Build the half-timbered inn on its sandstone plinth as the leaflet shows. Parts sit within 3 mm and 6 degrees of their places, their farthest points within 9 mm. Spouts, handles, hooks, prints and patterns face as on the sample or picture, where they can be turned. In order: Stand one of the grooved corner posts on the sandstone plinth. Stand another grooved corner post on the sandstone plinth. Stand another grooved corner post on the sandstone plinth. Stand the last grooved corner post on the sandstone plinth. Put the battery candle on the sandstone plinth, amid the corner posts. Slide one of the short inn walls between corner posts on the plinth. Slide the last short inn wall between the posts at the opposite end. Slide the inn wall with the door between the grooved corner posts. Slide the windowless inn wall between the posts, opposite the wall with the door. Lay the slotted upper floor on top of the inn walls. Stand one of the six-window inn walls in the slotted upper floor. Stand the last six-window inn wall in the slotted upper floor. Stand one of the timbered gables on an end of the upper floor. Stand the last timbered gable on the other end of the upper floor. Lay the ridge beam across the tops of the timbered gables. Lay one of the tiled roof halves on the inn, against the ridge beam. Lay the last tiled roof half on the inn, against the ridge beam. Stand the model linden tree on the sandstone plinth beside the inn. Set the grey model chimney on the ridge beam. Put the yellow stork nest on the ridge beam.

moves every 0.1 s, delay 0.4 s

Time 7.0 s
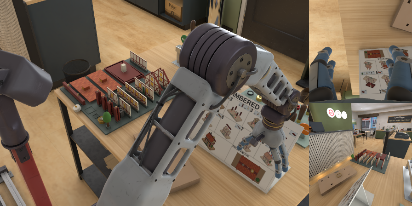C541 R587701415500600499436500577126t518426647i518574647m482574647r482426647e530579369

hold
B500503503
B500512509
B500524519
B500535528
B501544536
B503552542
B505559547
B507562551
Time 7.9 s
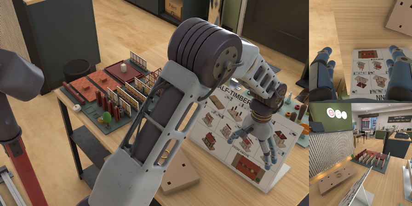C541 R578701426500600500433500574126t518426647i518574647m482574647r482426647e524579376

B510563553
B512561552
B514558550
B515553547
B514546541
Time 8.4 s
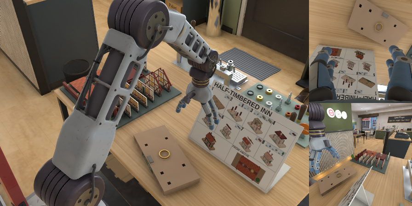C541 R535701472500600499421500561126t518426647i518574647m482574647r482426647e492579411

B513537535
B512528527
B508518518
B503509508
hold
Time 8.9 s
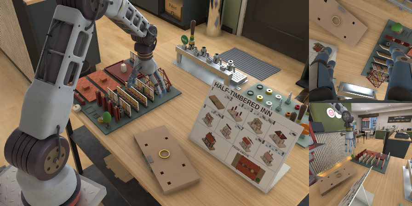C541 R488701513500600499411501546126t518426647i518574647m482574647r482426647e454579447

hold
hold
hold
hold
hold
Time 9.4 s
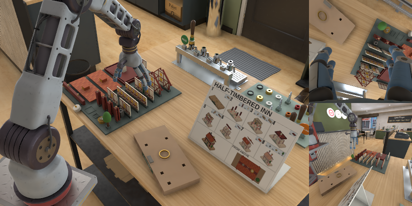C541 R475701523500600499409501542126t518426647i518574647m482574647r482426647e442579457

hold
R500499499e499500499
Re499501498
Re499502498
Re498503497
Re498504496
Re498505496
Re497506495
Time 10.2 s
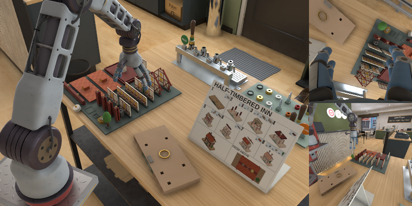C541 R476701523500600499409500542126t518426647i518574647m482574647r482426647e442579457

Re497508495
Re497509494
Re497509494
Re497510494
Re497511494
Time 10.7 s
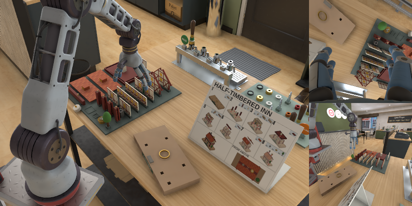C541 R476700523500600500409500542126t518426647i518574647m482574647r482426647e441581455

Re497512494
R500500500e497513494
Re497514494
Re497514494
R500500500e497513494
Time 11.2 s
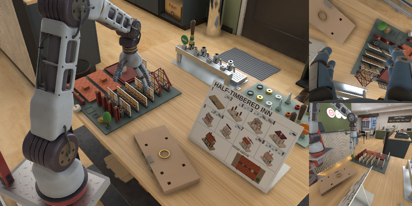C541 R476700523500600500409500542126t518426647i518574647m482574647r482426647e440587451

Re498512496
Re498510497
Re499508497
R500501500e499507498
Re500505500
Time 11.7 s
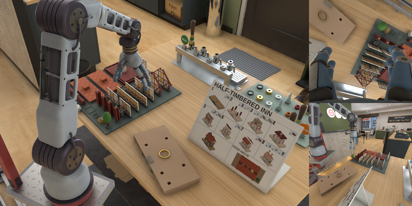C541 R476701523500600500409500542126t518426647i518574647m482574647r482426647e438594448

hold
hold
hold
R499501501
R495504504500501500500t500504500i500496500m500496500r500504500
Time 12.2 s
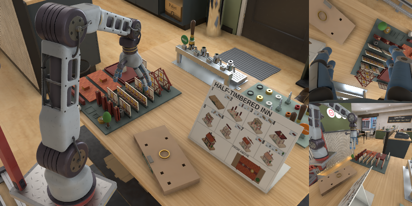C541 R476701523500600499409500542126t518426647i518574647m482574647r482426647e437598446

R489508507500503500500t500507500i500493500m500493500r500507500
R482518512500507500500t500510500i500490500m500490500r500510500
R476528515500511500500t500510500i500490500m500490500r500510500
R474535516501514500500t500509500i500490500m500490500r500510500
R475537515501515500500t500507500i500489500m500489500r500511500
R479540514501515500500t500505500i500489500m500489500r500511500
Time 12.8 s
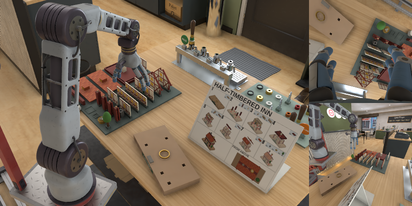C541 R474702524500600499410500544126t518428647i518571647m482571647r482429647e437598447

R483542511501515500500t500505500i500489500m500489500r500511500
R489541507501513501500t500506500i500489500m500489500r500511500
R494536504501510501500t500507500i500489500m500489500r500511500
R497527501500506500500t500508500i500489500m500489500r500511500
R499517500t500509500i500489500m500489500r500511500
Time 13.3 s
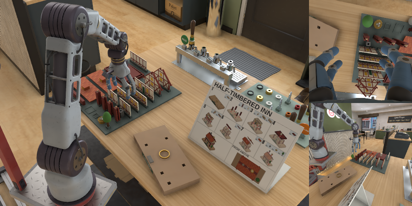C541 R460721533501600500424501565094t518443647i518554647m482554647r482446647e436602460

R500508500t500509500i500488500m500488500r500512500
Rt500509500i500488500m500488500r500512500
Rt500509500i500488500m500488500r500512500
Rt500510500i500494500m500494500r500506500
Rt500510500i500496500m500496500r500504500
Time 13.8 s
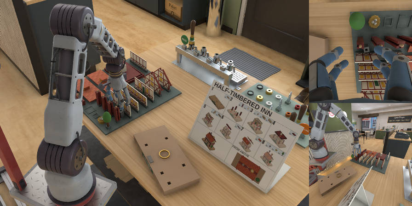C541 R457738535500600500436500576067t518454647i518538647m482538647r482462647e438608470

Rt500511500
Rt500503499i500493498m500493498r500507498
Rt500510496i500483494m500483494r500517494
R500502500t500503500i500501500m500501500r500499500
R500505500i500505502m500505502r500495502
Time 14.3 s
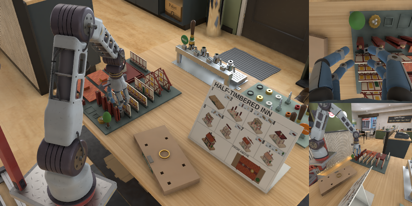C541 R457739535500600500435500576039t518469647i518524647m482524647r482476647e438608471

R500510500500501500500i500509503m500509503r500491503
R500515500
R500517500
R500514500
R500509500
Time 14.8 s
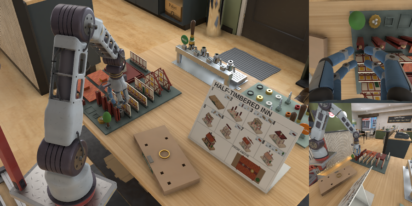C541 R457740535500600500435500576025t518478646i518519646m482519646r482481646e438608471

hold
hold
hold
hold
Rt500502500i500498500m500498500r500502500
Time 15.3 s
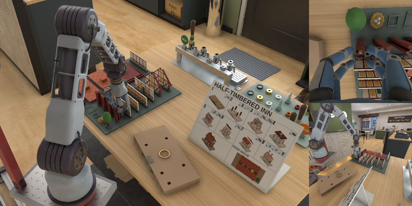C541 R457747535500600500436500577029t518477647i518522647m482522647r482478647e439611476

Rt500506500i500495500m500495500r500505500
Ri500495500m500495500r500505500
Rt500506500i500495500m500495500r500505500
Rt500506500i500494500m500494500r500506500
Ri500494500
Rt500508496i500487495m500488495r500512495
Rt500517491i500474487m500478488r500522488
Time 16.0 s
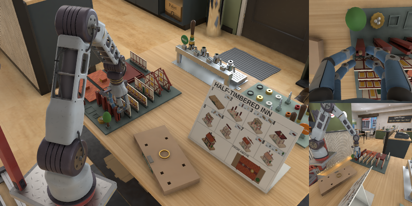C541 R457747535500600500436500577021t518482647i518519647m482519647r482481647e440611476

Rt500519490i500471485m500477487r500523487
Ri500473486m500484491r500516491
Rt500522489i500468483m500480489r500520489
Rt500523489i500467482m500479489r500521489
hold
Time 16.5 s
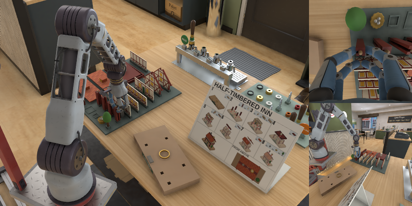C541 R457747535500600500436500577014t518485646i518516647m482506643r482494643e440611476

R500499500
R500493500t500521490i500469484m500481489r500519489
R501485499i500470485m500482490r500518490
R506478493500504500500t500519491i500471486m500483491r500517491
R513475486500510500500i500472486m500484491r500516491
R518480480500519500500t500518492
R521488476500527500500i500473487m500485492r500515492
R521494475500531500500
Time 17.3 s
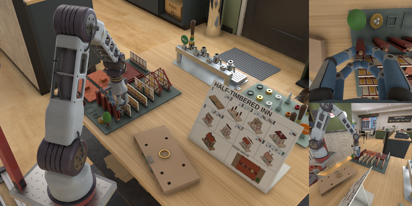C541 R457742534500600500437500577013t518486646i518515647m482505643r482495643e439610474

R521496477500532500500i500474487
R520498478500532500500t500518492
R520498477500532500500
R520499477500532501500i500475488m500486493r500514493
R521499477500532501500
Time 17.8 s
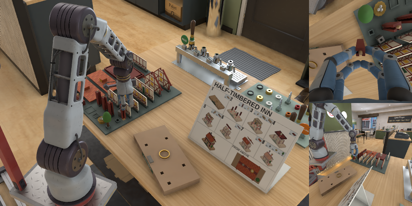C541 R467735524501600501470499595013t518486646i518515647m482505643r482495643e441604462

R521499477500532500500
R520499477499531500500
R520500477499531500500t500517493m500487493r500513493
R520499477500532500500
R520499478500532500500i500476488
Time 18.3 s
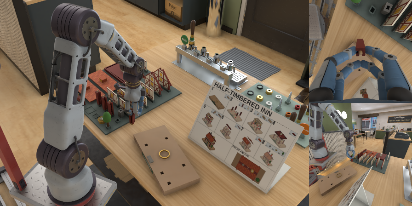C541 R478734511500600501531499595013t518486646i518515647m482505643r482495643e445602455

R521499478500532500500t500516493i500476489m500488494r500512494
R521500477499532500500i500477489
R520499477499531500500t500515493i500478490m500489494r500511494
R520499477500531500500m500490495r500510495
R520499477500532500500t500515494
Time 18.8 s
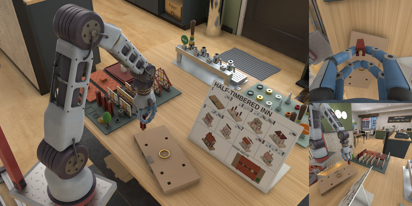C541 R489733499500600501579500561014t518486647i518515647m482505643r482495643e448601449

R520500477499532500500
R521500478499531500500
R521499478500532500500
R520499477500532500500i500479491
R520500477500531500500
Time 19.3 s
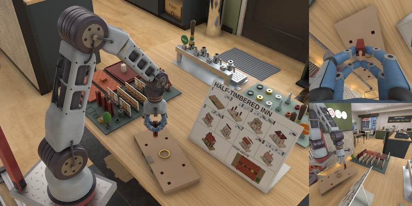C541 R501733485500600500600500498014t518486647i518515647m482506643r482494643e452600444

R521501478499531500500t500514494i500480491m500491496r500509496
R521501477499532500500
R521503477500531499500
R522507475500528499500
R523512474499523500500
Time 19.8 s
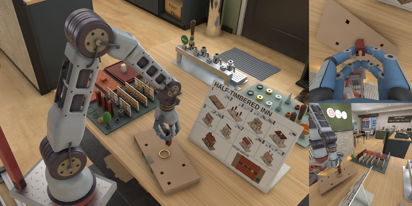C541 R513733472499600500581501442014t518486647i518515647m482506643r482494643e456601439

R516515481499514500500
R507516492500506500500
R501510498
R500504500t500513494i500481492m500492496r500508496
hold
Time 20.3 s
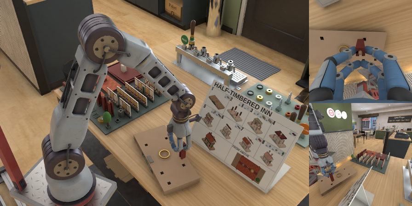C541 R525737459499600500543500409014t518486647i518515647m482506643r482494643e465603436

hold
R500500498t500514494i500480491m500490495r500510495
R500501496t500515493i500478490m500489494r500511494
Rt500516493
R500500499
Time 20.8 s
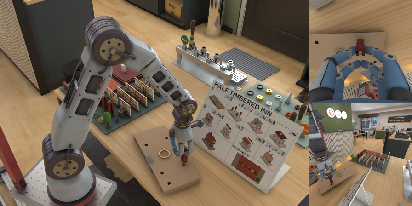C541 R525741458499600500540500408014t518486647i518515647m482506643r482494643e469605436

Ri500477489m500488494r500512494
hold
hold
hold
R500500499
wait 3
R500502500
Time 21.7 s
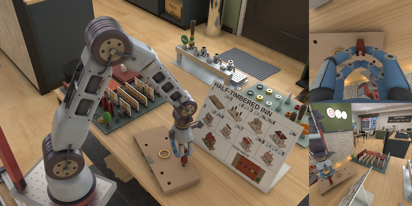C541 R525741457499600500540500408014t518486647i518515647m482506643r482495643e469605436

R501505500
R501506500
R500506500
R499507500
R499508500
R499509500
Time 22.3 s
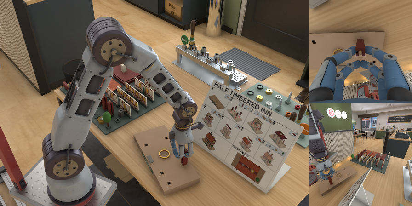C541 R526742456499600500540500408014t518486647i518515647m482506643r482495643e469605436

R500509500t500517492i500477489m500487493r500513493
Ri500476489
R499504499t500518492m500486493r500514493
Rt500519491i500474488m500485492r500515492
Rm500484491r500516491
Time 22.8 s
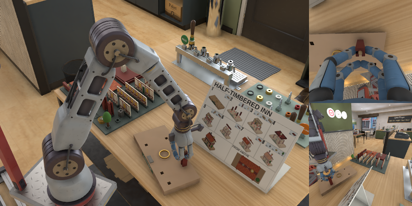C541 R526745457500600500540500408013t518486647i518515646m482506643r482495643e471606437

Rt500515494i500480492m500488494r500512494
R499502500t500505498i500493498m500496498r500504498
R499501500t500499500i500500501m500501500r500499500
Ri500501500
Rt500499500m500501500r500499500
Ri500500499
R500500500t500497500i500502499m500502500r500498500
Rt500493499i500507499m500510501r500490501
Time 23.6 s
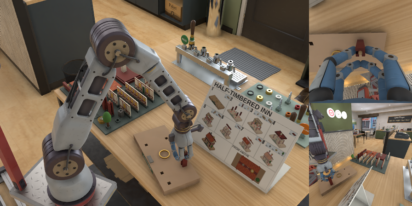C541 R525745456500600500540500408015t518485647i518516646m482506643r482494643e472607437

Rt500492500i500509500m500513502r500487502
Rt500495500i500506501m500512503r500488503
Rt500499500i500502501m500508502r500492502
R500498500t500501500
R500492500i500498500
R500485500i500498500
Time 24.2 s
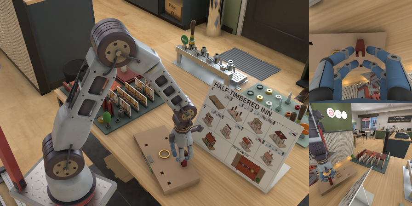C541 R525746456499600500540500408029t518478646i518522646m482515644r482485644e472607437

R499479501
R496477504500498500500
R486479515500494500500
R475483527500488500500
R467488535500481500500
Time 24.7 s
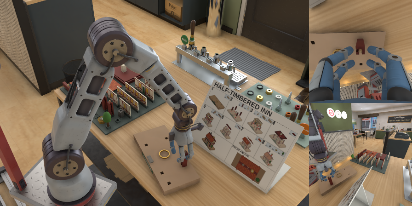C541 R525742456500600500540500408031t518477646i518524647m482522646r482478646e470605436

R464494537500476500500
R464497538500473500500
R464499538500473500500
R464500538500473500500
R464500538500473501500
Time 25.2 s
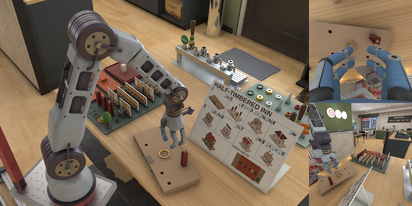C541 R516732467500600500556500417030t518477646i518523647m482522646r482478646e457601437

R464500538500473501500
R464500538501472500500
R464500539501472500500
R464499539500473501500
R464500538500473501500
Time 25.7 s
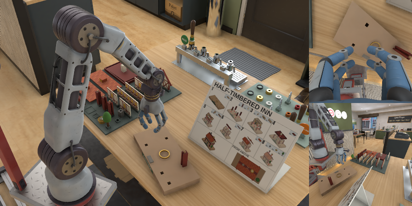C541 R496731488501600499589499455030t518477646i518523647m482522646r482478646e448599443

R464500538500473500500
R464500539500473500500
R464500538500473501500
R464502538500474501500
R465504538500475501500
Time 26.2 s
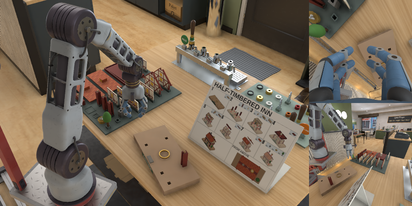C541 R476731509501600499600499506030t518477646i518523647m482522646r482478646e442600452

R468508534500480501500
R473513528501487501500
R483515518501493500500
R493514507
R498509501
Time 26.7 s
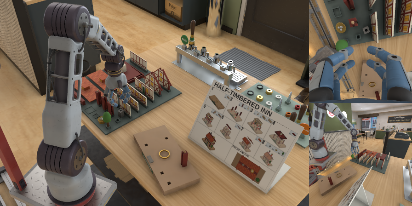C541 R456732530502600499584499554030t518477646i518523647m482522646r482478646e436604464

hold
hold
hold
R500503501
R500508502499500501500
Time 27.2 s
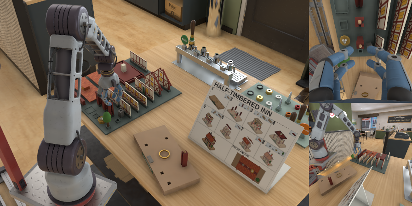C541 R448738538502600499577499564030t518477646i518523647m482522646r482478646e434609473

R500514501
R500517500
R500515500
R500511500
R500506500
hold
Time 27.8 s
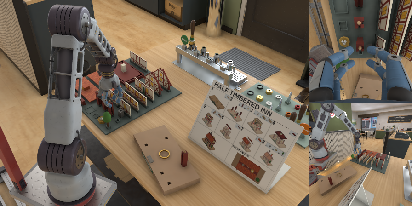C541 R448741539501600499577500564030t518477646i518523647m482522646r482478646e434610476

hold
hold
Rt500503500i500497500m500497500r500503500
Rt500507500i500493500m500494500r500506500
Rt500510500i500490500m500491500r500509500
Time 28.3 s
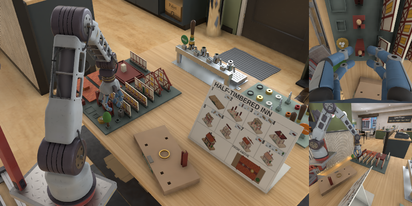C541 R447747539501600499577500564030t518477646i518523647m482522646r482478646e435613479

Rt500503499i500495499m500496499r500504499
Rt500510496i500484494m500484494r500516494
Rt500519490i500472485m500474486r500526486
Rt500525487i500466480m500469482r500531482
Rt500524488i500467481m500477487r500523487
Rt500524488
hold
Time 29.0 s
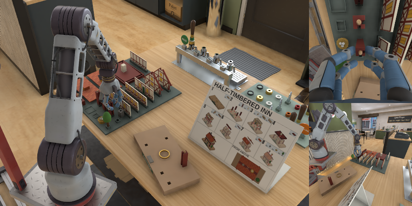C541 R447747539501600499577500564016t518484646i518516646m482513645r482487645e435613479

Ri500467481
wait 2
R500492500
R501484499
R505477493500499500500
R511476485500496500500
R520479472500491500500
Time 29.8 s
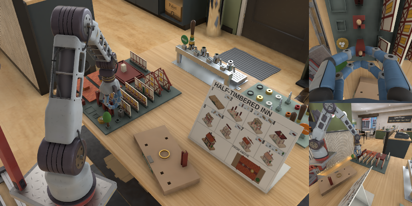C541 R447747539501600498577501564013t518486645i518514645m482505642r482495642e435613479

R528486462500485500500
R531492457500482500500
R531496457499481500500
R530498457499480500500
R530499456500480499500
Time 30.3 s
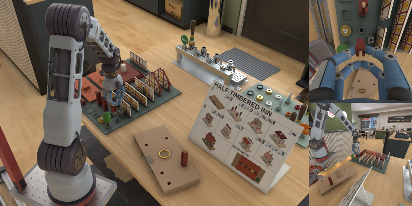C541 R454735530501600499570500572013t518486645i518514645m482505642r482495642e436606468

R531499456500480499500
R531499457499480500500
R531499457499479500500
R531499456499479499500
R531499456499480499500
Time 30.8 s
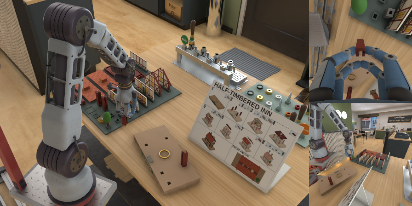C541 R471734506501600500539500592013t518486645i518514645m482505642r482495642e440600452

R531499457499480499500
R531499457499480499500
R531499457499480500500
R531501457499480500500
R531503458499481499500
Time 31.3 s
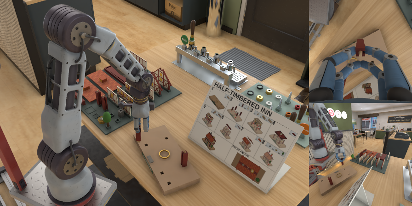C541 R488733482501600499502501600013t518486645i518514645m482505642r482495642e444598440

R529509461499485499500
R525513467499489500500
R515516481
R506515493
R501509499
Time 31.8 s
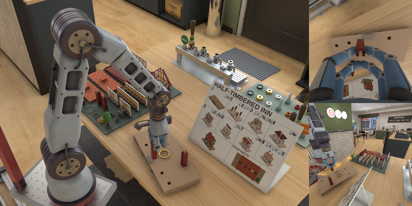C541 R505734458501600500466501594013t518486645i518514645m482505642r482495642e449597433

R501503500500500499500
hold
R500500500
hold
R502501499500499500500
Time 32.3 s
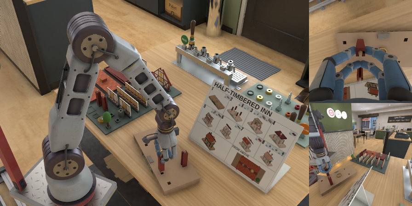C541 R510740451501600499460501592013t518486645i518514645m482505642r482495642e458600432

R503502497501498500500
hold
hold
hold
R500501500
R500501501
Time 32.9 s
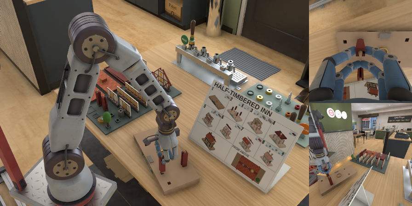C541 R511741450501600500458500591013t518486645i518514645m482505642r482495642e459600432

R500501501
hold
hold
hold
R499499499
hold
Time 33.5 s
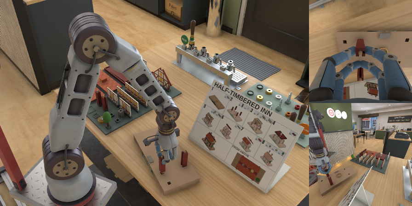C541 R511741450501600500458500591013t518486645i518514645m482505642r482495642e459601432

hold
hold
R500502500
R500504500
R500506500
R500506500
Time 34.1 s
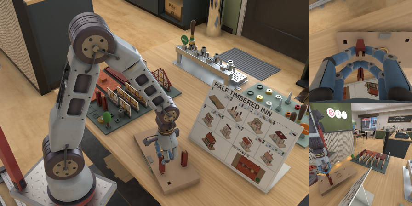C541 R511741450501600500458500591013t518486645i518514645m482505642r482495642e459600432

R500506500
R500507500
R500509500
R500509500
hold
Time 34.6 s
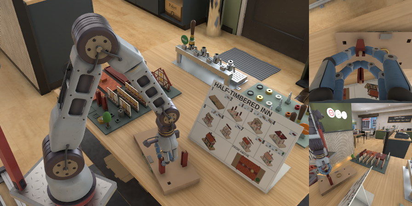C541 R511743450501600500458500591013t518486645i518514645m482505642r482495642e461601433

hold
R499502500t500518492i500474488m500483490r500517490
R499500500t500506498i500491497m500494497r500506497
Rt500499500i500500501m500500501r500500501
Ri500501500m500501500r500499500
hold
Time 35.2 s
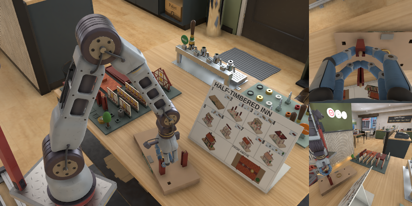C541 R511745450501600500458500591013t518486645i518514645m482505642r482495642e463602433

Rt500500499i500500499m500500499r500500499
Rt500498500i500502500m500502500r500498500
Rt500493501i500506500m500509502r500491502
Rt500492501i500507500m500513503r500487503
Rt500494501m500512503r500488503
R500498500t500499500i500501500r500492502
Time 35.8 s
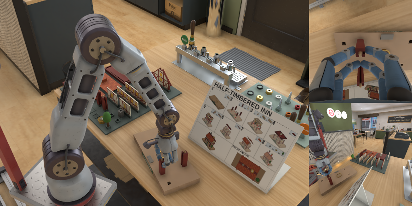C541 R511745450501600500458500591018t518483645i518517646m482507643r482493643e463602433

R500492500t500502500m500504501
R500485500i500499501r500498501
R500480501m500502501
R497478504
R488479516500503501500r500499500
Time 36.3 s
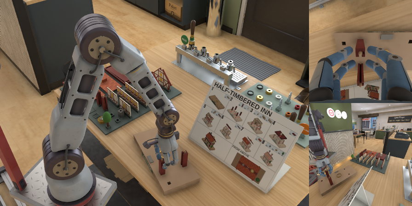C541 R511745450501600500458500591031t518476646i518523646m482521646r482479646e463602433

R479482529500507501500
R473488538500512500500
R471493541501516500500
R470497542501517501500
R469499542500517501500
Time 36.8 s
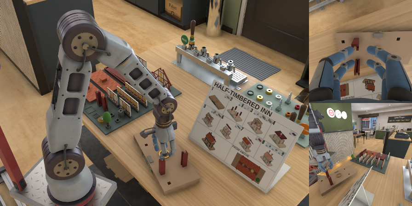C541 R507734455501600500461500592029t518478646i518523647m482523647r482478647e453598431

R469500542500517500500
R470500542501518500500
R470500543501518501500
R470501543501518501500
R469501543501518501500
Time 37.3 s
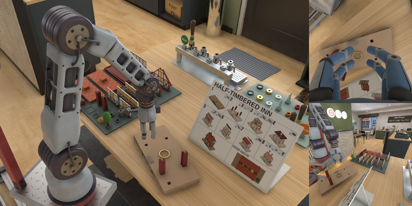C541 R491731477501600499490501599029t518478646i518523647m482523647r482477646e444597436

R469500543501517501500
R470500542500517500500
R470500542500518500500
R470500543501518501500
R470500543501518501500
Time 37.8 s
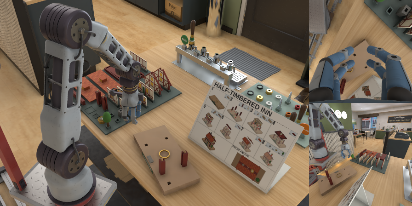C541 R474731501501600499524500597029t518478646i518523647m482523647r482477647e440598445

R470501542500518500500
R469501542500517500500
R469502542501517500500
R470504541501516501500
R473509538501512501500
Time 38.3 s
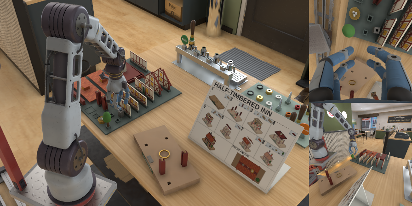C541 R459731522501600499551500586029t518478646i518523647m482523647r482477647e436602458

R478513532501508500500
R486515519501504500500
R494514508
R499508502
R500502500500500500500
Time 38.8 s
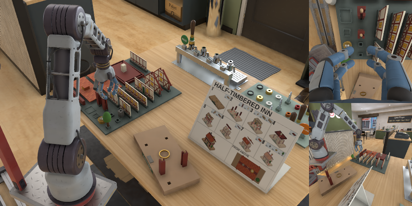C541 R441734546501600499575500566029t518478646i518523647m482523647r482477647e431609474

hold
hold
R500504499
R500509499
R500514500
R501517500
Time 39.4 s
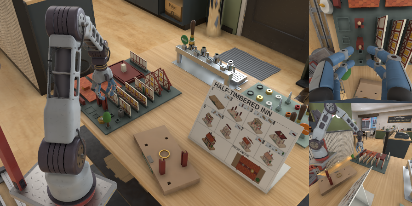C541 R439738550501600499577500564029t518478646i518523647m482523647r482477646e430613480

R501516500
R500512500
hold
R500501500
hold
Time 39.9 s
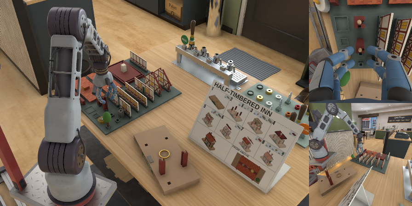C541 R439745549501600499577500564029t518478646i518523647m482523647r482477646e430615483

hold
Rt500502500i500496500m500496500r500503500
Rt500506500i500493500m500493500r500507500
Rt500509501i500495500m500495500r500510500
Rt500504501i500494500m500494500r500505500
Rt500504500i500494500m500495500r500505500
Rt500505497i500491496m500492497r500507497
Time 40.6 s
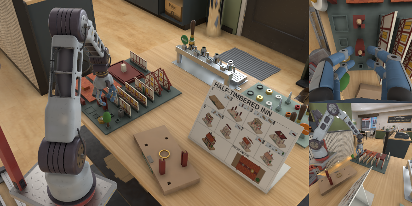C541 R439747549501600499577500564028t518478646i518522647m482522647r482477646e430616484

Rt500515493i500478490m500480491r500520491
Rt500523488i500468482m500471483r500529483
Rt500524487i500467481m500475484r500525484
Ri500467481m500477486r500522486
Ri500466481r500522486
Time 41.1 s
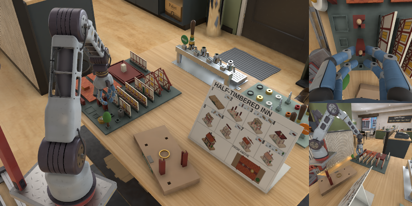C541 R439747549501600499577500564017t518484647i518516648m482514647r482486647e430616484

Rt500523488i500466480m500477486r500523486
hold
R500496500
R500488500
R502478499500502500500
R505470496500504500500
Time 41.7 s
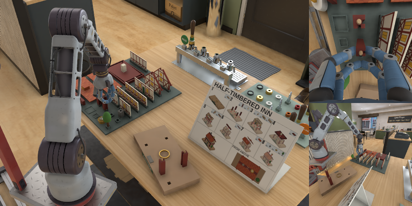C541 R439747549501600499577500564013t518486646i518515646m482505642r482495642e430616484

R513467490500511500500
R525469481500521500500
R535476473500528500500
R539485469500531500500
R540492469500532500500
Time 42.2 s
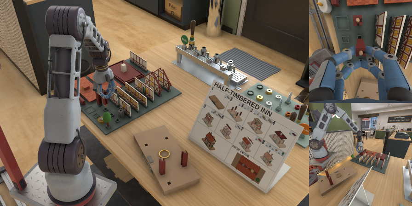C541 R440738549501600499578500562013t518486646i518515646m482505642r482495642e430612479

R541497469500532500500
R542499468499532500500
R541499468499531500500
R541499468500531500500
R541500468500531500500
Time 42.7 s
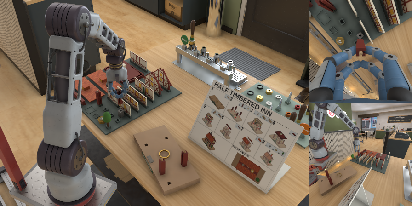C541 R458727535500600499599500516013t518486646i518515646m482505642r482495642e437604464

R542500468499531499500
R541500468499532499500
R541503469499532500500
R540508469499531500500
R536516472499527499500
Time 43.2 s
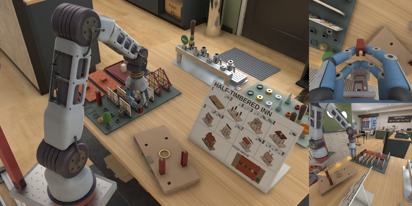C541 R483727515499600499588501452013t518486646i518515646m482505642r482495642e445602455

R529525477500521499500
R520529486500514499500
R509523494
R502514499
R500506499500500500500
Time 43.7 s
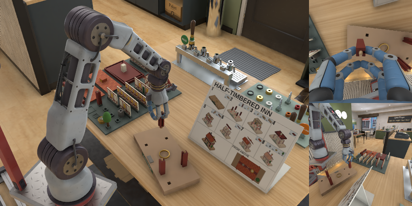C541 R504732499499600499549500413013t518486646i518515646m482505642r482495642e454603451

hold
hold
hold
R500501500499498499500
R501502499498497499500
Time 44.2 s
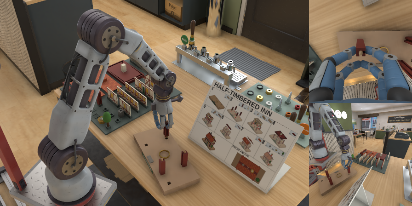C541 R508740496499600499541500409013t518486646i518515646m482505642r482495642e462607454

hold
hold
hold
R500503500
R500505500
R500507500
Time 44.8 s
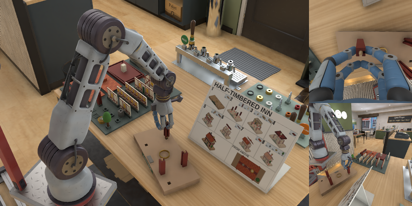C541 R508741496500600497543498410013t518486646i518515646m482505642r482495642e462607455

R500507500
R500507500
R500508500
R500509500
R499509499
hold
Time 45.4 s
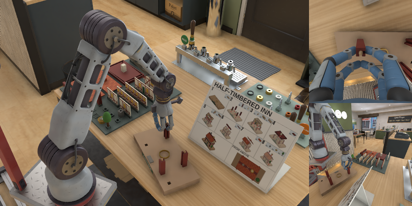C541 R508743496500600497543498410013t518486646i518515646m482505642r482495642e463608456

hold
R500505500
hold
Rt500518492i500473487m500482490r500518490
R500503500t500506498i500490497m500494497r500506497
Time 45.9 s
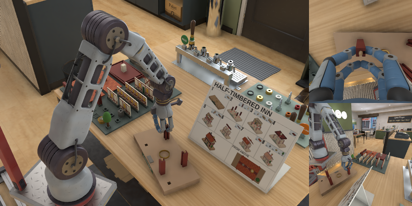C541 R508746496500600498543498410013t518486645i518515646m482505642r482495642e464609457

R500501500t500499500i500499500m500500501r500500501
R500501500i500501500m500501500r500499500
hold
Rt500500499m500500499r500500499
Rt500498500i500502500m500502500r500498500
Rt500492500i500506500m500510501r500490501
Rt500491501i500508500m500513503r500487503
Rt500494501i500505500m500512503r500487503
Rt500499500m500508502
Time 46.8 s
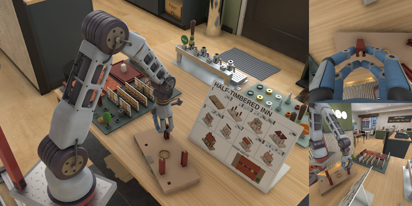C541 R508746496500600497543498410018t518484646i518517646m482508643r482493643e464609457

R500499500t500501500i500499500m500504501
R500492500t500502500i500497500m500498500r500501500
R500485500t500506499i500491498m500491498r500509498
R499479501t500499500i500500501m500501500r500499500
R496477503500498500500t500499501i500502501r500497501
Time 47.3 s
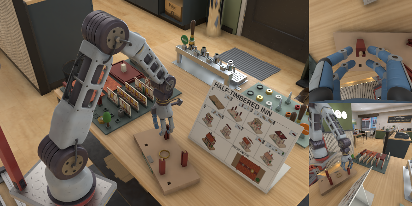C541 R508746496500600497543498410032t518476646i518524646m482521646r482479646e464609457

R484478513500493500500t500498501i500504501
R471482524500486501500m500503501
R463488530500478501500
R461494532500473501500
R459497533500471501500
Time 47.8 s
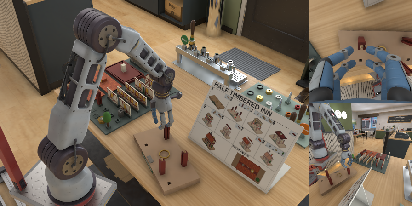C541 R507736497500600497545498411029t518477646i518522647m482521646r482479646e460606453

R459499534501470501500
R459500534501470501500
R460500533500470501500
R460500533500471500500
R460500534501471501500
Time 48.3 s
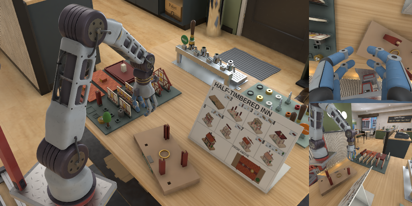C541 R486731514500600497580498440030t518477647i518523647m482523647r482478646e449604457

R459499534501470501500
R459500533501470501500
R459500533501471501500
R460500534500471501500
R460502534500471500500
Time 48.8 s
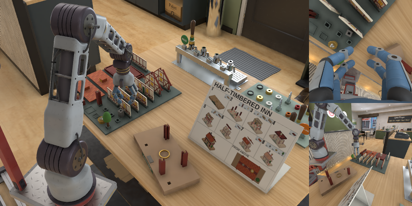C541 R464731532501600498600499493030t518477647i518523647m482523647r482478646e440606465

R460505533501472500500
R463508530501477501500
R469513525500484501500
R482515515500492501500
R493514506
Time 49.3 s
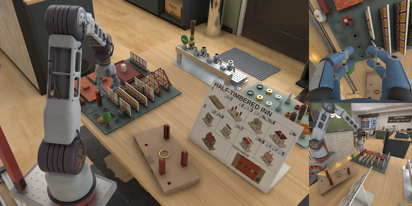C541 R441732551502600498588499547030t518477647i518523647m482523647r482478646e431610476

R498508502
hold
hold
hold
R501504499500500499500
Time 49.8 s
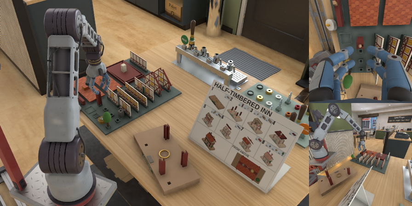C541 R430738560501600499577500564030t518477647i518523647m482523647r482478646e426617486

R501508499
R501514500
R500517500
R500516500
R500511500
R500505500
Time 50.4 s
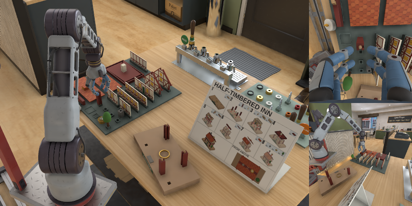C541 R430740560501600499577500564030t518477647i518523647m482523647r482478646e426618487

hold
R500500500
hold
Rt500502500i500498500m500498500r500501500
Rt500505500i500495500m500495500r500505500
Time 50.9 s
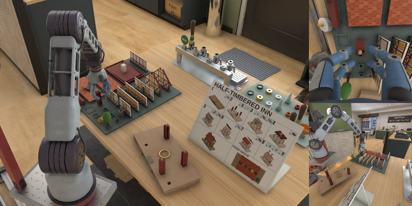C541 R430747560501600499577500564030t518477647i518523647m482523647r482478646e426621490

Rt500509500i500492500m500491500r500508500
Rt500505500i500495500m500495500r500505500
Rt500505500i500495500m500495500r500505500
Rt500505498i500494498m500494498r500505498
Rt500513495i500482493m500483493r500516493
Rt500518491i500473487m500476488r500524488
Rt500518491i500473486m500479489
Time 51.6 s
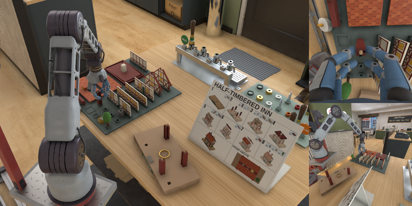C541 R430747560501600499577500564018t518484647i518518647m482516647r482484647e426621490

Rt500519491i500472486r500517491
Rr500516492
hold
Ri500473487
R500499500
R500492500
R501484499t500518492m500485492r500515492
R506478493
R513476485
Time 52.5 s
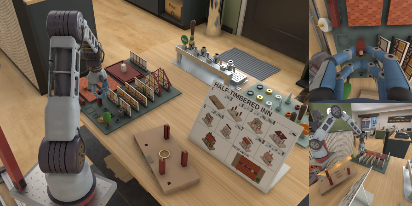C541 R430747560501600499577500564013t518486646i518516646m482505643r482495642e426621490

R522480473500502500500i500474488r500515493
R529487463500504500500
R533492458500505500500
R534495458500505500500t500517493i500475489m500486493r500514493
R534497458499505500500
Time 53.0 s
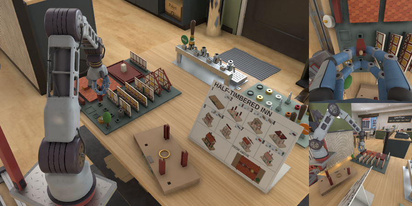C541 R433738557501600499577499564013t518486646i518516646m482505643r482495643e427616484

R533498457499505500500t500518492i500473487m500484492r500516492
R533499457500505499500r500516491
R534499458500505499500
R534499458499505500500r500515492
R534498458499505500500t500517492i500474488m500485492r500514493
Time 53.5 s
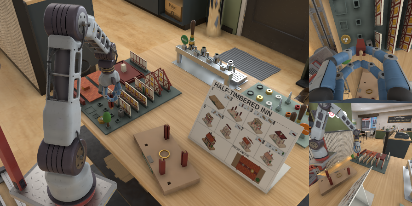C541 R450734535501600499582500557014t518486646i518516646m482505643r482495643e434606468

R533498458500504499500
R533499458500504499500i500475489m500486493r500513494
R533501458499505500500t500516493i500476489r500513493
R533503459499505500500m500487493
R531508462500504499500
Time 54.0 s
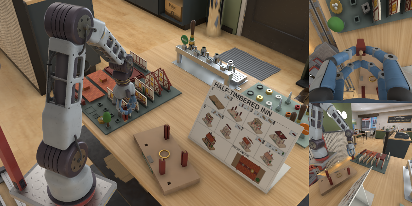C541 R467733514501600499587500550013t518486646i518516646m482505643r482495643e440601454

R526513468500503499500
R516516481
R506515493
R501509499
R500503500
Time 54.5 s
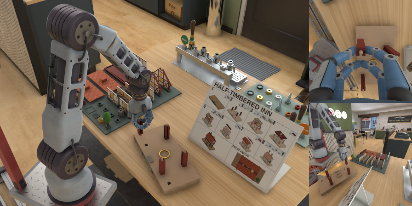C541 R487734489501600500591500542014t518486646i518516646m482506643r482495643e446599444

hold
hold
R501501499500498500500
R502502498500497500500
hold
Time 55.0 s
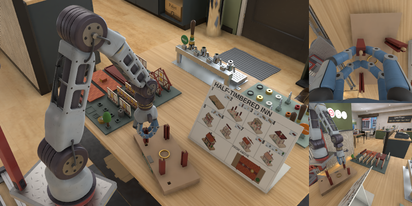C541 R491740484501600499591499540014t518486646i518516646m482506643r482495643e451600446

hold
hold
R500502500
R500505500
R500506500
R500506500
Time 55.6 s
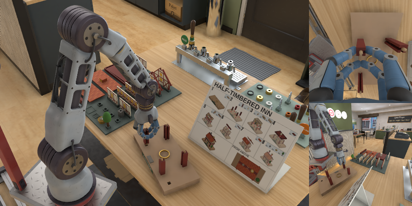C541 R491741483501600499590499543014t518486646i518516646m482506643r482495643e451601446

R500507500
R500508500
R500509499
R500509499
hold
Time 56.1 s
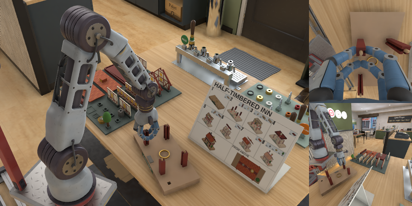C541 R491743483501600499590499543014t518486646i518516646m482506643r482495643e453601447

R500504500
Rt500517492i500475489m500486492r500514493
hold
Rt500513495i500481493m500489495r500511495
R500502500t500505498i500493498m500496498r500504498
R500500500t500499500i500500501m500501500r500499500
Ri500501500
Rt500499500m500501500
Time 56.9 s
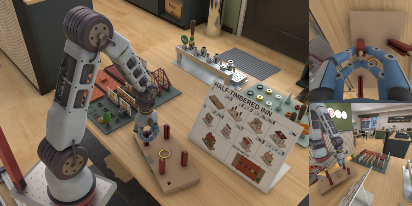C541 R491745483501600500590499543013t518486646i518515646m482505643r482495643e454602449

Ri500500499r500499500
Rt500497500i500502499m500502500r500497500
Rt500493499i500507499m500509501r500490501
Rt500492500i500509500m500513502r500487502
Rt500495500i500506500m500512502r500488502
Ri500502501m500509502r500492502
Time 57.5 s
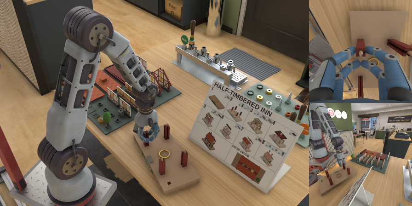C541 R491745483501600499590499543018t518484647i518518646m482508644r482492643e454602449

R500498500t500499500m500506501r500494501
R500492500t500497500i500502500m500506501r500494501
R500485500i500502500
R499479501
R496477503500499500500m500502500
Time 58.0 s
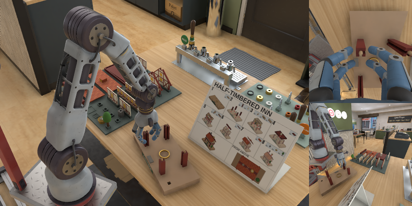C541 R491745483501600499590499543033t518476646i518525646m482521646r482479645e454602449

R484478512501495499500
R471482522501490498500r500499500
R462489528501483498500
R459497531502478497500
R458501532502476496500
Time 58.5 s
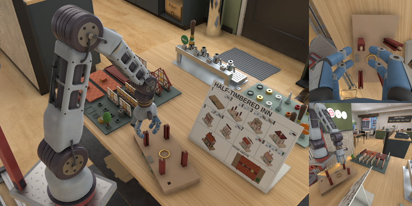C541 R490736484501600500590499544038t518473646i518527646m482527647r482474646e448599443

R458503532502476496500
R458505532501476496500
R458505532501476496500
R457505533501475496500
R458504532501475496500
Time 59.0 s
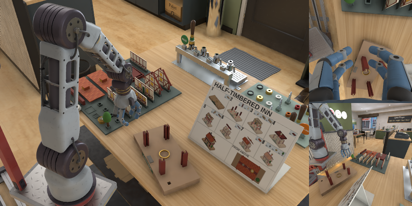C541 R469732501508600504568492573038t518473646i518527647m482527647r482473646e437597443

R458505532501476495500
R458505532500476495500
R458505532499476494500
R458505532500476494500
R458505532500476494500
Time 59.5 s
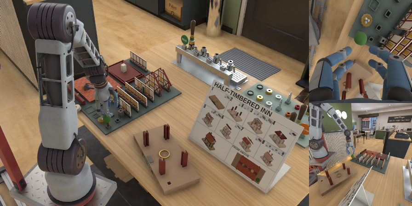C541 R446734518514599510527487596038t518473646i518527647m482527647r482473646e429599452

R458505532499477494500
R458506532498477493500
R459509532498477493500
R460515531498477493500
R462520529498478493500
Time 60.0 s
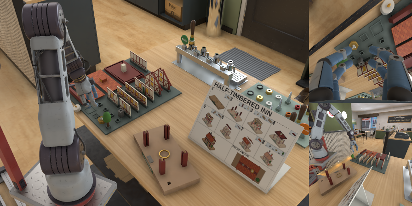C541 R423737536520597516480488597038t518473646i518527647m482527647r482473646e419604464

R470528522498483494500
R480532515499489496500
R490528508
R497519502500498500500
R499509500
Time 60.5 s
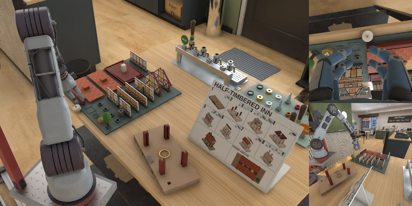C541 R403744552525595520444497583038t518473646i518527647m482527647r482473646e405613478

R500503500
hold
hold
R500503500501501499500
R500508501
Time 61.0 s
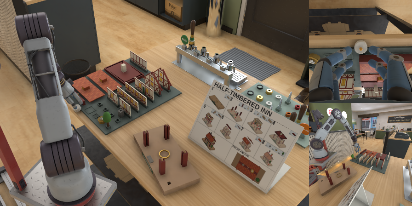C541 R397756556526594522435500576038t518473646i518527647m482527647r482473646e399622487

R500513501
R500516501
R500515500
R500511500
R500506500
R500502500
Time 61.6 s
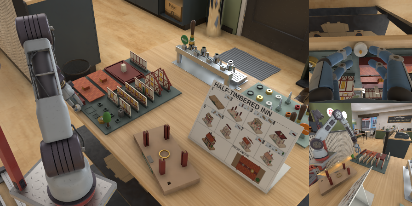C541 R397760556527594522436500577038t518473646i518527647m482527647r482473646e398624489

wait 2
Rt500501500i500498500m500498500r500501500
Rt500505500i500495500m500495500r500505500
Rt500508500i500492500m500492500r500508500
Rt500511500i500490500m500490500r500511500
Rt500501500i500497500m500497500r500502500
Rt500505499i500492498m500492498r500508498
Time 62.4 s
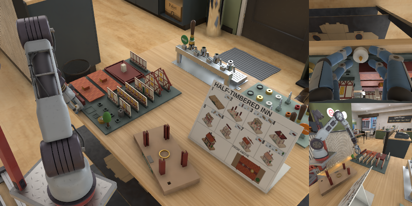C541 R397764556527593523436500577038t518473646i518527647m482527647r482473646e397627492

Rt500502500i500498500m500498500r500502500
Rt500504500i500496500m500496500r500504500
Rt500501500i500498500m500498500r500502500
Rt500504498i500492497m500492497r500507497
Rt500508496i500487495m500488495r500512495
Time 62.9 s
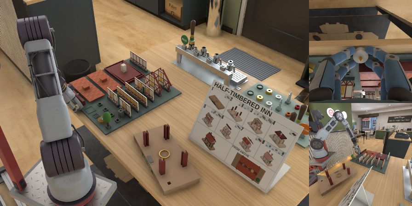C541 R397764556527593523436500577020t518482646i518518646m482518646r482482646e397627492

Rm500488495
Rm500490496r500510496
Ri500488495m500492497r500508497
hold
hold
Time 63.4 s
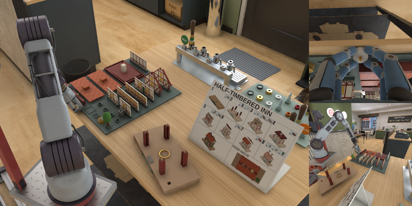C541 R397764556527593523436500577015t519484646i518515646m482515646r482485646e397627492

R500492500
R500481500
R503468498500501500500
R507460495500503501500
R514455490501506503500
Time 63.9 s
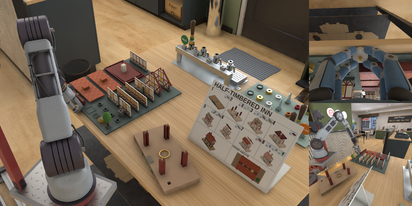C541 R397764556527593523436500577015t519484646i518515646m482513645r482486645e397627492

R522457484501509504500
R532465478500511505500
R538475473500513505500
R542485470500513505500
R543492468500513505500
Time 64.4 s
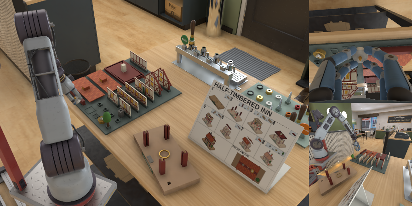C541 R399749555527594522438499579015t519484646i518515646m482513645r482486645e403616481

R545496468500513505500
R545497467500513505500
R545498468499513505500
R544498468499513504500
R544498468499512504500
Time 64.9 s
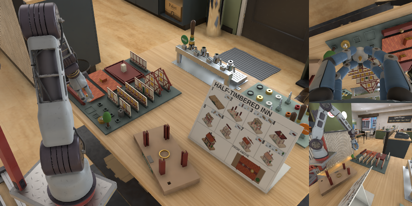C541 R421734539521596518460492591015t519484646i518515646m482513645r482486645e417604464

R544497467499512504500i501488495m501493498r501508497
R544498468499513504500
R544498468499513504500
R545498468498513504500
R545497467498513503500
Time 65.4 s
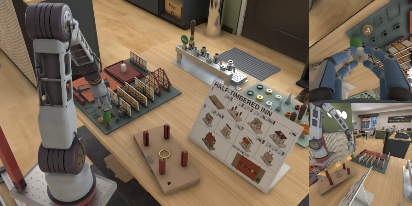C541 R445733521515598513484490598015t519484646i518515646m482513645r482486645e428599452

R544498467498513503500
R544498468498513503500
R545498468497514503500
R545499468497513502500
R544504468497513502500i501488495m501493497r501508497
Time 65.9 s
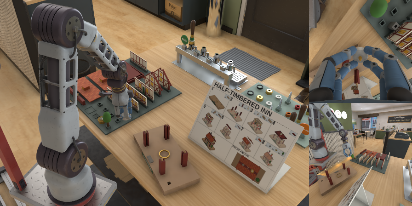C541 R470732503509599508509492599015t519484646i518515646m482513645r482486645e436597443

R543511469497513503500i501488495m501493497r501507497
R539522473497513503500i501488495m501493497r501507497
R533532477497511502500i501488495m501494498r501508498
R523540484498508501500i501488495m501494498r501508498
R513542491499505500500i501488495m501494498r501508497
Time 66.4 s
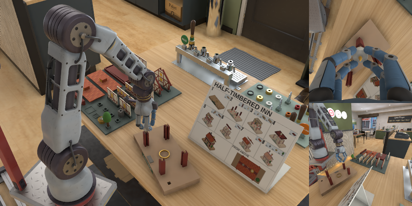C541 R494732485504600502534497594015t519484646i518515646m482513645r482486645e445598440

R505533497t499508497i501488495m501494498r501508497
R501521499i501488495m501494498r501508497
R500510500i501488495m501493498r501508497
Ri501488495m501493497r501508497
Rt499507497i501488495m502493497r502508497
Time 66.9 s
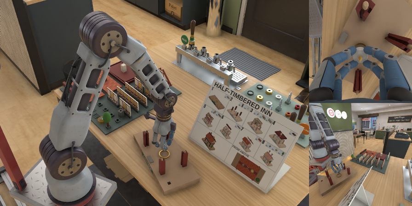C541 R509749474499600498550502587015t519484646i518515646m482513645r482486646e466607447

Ri502488495m502493497r502508497
Ri502488495m502494498r502508497
R502500499i502488495m502494498r502508497
R503501498i502488495m502494498r502508497
R502501498i502488495m502494498r502508497
Ri502488495m502494497r502508497
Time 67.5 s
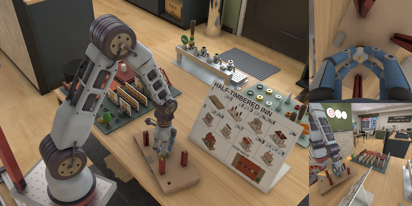C541 R509755473500600498550502586015t519484646i518515646m482513645r482486645e470609450

Ri502488495m502494497r502508497
Ri502488495m502494498r502508497
Ri502488495m502494498r502508497
R500503500i502488495m502494498r502508497
R500506500i502488495m502493498r502508497
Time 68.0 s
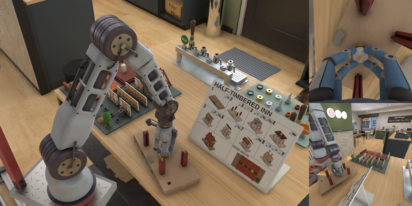C541 R510755473500600498550502586015t519484646i518515646m482513645r482486645e471610449

R500507500i502488495m502493498r502508497
R500506500i502488495m502494498r502508497
Ri502488495m502494498r502508497
R500501500i502488495m502494498r502508497
Ri502488495m502494498r502508497
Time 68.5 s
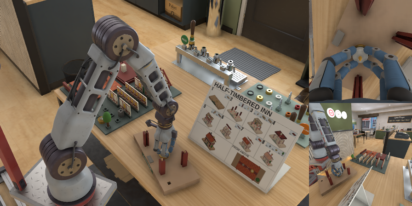C541 R510757473500600498550502586015t519484646i518515646m482513645r482486645e472610450

Ri502488495m502494498r502508497
Rt499506498i501491496m502495498r502506498
Rt500502499i501497499m501498499r501502499
Rt500499500i500501500m500501500r500499500
hold
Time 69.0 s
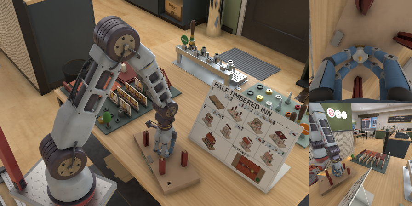C541 R510758473500600498550501586015t519484646i518515646m482513645r482486645e473611451

Rt500499500m500501500r500499500
Rt500499500i500501500m500501500r500499500
Rt500497500i500503500m500503500r500497500
Rt499492500i500508500m500510500r500491500
Rt499488500i500512500m500514501r500486501
Rt499492500i500509500m500511501r500489501
Rt500497501i500505501m500506501r500495501
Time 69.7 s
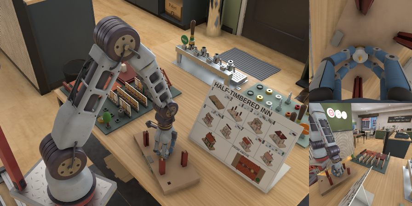C541 R510758473500600498550502587020t519482646i518517646m482515645r482484645e473611451

hold
hold
hold
hold
R500492500
R500483500
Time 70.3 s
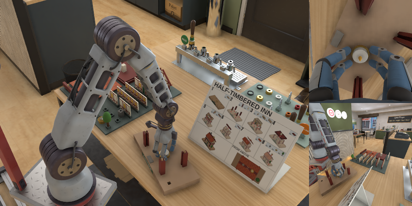C541 R510758473500600498550502586041t518472647i518529647m482528646r482472647e473611451

R499473502500501500500
R497467505
R491462514500503500500
R484462525500505500500
R477470535500506500500
R474480541500506500500
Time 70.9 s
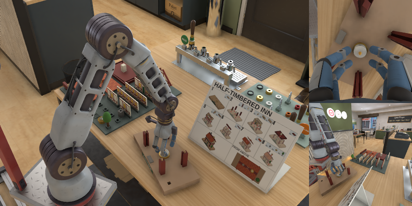C541 R510749473500600498551502586041t518472647i518528647m482528646r482472647e468608448

R471488544500506500500
R470493545501506500500
R470496546501506500500
R470498546501506501500
R471498546501506501500
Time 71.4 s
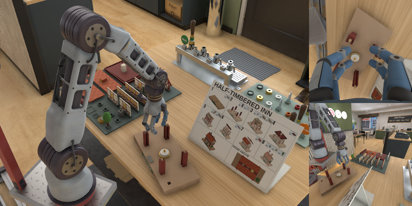C541 R499733490501600498559501581041t518472647i518528647m482528646r482472647e453601446

R471497545501506500500
R470498546500505500500
R470499546500505501500
R471503546501506501500
R472507544501506500500
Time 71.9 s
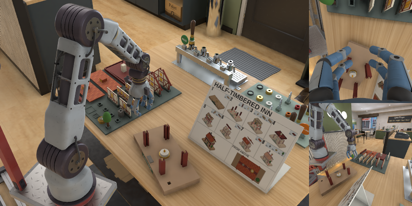C541 R484731513501600498567501574041t518472647i518528647m482528646r482472647e447603456

R475516539501505500500
R480523530501503500500
R489524517
R496518506501501500500
R500509501
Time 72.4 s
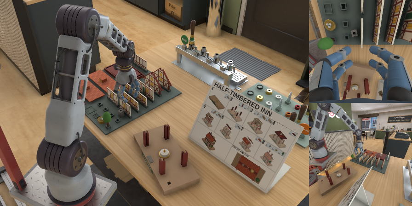C541 R468732538501600498575501566041t518472647i518528647m482528646r482472647e442609471

hold
hold
hold
R500504499500499500500t500503500i500498500m500499500r500502500
R499509499t500506500i500494500m500495500r500505500
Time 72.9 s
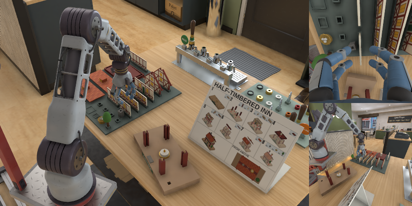C541 R462742547501600499577500564041t518472647i518528647m482528646r482472647e441615481

R499515500t500509500i500491500m500492500r500508500
R500518500t500507500i500489500m500489500r500510500
R500516500t500506500i500494500m500494500r500505500
R500512500t500505500i500494500m500495500r500505500
R500506500t500502499i500497499r500502499
Rt500505498i500492497m500493498r500508498
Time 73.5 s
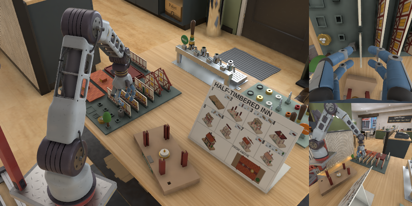C541 R462746546501600499577500564031t518477647i518524647m482525646r482476647e442616482

R500500500t500501500i500499500m500498500r500502500
Rt500502499i500497499m500497499r500502499
Rt500499501i500502501m500501501r500498501
Rt500503501i500498501m500497501r500502501
Rt500503501i500497501
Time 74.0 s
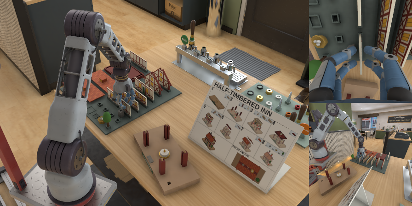C541 R462751546501600499577500564014t518485646i518514646m482516646r482484646e443619485

Rt500505500m500495500r500504500
Rt500506500i500495500m500494500r500505500
Rt500505500i500495500m500495500r500505500
Rt500501500i500495500m500495500r500505500
Rt500500499i500500499m500500499r500505500
Rt500511495i500486493m500486493r500513494
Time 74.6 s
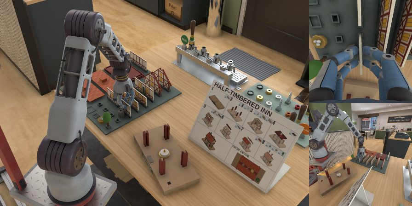C541 R462751546501600499577500564006t518489647i518511647m482512647r482487647e443619485

Rt500521489i500473484m500473484r500526485
Rt500527484i500464476m500463475r500534476
Rt500525485m500464476r500533477
Rm500465477r500532478
hold
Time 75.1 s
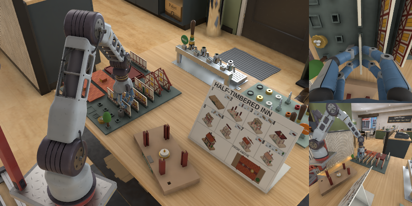C541 R462751546501600499577500564001t518491647i518509647m482509647r482492647e443619485

hold
R500492500
R500484500
R501475498500499500500
R503469495499497500500
R509464485499493500500
R515464475500488500500
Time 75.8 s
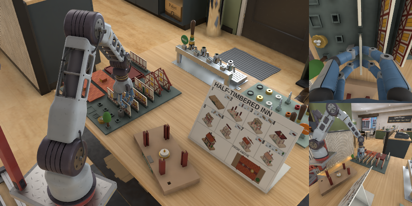C541 R462750547501600499577500564000t518493646i518508646m482508646r482493646e442618485

R521469466500485500500
R524477461500483500500
R526484457499482500500
R526488456499482500500
R527491456500481500500
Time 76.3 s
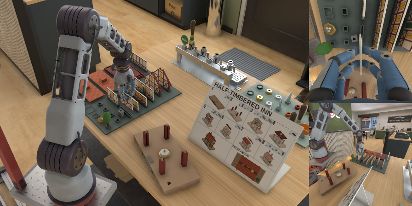C541 R466733540501600499569500572000t518494646i518508646m482508646r482493646e441609472

R527492455500481500500
R527493455499482500500
R526492456499482500500
R527492456500482500500
R527492455500482500500
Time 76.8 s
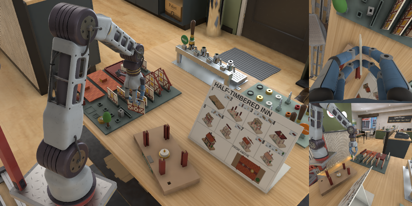C541 R478725520501600499545500590000t518494646i518508646m482508646r482493646e443601453

R527492455499481499500
R527492456499481499500
R527493456499482500500
R527493455500482500500
R527495455500482499500
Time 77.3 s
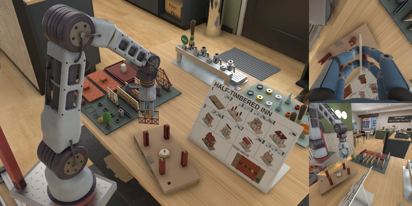C541 R495720492500600501508499600000t518494646i518508646m482507646r482493646e443597439

R527499456499482499500
R524508461499486499500
R520515468499491499500
R511517482
R504516494
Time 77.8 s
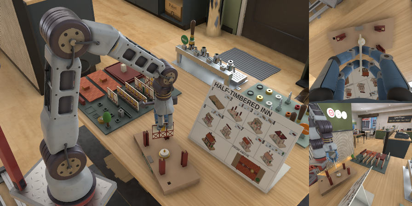C541 R508716470500600501477499597000t518494646i518508646m482507646r482493646e443596430

R501509499
hold
hold
R501503500
R502505499500499501500
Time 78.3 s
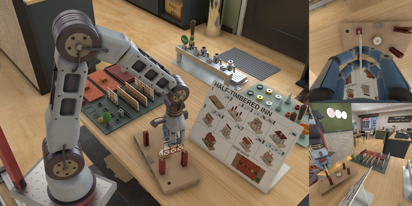C541 R518723454500600501460500592000t518494646i518508646m482507646r482493646e450597429

hold
hold
hold
R500503500
R500505500t500524486r500533477
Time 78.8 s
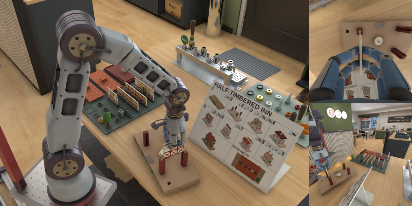C541 R518725453500600500459500591000t518494646i518508646m482507646r482493646e452598430

R500506500
R500505500
R500503500
hold
hold
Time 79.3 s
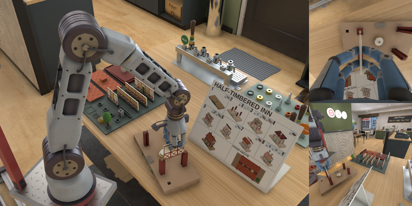C541 R518726453500600500459500591000t518494646i518508646m482508646r482493646e453598430

R500508500
R500515500
R500520500
R499521499
R500522500
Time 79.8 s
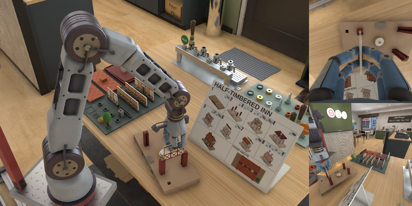C541 R518728453500600500459500591000t518494646i518508646m482508646r482493646e454599430

R500521500
R500520500
R500517500
R500513500
R500509500
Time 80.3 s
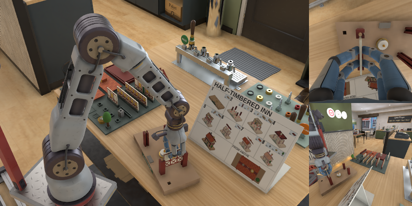C541 R518739453500600500459499591000t518494646i518508646m482508646r482493646e462602433

hold
hold
hold
Rt500513494i500481491m500481491r500518491
R500500500t500499500i500499500m500499500r500501500
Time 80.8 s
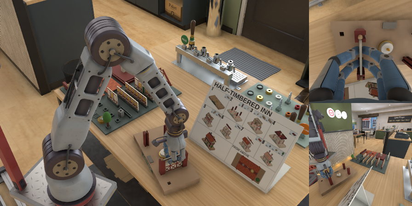C541 R518746453500600500459499591000t519494646i518508646m482508646r482493646e469605435

Ri500501500m500501500r500499500
hold
Rt500500499i500500499m500500499r500500499
Ri500500499m500500499
Rt500495500i500504500m500504500r500496500
Rt500492500i500507500m500507500r500493500
Rr500493500
Rt500497500i500503500m500504500r500496500
Rm500500501r500499500
R500494500t500502499i500496499m500496499r500504499
R500487500t500499500i500501500m500499500r500499500
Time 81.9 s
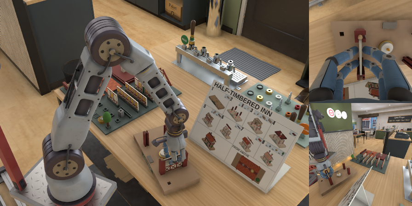C541 R518746453500600501459499591010t519487646i518513646m482513646r482488646e469605435

R500481501t500502499i500497499m500496498r500502499
R499477502t500508497i500489496m500488495r500510496
R492478512500502500500t500514495i500480491m500480491r500519492
R483481526500505500500t500514494i500479490m500480490r500521490
R475487538500509501500t500493503i500509504m500510504r500492504
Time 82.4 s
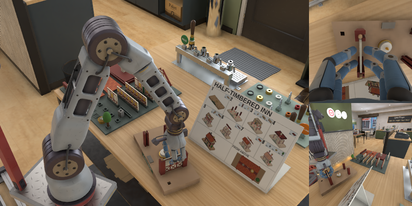C541 R518744453500600501459499591014t518485646i518515646m482514646r482486646e466604435

R472493543500512501500t500492504
R471498544500514500500
R471500544500516500500
R471501545500516500500
R471501545501516501500
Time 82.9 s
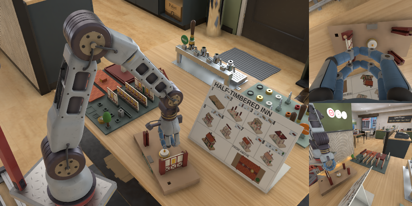C541 R513733461500600500464500593000t518493643i518504642m482505642r482494643e455600435

R471500544501516501500
R472501544501516500500
R472501545501516500500
R471501545500516501500
R471501545500516500500
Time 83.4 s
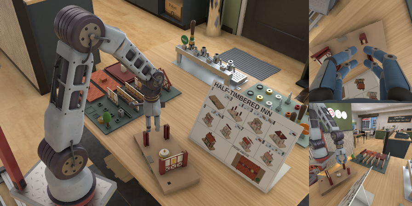C541 R496733488500600499494501600014t519485647i518515646m482515646r482485647e449600444

R472501545501516500500
R472500545501516500500
R472501545500516501500
R471501545500516500500
R471501544501516500500
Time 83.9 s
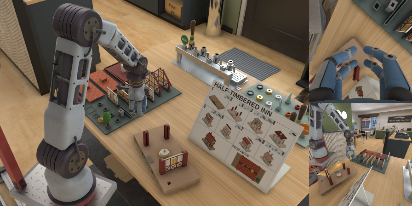C541 R480733513501600498524501597014t519485647i518515646m482515646r482485647e445603456

R471501544501516500500
R472501545501516500500
R471502545501516500500
R471505544500515500500
R474510541500512500500
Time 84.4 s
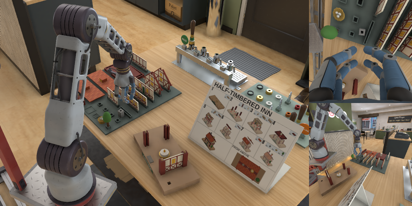C541 R464733537501600499552501585014t519485647i518515646m482515646r482485647e440608470

R477515536501508500500
R484517524501504501500
R493516511
R499510503501501500500
hold
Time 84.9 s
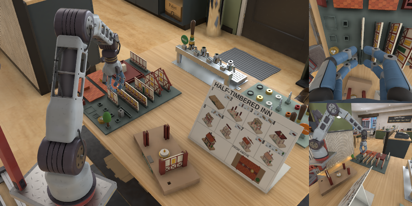C541 R448736561502600498574500567014t519485647i518515646m482515646r482485647e434618486

R500501500
hold
hold
R500503499
R500507499500499500500
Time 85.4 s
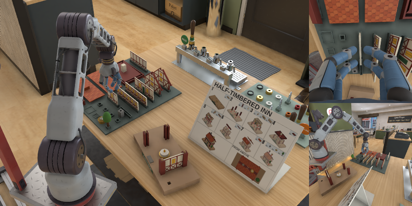C541 R444742568501600499577500564014t519485647i518515646m482515646r482485647e433624493

R500512500
R500517500
R500517500
R500514500
R500508500
hold
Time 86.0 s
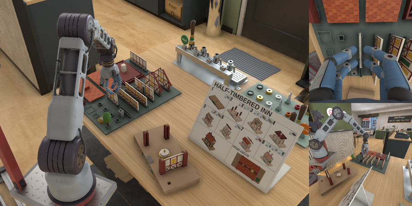C541 R444746568501600499576500565014t519485647i518515646m482515646r482485647e433625494

hold
R500500500t500501500r500501500
Rt500505500i500496500m500496500r500504500
Rt500506500i500495500r500505500
Rt500506500m500495500r500505500
Rt500506500i500495500m500495500r500506500
Rt500506500i500495500m500495500r500506500
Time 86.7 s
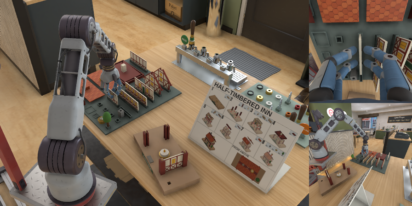C541 R444751568501600499576500565013t519485647i518515646m482515646r482485647e433628497

Rt500501499i500499500m500498500r500506500
Rt500508496i500488495m500489495r500510495
Rt500517490i500475486m500476486r500523486
Rt500525484i500464476m500465476r500533476
Rt500525485r500533477
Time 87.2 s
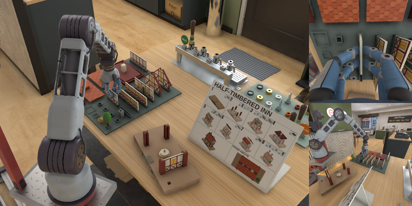C541 R444751568501600499576500565002t519492648i518510648m482510647r482492648e433628496

Rm500467478
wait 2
R500493500
R500484500
R501476498500499500500
R503472495500498500500
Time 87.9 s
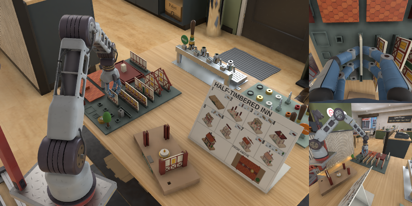C541 R444751568501600499576500565000t519494646i518509646m482508646r482494646e433628497

R510467487499492500500
R518466477499486500500
R524471469500483500500
R527478464500481501500
R529484462500480501500
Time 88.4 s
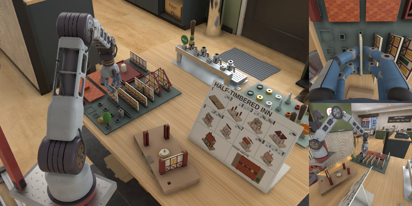C541 R445742567501600499575500566000t519494646i518509646m482508646r482494646e433623492

R530488460500479500500
R530491460500479500500
R531492460500480500500
R531492460499480499500
R530491460499479499500
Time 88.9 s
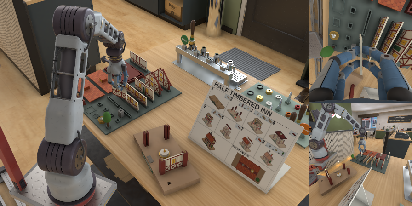C541 R458728550500600500550500586000t519494646i518509646m482508646r482494646e438611475

R530491460500479500500
R530492460500480500500
R530492460500480500500
R530492460500479500500
R531494459500479499500
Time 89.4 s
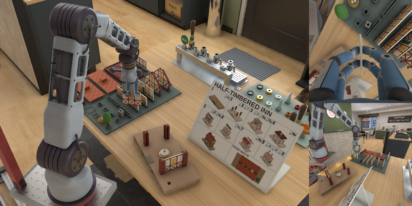C541 R474723528501600500513500599000t519494646i518509646m482508646r482494646e442603459

R530497460499481499500
R528502464499485499500
R523508470499490499500
R514512482500495500500
R505513493
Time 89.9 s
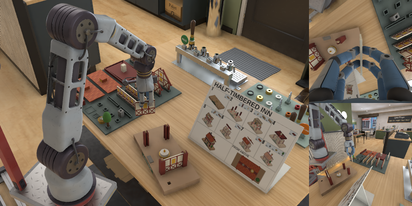C541 R491719506500600501475498597000t519494646i518509646m482508646r482494646e444599445

R501509499
R500503500499500499500
hold
Rt500523487i500465476r500532479
hold
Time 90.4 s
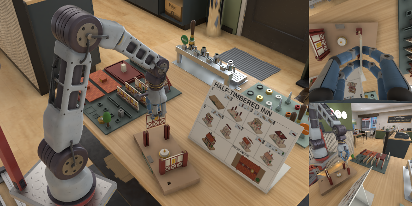C541 R501722493499600501459498591000t519494646i518509646m482508646r482494646e448599442

R501502500500500501500
R502504499
hold
hold
R500500500
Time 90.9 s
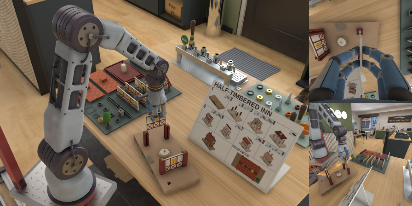C541 R501724493500600501459500591000t519494646i518508646m482508646r482494646e449599443

hold
R500501500
R500503500
R500505500
R500506500
R500506500
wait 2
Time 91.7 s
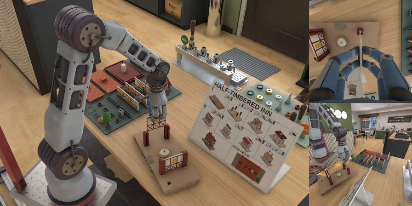C541 R502726492499600501459499591000t519494646i518508646m482508646r482494646e450600444

hold
R500507500
R500515500
R500520500
R500521500
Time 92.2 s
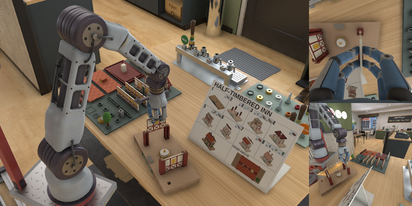C541 R502728492499600501459499591000t519494646i518508646m482508646r482494646e451600445

R500522500
R500521500
R500520500
R500518499
R500513499
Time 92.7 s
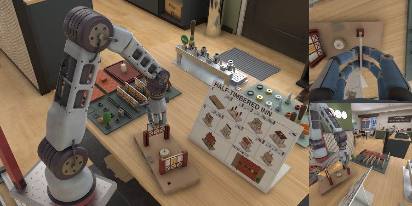C541 R502736492499600500459499591000t519494646i518508646m482508646r482494646e455603449

R500509500
hold
hold
hold
Rt500512494i500481490m500482491r500517491
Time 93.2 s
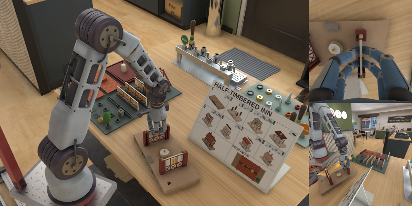C541 R502746492499600501459499591000t519494646i518508646m482508646r482494646e461607454

R500500500t500499500i500499500m500499500r500501500
Ri500501500m500501500r500499500
hold
Rt500500499i500500499m500500499r500500499
Rt500499500i500500499m500500499
Rt500495500i500504500m500504500r500495500
Rt500492500i500507500m500508500r500492500
Rm500507501r500492500
Ri500503500m500504501r500496500
R500499500t500500501i500499501m500500501r500500501
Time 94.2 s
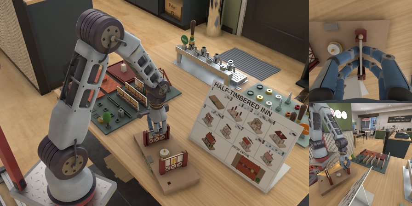C541 R502747492499600501459499591004t519491646i518511646m482511646r482491646e461607454

R500493500t500503499i500497499m500497499r500504499
R500485500t500510496i500487495m500487495r500513495
R500479501t500501500i500499500m500499500r500501500
R499478504500501501500t500498501m500501501r500497501
R495479518500505501500
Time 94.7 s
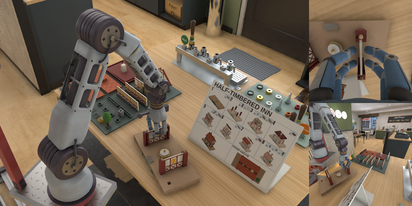C541 R502746492499600501459499591016t519484647i518516647m482517647r482484647e461607454

R492483535500509500500m500502501
R490489545500514500500
R489494549500519500500
R489498551500521500500
R489500552500521500500
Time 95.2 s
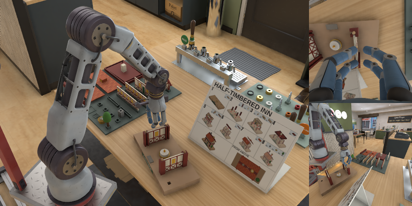C541 R500735498499600501464499593012t519486646i518514646m482514646r482486646e456603450

R489501552500522500500
R488501551500522500500
R488501551500521500500
R489501551500521500500
R489502551500521500500
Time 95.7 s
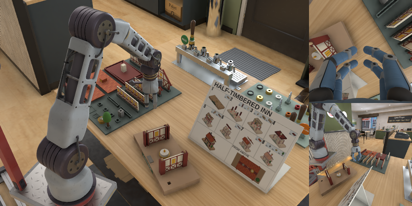C541 R494733525500600500499500600013t519485646i518514646m482515646r482485646e454608463

R489502551501522500500
R488501552501522500500
R488501552500521500500
R489504551500521499500
R490506550500520499500
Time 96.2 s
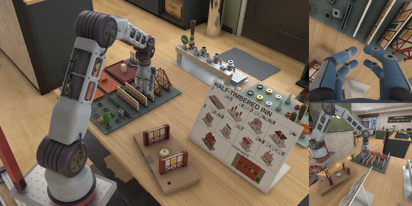C541 R488733553500600499539501592013t519485646i518514646m482515646r482485646e453618480

R490511545501516500500
R491516538501511500500
R495517523501506500500
R498516509
R500508501
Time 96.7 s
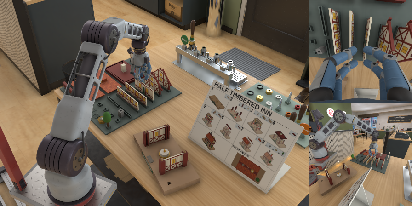C541 R482735581501600498571501570013t519485646i518514646m482515646r482485646e452634498

hold
R500500500
hold
hold
R500503500500501499500
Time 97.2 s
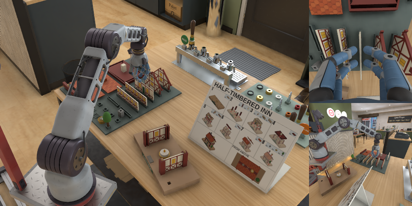C541 R480743589501600499577500564013t519485646i518514646m482515646r482485646e451646506

R500508500
R500514500
R500518500
R500517500
R500512500
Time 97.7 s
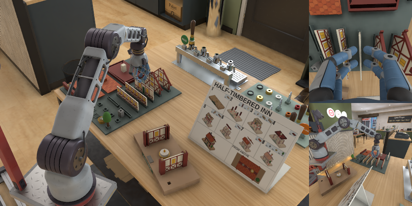C541 R480744590502600499577499564013t519485646i518514646m482515646r482485646e451646506

R500506500
hold
hold
hold
Rt500503500i500497500m500497500r500502500
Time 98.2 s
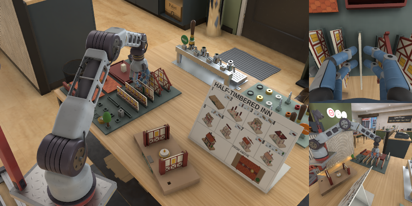C541 R480751590502600499577499564013t519485646i518514646m482515646r482485646e452649508

Rt500504500i500496500m500496500r500504500
Rt500504500i500495500m500496500
Rt500504500i500495500m500496500r500504500
Rt500504500i500495500m500496500r500504500
Rt500504500i500495500m500495500
Rt500499500i500500499m500499500r500504501
Rt500505497i500491496m500492496r500507497
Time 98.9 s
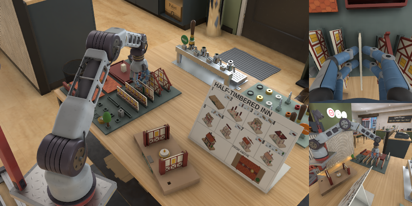C541 R480751590502600499577499564005t519489646i518511646m482511646r482489646e452649508

Rt500515492i500478488m500479489r500520489
Rt500524486i500467479m500468479r500531479
Rt500525486i500466477m500466478r500533478
Rt500524486m500467478
hold
hold
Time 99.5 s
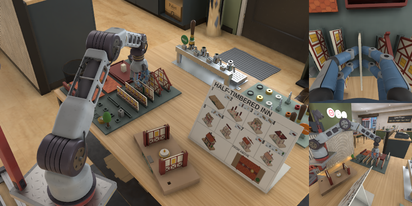C541 R480751590502600499577499564000t519492646i518507646m482508646r482492646e452649508

R500492500
R501483500
R501473498
R501468492
R503465479500502500500
R505467465499503500500
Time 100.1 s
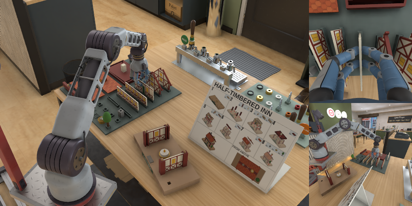C541 R480749589502600499577499564000t519493645i518507646m482507646r482493645e452649508

R506473455499503500500
R507481450500504501500
R507487447500504501500
R507490447499504500500
R507492447499504500500
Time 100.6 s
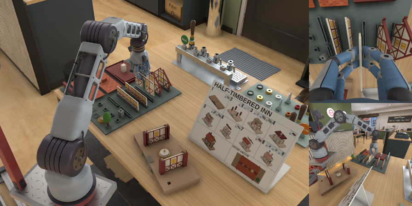C541 R481732578502600499579499562000t519493645i518507646m482507646r482493645e451635499

R508493446500504500500
R507493446500504500500
R507492447499504500500
R508492447499504501500
R508492447499503501500
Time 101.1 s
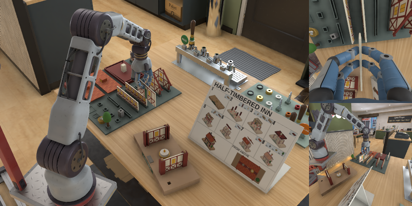C541 R485726552501600499583500556000t519493645i518507646m482507646r482493645e450616478

R507493447499504500500
R507493447499504500500
R507493446500504500500
R507493446500504500500
R508494447499504500500
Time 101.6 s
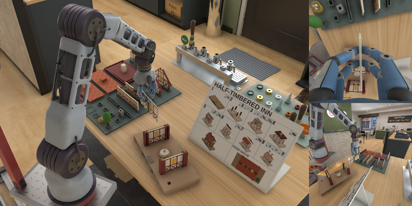C541 R490722520500600499587500550000t519493645i518507646m482507646r482493645e448604458

R508497448499503500500
R507502451499503500500
R506508458
R504513474
R501514489
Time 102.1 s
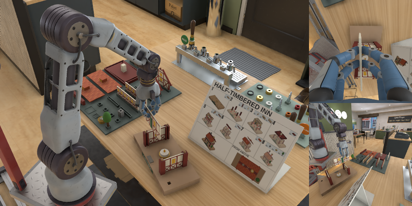C541 R494718491500600500590500543000t519493645i518507646m482507646r482493645e442597439

R500509498
R500503500
hold
hold
R499501500500501499500
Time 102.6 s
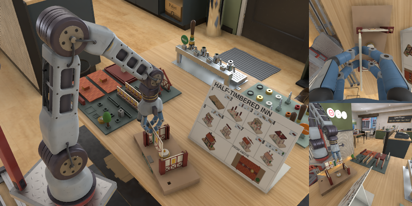C541 R496724475500600499591501541000t519493645i518507646m482507646r482493645e441596433

R498503499
R498503499501500499500
hold
hold
hold
R500502500
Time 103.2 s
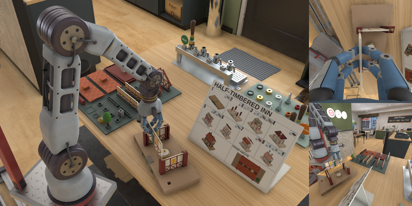C541 R495725475501600499592500540000t519493645i518507646m482507646r482493645e441596433

R500505500
R500506500
R500505500
hold
R500501500
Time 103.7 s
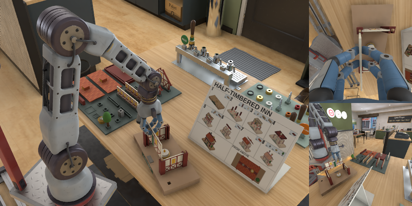C541 R495726475501600500591499540000t519493645i518507646m482507646r482493645e441596433

hold
hold
R500507500
R500515500
R500520500
R499521499
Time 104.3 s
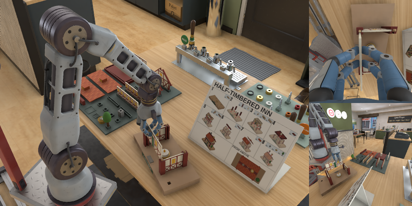C541 R495728475501600500591499540000t519493645i518507646m482507646r482493645e443596434

R500521500
R500521500
R500520500
R500517500t500522487i500467478m500468479r500533477
R500513500
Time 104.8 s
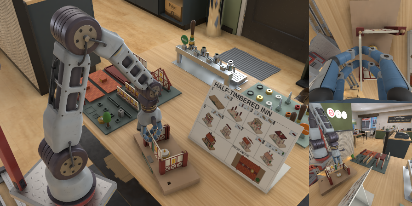C541 R495736475501600500591499540000t519493645i518507646m482507646r482493645e448598439

R500509500
hold
R500501500
hold
hold
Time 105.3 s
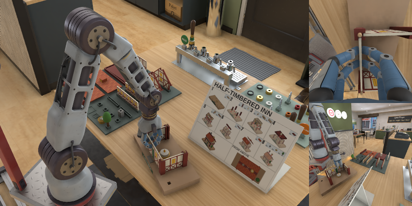C541 R495746475501600500591499540000t519493645i518507646m482507646r482493645e456602445

R500500500t500512494i500482491m500482491r500518491
Rt500500499i500499500m500499500r500501500
Rt500499500i500501500m500501500r500499500
R500500500
Rt500500499i500500499m500500499r500500499
Rt500499500i500500499m500500499
Rt500495500i500505500m500504500r500496500
Rt500494500i500507500m500506500r500494500
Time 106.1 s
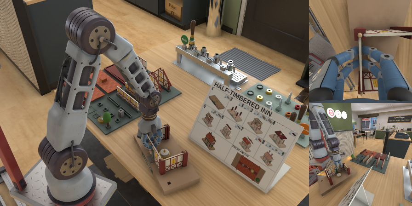C541 R495746475501600500591499540003t519491646i518509646m482509646r482491646e456602445

Rt500495501m500506501r500493501
Rr500496501
R500499500t500500501i500500501m500501501r500499501
R500494500t500503499i500495499m500495499r500505499
R500488500t500501500i500500501m500499500r500501500
R500483500i500500501
R500481500i500501501
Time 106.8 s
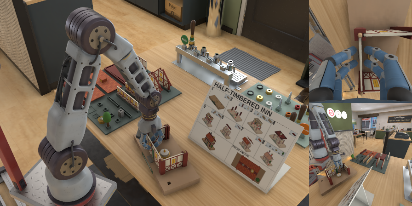C541 R495746475501600500591499540016t519484646i518516646m482516646r482484646e456602445

R500479500
R500477500
R500481500
R500487500
R500494500
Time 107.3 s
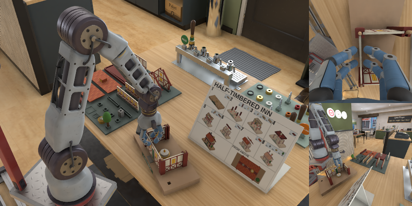C541 R495739475501600500591499540014t519485647i518515647m482514646r482485646e451599441

hold
R500500500
hold
hold
B502503500
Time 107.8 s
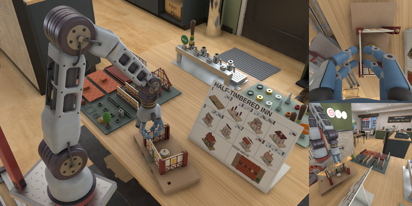C541 R495731475501600500591499540014t519485647i518515647m482515646r482485646e445597436

B505510500
B509519500
B512527500
B515533500
B519539500
B521545500
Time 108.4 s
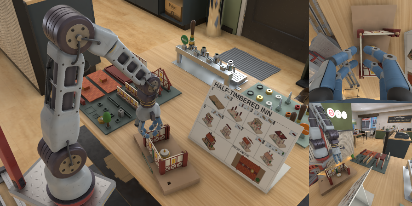C541 R494731476501600500591499540014t519485647i518515647m482515646r482485646e444597438

B523551500
B526555500
B528558500
B528561500
B529563500
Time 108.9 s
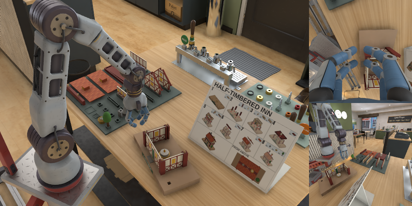C541 R480731493501600500591499540014t519485647i518515647m482515646r482485646e430597454

B530563500
B529563500
B528562500
B528560500
B527556500
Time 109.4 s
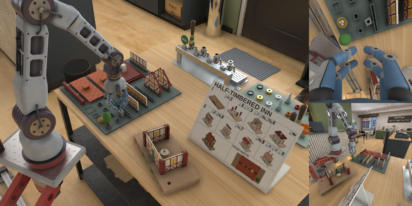C541 R457731520501600500591499540014t519485647i518515647m482515646r482485646e407597481

B525552501
B522548501
B519543500
B517537500
B514530500
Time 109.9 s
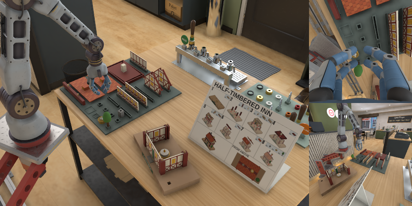C541 R432731551501600500591499540014t519485647i518515647m482515646r482485646e384597509

B511523500
B507515500
B503507500
hold
hold
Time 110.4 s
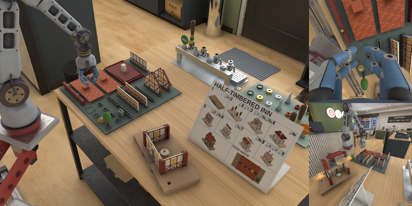C541 R417731567501600500591499541014t519485647i518515647m482515646r482485646e367597528

hold
hold
R500499501
R503494505
R508488513
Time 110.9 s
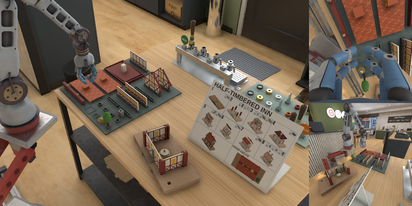C541 R415731570501600500591499541014t519485647i518515647m482515646r482485646e365597531

R516488526500498500500
R523492538500497500500
R527497545500496500500
R527500546500496500500
R528502546500496500500
R528503546500495500500
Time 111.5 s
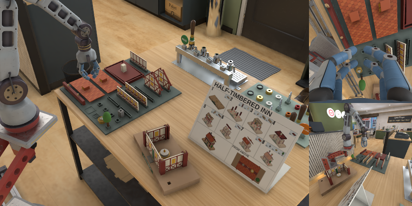C541 R418727576501600500591499542014t519485647i518515647m482515646r482485646e366598533

R528504547500495500500
R528504546500496500500
R528504546500496499500
R528503546501495499500
R527503546501495500500
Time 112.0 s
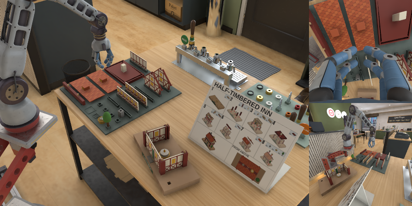C541 R433727601501600499587500549014t519485647i518515647m482515646r482485646e379606550

R528504546500496500500
R528505546500496499500
R528505546501496499500
R528507546501495500500
R527512545500495500500
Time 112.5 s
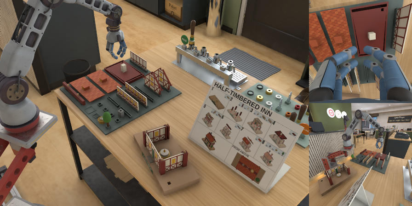C541 R448728627501600499583500556014t519485647i518515647m482515646r482485646e391620567

R524518539500497499500
R519523531501498499500
R512522519
R505517508
R501508502
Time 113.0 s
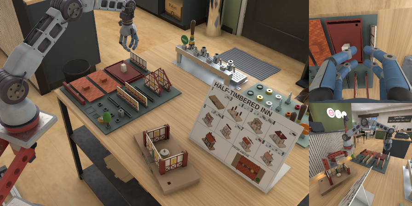C541 R463733652500600498578501563014t519485647i518515647m482515646r482485646e403645584

R500503500
hold
hold
R500504499
R499508498
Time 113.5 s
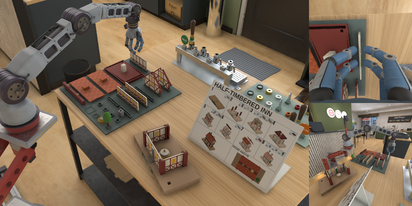C541 R469742660501600499577500564014t519485647i518515647m482515646r482485646e407662591

R500514498
R500517499
R500517500
R500512500
R500506500
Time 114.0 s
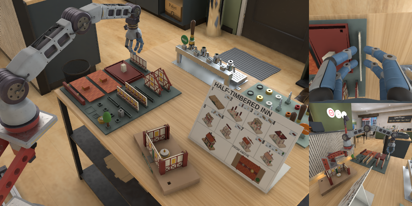C541 R469744660501600499577500564014t519485647i518515647m482515646r482485646e407662590

hold
hold
Rt500502500i500497499m500499500r500501500
R500500500t500505500i500494499m500496500r500504500
Rt500505500i500494500
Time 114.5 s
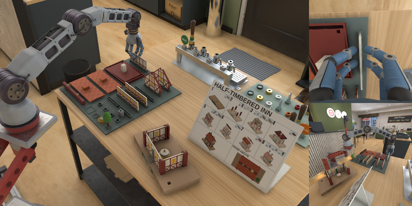C541 R469751660501600499577500564014t519485647i518515647m482515646r482485646e408664591

Rt500505500i500495500m500495500r500504500
Rt500505500i500495500m500495500r500505500
Rt500501500i500499500m500495500
Rm500499500r500505500
Rt500506497i500491496m500493497r500506497
Rt500516492i500478488m500480489r500520489
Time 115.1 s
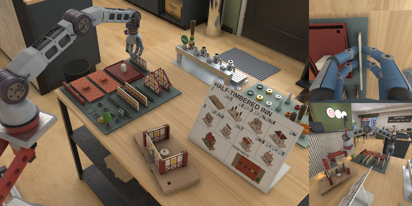C541 R469751660501600499577500564004t519490647i518510647m482511646r482489646e408664591

Rt500524487i500466479m500468480r500531480
Rt500526485i500464476m500465477r500533478
Rm500466478
Ri500465477
Rt500524486
hold
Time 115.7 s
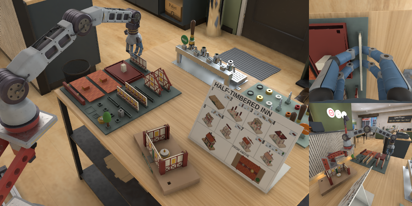C541 R469751660501600499577500564000t519493646i518508646m482508646r482493646e408664591

R500499500
R500492500
R500484500
R500475499
R501468497
R503459491
R505455484
R507458473500501500500
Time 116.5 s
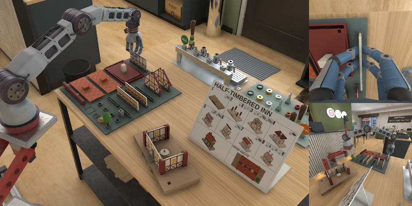C541 R469748660501600499577500564000t519493646i518507646m482507646r482493646e408663591

R510465464500502501500
R512474456500503501500
R513484452499503500500
R514491450499502500500
R515495450500502500500
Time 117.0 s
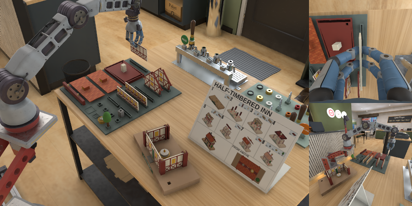C541 R471727653502600499577499563000t519493646i518507646m482507646r482493646e406650584

R514496449500503500500
R514496449
R515497449500502500500
R514496449500503500500
R514496449499503500500
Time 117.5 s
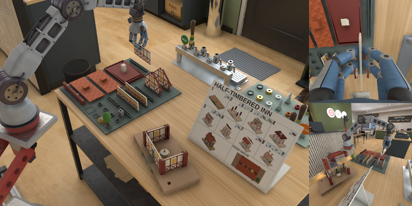C541 R478718627501600499580500560000t519493646i518507646m482507646r482493646e407633568

R514497449499502500500
R514497450500502500500
R514496449500502500500
R515496449499503500500
R515496449499503500500
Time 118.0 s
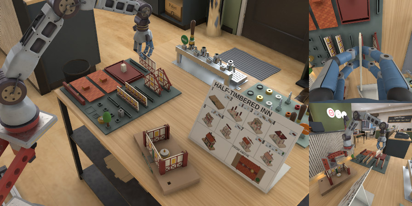C541 R485716601501600500583500556000t519493646i518507646m482507646r482493646e408624553

R514497450500502500500
R514497449500502500500
R514497449499502500500
R515496450499503500500
R514496450500503500500
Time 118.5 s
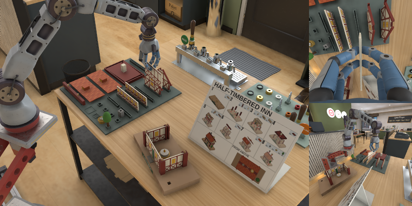C541 R494714571501600499585500552000t519493646i518507646m482507646r482493646e410620540

R514497449500502500500
R515497449500502500500
R515497449499502500500
R514496449499503500500
R514497450
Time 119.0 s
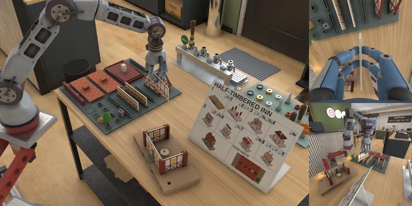C541 R502713543500600500588500548000t519493646i518507646m482507646r482493646e413620527

R515498449500502500500
R515500449500503500500
R514504450
R514510452499501500500
R511520461499501500500
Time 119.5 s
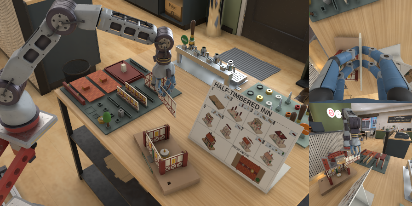C541 R510711515500600499590500544000t519493646i518507646m482507646r482493646e418624515

R508528472
R505526485
R502519495
R500509500
hold
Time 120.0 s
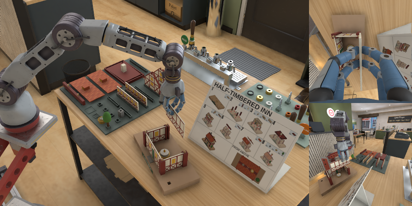C541 R516714490500600499591501541000t519493646i518507646m482507646r482493646e425633503

hold
hold
R498502499
R497504498
R497503498
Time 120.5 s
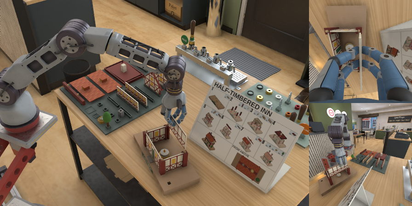C541 R518724485500600499591501541000t519493646i518507646m482507646r482493646e428637501

hold
R500500500
hold
hold
R500502500
R500505500
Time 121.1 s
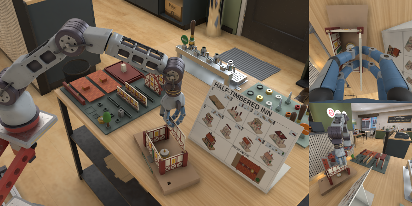C541 R517725484500600499591501541000t519493646i518507646m482507646r482493646e427636500

R500506500
R500506500
hold
hold
hold
R500507500
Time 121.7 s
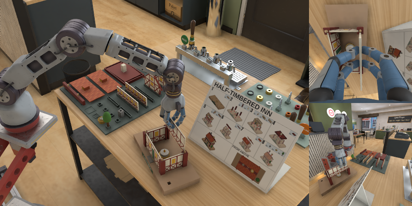C541 R517727484500600499591501541000t519493646i518507646m482507646r482493646e428637500

R500515500
R500520500
R500520500
R500522500
R500522500
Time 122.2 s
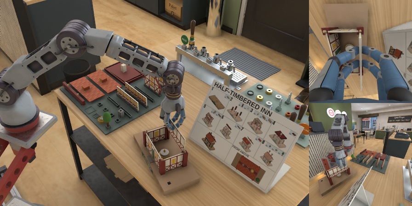C541 R517730484500600499591501541000t519493646i518507646m482507646r482493646e428637500

R500520500
R500517500
R500513500
R500509500
hold
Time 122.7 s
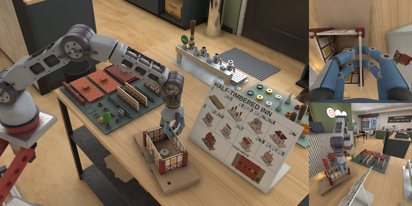C541 R517740484500600499591501541000t519493646i518507646m482507646r482493646e431641500

hold
R500502500
hold
R500502500500501500500t500518490i500473484m500474485r500526485
R500501500t500506497i500490496m500490496r500509496
Rt500499500i500500501m500500501r500500501
R500501500i500501500m500501500r500499500
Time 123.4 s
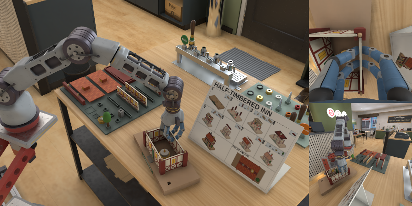C541 R517746484500600499591500541000t519493646i518507646m482507646r482493646e433644500

hold
Rt500500499i500501499m500500499r500500499
Rt500498499i500502499m500502499r500498499
Rt500493500i500507500m500506500r500493500
Rt500493500m500508500r500492500
Rt500495501m500505501r500495501
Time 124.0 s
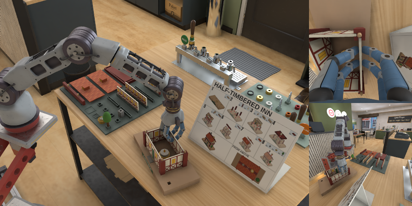C541 R517746484500600499591500540003t519491646i518510647m482510646r482491646e433644500

Rt500499500i500502500
R500498500t500498500i500503500m500502500r500498500
R500491500t500494500i500506500m500505500r500495500
R500484500t500491500i500509500m500509500r500491500
R499478502t500492500m500508500
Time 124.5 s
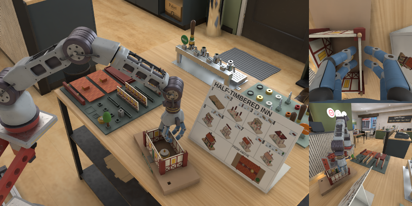C541 R517747484500600499591500540017t519484646i518516647m482516646r482484646e433644500

R498476506i500505500
R491479520501502500500
R483484535501504499500r500499500
R479491545501507499500
R477496549501511499500
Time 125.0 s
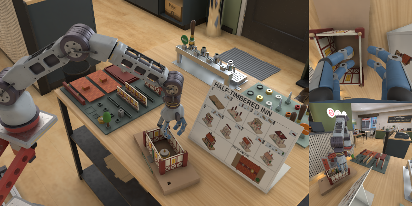C541 R517739485500600499591500540034t519475646i518525647m482524647r482476646e431641500

R477500550501513499500
R477500549502513499500
R477502549502513499500
R477502550502514499500
R477502550503514499500
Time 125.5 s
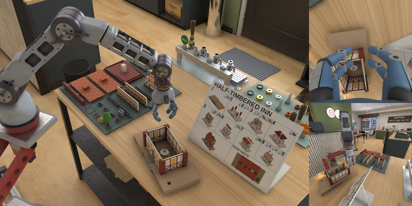C541 R508733503502600500595498530036t519474646i518526647m482526647r482474647e422629509

R477501549503513499500
R477502550502513499500
R477502550502514499500
R477502550503514499500
R477502549503513500500
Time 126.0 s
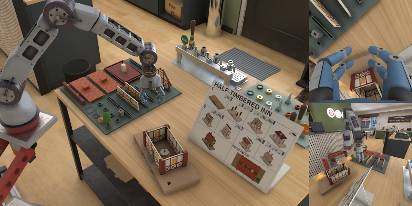C541 R495734533505600503600495502036t519474646i518526647m482526647r482474647e413620522

R477502549503513500500
R478501550503513499500
R477502550503514500500
R477502550503514500500
R477502549503513500500
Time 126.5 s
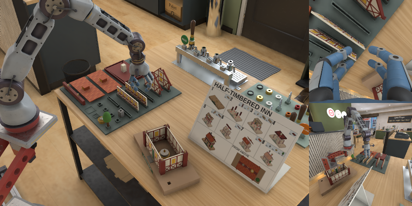C541 R483735558508600505598494479036t519474646i518526647m482526647r482474647e406616534

R478502549504513499500
R478502549504513499500
R477502550503513500500
R477502550503514500500
R477503550504514500500
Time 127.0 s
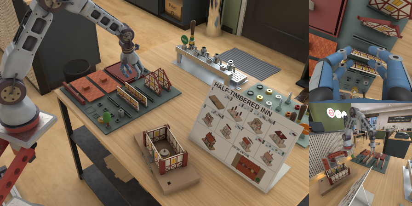C541 R471736586510599507589494455036t519474646i518526647m482526647r482474647e399615546

R478505549504512500500
R478509547503511500500
R480516542503509500500
R484522535502505500500
R491521521501502500500
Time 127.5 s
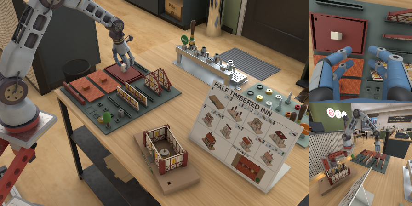C541 R457737616514598510573497431036t519474646i518526647m482526647r482474647e393617558

R496517508
R500510501
hold
hold
hold
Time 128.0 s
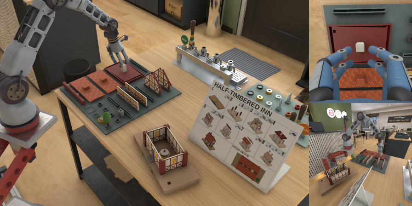C541 R449747634516598511564498424036t519474646i518526647m482526647r482474647e391624571

R500503499500501501500
R500508499
R500514499
R499517499
R500515500
R500511500
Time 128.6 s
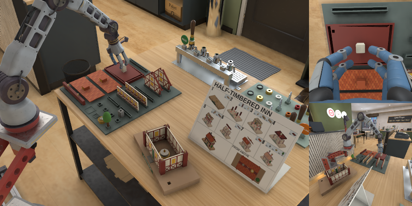C541 R449749634515598512564499423036t519474646i518526647m482526647r482474647e392625572

R500506500
R500502500
R500500500
hold
Rt500501500i500498500m500498500r500502500
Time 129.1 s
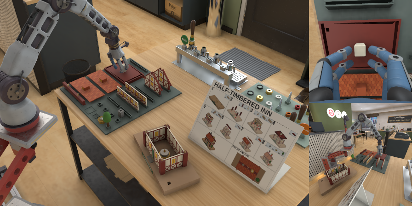C541 R449756634515598511564499423036t519474646i518526647m482526647r482474647e395629575

Rt500504500i500495500m500495500r500505500
Rt500508500i500491500m500492500r500508500
Rt500510500i500489500m500490500r500510500
Rt500504500i500495500m500495500r500505500
Rt500499500i500499500m500495500r500505500
Rt500509496i500486494m500488495r500511495
Rt500519492i500472487m500476488r500524488
Rt500527487i500463479m500468481r500532481
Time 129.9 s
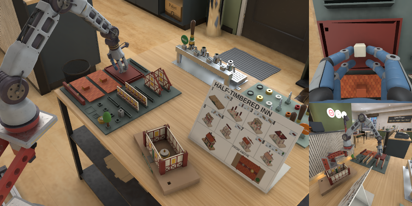C541 R449757634515598511564499423022t519481646i518519647m482519647r482481647e395629575

Rt500525488i500465480m500477486r500523486
Rt500526488i500464480m500477487r500523487
hold
hold
R500492500
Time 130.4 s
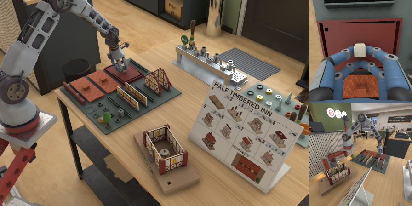C541 R449757634515598511564499423017t519483646i518516646m482505642r482495642e395629575

R500482500
R501469498t500524488i500465480m500479487r500522487
R502459495t500523489i500465482r500521488
R504452488501502500500i500466482m500480488r500520488
R506453480
R510460470500502500500
R513468462499503500500
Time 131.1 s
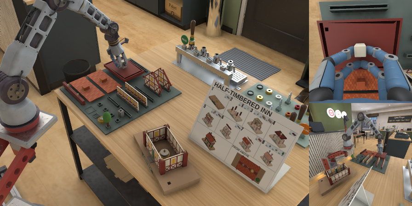C541 R449748633515598511564499423017t519483646i518517646m482505642r482495642e393626572

R514478455499503500500t500522490i500467482m500481489r500520489
R515487452500503500500
R516493450500503500500r500519489
R516496449500503499500
R516497449500503499500
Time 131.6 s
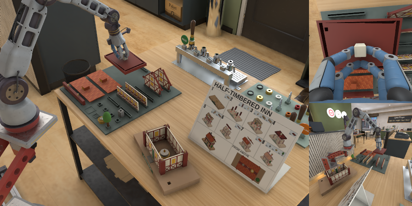C541 R454726618515598511560500420018t519483646i518517646m482505642r482495642e387613558

R517497450500503500500
R517498450499503500500
R516498450499503500500
R516497450500503500500
R516497449500503500500
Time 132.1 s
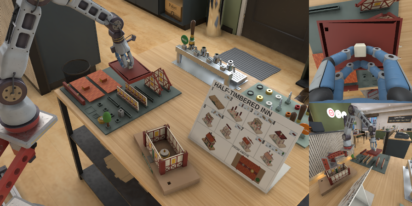C541 R463724590516598511556500417018t519483646i518517646m482505642r482495642e387607543

R516497449
R516497450499502499500
R516497450499503499500
R516497450500503500500
R516497449500503500500
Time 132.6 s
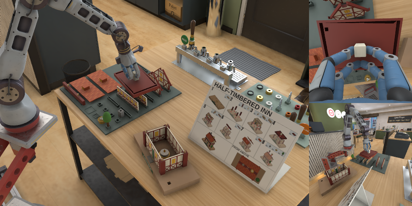C541 R472723562516598510551500414018t519483646i518517646m482505642r482495642e389605532

R516497449500503500500
R517497450499503499500
R517498450499503499500
R516499450500503500500
R516501450500503500500
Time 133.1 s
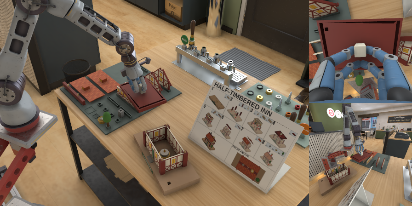C541 R481721534516598509547500412018t519483646i518517646m482505642r482495642e392606521

R517503450499503500500
R518505451499503499500
R517510456
R514512462
R511511472
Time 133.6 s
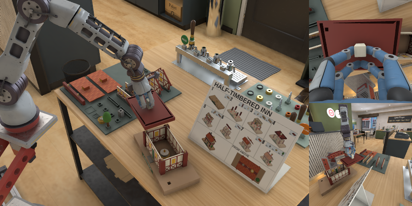C541 R490722507517598508542500409018t519483646i518517646m482505642r482495642e398609510

R507508483
R503504493
R501500498
hold
R500499500
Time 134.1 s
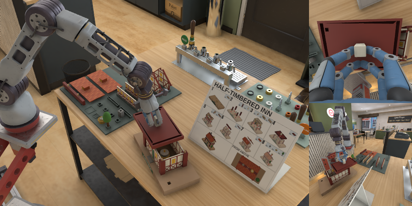C541 R498727486517598508540500409018t519483646i518517646m482505642r482495642e407616500

R500499499
R503499494
R505500488
R507500483
R509499480
R509500480
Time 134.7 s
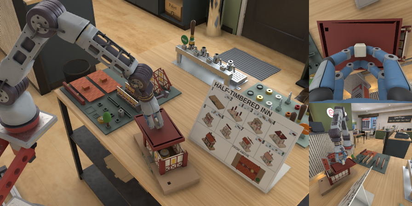C541 R498728485518598507540499409018t519483646i518517646m482505642r482495642e408617499

R508500480
R507499483
R505500488
R503500493
hold
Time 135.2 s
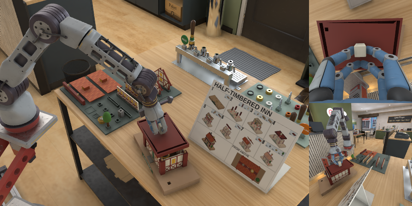C541 R502728476518598507540500409018t519483646i518517646m482505642r482495642e412621495

hold
hold
R500498501
R500497501
hold
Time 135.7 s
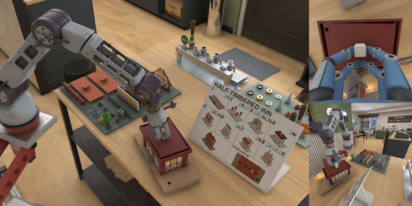C541 R505729470518598507540500409018t519483646i518517646m482505642r482495642e414623492

hold
hold
hold
R499500499
hold
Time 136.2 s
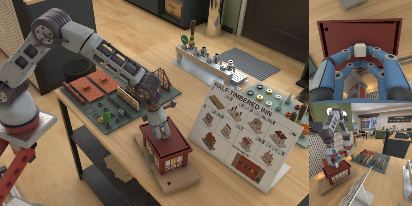C541 R505728471518598507540499409018t519483646i518517646m482505642r482495642e413623492

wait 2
R500502500
R500504500
R500506500
R500506500
R500506500
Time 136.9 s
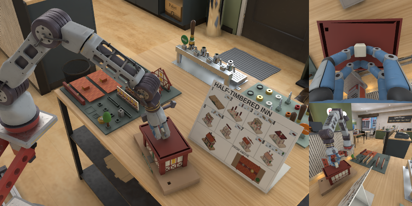C541 R504729470518598507540499409018t519483646i518517646m482505642r482495642e413623492

R499506501
hold
hold
hold
Rt500511496i500482493m500490495r500510495
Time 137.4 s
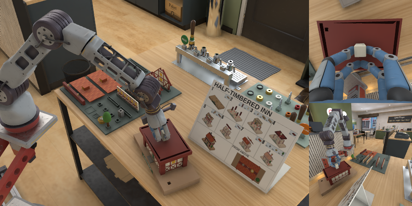C541 R504731470518598507540499409018t519483646i518517646m482505642r482495642e414624492

R500501500t500501500i500499500m500499500r500501500
Rt500499500i500501500m500501500r500499500
R499501500
Rt500500499m500500499r500500499
R500500500t500499500i500500499m500501500r500499500
Rt500495499i500504499m500505500r500495500
Rt500490500i500508499m500514502r500486502
Ri500509500m500516503r500484503
Rt500496501i500505501m500514503r500486503
R500499500t500500501m500509502
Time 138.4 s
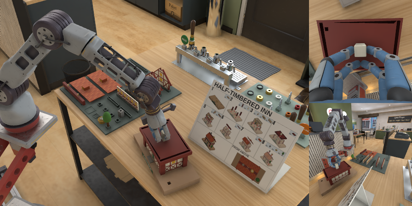C541 R504732470518598507540499409023t519481646i518519647m482507643r482492643e414624492

R500492500r500495501
R500484501
R498478504
R496477509500499500500
R489482524499493501500m500501500
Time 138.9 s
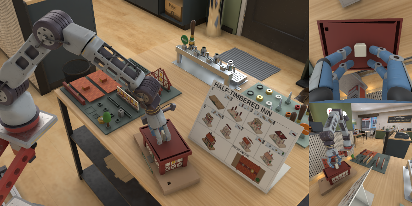C541 R504731470518598507540499409039t519472647i518528647m482525646r482475646e414624492

R482491539497486501500
R478497547496480501500
R477501549495476501500
R477504550495474501500
R477505549495473501500
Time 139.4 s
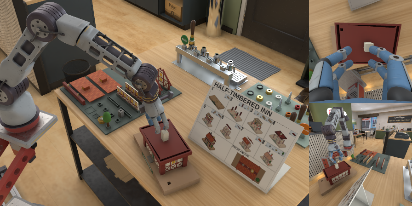C541 R501721478517598507547499412039t519473647i518527647m482527646r482473646e409618495

R478506549496473501500
R478506549496473501500
R478506549496473502500
R478506549496474502500
R478506549497474502500
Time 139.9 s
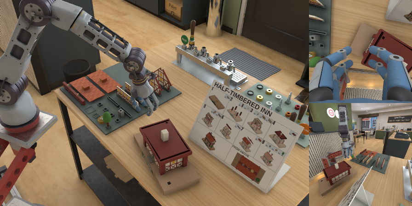C541 R490722502513599505579492439039t519473647i518527647m482527646r482473646e401610508

R477505549497473502500
R478506549497473502500
R478506549498474502500
R478507549498474502500
R478508548498473502500
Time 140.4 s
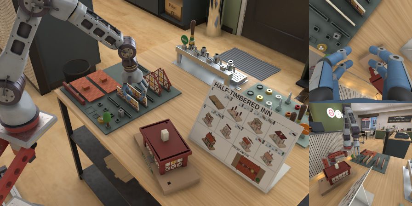C541 R476726532508600502599492491039t519473647i518527647m482527646r482473646e395607520

R479513547498473503500
R480518544498475503500
R483526537499481502500
R487531527500487502500
R493528514500493501500
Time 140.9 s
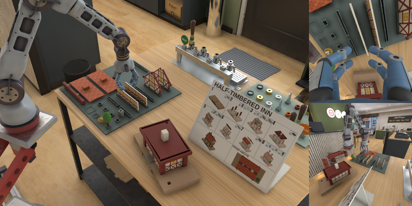C541 R464730558504600500591497542039t519473647i518527647m482527646r482473646e392607532

R498519505
R500509500501500500500
hold
hold
R500500500
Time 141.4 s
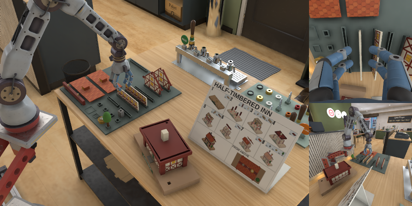C541 R457743573501600498577500564039t519473647i518527647m482527646r482473646e397613543

R500501500t500502500i500498500m500499500r500501500
R500504500t500506500i500494500m500495500r500505500
R500508500t500509500i500491500m500492500r500508500
R500514500t500506500i500494500m500490500r500510500
R500518500t500506500i500494500m500496500r500505500
R500517500i500496500m500496500r500504500
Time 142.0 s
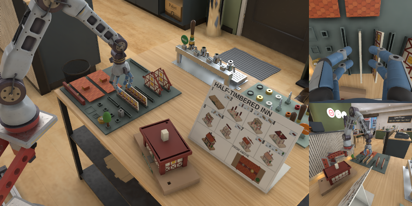C541 R457746573501600499577500564037t519474647i518527647m482527646r482473646e398614544

R500512500t500507498i500490497m500492498r500508498
R500507500t500501500i500498500m500499500r500501500
Rm500500501
Ri500503501m500502501r500498501
hold
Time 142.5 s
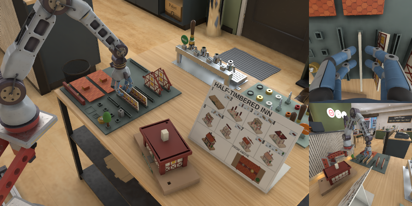C541 R457753573501600499577500564018t519484647i518517647m482518646r482483646e402617546

Rt500502500i500498500m500498500r500501500
Rt500505500i500495500m500495500r500504500
Rt500505500m500495500r500505500
Rt500505500i500495500m500495500
Rt500505500i500495500m500495500r500505500
Rt500505500i500495500m500495500r500505500
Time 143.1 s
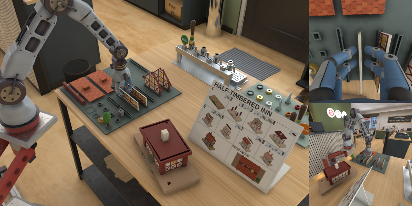C541 R457754573501600499577500564014t519485647i518515647m482515647r482484646e403618546

Rt500500499i500499500m500497500r500505500
Rt500506498i500492497m500493497r500506498
Rt500515492i500479489m500479489r500519490
Rt500524487i500467480m500468480r500531481
Rt500526484i500464476m500464476r500534477
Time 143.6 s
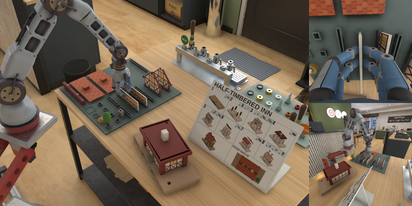C541 R457754573501600499577500564003t519491648i518510648m482510647r482490647e403618546

Rm500465477r500533478
hold
Rt500525485
hold
R500498500
R500492500
R500485500
R500479500
R500476500
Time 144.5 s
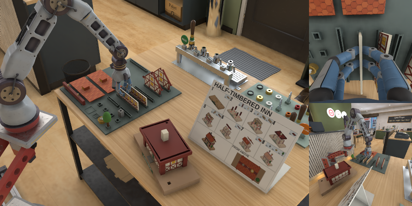C541 R457754573501600499577500564000t519493646i518508646m482508646r482493646e403618546

R500478500
R500484500
R500491500
hold
hold
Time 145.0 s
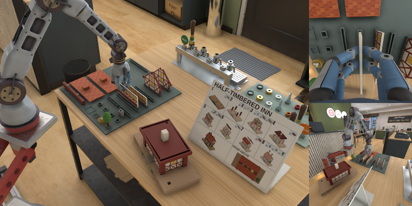C541 R457746573501600499577500564000t519493646i518508646m482508646r482493646e399614544

hold
B498496500
B494487500
B488475500
B483463500
B479453500
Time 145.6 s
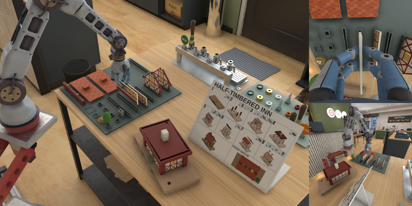C541 R457741573501600499577500564000t519493646i518508646m482508646r482493646e396612543

B475448499
B474446499
B476447500
B478453500
R500500500 B482462500
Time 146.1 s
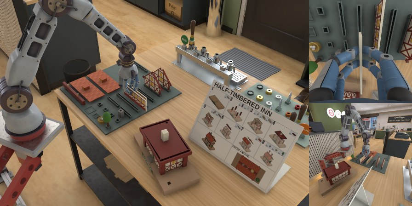C541 R470741558501600499577500564000t519493646i518508646m482508646r482493646e407612530

B488472500
B493485500
hold
hold
hold
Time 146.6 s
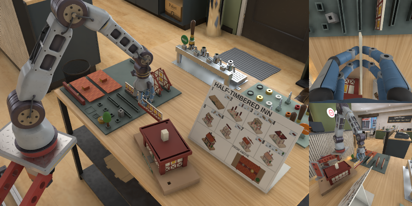C541 R488741536501600499577500564000t519493646i518508646m482508646r482493646e426612507

hold
Rt500524486
hold
hold
R500491500
R501480499500501500500
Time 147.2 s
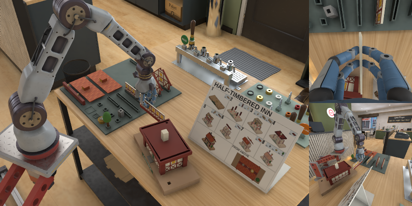C541 R489741534501600499577500564000t519493646i518508646m482508646r482493646e429612504

R502466496500502500500
R505457493500504500500
R509453487500505500500
R512456480500505500500
R517462472500506500500
R522469467500506500500
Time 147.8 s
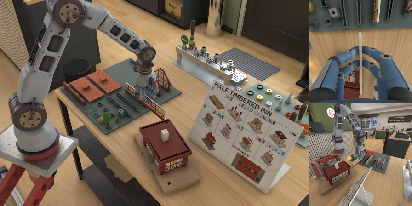C541 R490730533501600499578500562000t519493646i518508646m482508646r482493646e425609501

R526480462500506500500
R527488458500505500500
R528496457500505500500
R528500457499506500500
R528508457499506500500
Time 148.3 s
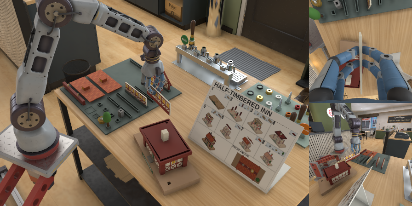C541 R498711521501600500584499554000t519493646i518508646m482508646r482493646e419604492

R525515460500506500500
R519525469500505499500
R513531480499503499500
R507528490
R502519497
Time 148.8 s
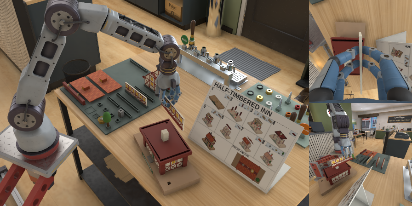C541 R514710495500600500590500544000t519493646i518508646m482508646r482493646e427607484

R500508500
hold
R500500500
hold
hold
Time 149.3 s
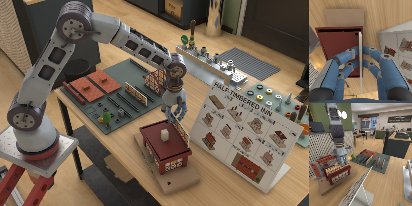C541 R519722488501600500591500541000t519493646i518508646m482508646r482493646e437613481

hold
R499500501
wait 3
R501501500
R501502500500499499500
hold
R500500500
hold
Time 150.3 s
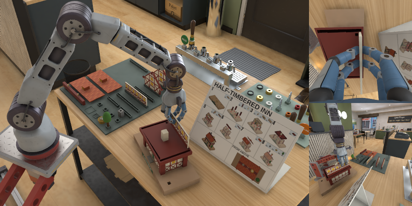C541 R519723488501600499591499541000t519493646i518508646m482508646r482493646e437613481

hold
R500501499
hold
hold
hold
R500503500
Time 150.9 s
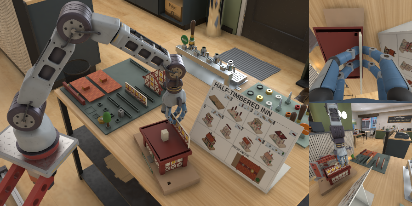C541 R519724488502600499591499541000t519493646i518508646m482508646r482493646e437613481

R500505500
R500506500
R500505500
R500503500
Rt499523487i500464475r500533477
R500500500
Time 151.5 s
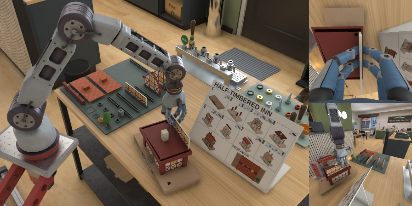C541 R519725488502600499591499541000t519493646i518508646m482508646r482493646e437613481

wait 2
R500503500
R500506500
R500505500
R500502500
hold
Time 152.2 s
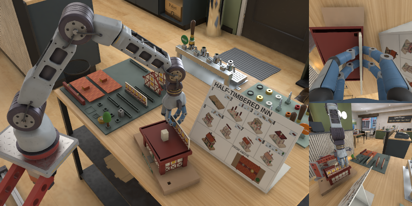C541 R519727488502600499591499541000t518493646i518508646m482508646r482493646e438614481

hold
R500501500t500512494i500480490m500481490r500518490
Rt500501500i500499500m500499500r500501500
Rt500499500i500501500m500501500r500499500
R500501500
Rt500500499i500500499m500500499
Rt500499499i500500499m500500499r500500499
Rt500495500i500504500m500504500r500496500
Rt500492500i500508500m500508500r500492500
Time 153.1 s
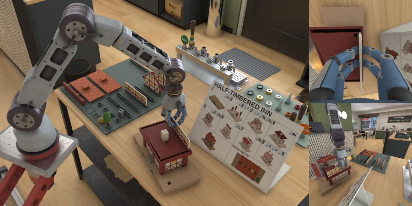C541 R519728488502600499591499541003t518491647i518510647m482510647r482491646e439614481

Ri500507500m500507500r500492500
Rt500497500i500504500m500504500r500495500
R500498500t500501500i500499500m500500501r500500501
R500492500t500501500i500499500m500499500
R500485501i500499500
R498480503
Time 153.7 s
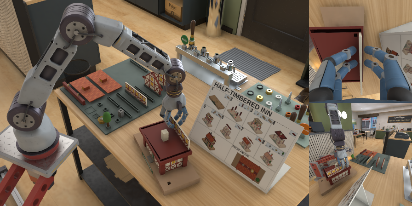C541 R519728488502600499591499541018t518483646i518517646m482517646r482483646e439614481

R496478507
R488483521
R480490536500498500500
R475498544500497501500
R475502545500496501500
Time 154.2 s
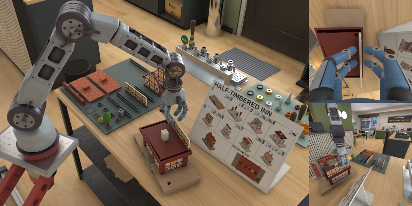C541 R519721489502600499591499541017t518484646i518516646m482516646r482484647e436612481

R475505546500496500500
R475506546501496500500
R475508546501496501500
R475507546500496500500
R475507546500496500500
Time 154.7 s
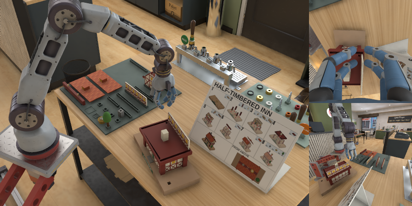C541 R507718509502600499589499546017t518484646i518516646m482516646r482484647e428608488

R475507545500496501500
R475507545500496501500
R475507546501496500500
R475507546501496500500
R475508545500496501500
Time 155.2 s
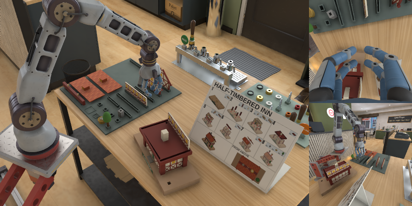C541 R495722532502600499586499552017t518484646i518516646m482516646r482484647e422607498

R475509545500496501500
R476511545501496500500
R477516543501496500500
R478522540500496500500
R483529532500497500500
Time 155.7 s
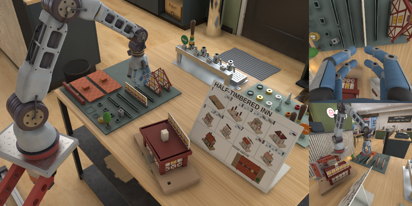C541 R481726557501600499581500558017t518484646i518516646m482516646r482484647e419609510

R488533522
R494527511501499501500
R498518504
R500509500
hold
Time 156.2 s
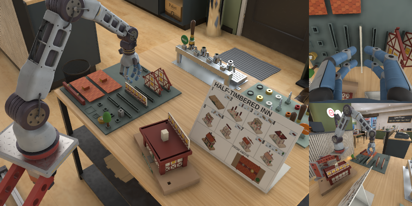C541 R469738580501600498577500564017t518484646i518516646m482516646r482484647e418615524

hold
hold
R500504500
R501509499
R501514499
R500517500
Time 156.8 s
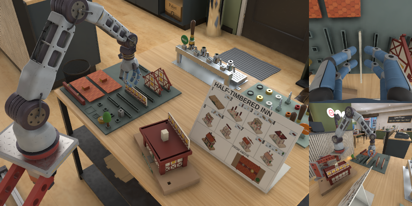C541 R467745582501600499577500564017t518484646i518516646m482516646r482484647e421619529

R500517500
R500513500
R500506500
hold
hold
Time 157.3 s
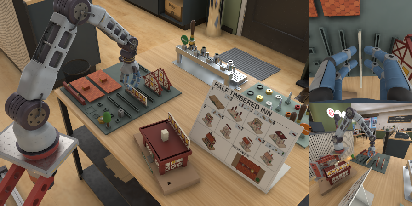C541 R468750582501600499577500564017t518484646i518516646m482516646r482484647e423622531

hold
Rt500503500i500497500m500497500r500504499
Rt500504500i500495500m500496500r500506499
Rt500504500m500496500r500506500
Rt500504500i500495500m500495500r500505500
Rt500504500i500495500m500495500r500504500
Rt500504500i500495500m500495500r500505500
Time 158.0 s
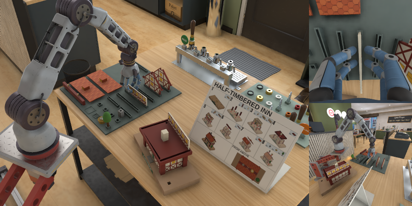C541 R468754582501600499577500564016t518484646i518516646m482516646r482485647e424624532

Rt500504500i500499500m500499500r500501500
R500501500t500504498i500492497m500493497r500508497
Rt500513493i500479489m500479489r500522488
Rt500521487i500467479m500467479r500533479
Rt500523486i500465477m500466477r500535476
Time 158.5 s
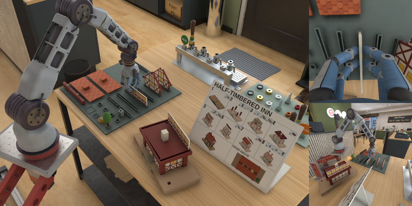C541 R468754582501600499577500564004t518490647i518510647m482510647r482491647e424624532

Rm500466478r500534477
Ri500466478
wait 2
R500492500
R500483500
R500474498
R501468495500501500500
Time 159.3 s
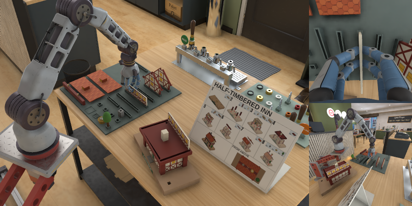C541 R468754582501600499577500564000t518493645i518508646m482508646r482493646e424624532

R503462485500502499500
R506460473500503499500
R508465462500503500500
R510474456500503500500
R511482452500504500500
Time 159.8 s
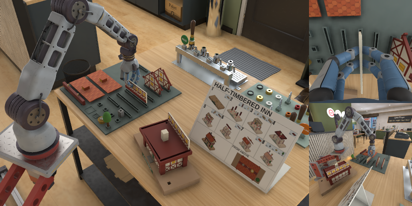C541 R468744581501600499577500564000t518493645i518508646m482508646r482493646e421618528

R511486450499504500500
R511490449499504500500
R511491448500504500500
R511491448500504500500
R511491448499504500500
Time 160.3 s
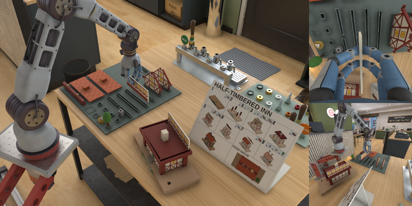C541 R472727560502600500581499559000t518493645i518508646m482508646r482493646e415607510

R511491449499504500500
R511491449500504500500
R511491448500504500500
R511491448499504499500
R511491449499504499500
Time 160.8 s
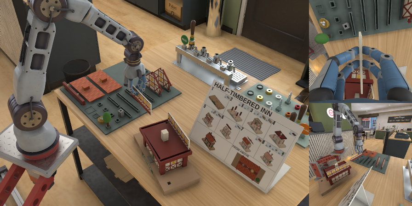C541 R478722532501600500585499553000t518493645i518508646m482508646r482493646e412602496

R511492449499504500500
R511494448499504500500
R511498449499504500500
R510506454
R509514462500502500500
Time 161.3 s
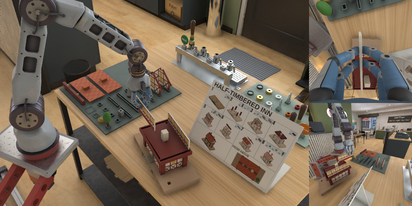C541 R484717504502600501589498546000t518493645i518508646m482508646r482493646e409599484

R505517478
R502516492
R500510499
hold
R500499501499500499500
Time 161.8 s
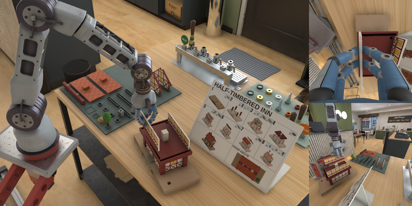C541 R490719478501600501591498541000t518493645i518508646m482508646r482493646e412600476

hold
hold
R501501499
R502502498
hold
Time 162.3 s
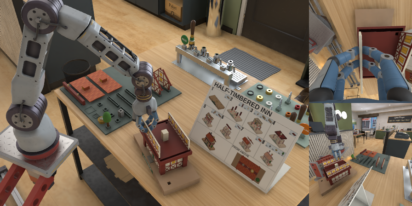C541 R490723476502600500591498540000t518493645i518508646m482508646r482493646e415601476

hold
hold
R500502500
R500505500
R500506500
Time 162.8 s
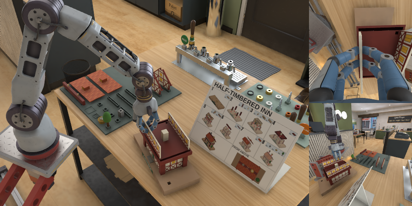C541 R491724475502600500591498540000t518493645i518508646m482508646r482493646e416601476

R500506500
hold
hold
hold
R500504500
R500507500
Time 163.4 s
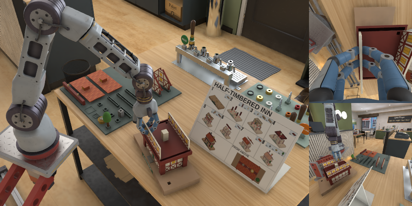C541 R491726475502600500591498540000t518493645i518508646m482508646r482493646e417602476

R500505500
hold
R500501500
hold
Rt500516491i500473484m500474485r500526484
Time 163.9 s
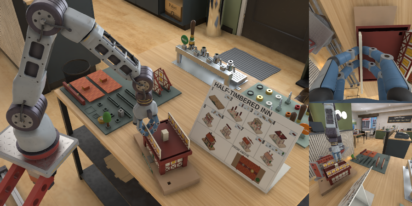C541 R491728475502600500591498540000t518493645i518508646m482508646r482493646e419602476

R500500500t500506497i500490496m500490496r500510496
Rt500499500i500500501m500500501r500500501
R500500500i500501500m500501500r500499500
hold
Rt500500499i500500499m500500499r500500499
Rt500498499i500502499m500502499r500498499
Rt500493500i500507499m500506499r500493499
Rt500492501i500507500m500507500r500492500
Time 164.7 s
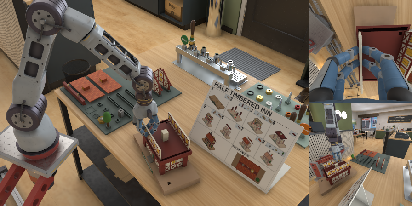C541 R491728475502600500591498540003t518491646i518510647m482510647r482491647e418602476

Rt500495502i500505501m500505501r500494501
Rt500498501
R500498500
R500492500
R500484501
R500479504
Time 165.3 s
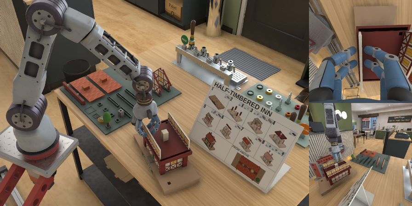C541 R491728475502600500591498540017t518484646i518516646m482516646r482484646e419602476

R500477510
R501481527500498501500
R502488544500497501500
R503496553500497500500
R503499554500497500500
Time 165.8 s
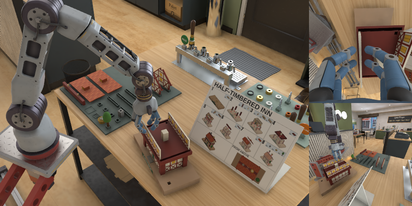C541 R491722476502600500591498540019t518483647i518517647m482517647r482483647e415601476

R502502554500496500500
R502503554501496500500
R502503555501496500500
R503504555500496500500
R503503554500496500500
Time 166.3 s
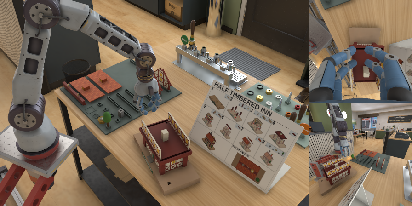C541 R492716496502600499590499544019t518483647i518517647m482517647r482483647e414601483

R502503554501496501500
R502503554501496500500
R503504555500496500500
R503503555500495500500
R503504554501495500500
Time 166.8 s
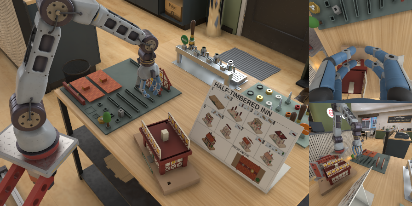C541 R493718526502600499586499551019t518483647i518517647m482517647r482483647e419605496

R502504554501496500500
R502505554500496500500
R503507554500496500500
R503511552501496500500
R502519546
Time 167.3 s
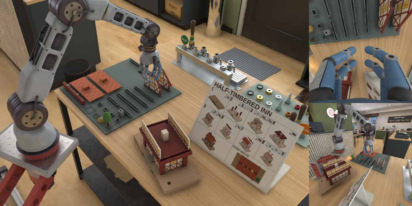C541 R495719556501600498582500558019t518483647i518517647m482517647r482483647e425612511

R501524537500498500500
R501523521
R501518507
R500509501
hold
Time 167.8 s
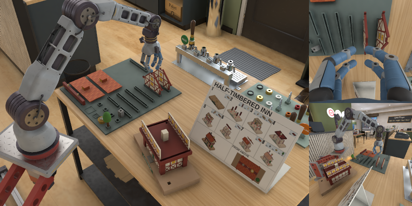C541 R496725587501600499577500563019t518483647i518517647m482517647r482483647e431626528

R500500500
hold
hold
hold
R499504499
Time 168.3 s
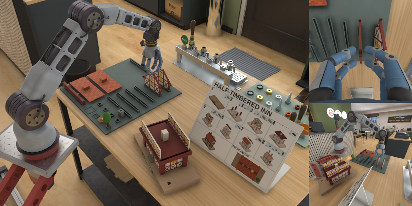C541 R496733593501600498577500564019t518483647i518517647m482517647r482483647e434631533

R499509499
R500516500
R500520501
R500518500
R500513500
R500507500
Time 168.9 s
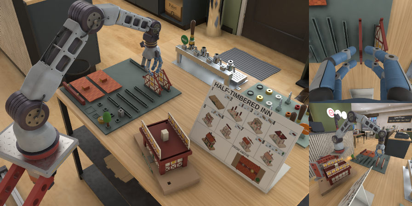C541 R496735592501600498577500564019t518483647i518517647m482517647r482483647e434632533

hold
R500500500
hold
Rt500502500i500498500m500498500r500502500
Rt500505500i500495500m500495500r500505500
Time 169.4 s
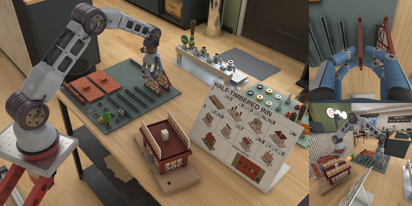C541 R496743593501600498577500564019t518483647i518517647m482517647r482483647e436635535

Ri500495500r500505500
Rt500505500i500495500m500495500r500506500
Rt500505500i500494500m500495500r500506500
Rt500505500i500495500m500495500r500506500
Rt500501500i500499500m500498500r500503500
Rt500509495i500486493m500486493r500514493
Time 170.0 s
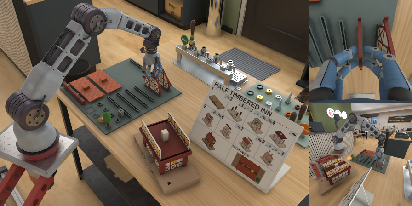C541 R496743593501600499577500564011t518487647i518514647m482514647r482486647e436635535

Rt500518490i500472484m500473485r500527484
Rt500525485i500464476m500465477r500535476
Ri500465477
Ri500466478r500533478
hold
Rt500523487
hold
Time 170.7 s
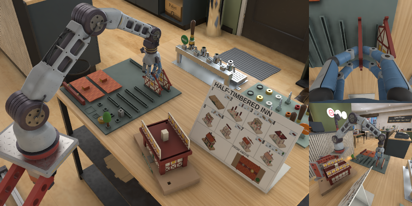C541 R496743593501600499577500564001t518492646i518509646m482509646r482492646e436635535

R500498500
R500492500
R500484500
R500474499
R501467497500499500500
R502458491500497500500
R503453484500495500500
R504453475500493500500
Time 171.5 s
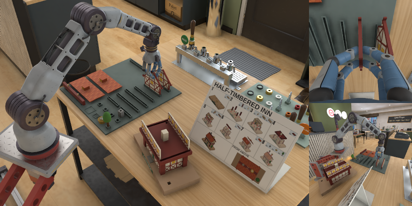C541 R496740593501600499577500564001t518492646i518509646m482509646r482492646e435633534

R505459467500491501500
R507465461500490501500
R508471456500489500500
R508475453500489500500
R507478451500489500500
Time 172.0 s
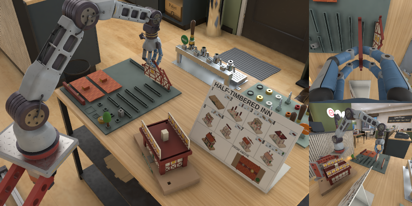C541 R497717586501600499572500570001t518492646i518509646m482509646r482492646e430623526

R508481451499489500500
R508481451499489500500
R509481451500489501500
R508480450500489500500
R508480451499489500500
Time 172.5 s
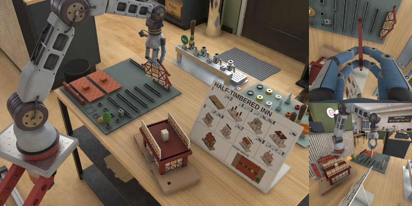C541 R501701562501600500556499583001t518492646i518509646m482509646r482492646e425612510

R508480451499489500500
R509481451500489500500
R508480450500490500500
R509480451499490500500
R509480451499489500500
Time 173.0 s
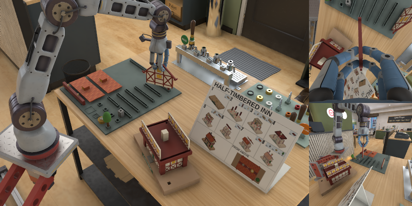C541 R505691534501600500537500593001t518492646i518509646m482509646r482492646e421606496

R508481451500489500500
R508481450500489500500
R509480450499489500500
R509480451499489500500
R508481451500489500500
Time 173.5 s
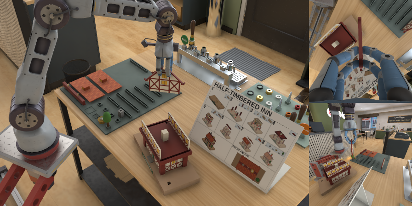C541 R510680507500600501518499598001t518492646i518509646m482509646r482492646e418603486

R508482450500489500500
R509489450499489500500
R509499450499489500500
R508516456500489500500
R506533463500489500500
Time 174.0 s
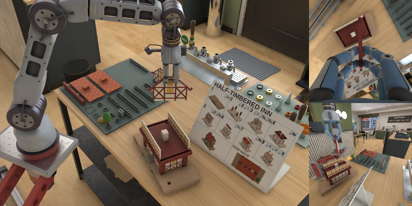C541 R515669480500600501497499600001t518492646i518509646m482509646r482492646e420603477

R504544474500489500500
R503549482500490500500
R502552489499491500500
R501553492499492499500
R500550496500494499500
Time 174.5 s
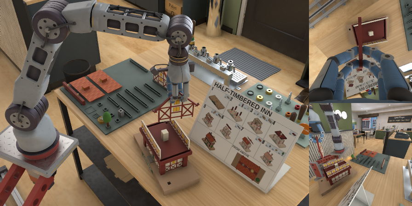C541 R519674455499600502476498597001t518492646i518509646m482509646r482492646e426606468

R500544498500497500500
R500532500
R500520500
R500509500
R500503500
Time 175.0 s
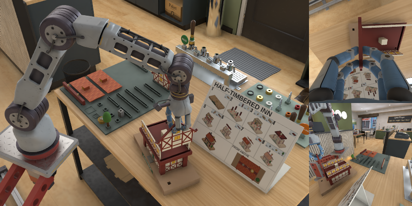C541 R520701448499600502460498592001t518492646i518509646m482509646r482492646e432610465

hold
hold
R499501503
R498502506
R498501505
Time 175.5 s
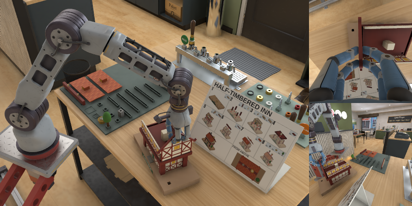C541 R520712448499600502459498591001t518492646i518509646m482509646r482492646e435612464

hold
hold
R500503500
R500506500
R500507500
R500507500
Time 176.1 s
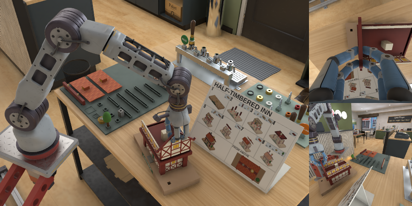C541 R519712450499600501459498591001t518492646i518509646m482509646r482492646e434611465

R500507500
R500506500
R500504500
hold
hold
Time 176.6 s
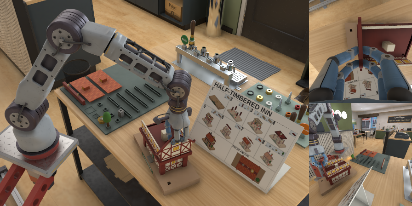C541 R519715450499600501459498591001t518492646i518509646m482509646r482492646e435612465

R499501499
hold
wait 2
Rt500512494i500481491m500481491r500518491
Rt500501500i500499500m500499500r500501500
Rt500499500i500501500m500501500r500499500
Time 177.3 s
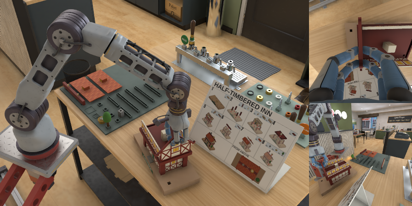C541 R519717450499600501459498591001t518492646i518509646m482509646r482492646e436612465

hold
Rt500499499i500500499m500500499r500500499
R500500500i500500499m500500499r500500499
Rt500495500i500504500m500504500r500495500
Rt500492500i500507500m500507500r500492500
R500500500t500493501
Ri500504500m500503500
Rt500499501m500501501
hold
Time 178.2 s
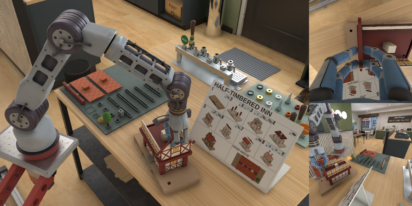C541 R519717450499600502459498591011t518487646i518513646m482513646r482488646e436612465

hold
R500492500t500502500i500499501m500499500r500500501
R500484500t500503499i500497500m500496499r500502500
R500478501t500507498i500492498m500491497r500508498
R500478504t501500500i500499500m500499500r500501500
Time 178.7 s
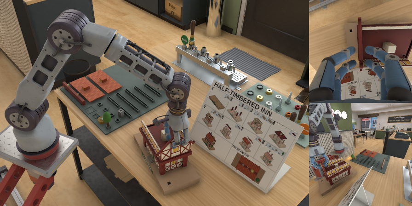C541 R519717450499600501459498591021t518481647i518519646m482518647r482482646e436612465

R498480518500501500500t500498501m500502501
R497484534500503500500
R496491546500507500500
R497499551500510500500
R496502553500512500500
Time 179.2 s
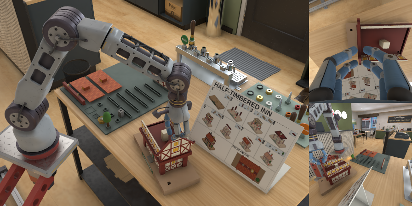C541 R519707451499600501460498592013t519485646i518514646m482513646r482485646e433610466

R496504553500513500500
R496505553500514500500
R497506553501514500500
R497505553501514500500
R496505552500514500500
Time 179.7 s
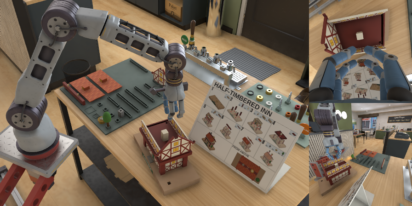C541 R517705477500600501476499597017t518483647i518516647m482516647r482483646e429607475

R496505553500514500500
R497505553501514500500
R497505553501514500500
R496506552500514500500
R496506553500514500500
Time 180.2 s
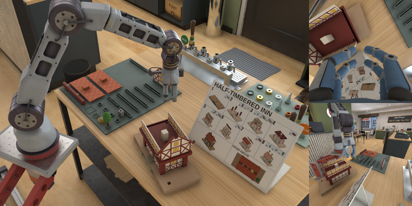C541 R515708507500600500502500600018t518483647i518517647m482516647r482483646e429608487

R496505553501513500500
R497505553501513500500
R497505552500514500500
R497505553500514500500
R496505553501514500500
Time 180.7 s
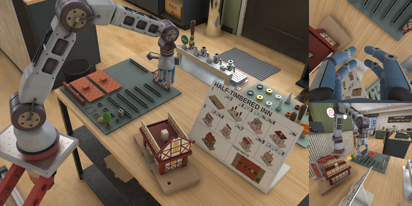C541 R513711536501600499528500596018t518483647i518517647m482516647r482483646e432612499

R496506553501514500500
R497505553500514500500
R497507553500513500500
R497510552500513499500
R496514550500513499500
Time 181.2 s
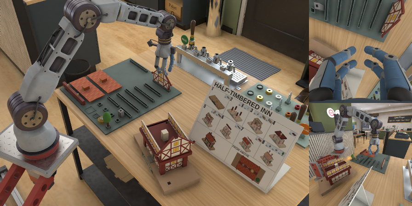C541 R511713565500600499552500585018t518483647i518517647m482516647r482483646e435620514

R496520547501512500500
R498528537501509500500
R499533526501505500500
R499528514
R500519504500501499500
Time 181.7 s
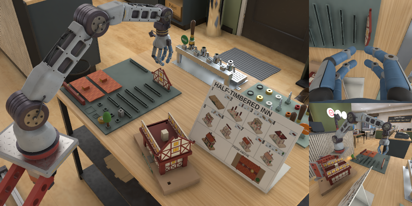C541 R509719593501600498572501569018t518483647i518517647m482516647r482483646e439634531

R500509500
R500504500500500500500
R500500500
hold
R500500500
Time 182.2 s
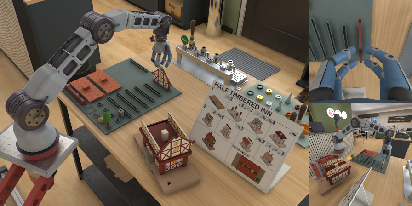C541 R508733603501600498577500564018t518483647i518517647m482516647r482483646e442646540

R500504500
R500509500
R500516500
R500521500
R500519500
R500513500
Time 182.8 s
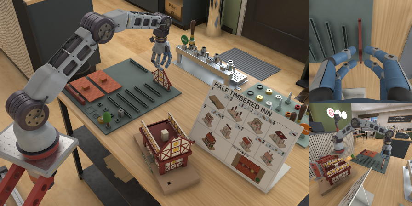C541 R508733603501600499577500564018t518483647i518517647m482516647r482483646e442646540

R500506500
hold
R499500500
hold
R500500500t500503500i500498500m500498500r500501500
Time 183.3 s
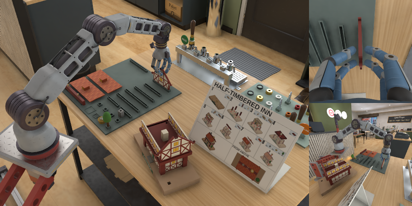C541 R508742603501600499577500564018t518483647i518517647m482516647r482483646e443650541

Rt500506500i500495500m500495500r500505500
Rm500494500
Rt500506500i500494500m500494500r500505500
Rt500506500i500494500m500494500r500505500
Rt500504500i500494500m500494500r500505500
Rt500500499i500499499m500499499r500505500
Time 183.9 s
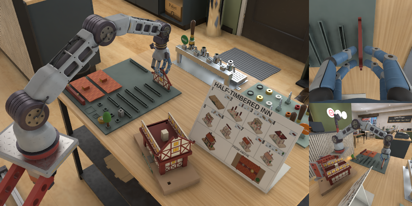C541 R508743603501600499577500564013t518486647i518515647m482515647r482484647e443650541

Rt500508497i500490496m500490496r500507497
Rt500518491i500477488m500477488r500521489
Rt500526486i500466479m500465479r500532480
Rt500527484i500463476m500463476r500534478
Ri500464476m500464476
hold
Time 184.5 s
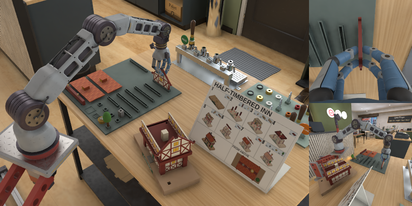C541 R508743603501600499577500564005t518490647i518511647m482510647r482490647e443650541

hold
R500492500
R500484500
R500475499500499500500
R500470495500498500500
R499464483500493500500
R497463471500488501500
R496468461500485501500
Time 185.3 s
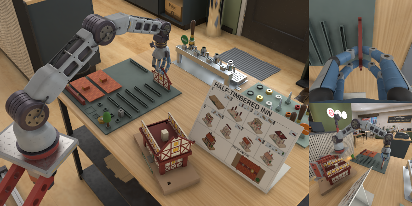C541 R508741603501600499577500564001t518492647i518509647m482509647r482491646e442648541

R496477456500483500500
R496483451500481500500
R496487450500481500500
R496490449500482501500
R495491449499482501500
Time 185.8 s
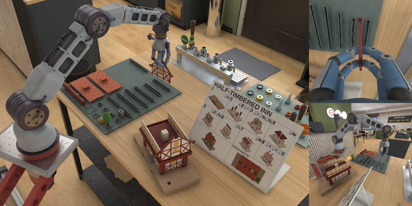C541 R507722592501600499565500576001t518492647i518509647m482509647r482491646e438634532

R495491449499482500500
R495491449500481500500
R496491448500481500500
R496491449500482500500
R495490449499482500500
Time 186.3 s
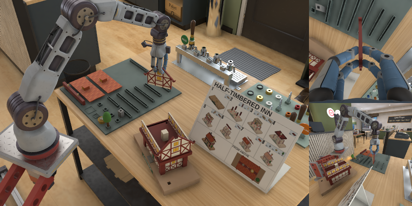C541 R505715564500600500535500594001t518492647i518509647m482509647r482491646e432618514

R495491449499481500500
R496491449500481500500
R496492449500482500500
R495493449499482500500
R495496450499483500500
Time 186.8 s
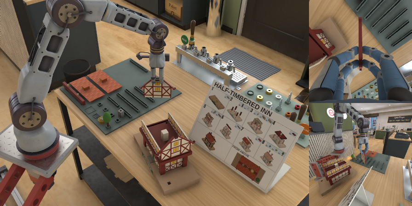C541 R502710536500600501500499600001t518492647i518509647m482509647r482491646e424608499

R496502453499487500500
R497508460500491500500
R498512476
R499513491499499501500
R500509499
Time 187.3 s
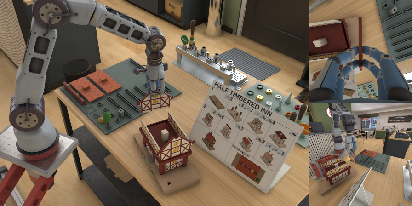C541 R500706508500600501467499594001t518492647i518509647m482509647r482491646e417602486

hold
hold
R502500497500500499500
R503501493500499499500
R502501495
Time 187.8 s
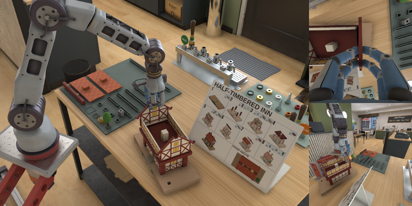C541 R499712496499600501459499591001t518492647i518509647m482509647r482491646e418602483

hold
hold
hold
R500502500
R500505500
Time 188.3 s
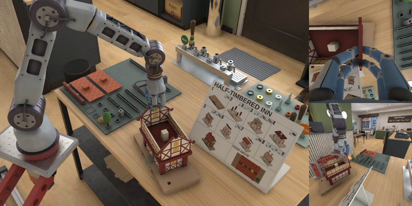C541 R500712495500600501458499591001t518492647i518509647m482509647r482491646e418602482

R500507500
R500508500
R500508500
R500506500
R500503500
hold
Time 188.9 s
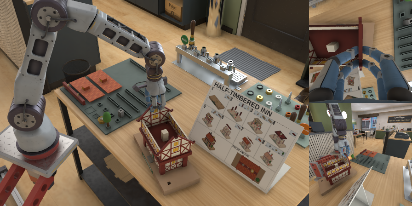C541 R500714495500600501458499591001t518492647i518509647m482509647r482491646e419603482

R500501500
hold
Rt500520490i500472484m500472484r500527485
Rt500507497i500490496m500490496r500510496
R500500500t500499500i500500501m500500501r500500501
Ri500501500m500501500r500499500
hold
Rt500500499i500500499m500500499r500500499
Rt500497499i500502499m500502499r500498499
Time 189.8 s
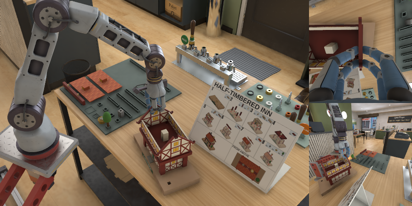C541 R500716495500600501458499591002t518492647i518509647m482509647r482491646e420603482

Rt500493499i500506499m500506499r500493499
Rt500491500i500508499m500509499r500490500
Rt500495500i500505500m500506500r500494500
hold
R500498500t500498500i500502500m500502500r500499500
R500492500t500497500i500503500m500503500r500498500
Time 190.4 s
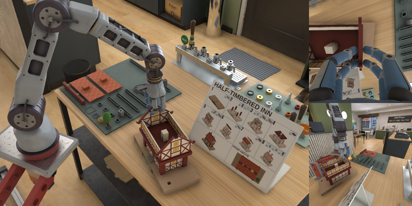C541 R500717495500600501458499591013t518485646i518515646m482514646r482486646e420603482

R500485500
R500479501t500499500
R497477503
R484481512500502500500
R471488523500504500500
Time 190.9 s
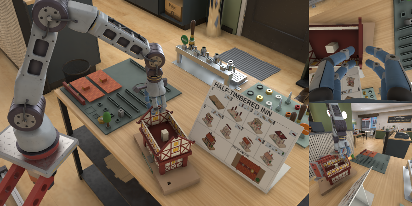C541 R500715495500600501458499591024t518480646i518519646m482520646r482480646e419603482

R463496530500507500500
R460503532500510500500
R458507533500512501500
R458509534500514501500
R459510534500514500500
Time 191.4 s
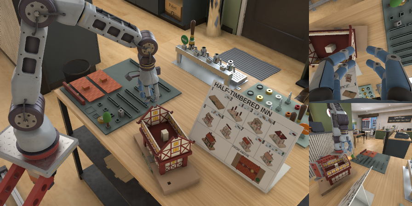C541 R491705502501600501462500593026t518479646i518521646m482521646r482479646e410599483

R459510534501514500500
R458510534501514501500
R458510533501514501500
R459509533501514500500
R459509534500514501500
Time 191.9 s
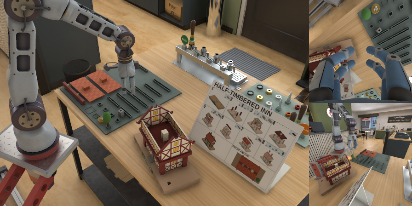C541 R468709520501600500485501599026t518479646i518521646m482521646r482479646e397596485

R459510534500514501500
R459510534501514501500
R459510534501514500500
R459510534500514500500
R459510534500513501500
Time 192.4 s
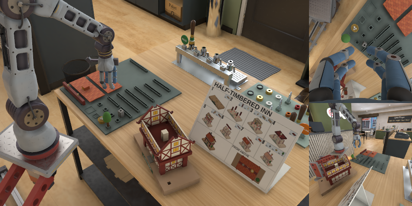C541 R446715539501600499512501599026t518479646i518521646m482521646r482479646e389595487

R460510534501514501500
R459510534501514501500
R459509534501514501500
R459510535501514501500
R460511535501514500500
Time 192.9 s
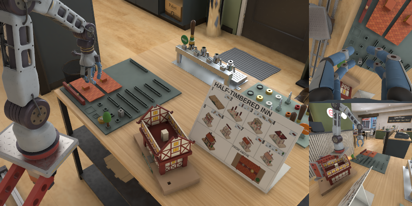C541 R425719555502600499535501594026t518479646i518521646m482521646r482479646e387596494

R461515533500514500500
R462520532500514501500
R466528529501513501500
R471535524501512500500
R479540517501509500500
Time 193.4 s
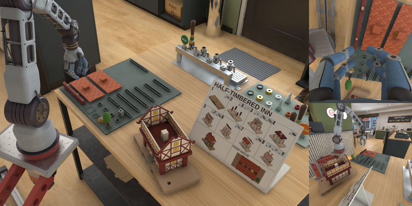C541 R400726576502600499560500580026t518479646i518521646m482521646r482479646e384598507

R487541510500505501500
R495532505500503501500
R499521502
R500509500501500500500
R500503500
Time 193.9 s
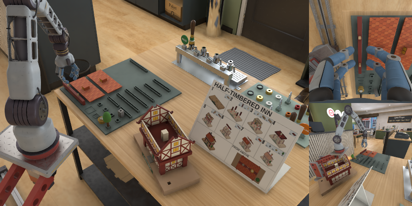C541 R385742588502600499575499566026t518479646i518521646m482521646r482479646e379607527

hold
hold
R500504499
R500508499
R500514500
R500518500
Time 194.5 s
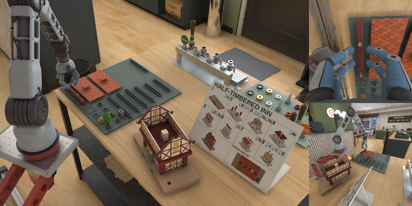C541 R384752589501600499577500564026t518479646i518521646m482521646r482479646e379612535

R500517500
R500512499
R500507500
hold
hold
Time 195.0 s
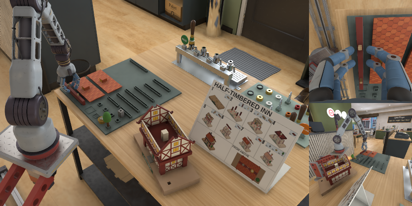C541 R384758589501600499577500564026t518479646i518521646m482521646r482479646e379615539

Rt500501500i500499500m500499500r500501500
Rt500505500i500495500m500495500r500504500
Rt500508500i500492500m500492500r500508500
Rt500510500i500490500m500490500r500510500
Rt500506498i500491497m500491497r500509497
Rt500514493i500479490m500479490r500521490
Rt500522488i500468481m500468481r500531482
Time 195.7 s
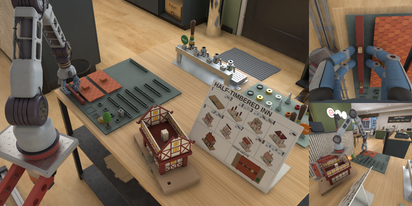C541 R384761589501600499577500564024t518480646i518520646m482520646r482480646e380616542

Rt500524487i500467480m500467480r500533481
Rm500468481r500532481
Ri500468481
hold
hold
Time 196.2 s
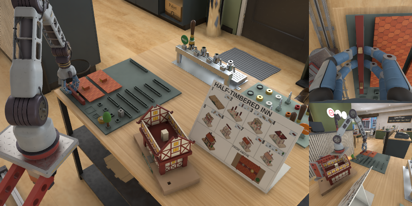C541 R384761589501600499577500564008t518488645i518512645m482512645r482488645e380617542

R500492500
R501482500
R502470498
R504462496
R509456492500501500500
R515455487500502500500
R523458479500502500500
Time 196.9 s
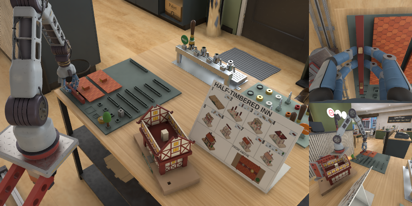C541 R384757589501600499577500564008t518489645i518512645m482512645r482488645e380614539

R529465474500502500500
R534473470499503500500
R536480468499503500500
R538485466500502500500
R539487465500502499500
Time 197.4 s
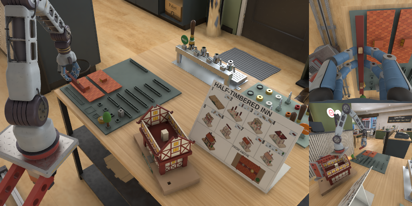C541 R391734583501600500578499563008t518489645i518512645m482512645r482488645e381603519

R539488465499503499500
R539489465499503499500
R539489465499503499500
R539489465500503500500
R540489465500503500500
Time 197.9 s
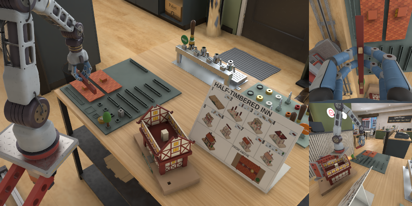C541 R411723565501600500581500559008t518489645i518512645m482512645r482488645e385597500

R540488465499502499500
R539488466499502499500
R539489466499503499500
R540489465499503499500
R540488465499503500500
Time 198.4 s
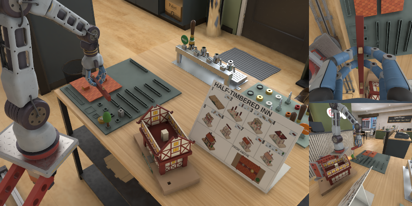C541 R432717546500600500584500554008t518489645i518512645m482512645r482488645e386595488

R540488466499503500500
R541489466
R540489465500502499500
R540489465500503499500
R540488465499503499500
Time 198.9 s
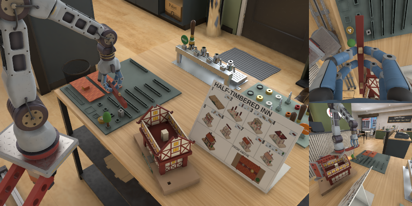C541 R453711526500600500587500550008t518489645i518512645m482512645r482488645e388594483

R541489466499503500500
R540488465499503500500
R539489465499503499500
R539490465
R540493466500502500500
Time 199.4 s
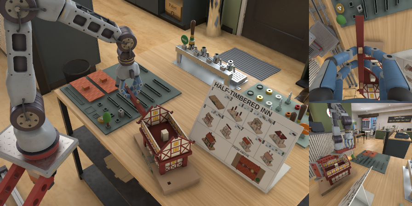C541 R475704507500600500589500546008t518489645i518512645m482512645r482488645e396596482

R537499468
R532505472499501499500
R519510483
R508513494
R501509499
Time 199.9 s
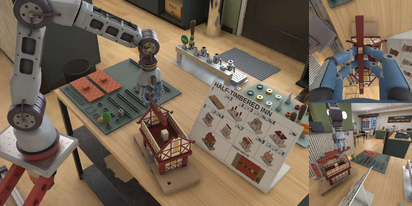C541 R497699488500600500591500541008t518489645i518512645m482512645r482488645e410599479

R500503500
hold
hold
R500501499
R501502498499500499500
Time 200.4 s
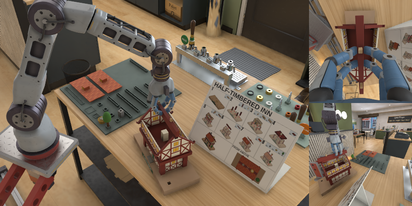C541 R506704480500600499591500541008t518489645i518512645m482512645r482488645e419603477

hold
hold
R500503500
R500506500
R500508500
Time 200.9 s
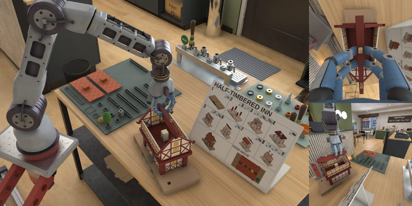C541 R506704479501600499591499540008t518489645i518512645m482512645r482488645e419602477

R500508500
R500508500
R500507500
R500504500
hold
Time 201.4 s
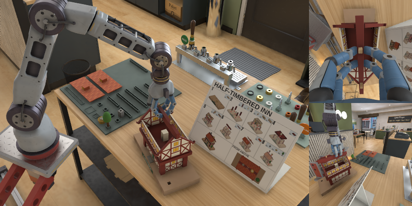C541 R506707479501600498591499541008t518489645i518512645m482512645r482488645e420603477

hold
Rt500512494i500482492m500483492r500517492
R500501500t500499500i500499500m500499500r500501500
Ri500501500m500501500r500499500
R500501500
Rt500500499
Rt500499500i500500499m500501500r500500499
Rt500495500i500505500m500505500r500496500
Rt500492500i500508500m500508500r500492500
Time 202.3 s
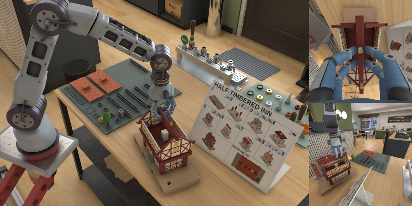C541 R506709479501600498591499540011t518487646i518514646m482514646r482487646e421603477

Rt500493501i500508501r500492501
Ri500504501m500504501
R500498500t500497501i500503501m500503501r500496501
R500492500t500494501i500505501m500506501r500494501
R500485500t500494500i500506500m500506500
R499479501r500495500
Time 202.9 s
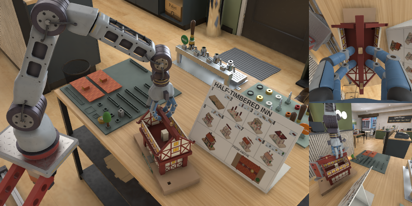C541 R506709479501600498591499541025t518479646i518521646m482521646r482480645e421603477

R496478504
R486483515500502501500r500499500
R475490528500504501500
R467498536499506501500
R464505538499509501500
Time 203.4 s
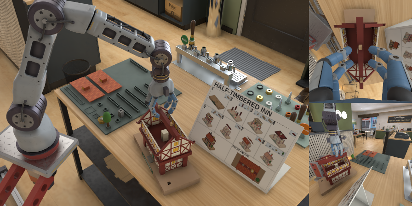C541 R506703479501600498591499541039t518472647i518527647m482527647r482473647e418602477

R465510539499512501500
R465510539500513501500
R465511539500513502500
R465511538499512502500
R465511538499512502500
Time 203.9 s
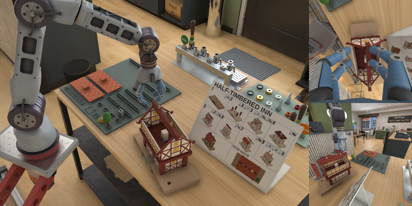C541 R492699494500600497595501532040t518472646i518528646m482528646r482472647e407598481

R464510538499513501500
R465511539499513501500
R465511539499513501500
R465511538499513501500
R465511538499513501500
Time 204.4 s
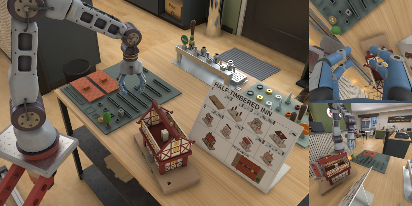C541 R475705513498600495599503511040t518472646i518528646m482528646r482472647e399596485

R465512539499513502500
R465511539499513502500
R466511538499513501500
R466510538499513501500
R465511539499513501500
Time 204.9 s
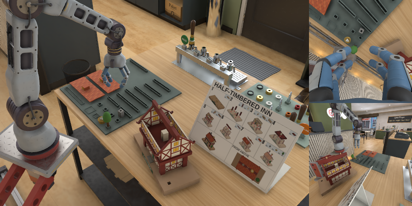C541 R454711536495600492599504484040t518472646i518528646m482528646r482472647e395596491

R465511539499512501500
R465511539498512501500
R465511538498513501500
R465512538498513501500
R466514538498513500500
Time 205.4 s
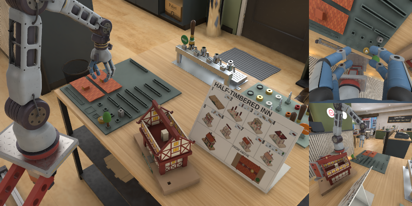C541 R434717558492599491592504460040t518472646i518528646m482528646r482472647e395598502

R468520536498513500500
R470526533498512501500
R474534529498511501500
R479540524499510500500
R487543515499508500500
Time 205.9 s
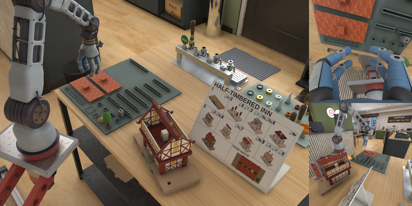C541 R415724579489599488579502439040t518472646i518528646m482528646r482472647e393603517

R492541509500505500500
R496532504
R499520501
R500509499
hold
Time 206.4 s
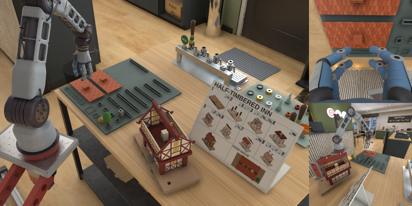C541 R402743593487598487566499425040t518472646i518528646m482528646r482472647e392614537

R500500500
hold
hold
R500503500500501500500
R500507500
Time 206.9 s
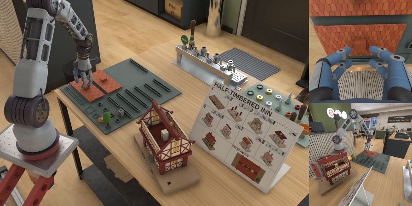C541 R401753594486598488565499424040t518472646i518528646m482528646r482472647e393619543

R500511499
R500513500
R500512500
R500509500
R500505500
hold
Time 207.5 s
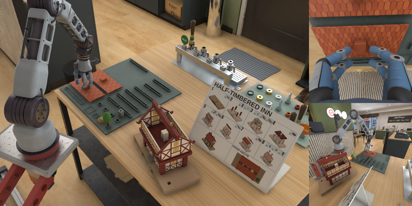C541 R401756594486598488564499423040t518472646i518528646m482528646r482472647e394621544

hold
Rt500501500i500499500m500498500r500502500
Rt500505500i500495500m500495500r500505500
Rt500508500i500492500m500492500r500508500
Rt500510500i500489500m500490500
Rt500504500i500495500m500495500r500505500
Rt500499500i500501500m500495500r500505500
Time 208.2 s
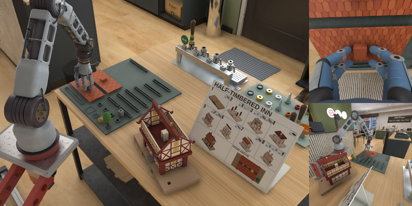C541 R401760594486598488564499423040t518472646i518528646m482528646r482472647e395623547

R500500500t500509497i500486495m500489496r500513496
Rt500520492i500472488m500476489r500525489
Rt500527487i500463480m500468481r500532481
Ri500464481m500477486r500523486
Rt500526488m500480489r500519489
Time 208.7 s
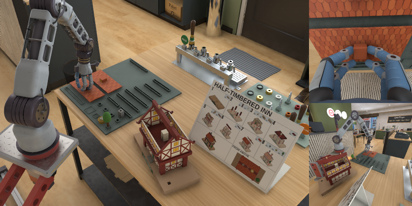C541 R401760594486598488564499423028t518478647i518522647m482519647r482481647e395623546

Rt500525489i500464482m500481490
Rr500519490
R500498500
R500492500t500524489i500465483m500482490r500518490
R500483500t500524490i500466484m500483491r500517491
R501472499500499501500t500523490i500467484m500484491r500516491
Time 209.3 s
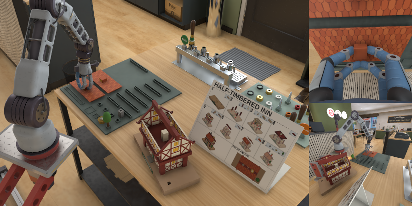C541 R401760594486598488564499423023t518481646i518520646m482505641r482495641e395623547

R503462497500497501500i500467485m500484492
R507454494500492502500t500522491i500468485m500485492r500515492
R512451490501487504500t500521491i500469486r500514492
R519454484502482505500t500521492m500486493r500514493
R523459479502479506500t500520492i500470487m500487493r500513493
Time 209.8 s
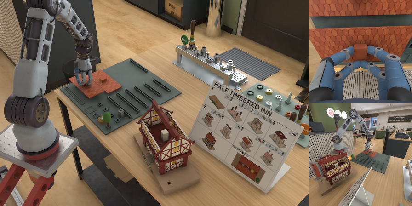C541 R401751594486598488565500424024t518481646i518520646m482505641r482495642e394619542

R529467474503477507500
R533473470503477507500i500472488m500488494r500512494
R536480467503477507500t500519493m500489495r500511495
R538485466504477507500t500518493i500473489r500510495
R539487465505477507500i500474489m500490495
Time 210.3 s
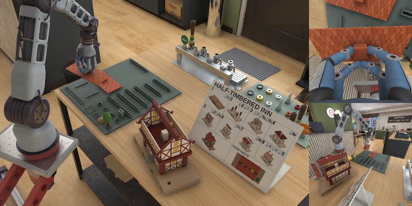C541 R411726586481597486585509447024t518481646i518520646m482505642r482495642e394608526

R538488465505477506500i500475490m500491496r500509496
R538488466505477506500t500517493r500508496
R539487466505477507500t500516494i500476491m500492496
R539488465505477507500i500477491r500507496
R538488465506477507500
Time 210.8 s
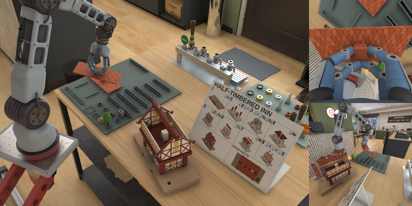C541 R431717567474595485596524489024t518480647i518520646m482506642r482494642e401604513

R538488466506477507500m500493497r500507497
R538488466506477507500
R539488465507477507500
R539487465507478507500
R539488465507478507500
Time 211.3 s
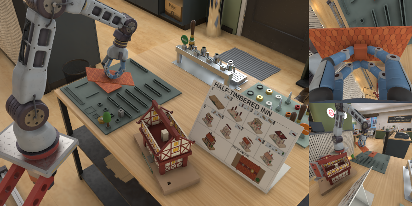C541 R452710548468593483588536532024t518480647i518521647m482506642r482494642e409603505

R538488466507478508500
R538488466508478508500
R539488465508478507500
R539488465509478507500
R538488466509478508500t500515494i500478492r500507497
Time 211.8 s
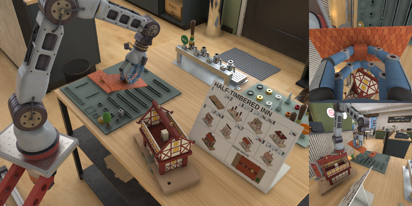C541 R473703528462591481561539569024t518480647i518521647m482506642r482494642e419606500

R538488465509479508500
R538488465509479508500
R539488465509479508500
R539490465509479508500
R539495465510479508500
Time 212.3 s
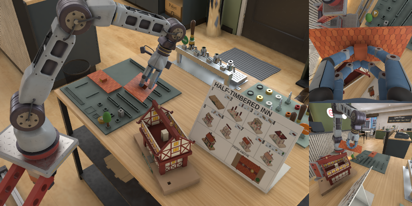C541 R494696509456588480521531593024t518480647i518521647m482506642r482494642e433612495

R538503466510480508500
R534517469509482508500
R529531474507485506500
R519539483505490504500
R510540492503494503500
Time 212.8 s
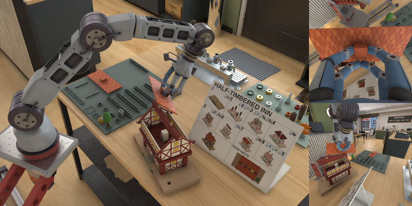C541 R515691490451585479480513597024t518480647i518521647m482506642r482494642e450625489

R504532497501497501500
R501521499
R499508500
R500503500
hold
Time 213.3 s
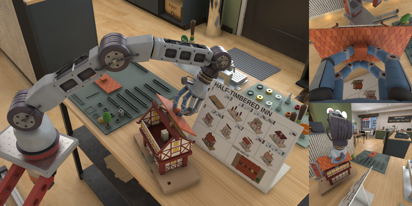C541 R526709480447582477461500592024t518480647i518521647m482506642r482494642e465642485

hold
R499502501
R499504501
hold
hold
hold
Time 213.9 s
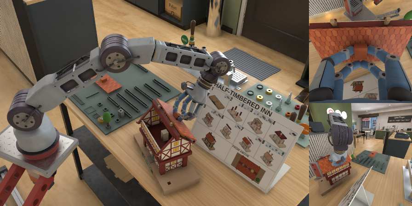C541 R526713479448582477460500592024t518480647i518521647m482506642r482494642e466643485

R499500500
R499501499
hold
hold
hold
R500502500
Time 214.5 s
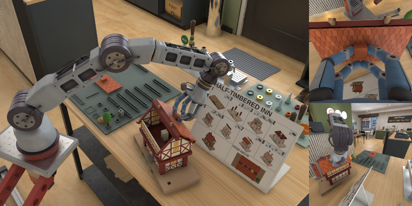C541 R525714479448582477460500592024t518480647i518521647m482506642r482494642e466643485

R500505500
R500506500
R500506500
R500506500
R500506500
R500504500
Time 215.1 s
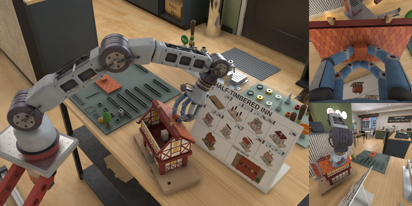C541 R525715479448582477460500592024t518480647i518521647m482506642r482494642e466643485

hold
hold
Rt500512496i500482494m500495497r500506497
R499500500t500504499i500494499m500498499r500502499
Rt500499500i500501500m500501500r500499500
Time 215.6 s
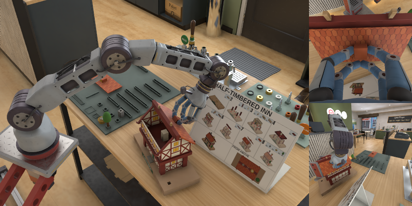C541 R526718479448582477460500592024t518481646i518521647m482506642r482494642e466644485

hold
Ri500501500m500501500r500499500
Rt500499500m500501500r500499500
Rt500497500i500502500m500503500r500497500
Rt500493500i500506500m500511502r500489502
Rt500491499i500509499m500518503r500483503
Rt500495499i500506499m500517503r500483503
Rt500499500i500502500m500512502r500488502
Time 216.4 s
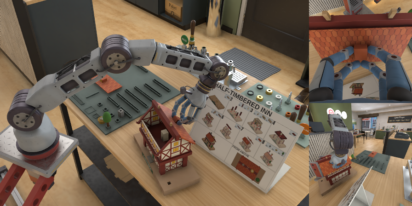C541 R525718479448582477460500592029t518478647i518523647m482508642r482492643e466644485

R501498500t500502500i500498500m500505501r500494501
R500491500m500502501
R500484500t500501500
R499478500
R497474503
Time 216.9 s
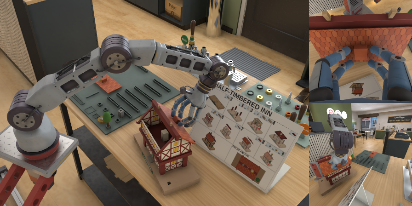C541 R525718479448582477460500592044t518471646i518530647m482527646r482473646e466644485

R489470514498503499500
R481473526496507497500
R473482535494512494500
R468494540491517493500
R466502542489521492500
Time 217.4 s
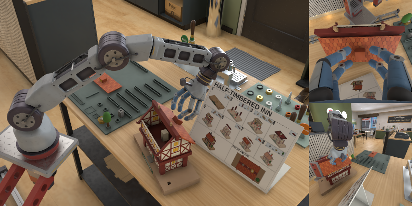C541 R524707480448582477461501592040t518472646i518528646m482528647r482472646e464641485

R467507542489522491500
R467509542490523491500
R468510543490523491500
R468509542490523491500
R467509542490524491500
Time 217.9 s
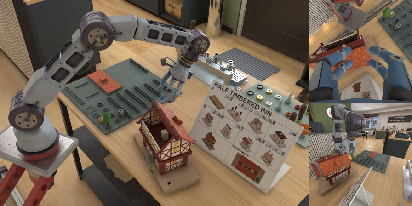C541 R509702501453585478490520598040t518472646i518528646m482528647r482472646e451626493

R467509541490524491500
R468509542491524491500
R468509542492524492500
R467510542492524492500
R467510541492524492500
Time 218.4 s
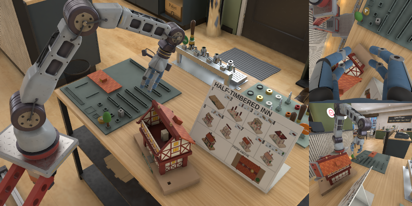C541 R493707522458589480531535588040t518472646i518528646m482528647r482472646e437616501

R468509541492525492500
R468509542492525492500
R467509542493524492500
R468509542494525492500
R468510541494525492500
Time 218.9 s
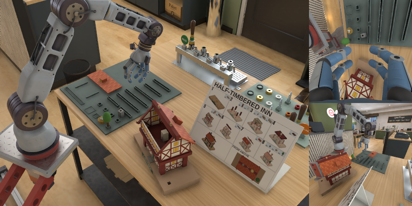C541 R473713547465592482574539554040t518472646i518528646m482528647r482472646e426612509

R468510542494525492500
R467509542494525492500
R467509542495525492500
R468510542495526493500
R468511541495526493500
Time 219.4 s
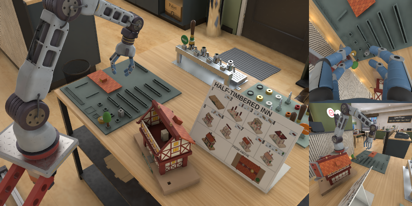C541 R455718570472595483595530509040t518472646i518528646m482528647r482472646e417612519

R468513541496525492500
R469518539496525493500
R472525537497526493500
R476534531498524493500
R480539525498520494500
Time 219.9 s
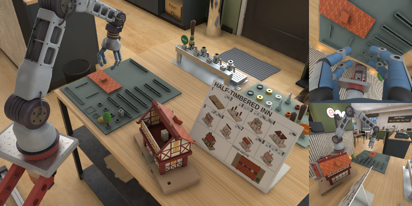C541 R438724593479597485591514461040t518472646i518528646m482528647r482472646e410615531

R487543517499514497500
R492541509500508498500
R497531503500504499500
R499519501
R500509500
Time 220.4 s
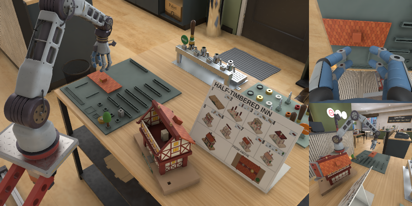C541 R424741611486598486568500427040t518472646i518528646m482528647r482472646e404624545

R500503500
hold
hold
R500503500
R500507500
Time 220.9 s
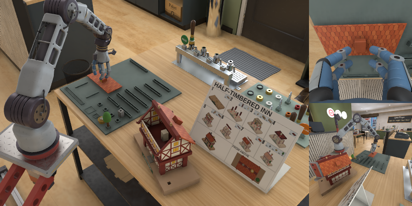C541 R423753612486598487564499423040t518472646i518528646m482528647r482472646e405631552

R500511500
R500513500
R501512500
R500509500
R500505500
hold
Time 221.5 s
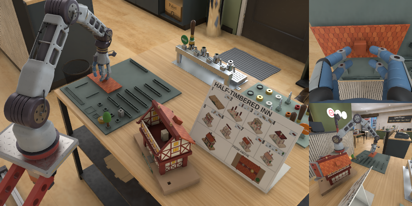C541 R423757612486598487564499423040t518472646i518528646m482528647r482472646e405633553

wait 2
Rt500503500i500497500m500497500r500503500
Rt500506500i500493500m500493500r500506500
Rt500509500i500490500m500490500r500509500
Rt500502499i500496499m500496499r500503499
Rt500510497i500485495m500485495r500515495
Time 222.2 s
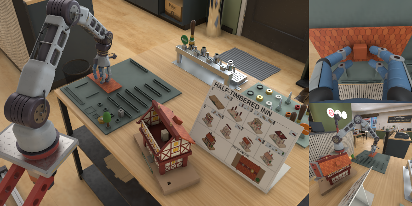C541 R423760612486598487564499423040t518472646i518528646m482528647r482472646e406635554

Rt500519492i500473488m500474488r500526489
Rt500526489i500466483m500468483r500532484
Rt500524489m500478488r500522488
Rt500526488i500464482m500481490r500519490
hold
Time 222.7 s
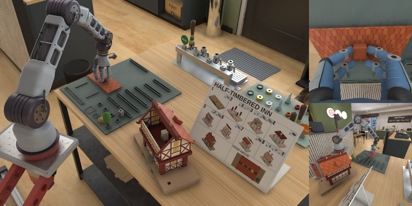C541 R423760612486598487564499423025t518479646i518520646m482514644r482485644e406635554

Rt500525489
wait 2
R500491500
R500481499500500499500
R501469498
R502460496501501499500
R505453489502501497500
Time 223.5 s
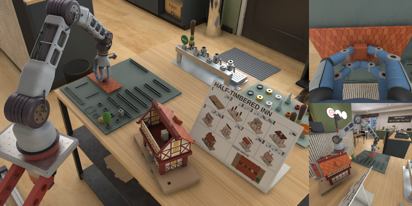C541 R423760612486598487564499423023t518481646i518520646m482505641r482494641e406635554

R508451482502501496500
R512455473502502495500
R515462465502503494500
R518471459503503493500
R521478455503502493500
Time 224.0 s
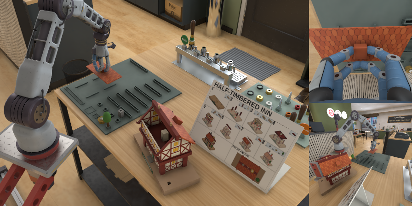C541 R425740609489599490564499423023t518481646i518520646m482505641r482494641e403624545

R522484452503502493500
R522487451503502493500
R522488451503502494500
R522489451503503494500
R522489451503503493500
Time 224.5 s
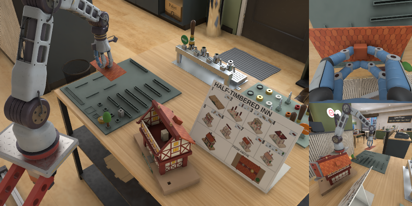C541 R434723590500600495560496420023t518481646i518520646m482505641r482494641e399607523

R522488451503502493500
R522488451503502493500
R522489451503503493500
R523489451503503493500
R523489451503502494500
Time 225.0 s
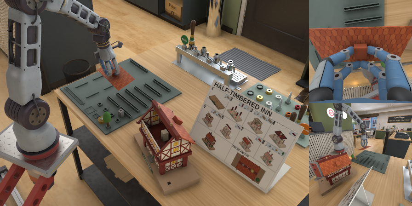C541 R446717564512599502555495417023t518481646i518520646m482505641r482494641e394598501

R522489451504502494500
R522489451504503493500
R523488451503503493500
R523488451503502493500
R523489451504502493500
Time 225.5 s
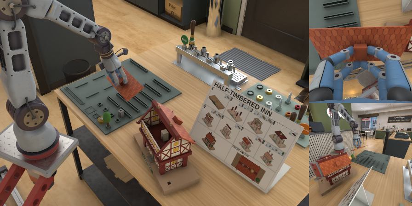C541 R460710534524597509551495414023t518481646i518520646m482505641r482494641e385594483

R523489451504503494500
R523489451503503494500
R523489451503503494500
R523490451504503493500
R523493450504502493500
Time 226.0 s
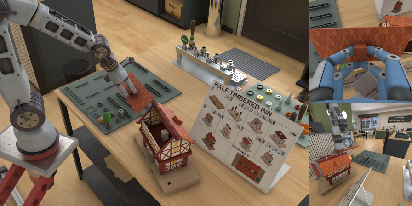C541 R473704507536592516546497412023t518481646i518520646m482505641r482494641e375593475

R523499450503502494500
R522508453502502496500
R517521463502501497500
R512531474
R506529486
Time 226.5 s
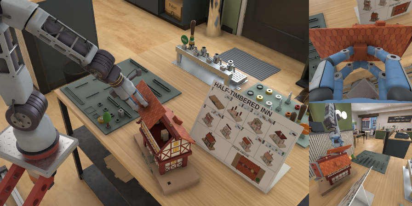C541 R484699483546586521542499409023t518481646i518520646m482505641r482494641e376593476

R501521496499500499500
R499510500
hold
hold
hold
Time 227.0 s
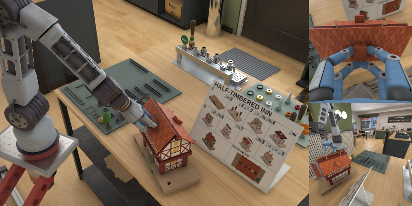C541 R493711465551583523541500409023t518481646i518520646m482505641r482494641e393595471

R500502500501501499500
R500504500502501499500
R500503499502500499500
hold
hold
hold
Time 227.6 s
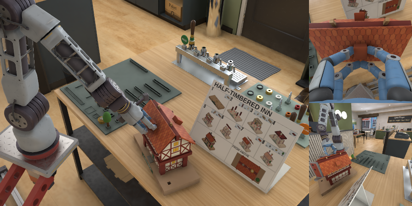C541 R493713465552582523540500408023t518481646i518520646m482505641r482494641e395595470

R500502500
R500505500
R500507500
R500507500
R500507500
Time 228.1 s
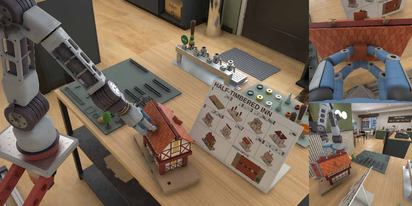C541 R493714465553581524540501408023t518481646i518520646m482505641r482494641e396595470

R500506500
R500504500
hold
hold
R499500501
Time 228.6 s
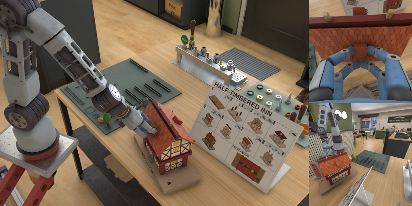C541 R493717465553581524540501409023t518481646i518520646m482505641r482494641e399596469

R499500502
hold
hold
hold
Rt500513495i500480493m500490495r500510495
Rt500499500i500499500m500499500r500501500
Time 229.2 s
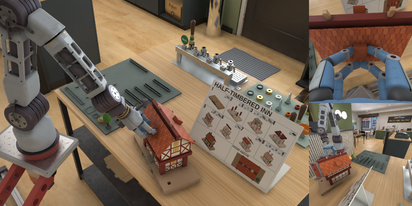C541 R493718466553581524540501408023t518481646i518520646m482505641r482494641e399596469

Ri500501500m500501500r500499500
hold
Rt500500499
Rt500499500i500500499m500501500r500499500
Rt500495500i500504500m500505501r500495501
Rt500490500i500509500m500516503r500485503
Rt500492501m500518504r500483504
Rt500496501i500505501m500516504r500485504
Rt500501500i500500501m500510502r500491502
Rt500502500r500495501
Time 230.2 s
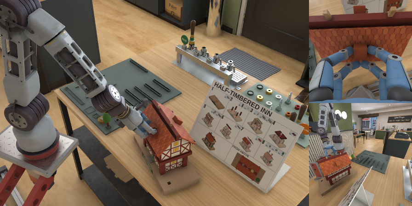C541 R493718466553581524540501408029t518478646i518523646m482507642r482492642e399596469

Rt500501500
Rm500502500
Rr500499500
hold
hold
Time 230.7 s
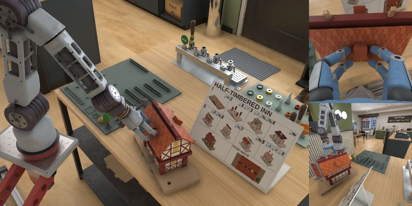C541 R493718466553581524540501408043t518471646i518530647m482528646r482472646e399596469

R500492500t500498500i500502499m500502500r500497500
R500484500
R499479501i500502500
R497479504501501501500
R487483516504505506500
R477491527507509511500
R471499532508513516500
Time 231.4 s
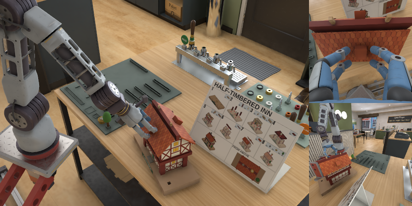C541 R493713466553581524540501409045t518469647i518531646m482531646r482469646e396596470

R471504534510516519500
R471508534510518521500
R470509534510519522500
R470510534508520522500
R470510534507520522500
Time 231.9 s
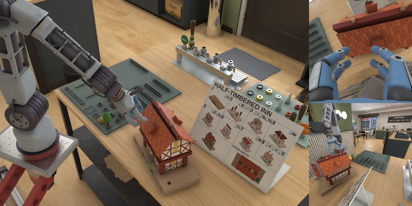C541 R482708478541588525524516404047t518469647i518531647m482531646r482469646e384594474

R470511535506520523500
R470511534505520523500
R471513534503520523500
R471516533501520523500
R473522531500520523500
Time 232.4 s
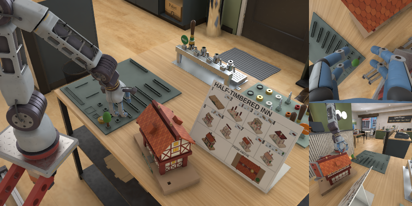C541 R464714497513595529478531407047t518469647i518531647m482531646r482469646e383594476

R476527528500519522500
R482532522499516519500
R487534515498512515500
R493529507499507509500
R497520502
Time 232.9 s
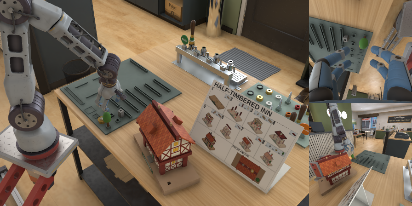C541 R448723515484593531436514425047t518469647i518531647m482531646r482469646e393595479

R500510500
hold
hold
R501503500
R501507500
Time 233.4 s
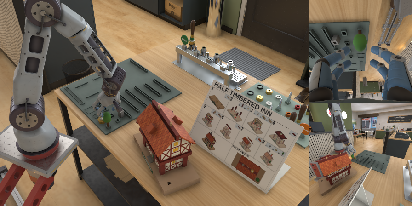C541 R443738520471590533424499435047t518469647i518531647m482531646r482469646e412600486

R500513499
R500517499
R500520500
R500520500
R500516500
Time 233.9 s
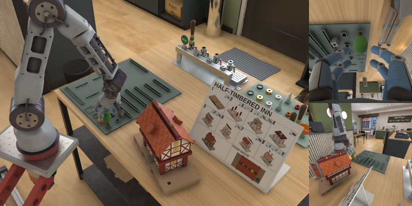C541 R443740520471590533424500435047t518469647i518531647m482531646r482469646e414601487

R500511500
hold
hold
R500500500
hold
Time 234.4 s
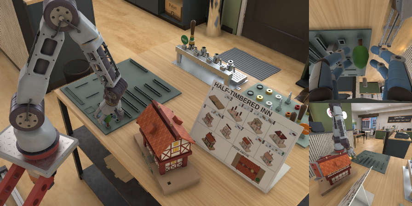C541 R443750520471590534424500435047t518469647i518531647m482531646r482469646e424606489

Rt500502500i500498500m500499500r500501500
Rt500505500i500494500m500496500r500505500
Rt500508500i500491500m500492500r500508500
Rt500510500i500489500m500489500r500511500
Rt500505500i500495500m500489500r500511500
Rt500505500i500494500m500496500r500504500
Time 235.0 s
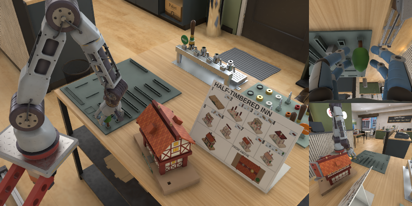C541 R443751520471590533424500435046t518469647i518531647m482531646r482469646e426607490

Rt500502500i500498500m500501500r500501500
Rt500510497i500485495m500488496r500512496
Rt500518492i500473487m500474488r500526488
Rm500474489
Ri500476489m500478490r500523489
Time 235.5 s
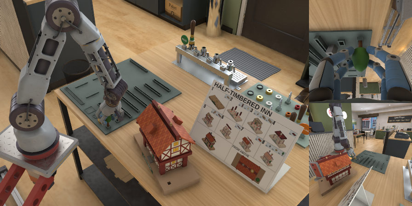C541 R443751520471590533424500435026t518479647i518521647m482520646r482480647e426607490

Ri500477490r500522490
Ri500476490m500478491
Ri500476489r500523490
hold
R500498500
R500492500
R500484500
R500475500
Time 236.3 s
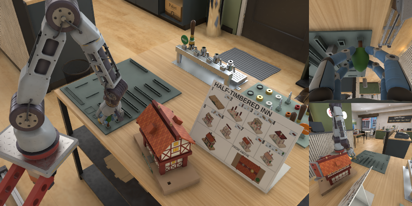C541 R443751520471590533424500435019t519483645i518518646m482517645r482483645e426607490

R500466500t499516493i500474488m500476489r500524489
R500457500t499519492i500471486m500473487r500527487
R500451501t499521490i500468483m500470484r500531484
R500448501t499522489i500467482m500469483r500532483
R501447500m501470484
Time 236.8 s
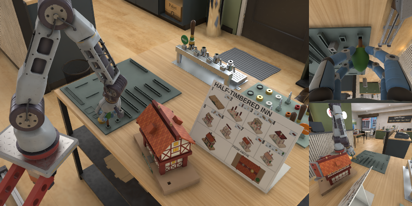C541 R443744520471590533424500435019t519483645i518518646m482517645r482483645e419603488

R500447500t499521490r501531484
R500448501
R500452501
R500457500
R500468500
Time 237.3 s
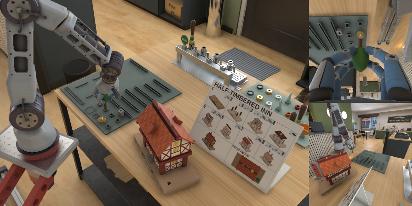C541 R443717520472590533424500435018t519483645i518518646m482517645r482483645e395595481

R501480500
R501491501
hold
hold
hold
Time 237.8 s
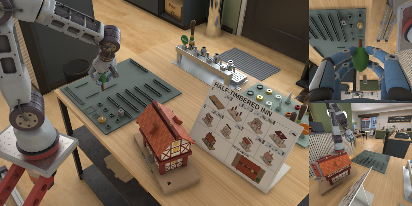C541 R443694520472590533424500435018t519483645i518518646m482517645r482483645e379594476

hold
B498495500
B494487500
Ri501467482m501470485r501531484 B489476500
Ri501467482m501470485r501531484 B485466500
Rt499516493i501474488m501477490r501524489 B480458500
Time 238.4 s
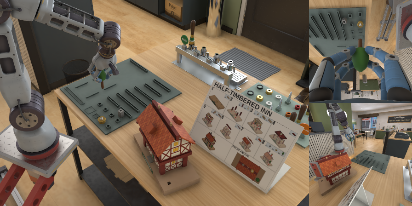C541 R443690520471590533424499435018t519483645i518518646m482517645r482483645e378594476

Rt499514494i501476489m501479491r501522490 B477452500
Ri501476489m502479491r502522490 B475446500
Ri502476489m502479491r502522490 B473443500
Ri502476489m502479491r502522490 B473441500
R500500500i502476489m502479491r502522490 B473440500
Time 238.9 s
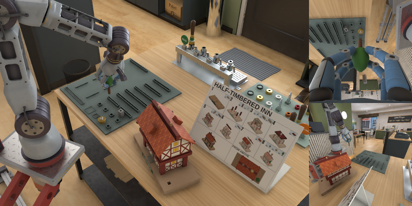C541 R451691511472590533424499435018t519483645i518518646m482517645r482483645e388594464

Ri502476489m502478491r502522490 B472441500
Ri502476489m502479491r502522490 B473444500
Ri502476489m502478491r502522490 B476449500
Ri502476489m502478491r502522490 B479454500
Rt498515494i502476489m502478491r502522490 B483462500
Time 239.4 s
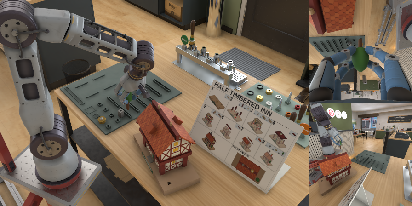C541 R476691482471590533424499435019t519483645i518518646m482517645r482483645e411594438

Ri502476489m502478490r502522490 B486470500
Ri502476489m502478490r502522490 B490480500
Rt499515494i502476489m502478491r502522491 B495489500
Ri502476490m502479491r502522491
Ri502476490m502479491r502522491
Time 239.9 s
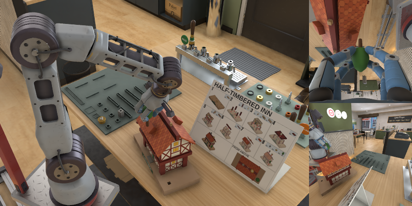C541 R495690459471590533424499435019t519483645i518518646m482517645r482483645e430594415

Ri502477490m502479491r502522491
Rt499514494i502477489m502479491r502521490
Ri502477490m502480491r502521491
Ri502478490m502480491r502521491
Ri502478490m502480491r502521491
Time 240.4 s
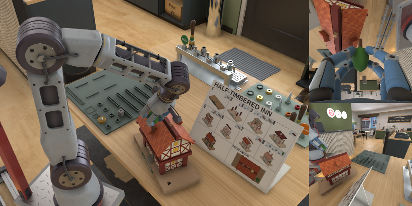C541 R499690454471590533424499435019t519483645i518518646m482517645r482483645e434594410

Ri502477490m502480492r502521491
Ri502477490m502480492r502521491
Ri502477490m502480492r502521491
R501495499i502477490m503480491r502521491
R502487496i503477490m503480491r503521491
R508490487500502500500i503478490m503480491r503521491
R517506474500505500500i503477490m503480492r503521491
R523522466500506500500i503477490m503480492r503521491
R522532465499507500500t498515494i503476489m503478491r503523490
R520538469499507499500t498518492i503473486m503475488r503526487
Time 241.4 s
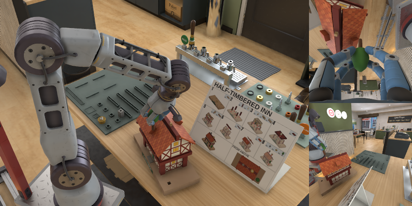C541 R499688453471590533424500435019t519483645i518518646m482517645r482483645e433593410

R519542472500507499500t499520491i503470484m503472486r503529486
R516545476500507499500t499521490i503468483m503471485r503530484
R512548482499508499500i503469483m503471485r503530484
R508551490499508500500i503469484m503471486r503530485
R504553497499507500500i503468483m503471485r503529485
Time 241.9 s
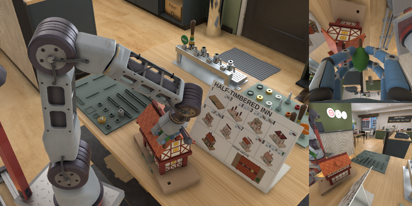C541 R510700437476590536417500444019t519483645i518518646m482517645r482483645e444594410

R499548504500506499500i503468483m503471485r503530485
R496540510i503468483m503471485r503530485
R495529512i503468483m503471485r503530485
R495518512499501500500i503468483m503471485r503530485
R495508509i503468483m503471485r503530485
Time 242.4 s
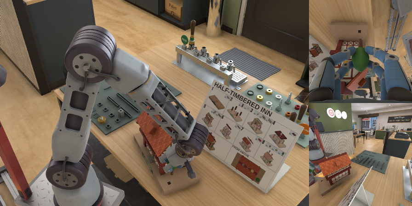C541 R516727429481590539410500456018t519483645i518517646m482517645r482483645e466599408

R498503505t498515494i503475489m503478491r503522491
Rt498514495i503477490m503480492r503521492
Ri503477489m503480491r503521491
Rt499514494i503477490m503480492r503521491
Ri503478490m503481492r503521491
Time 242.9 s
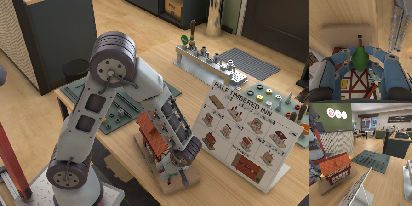C541 R513741435482590540408500460018t519483645i518517646m482517645r482483645e476603410

R500501500i503479490m503481492r503520491
R500506501499500499500i503479490m503482492r503520491
R500511501498500498500i503479490m503481492r503520491
R501508501i503478490m503481492r503520491
Ri503478490m503481492r503521491
R500500500i503478490m503480492r503521491
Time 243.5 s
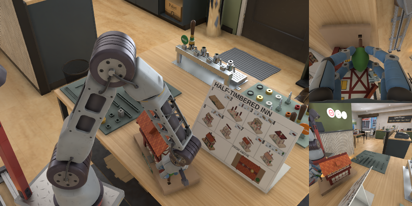C541 R513741435483590540408500460019t519482646i518517646m482517645r482482646e476603410

Ri503478490m503480492r503521491
Ri503478490m503481492r503521491
R499501499i503478490m503481492r503521491
Ri503478490m503481492r503521491
Ri503478490m504481492r504520491
Ri504478490m504481492r504520491
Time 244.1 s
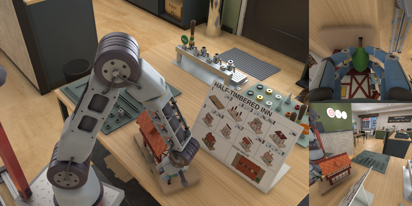C541 R514744436484591538408501460019t519483646i518518646m482517645r482483645e478604411

Ri504478490m504481492r504521491
Ri504478490m504481492r504521491
R500501500i504478490m504481492r504521491
R500503500t498514494i504478490m504481492r504521491
R500505500i504478490m504481492r504521491
R500506500i504478490m504481492r504521491
R500507500i504478490m504481492r504520491
R500507500499500500500i504478490m504480492r504521491
R500506500i504478490m504480492r504521491
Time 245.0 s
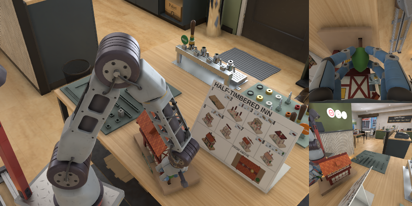C541 R513745436484591538408501460019t519483646i518518646m482517645r482483645e479604411

R500504500i504478490m504480492r504521491
Rt499515493i504476489m504479491r504522490
Rt499518492i504473487m504476489r504525488
Rt499520491i504470485m504473487r504528486
Rt499516493i503475488m503477490r503524489
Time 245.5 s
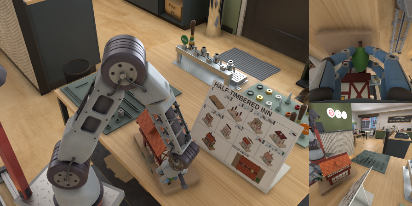C541 R513749436484591538408501460019t518482646i518517646m482517645r482483645e482606411

R500501500t500505498i501491497m501492497r501508497
Rt500499500i500501500m500501500r500499500
hold
Rt499499500i500501500m500501500
Rr500499500
Rt499497500i500502500m500502500r500498500
Rt500492500i500508500m500507500r500493500
Rt500487501i500513500m500513501r500488501
Rt500489501i500512500m500512501r500488501
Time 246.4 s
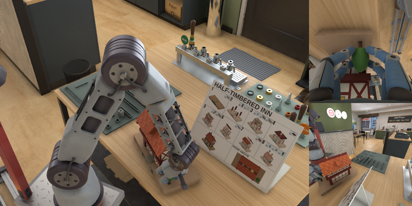C541 R514749435484591538408501460023t519480646i518520646m482520645r482480646e482606411

Rt500494501i500507501m500507501r500493501
Rt500499500i500502500
hold
hold
hold
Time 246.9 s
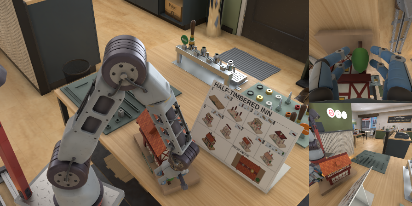C541 R513749435484591537408501460048t518468647i518532646m482531646r482468647e482606411

hold
R501492497
R502484495
R502479493
R502477493
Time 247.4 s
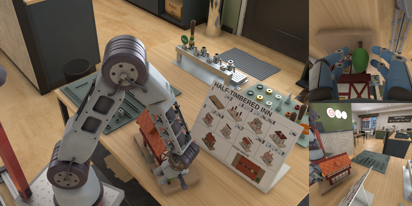C541 R513749435484591537408501460049t518468647i518532646m482533647r482467647e482606411

R502474493
R501470495500498499500
R497460495500495497500
R492451497500491496500
R486449501500487494500
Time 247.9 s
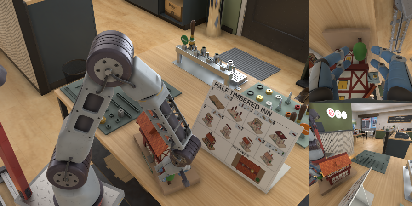C541 R514739432484591537408501460049t518468647i518532646m482533647r482467647e474602410

R481452508500483493500
R473463520499481492500
R468477530499480492500
R464492536499480493500
R463503539499480493500
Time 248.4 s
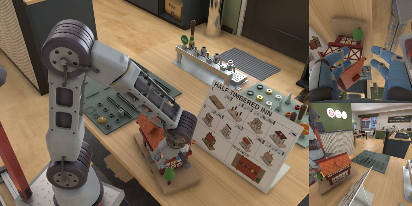C541 R510715431486593535416508446049t518468647i518532646m482533647r482467647e450595409

R463508541499480493500
R464509542499479493500
R466510543499479494500
R467509544498480494500
R469509546498479494500
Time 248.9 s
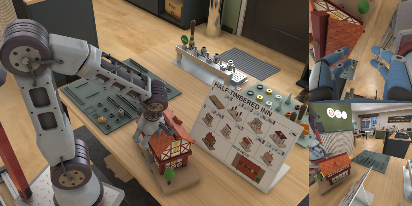C541 R494707447488595528441516421049t518468647i518532646m482533647r482467647e426594408

R471509547499479495500
R474510549499479495500
R476509550498479495500
R478510551498479496500
R479510552498479496500
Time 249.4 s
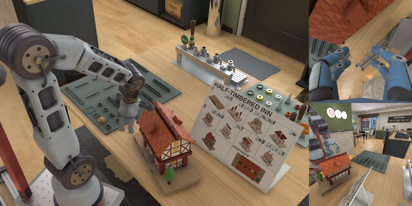C541 R474713473492598518483517403049t518468647i518532646m482533647r482467647e427594405

R481510553498479497500
R483510553498479497500
R485510553497479497500
R486512553497479497500
R488521549497479498500
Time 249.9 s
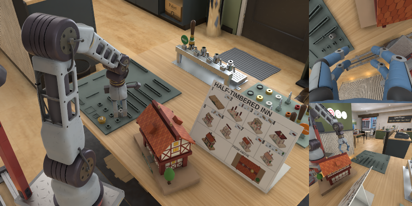C541 R461717500495599511524512404049t518468647i518532646m482533647r482467647e437594422

R491530544497479498500
R495540535498480498500
R498546526498482499500
R502548517498487499500
R503545510499492499500
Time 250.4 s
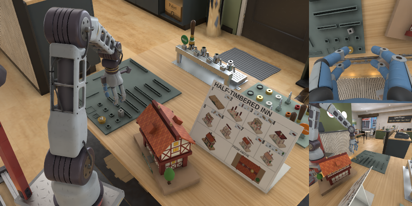C541 R453726527498600503560503420049t518468647i518532646m482533647r482467647e440602450

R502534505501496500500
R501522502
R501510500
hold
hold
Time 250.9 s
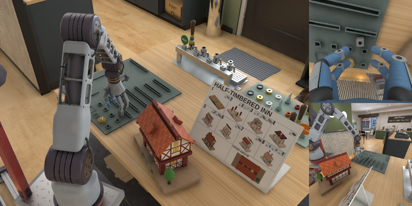C541 R453750538500600498579499438049t518468647i518532646m482533647r482467647e442616475

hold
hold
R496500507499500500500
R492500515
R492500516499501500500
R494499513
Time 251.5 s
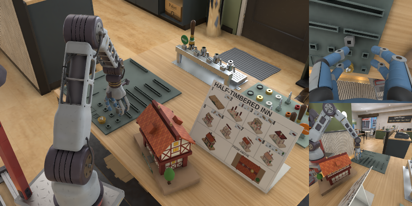C541 R454754538499600499579500438049t518468647i518532646m482533647r482467647e443619478

R497500508
hold
hold
hold
R499503500t500503500i500497500m500496500r500504500
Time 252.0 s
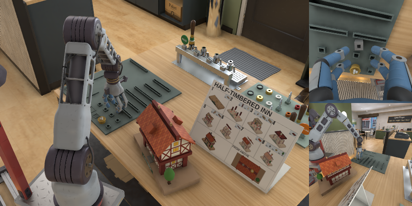C541 R451754544499600497578499438049t518468647i518532646m482533647r482467647e441622482

R499507500t500505500i500496500m500495500r500505500
R499512500t500505500i500495500m500495500r500505500
R500514500t500505500i500496500m500495500r500505500
R500514500t500504500i500496500m500496500r500504500
R500510500t500504499i500495499m500494499r500506499
R500505500t500511497i500484496m500484495r500516495
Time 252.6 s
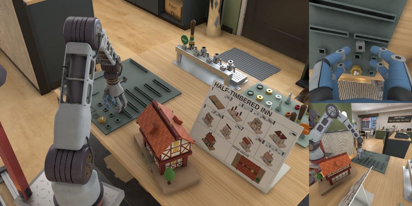C541 R450756545499600498578499438043t518471647i518530646m482529647r482471647e441623483

R500502500t500500501i500499500m500499500r500501500
Rt500497501m500504501r500496501
Ri500507502
Rt500502500i500500501m500500501r500500501
Rt500506500i500495500m500495500r500504500
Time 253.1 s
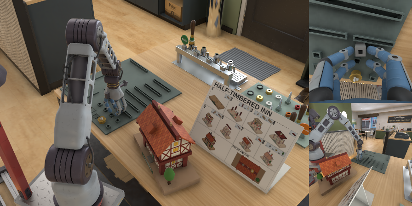C541 R450761545499600498578499438022t518481645i518519644m482517644r482482644e442626486

Rt500510500i500491500m500491500
Rt500505500i500496500m500495500r500505500
Rt500504500i500496500m500496500r500505500
Rt500499500i500501500m500497500
Rt500505498i500493498m500494498r500505498
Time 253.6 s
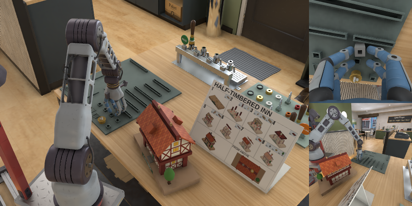C541 R450761545499600498578499438025t518480647i518521646m482520646r482479647e442626486

Rt500515494i500480492m500481492r500518492
Rt500524489i500468484m500471484r500529485
Rt500524488i500466482m500474485r500527485
Rt500523489i500467483m500480489r500520489
Rt500520491i500471486m500484491r500516492
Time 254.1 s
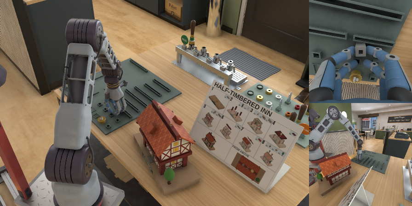C541 R450761545499600498578499438019t518484647i518518646m482513645r482486646e442626486

Rt500518492i500473488m500486493r500514493
Rt500517493i500475489m500488494r500512494
Rt500516493i500477490m500489495r500511495
R500498500t500514494i500479491m500491496r500509496
R500492500i500480492m500492496r500508496
R500484500t500513495i500481493m500493497r500507497
R501472499500501500500
R502462497500502500500t500512495i500482493m500494497r500506497
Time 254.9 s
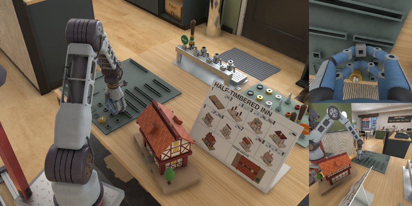C541 R450761545499600498578499438016t518485646i518517646m482505642r482494642e442626486

R505455493500504500500
R509452490500506500500t500511496i500483494m500495498r500505498
R513453485499507500500i500484494
R516456480499508500500r500504498
R520460475500508500500m500496498
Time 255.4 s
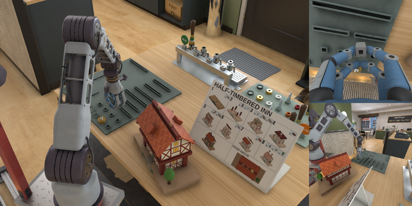C541 R450750545499600498577499437017t518485647i518518646m482505643r482493643e441620479

R523464471500507500500t500510496i500485495r500504499
R526469469499507500500m500497499r500503499
R527473466499507499500
R528475465499507499500i500486495
R529475465500507500500m500497499r500503499
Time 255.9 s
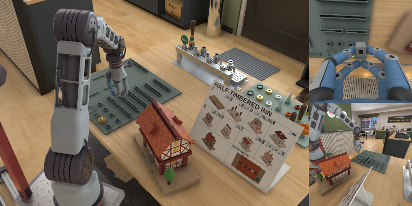C541 R458725535499600498568499427017t518485647i518518646m482505643r482493643e442607461

R529476465500507500500t500509497m500498499r500502499
R529476464499508499500i500487495
R529476464499507499500
R529476465500507500500i500488496m500499499
R529477465499507500500t500508497r500501500
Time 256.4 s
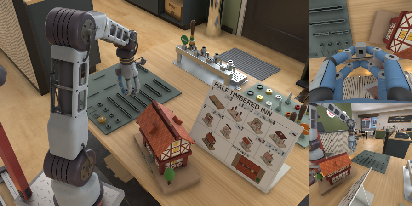C541 R473709517499600498558499418017t518485647i518518647m482506643r482493643e444599441

R529480464499507500500m500499500
R528486466499505499500
R525494470499503499500
R515504482
R506510493500501500500i500489496
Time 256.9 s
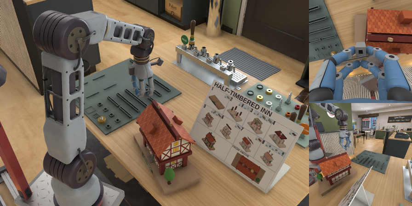C541 R489696497499600498546499411017t518485647i518518647m482506643r482492643e442595426

R501509499m500500499r500500499
Rt500507497i500490497
hold
Rt500509497i500488496m500498500r500502500
Rt500512495i500483493m500493497r500507497
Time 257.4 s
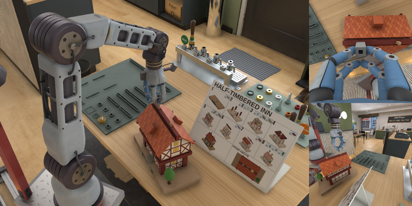C541 R500695484499600498540499409017t518484647i518518647m482506644r482492644e442595421

R500501499t500514494i500480492m500491496r500509496
Rt500512495i500482493m500493497r500507497
Ri500483494m500495498r500505498
Rt500511496i500484494
Rm500496498r500504498
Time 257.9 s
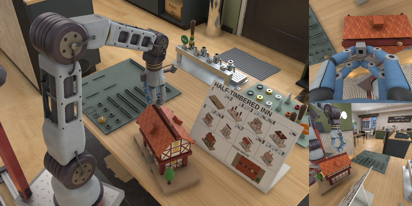C541 R500695484499600498540499408017t518485647i518518647m482506643r482492643e442595421

Rt500510496i500485494
R500501500i500485495m500497499r500503499
R500503500i500486495
R500505500
R500506500m500497499
R500506500t500509497r500503499
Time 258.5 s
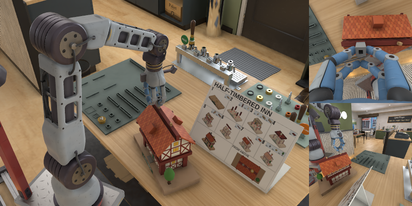C541 R500696484499600498540499408017t518485647i518518646m482505643r482493643e442595421

R500507500m500498499
R500508500r500502499
R500508500i500487496
R500508500
Ri500488496m500499499
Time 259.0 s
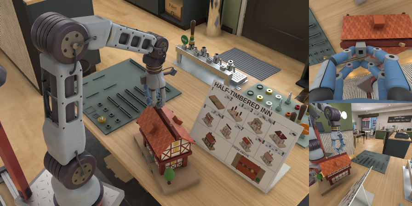C541 R500698484499600498540499408017t518485647i518518647m482506643r482492643e442595422

Rt500508497
Rr500501500
Rm500498499r500502499
Rt500507497i500490496
Rt500502499i500496499m500499500r500501500
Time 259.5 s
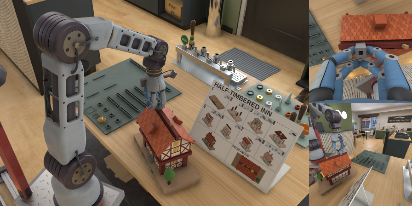C541 R500701484499600498540499409018t518484647i518518646m482506643r482492643e443595423

Rt500499500i500501500m500501500r500499500
R500500500
Rt500499500i500501500m500501500r500499500
Rt500499500i500501500m500502500r500498500
Rt500497500i500503500m500503500r500497500
Rt500494500i500506500m500510502r500491502
Rt500492500i500508500m500514503r500487503
Ri500505500m500514503r500488503
Ri500502500r500491502
R500499500t500501500i500498500r500496501
R500492500t500498500i500501500m500505500r500495500
R499484500t500496500i500503500m500505500r500495500
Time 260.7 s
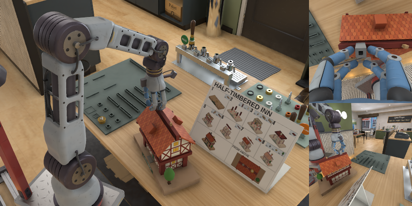C541 R500701484499600498540499409031t518477647i518525647m482515645r482484645e444595423

R495479504m500505500
R488479509500499500500r500497500
R474492518500498500500
R463506526500497500500
R459517530500496500500
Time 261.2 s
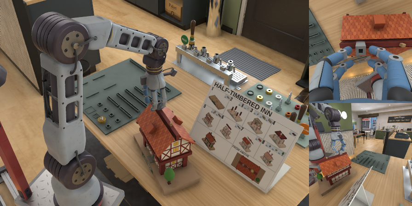C541 R499698484499600498540499408038t518473647i518527647m482526646r482474647e442595421

R459521529500496500500
R460524528500496501500
R460524528501496501500
R461525529501495501500
R461525529501495501500
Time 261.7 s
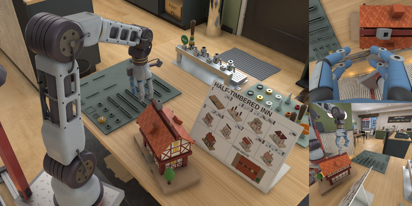C541 R485696495500600498544498410043t518470647i518529647m482529646r482471647e439595422

R461525529500496501500
R460524528500496500500
R462527527501496500500
R464530526501495501500
R467536524501495501500
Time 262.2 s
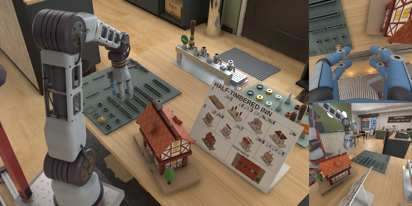C541 R465708509500600498551498414043t518470647i518529647m482529646r482471647e439597435

R471541521501496500500
R477545517501496500500
R483548513501496501500
R489548508500497501500
R494544505500498500500
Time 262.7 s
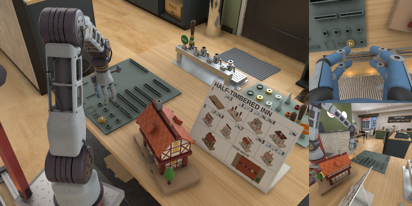C541 R442726525500600498559498419043t518470647i518529647m482529646r482471647e435603453

R497533502501498500500
R499521500
R500509500
hold
R500500500
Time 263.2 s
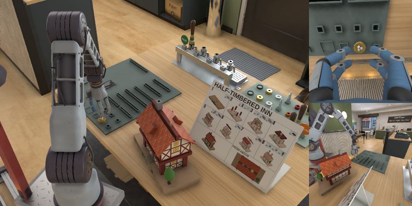C541 R434751532500600498564498423043t518470647i518529647m482529646r482471647e432615473

hold
hold
hold
R501503500
R501507500500501500500
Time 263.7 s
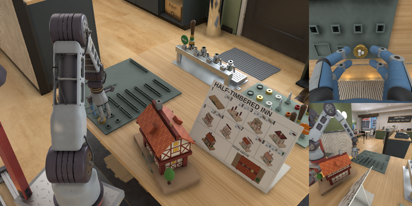C541 R433757532500600499565499424043t518470647i518529647m482529646r482471647e432617477

R500513500
R500516500
R500515500
R500510500
R500506500
hold
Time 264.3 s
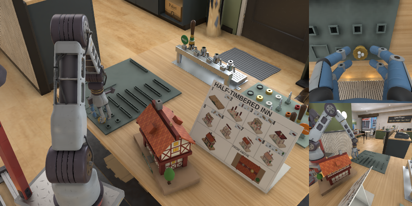C541 R433760532500600499564499423043t518470647i518529647m482529646r482471647e432619479

hold
Rt500504500i500496500m500497500r500504500
Rt500508500i500493500m500493500r500507500
Rt500511500i500490500m500490500r500510500
Rt500512500i500488500m500489500r500511500
Rt500506500i500495500m500495500r500505500
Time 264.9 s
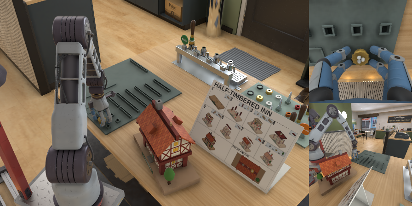C541 R433765532500600499564499423043t518470647i518529647m482529646r482471647e432622482

Rt500505500i500495500m500495500r500506500
Rt500503499i500497499m500497499r500503499
Rt500507497i500492497m500492497r500508497
Rt500510496i500487495m500488495r500512495
Ri500488495m500487495r500512495
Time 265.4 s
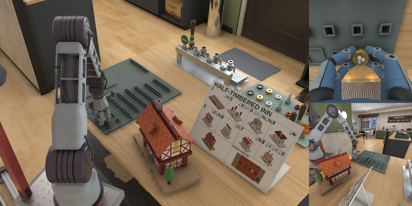C541 R433765532500600499564499423019t518483647i518518647m482518647r482482647e432622482

hold
Rt500506498i500491497m500491497
Ri500493498m500493498r500507498
R500495500t500504499i500494499m500495499r500505499
R500488500t499503499i500496498m500496499r500504499
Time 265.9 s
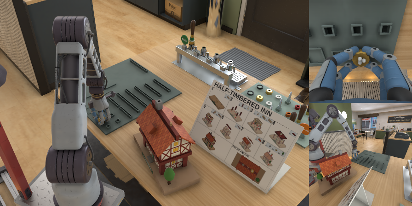C541 R433765532500600499564499423006t519489645i518511644m482512644r482490644e432622482

R501477499t499502500i500497500m500498500r500502500
R502466499t499501500i500498500m500499500r500500501
R504457496500501500500t499500500i500499500m500500501r500499501
R507453494500502500500i500501500m500501500r500498501
R511451490499503500500t499500500
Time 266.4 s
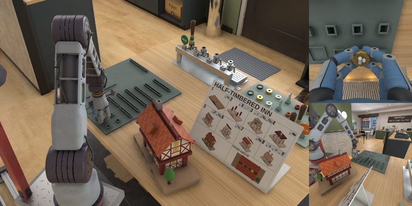C541 R433763532500600499564499423006t519490645i518511645m482511645r482490645e432621480

R516453486499503500500i500501500
R521457481500503500500t500499500
R525461477500503500500m499500500
R529466474499503500500r500499500
R533472472499503500500
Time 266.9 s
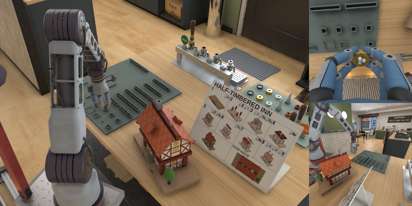C541 R437740529500600499562499421008t519488646i518513646m482514646r482488646e434608464

R535476470500503500500
R535478469500503500500i500501500
R536478469499504499500
R536479469499504499500t500499500
R536479468500503500500t500501500
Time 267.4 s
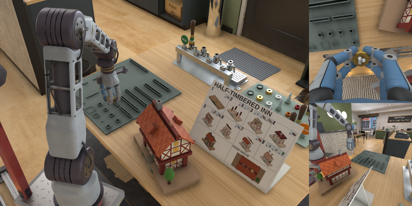C541 R451719516499600499557500418010t519487646i518513646m482514646r482487646e438599443

R536479469500503500500t499500500i500499500r500501500
R536478469499503499500t500501499i500497499m500497499r500503499
R536478469499503499500t500502499m500498499
R536478469499503499500t500501500i500498500r500502500
R536479469499503500500t500504500i500496499m500496499r500504499
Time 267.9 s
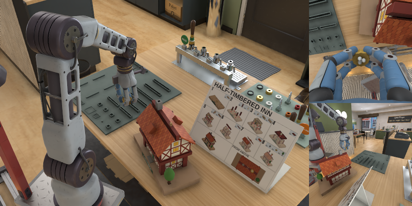C541 R473706497498600500551500414011t519487646i518514646m482514646r482486646e439595425

R536479469500503500500t500504499i500495498m500495498r500505498
R536480469500503499500i500496499m500496499r500504499
R537484468499503499500t499502499m500498499r500502499
R538491467499503499500i500498500m500499500r500501500
R534505471499503500500t499501500
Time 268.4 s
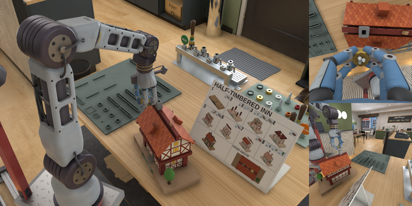C541 R493694480498600499546500411010t519488646i518514646m482514646r482487646e436594415

R525521479t500501500i500499500m500499500r500501500
R515528488m500499500r500499500
R506523494t500501500
R501514499500500499500i500499500
Rt499500500
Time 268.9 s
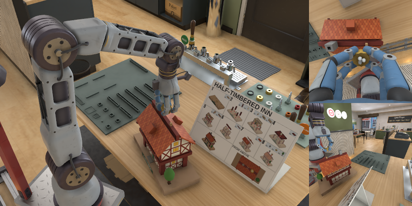C541 R512691463498600499541500409010t519488646i518514646m482514646r482488646e438594414

R499501500m500500499
Rm500501500
Rm500500501
R500500501498501498500
R501502502495501496500m500499500
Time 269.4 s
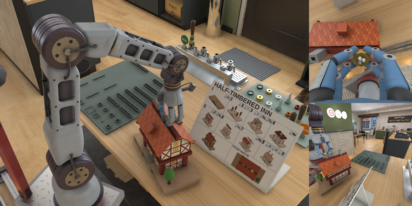C541 R515699461499600499541500409010t519488647i518514647m482514646r482487646e443594417

R501502502495501496500
hold
hold
hold
hold
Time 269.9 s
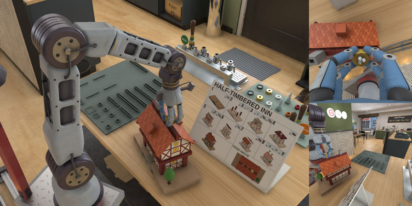C541 R515700461502600496540495409010t518487647i518514647m482515647r482486646e443594417

hold
R500501499
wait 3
R500502500
R500505500
R500507500
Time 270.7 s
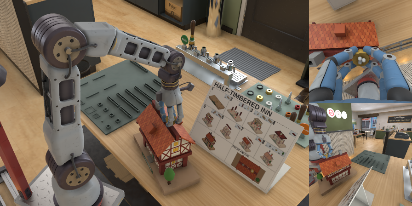C541 R515700461504600493539493408010t518487647i518514647m482515647r482486646e443594417

R500507500
R500505500
hold
Rt500499500i500500499
hold
Rt500499500
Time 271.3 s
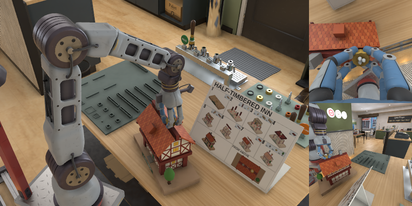C541 R515702461504600494539493408010t518487647i518514647m482515647r482486646e444594418

R500500500t500496500i500503500m500502500r500497500
Rt500491500i500508501m500508500r500491501
R500499500t500488500i500512501m500511500r500488501
Ri500511500m500510500r500490500
Rt500495500i500507500
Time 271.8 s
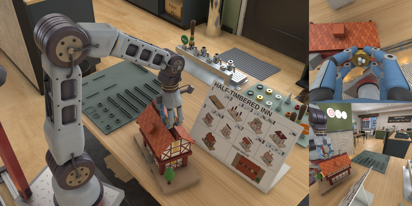C541 R515703461504600493539493408012t518486647i518514646m482515647r482486646e444595418

Ri500503500
hold
hold
R500494500
R500487500
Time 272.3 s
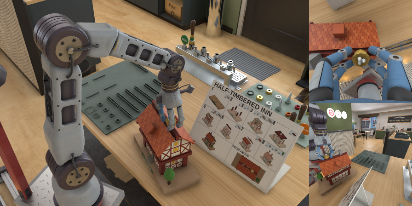C541 R515703461504600493539493408037t518474647i518527647m482526647r482474647e444595418

R500484500
R501485500501499501500
R501491499503499503500
R501497498504499505500
hold
R500500500501500501500
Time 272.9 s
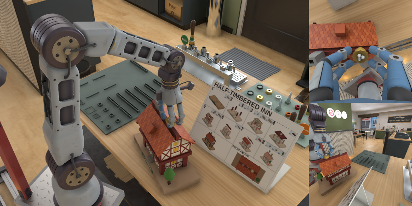C541 R515698461504600494539493408037t518474647i518527647m482527647r482474647e442594417

hold
hold
Rt500502500i500498500m500498500r500502500
Rt500505500i500495500m500495500r500505500
Rt500505500i500495500m500495500
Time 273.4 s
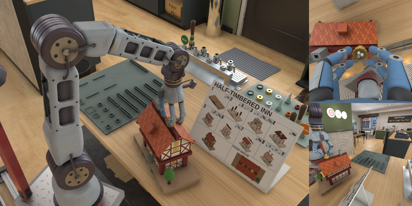C541 R515696460499600498541499409037t518474647i518527647m482527647r482474647e442594416

Rt500505500i500495500m500495500r500505500
Rt500505500i500495500m500495500r500505500
Rt500505500i500495500m500495500r500505500
Rt500505500i500495500m500495500r500505500
Rt500505500i500495500m500495500r500505500
Rt500505500i500495500m500495500r500505500
Rt500505500i500495500m500495500r500505500
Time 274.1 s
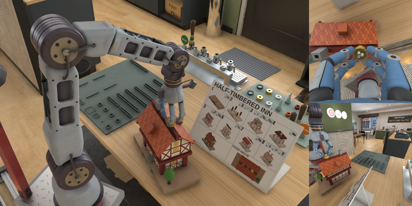C541 R515696460499600498541499409024t518480647i518521647m482521647r482480646e442594416

Rt500505500i500495500m500495500r500505500
Rt500505500i500494500m500495500r500505500
Rt500505500i500494500m500495500r500505500
Rt500505500i500494500m500494500r500505500
Rt500501500i500497500m500497500r500503500
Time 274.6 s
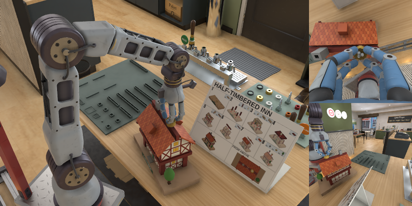C541 R515696460499600498541499409009t518488647i518514647m482514647r482487647e442594416

Rt500507497i500489495m500490496r500510496
Rt500510495i500485493m500486493r500514494
Rt500512495i500484492m500485493r500515493
Rt500505499i500494498m500495498r500505498
Rt500504498m500496498r500504498
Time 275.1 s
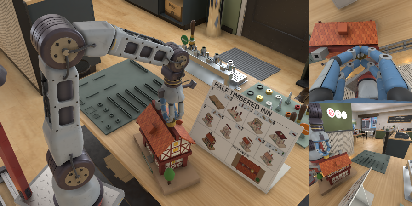C541 R515696460499600498541499409000t518494647i518507647m482507647r482493647e442594416

R500503500t500503498i500494498
R500505500i500494497r500504498
R500506500
R500506500
R500508500t500508496i500489495m500489495r500510495
R500508500t500517491i500476486m500476487r500523487
R500508500t500525484i500465475m500466476r500534476
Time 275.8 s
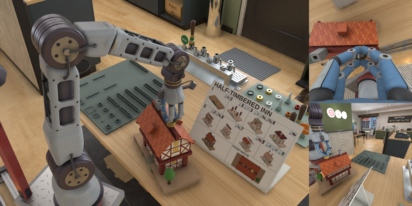C541 R515697460499600498541499409000t518494647i518507647m482507646r482494646e443594416

R500509500i500465476m500466477
R499509500t500525485r500534477
Ri500465477
hold
hold
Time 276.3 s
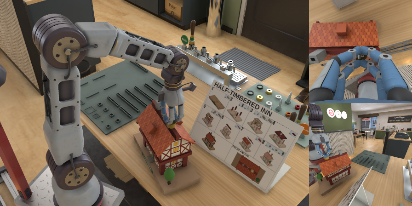C541 R515699460499600498541499409000t518496645i518506646m482505645r482495645e443594417

R499505499
R499501499
R499500500
hold
R500501500
hold
Rt500524485i500465477m500467478r500533478
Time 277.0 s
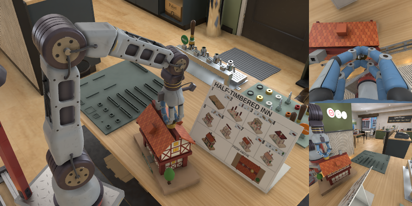C541 R515699460499600498541499409000t518496645i518506646m482505645r482495645e443594417

R500499500t500513492i500477486m500479487r500521487
R500497500t500491499i500502497m500504498r500496498
R500493500t500481500i500521500m500522501r500478501
R500490500t500477501i500524501m500524501r500476501
R500490500m500520502r500480502
R500492500t500491501i500510501
R500495500
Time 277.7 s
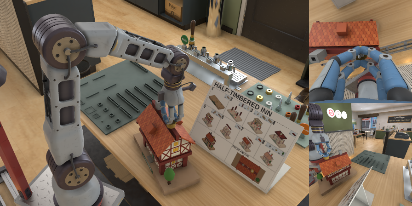C541 R515698460499600498541499409000t518496646i518506646m482505645r482495645e443594417

hold
hold
hold
R500494501t500496500i500504500m500504500r500496500
R499486503t500493500i500507500m500507500r500493500
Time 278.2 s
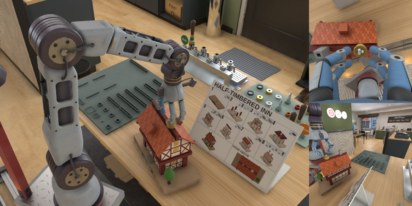C541 R515694460499600498541499409041t518472647i518528646m482528646r482472646e441594416

R495480511t500490500i500510500m500510500r500490500
R490476520t500489500i500511500m500511500r500489500
R487472525i500509500m500509500r500491500
R487470527
R487470527
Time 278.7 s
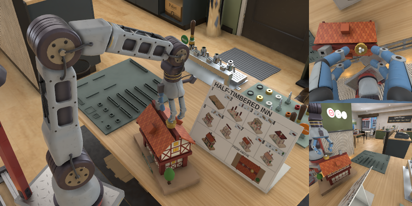C541 R515690461499600498541499409051t518466647i518533646m482533646r482467646e440594415

R487471527i500501500
R488473525
R489476523
R492481517
R495488511
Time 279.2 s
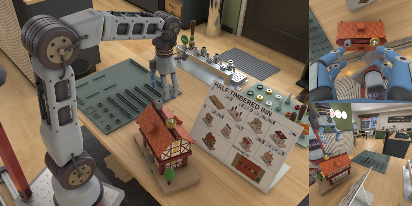C541 R508674475499600498541498409070t518457647i518543647m482543646r482457646e438594415

R498495505
R499499501
hold
hold
hold
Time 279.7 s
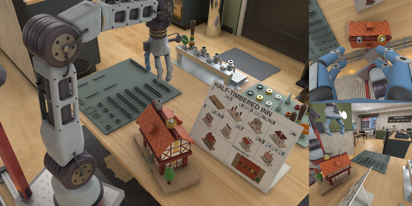C541 R503664484499600498541498409070t518457647i518543647m482543646r482457646e439594417

hold
hold
hold
hold
hold
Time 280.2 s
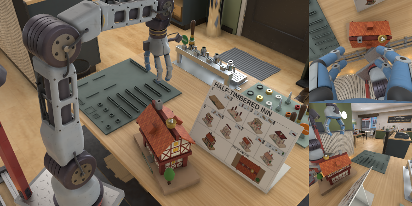C541 R503664485499600498541499409070t518457647i518543647m482543646r482457646e439594417

hold
hold
hold
hold
hold
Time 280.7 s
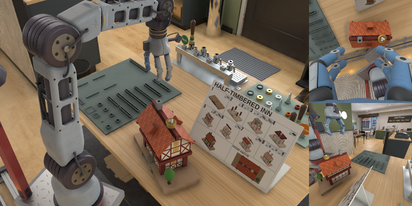C541 R503664485499600498541499409070t518457647i518543647m482543646r482457646e439594417

done
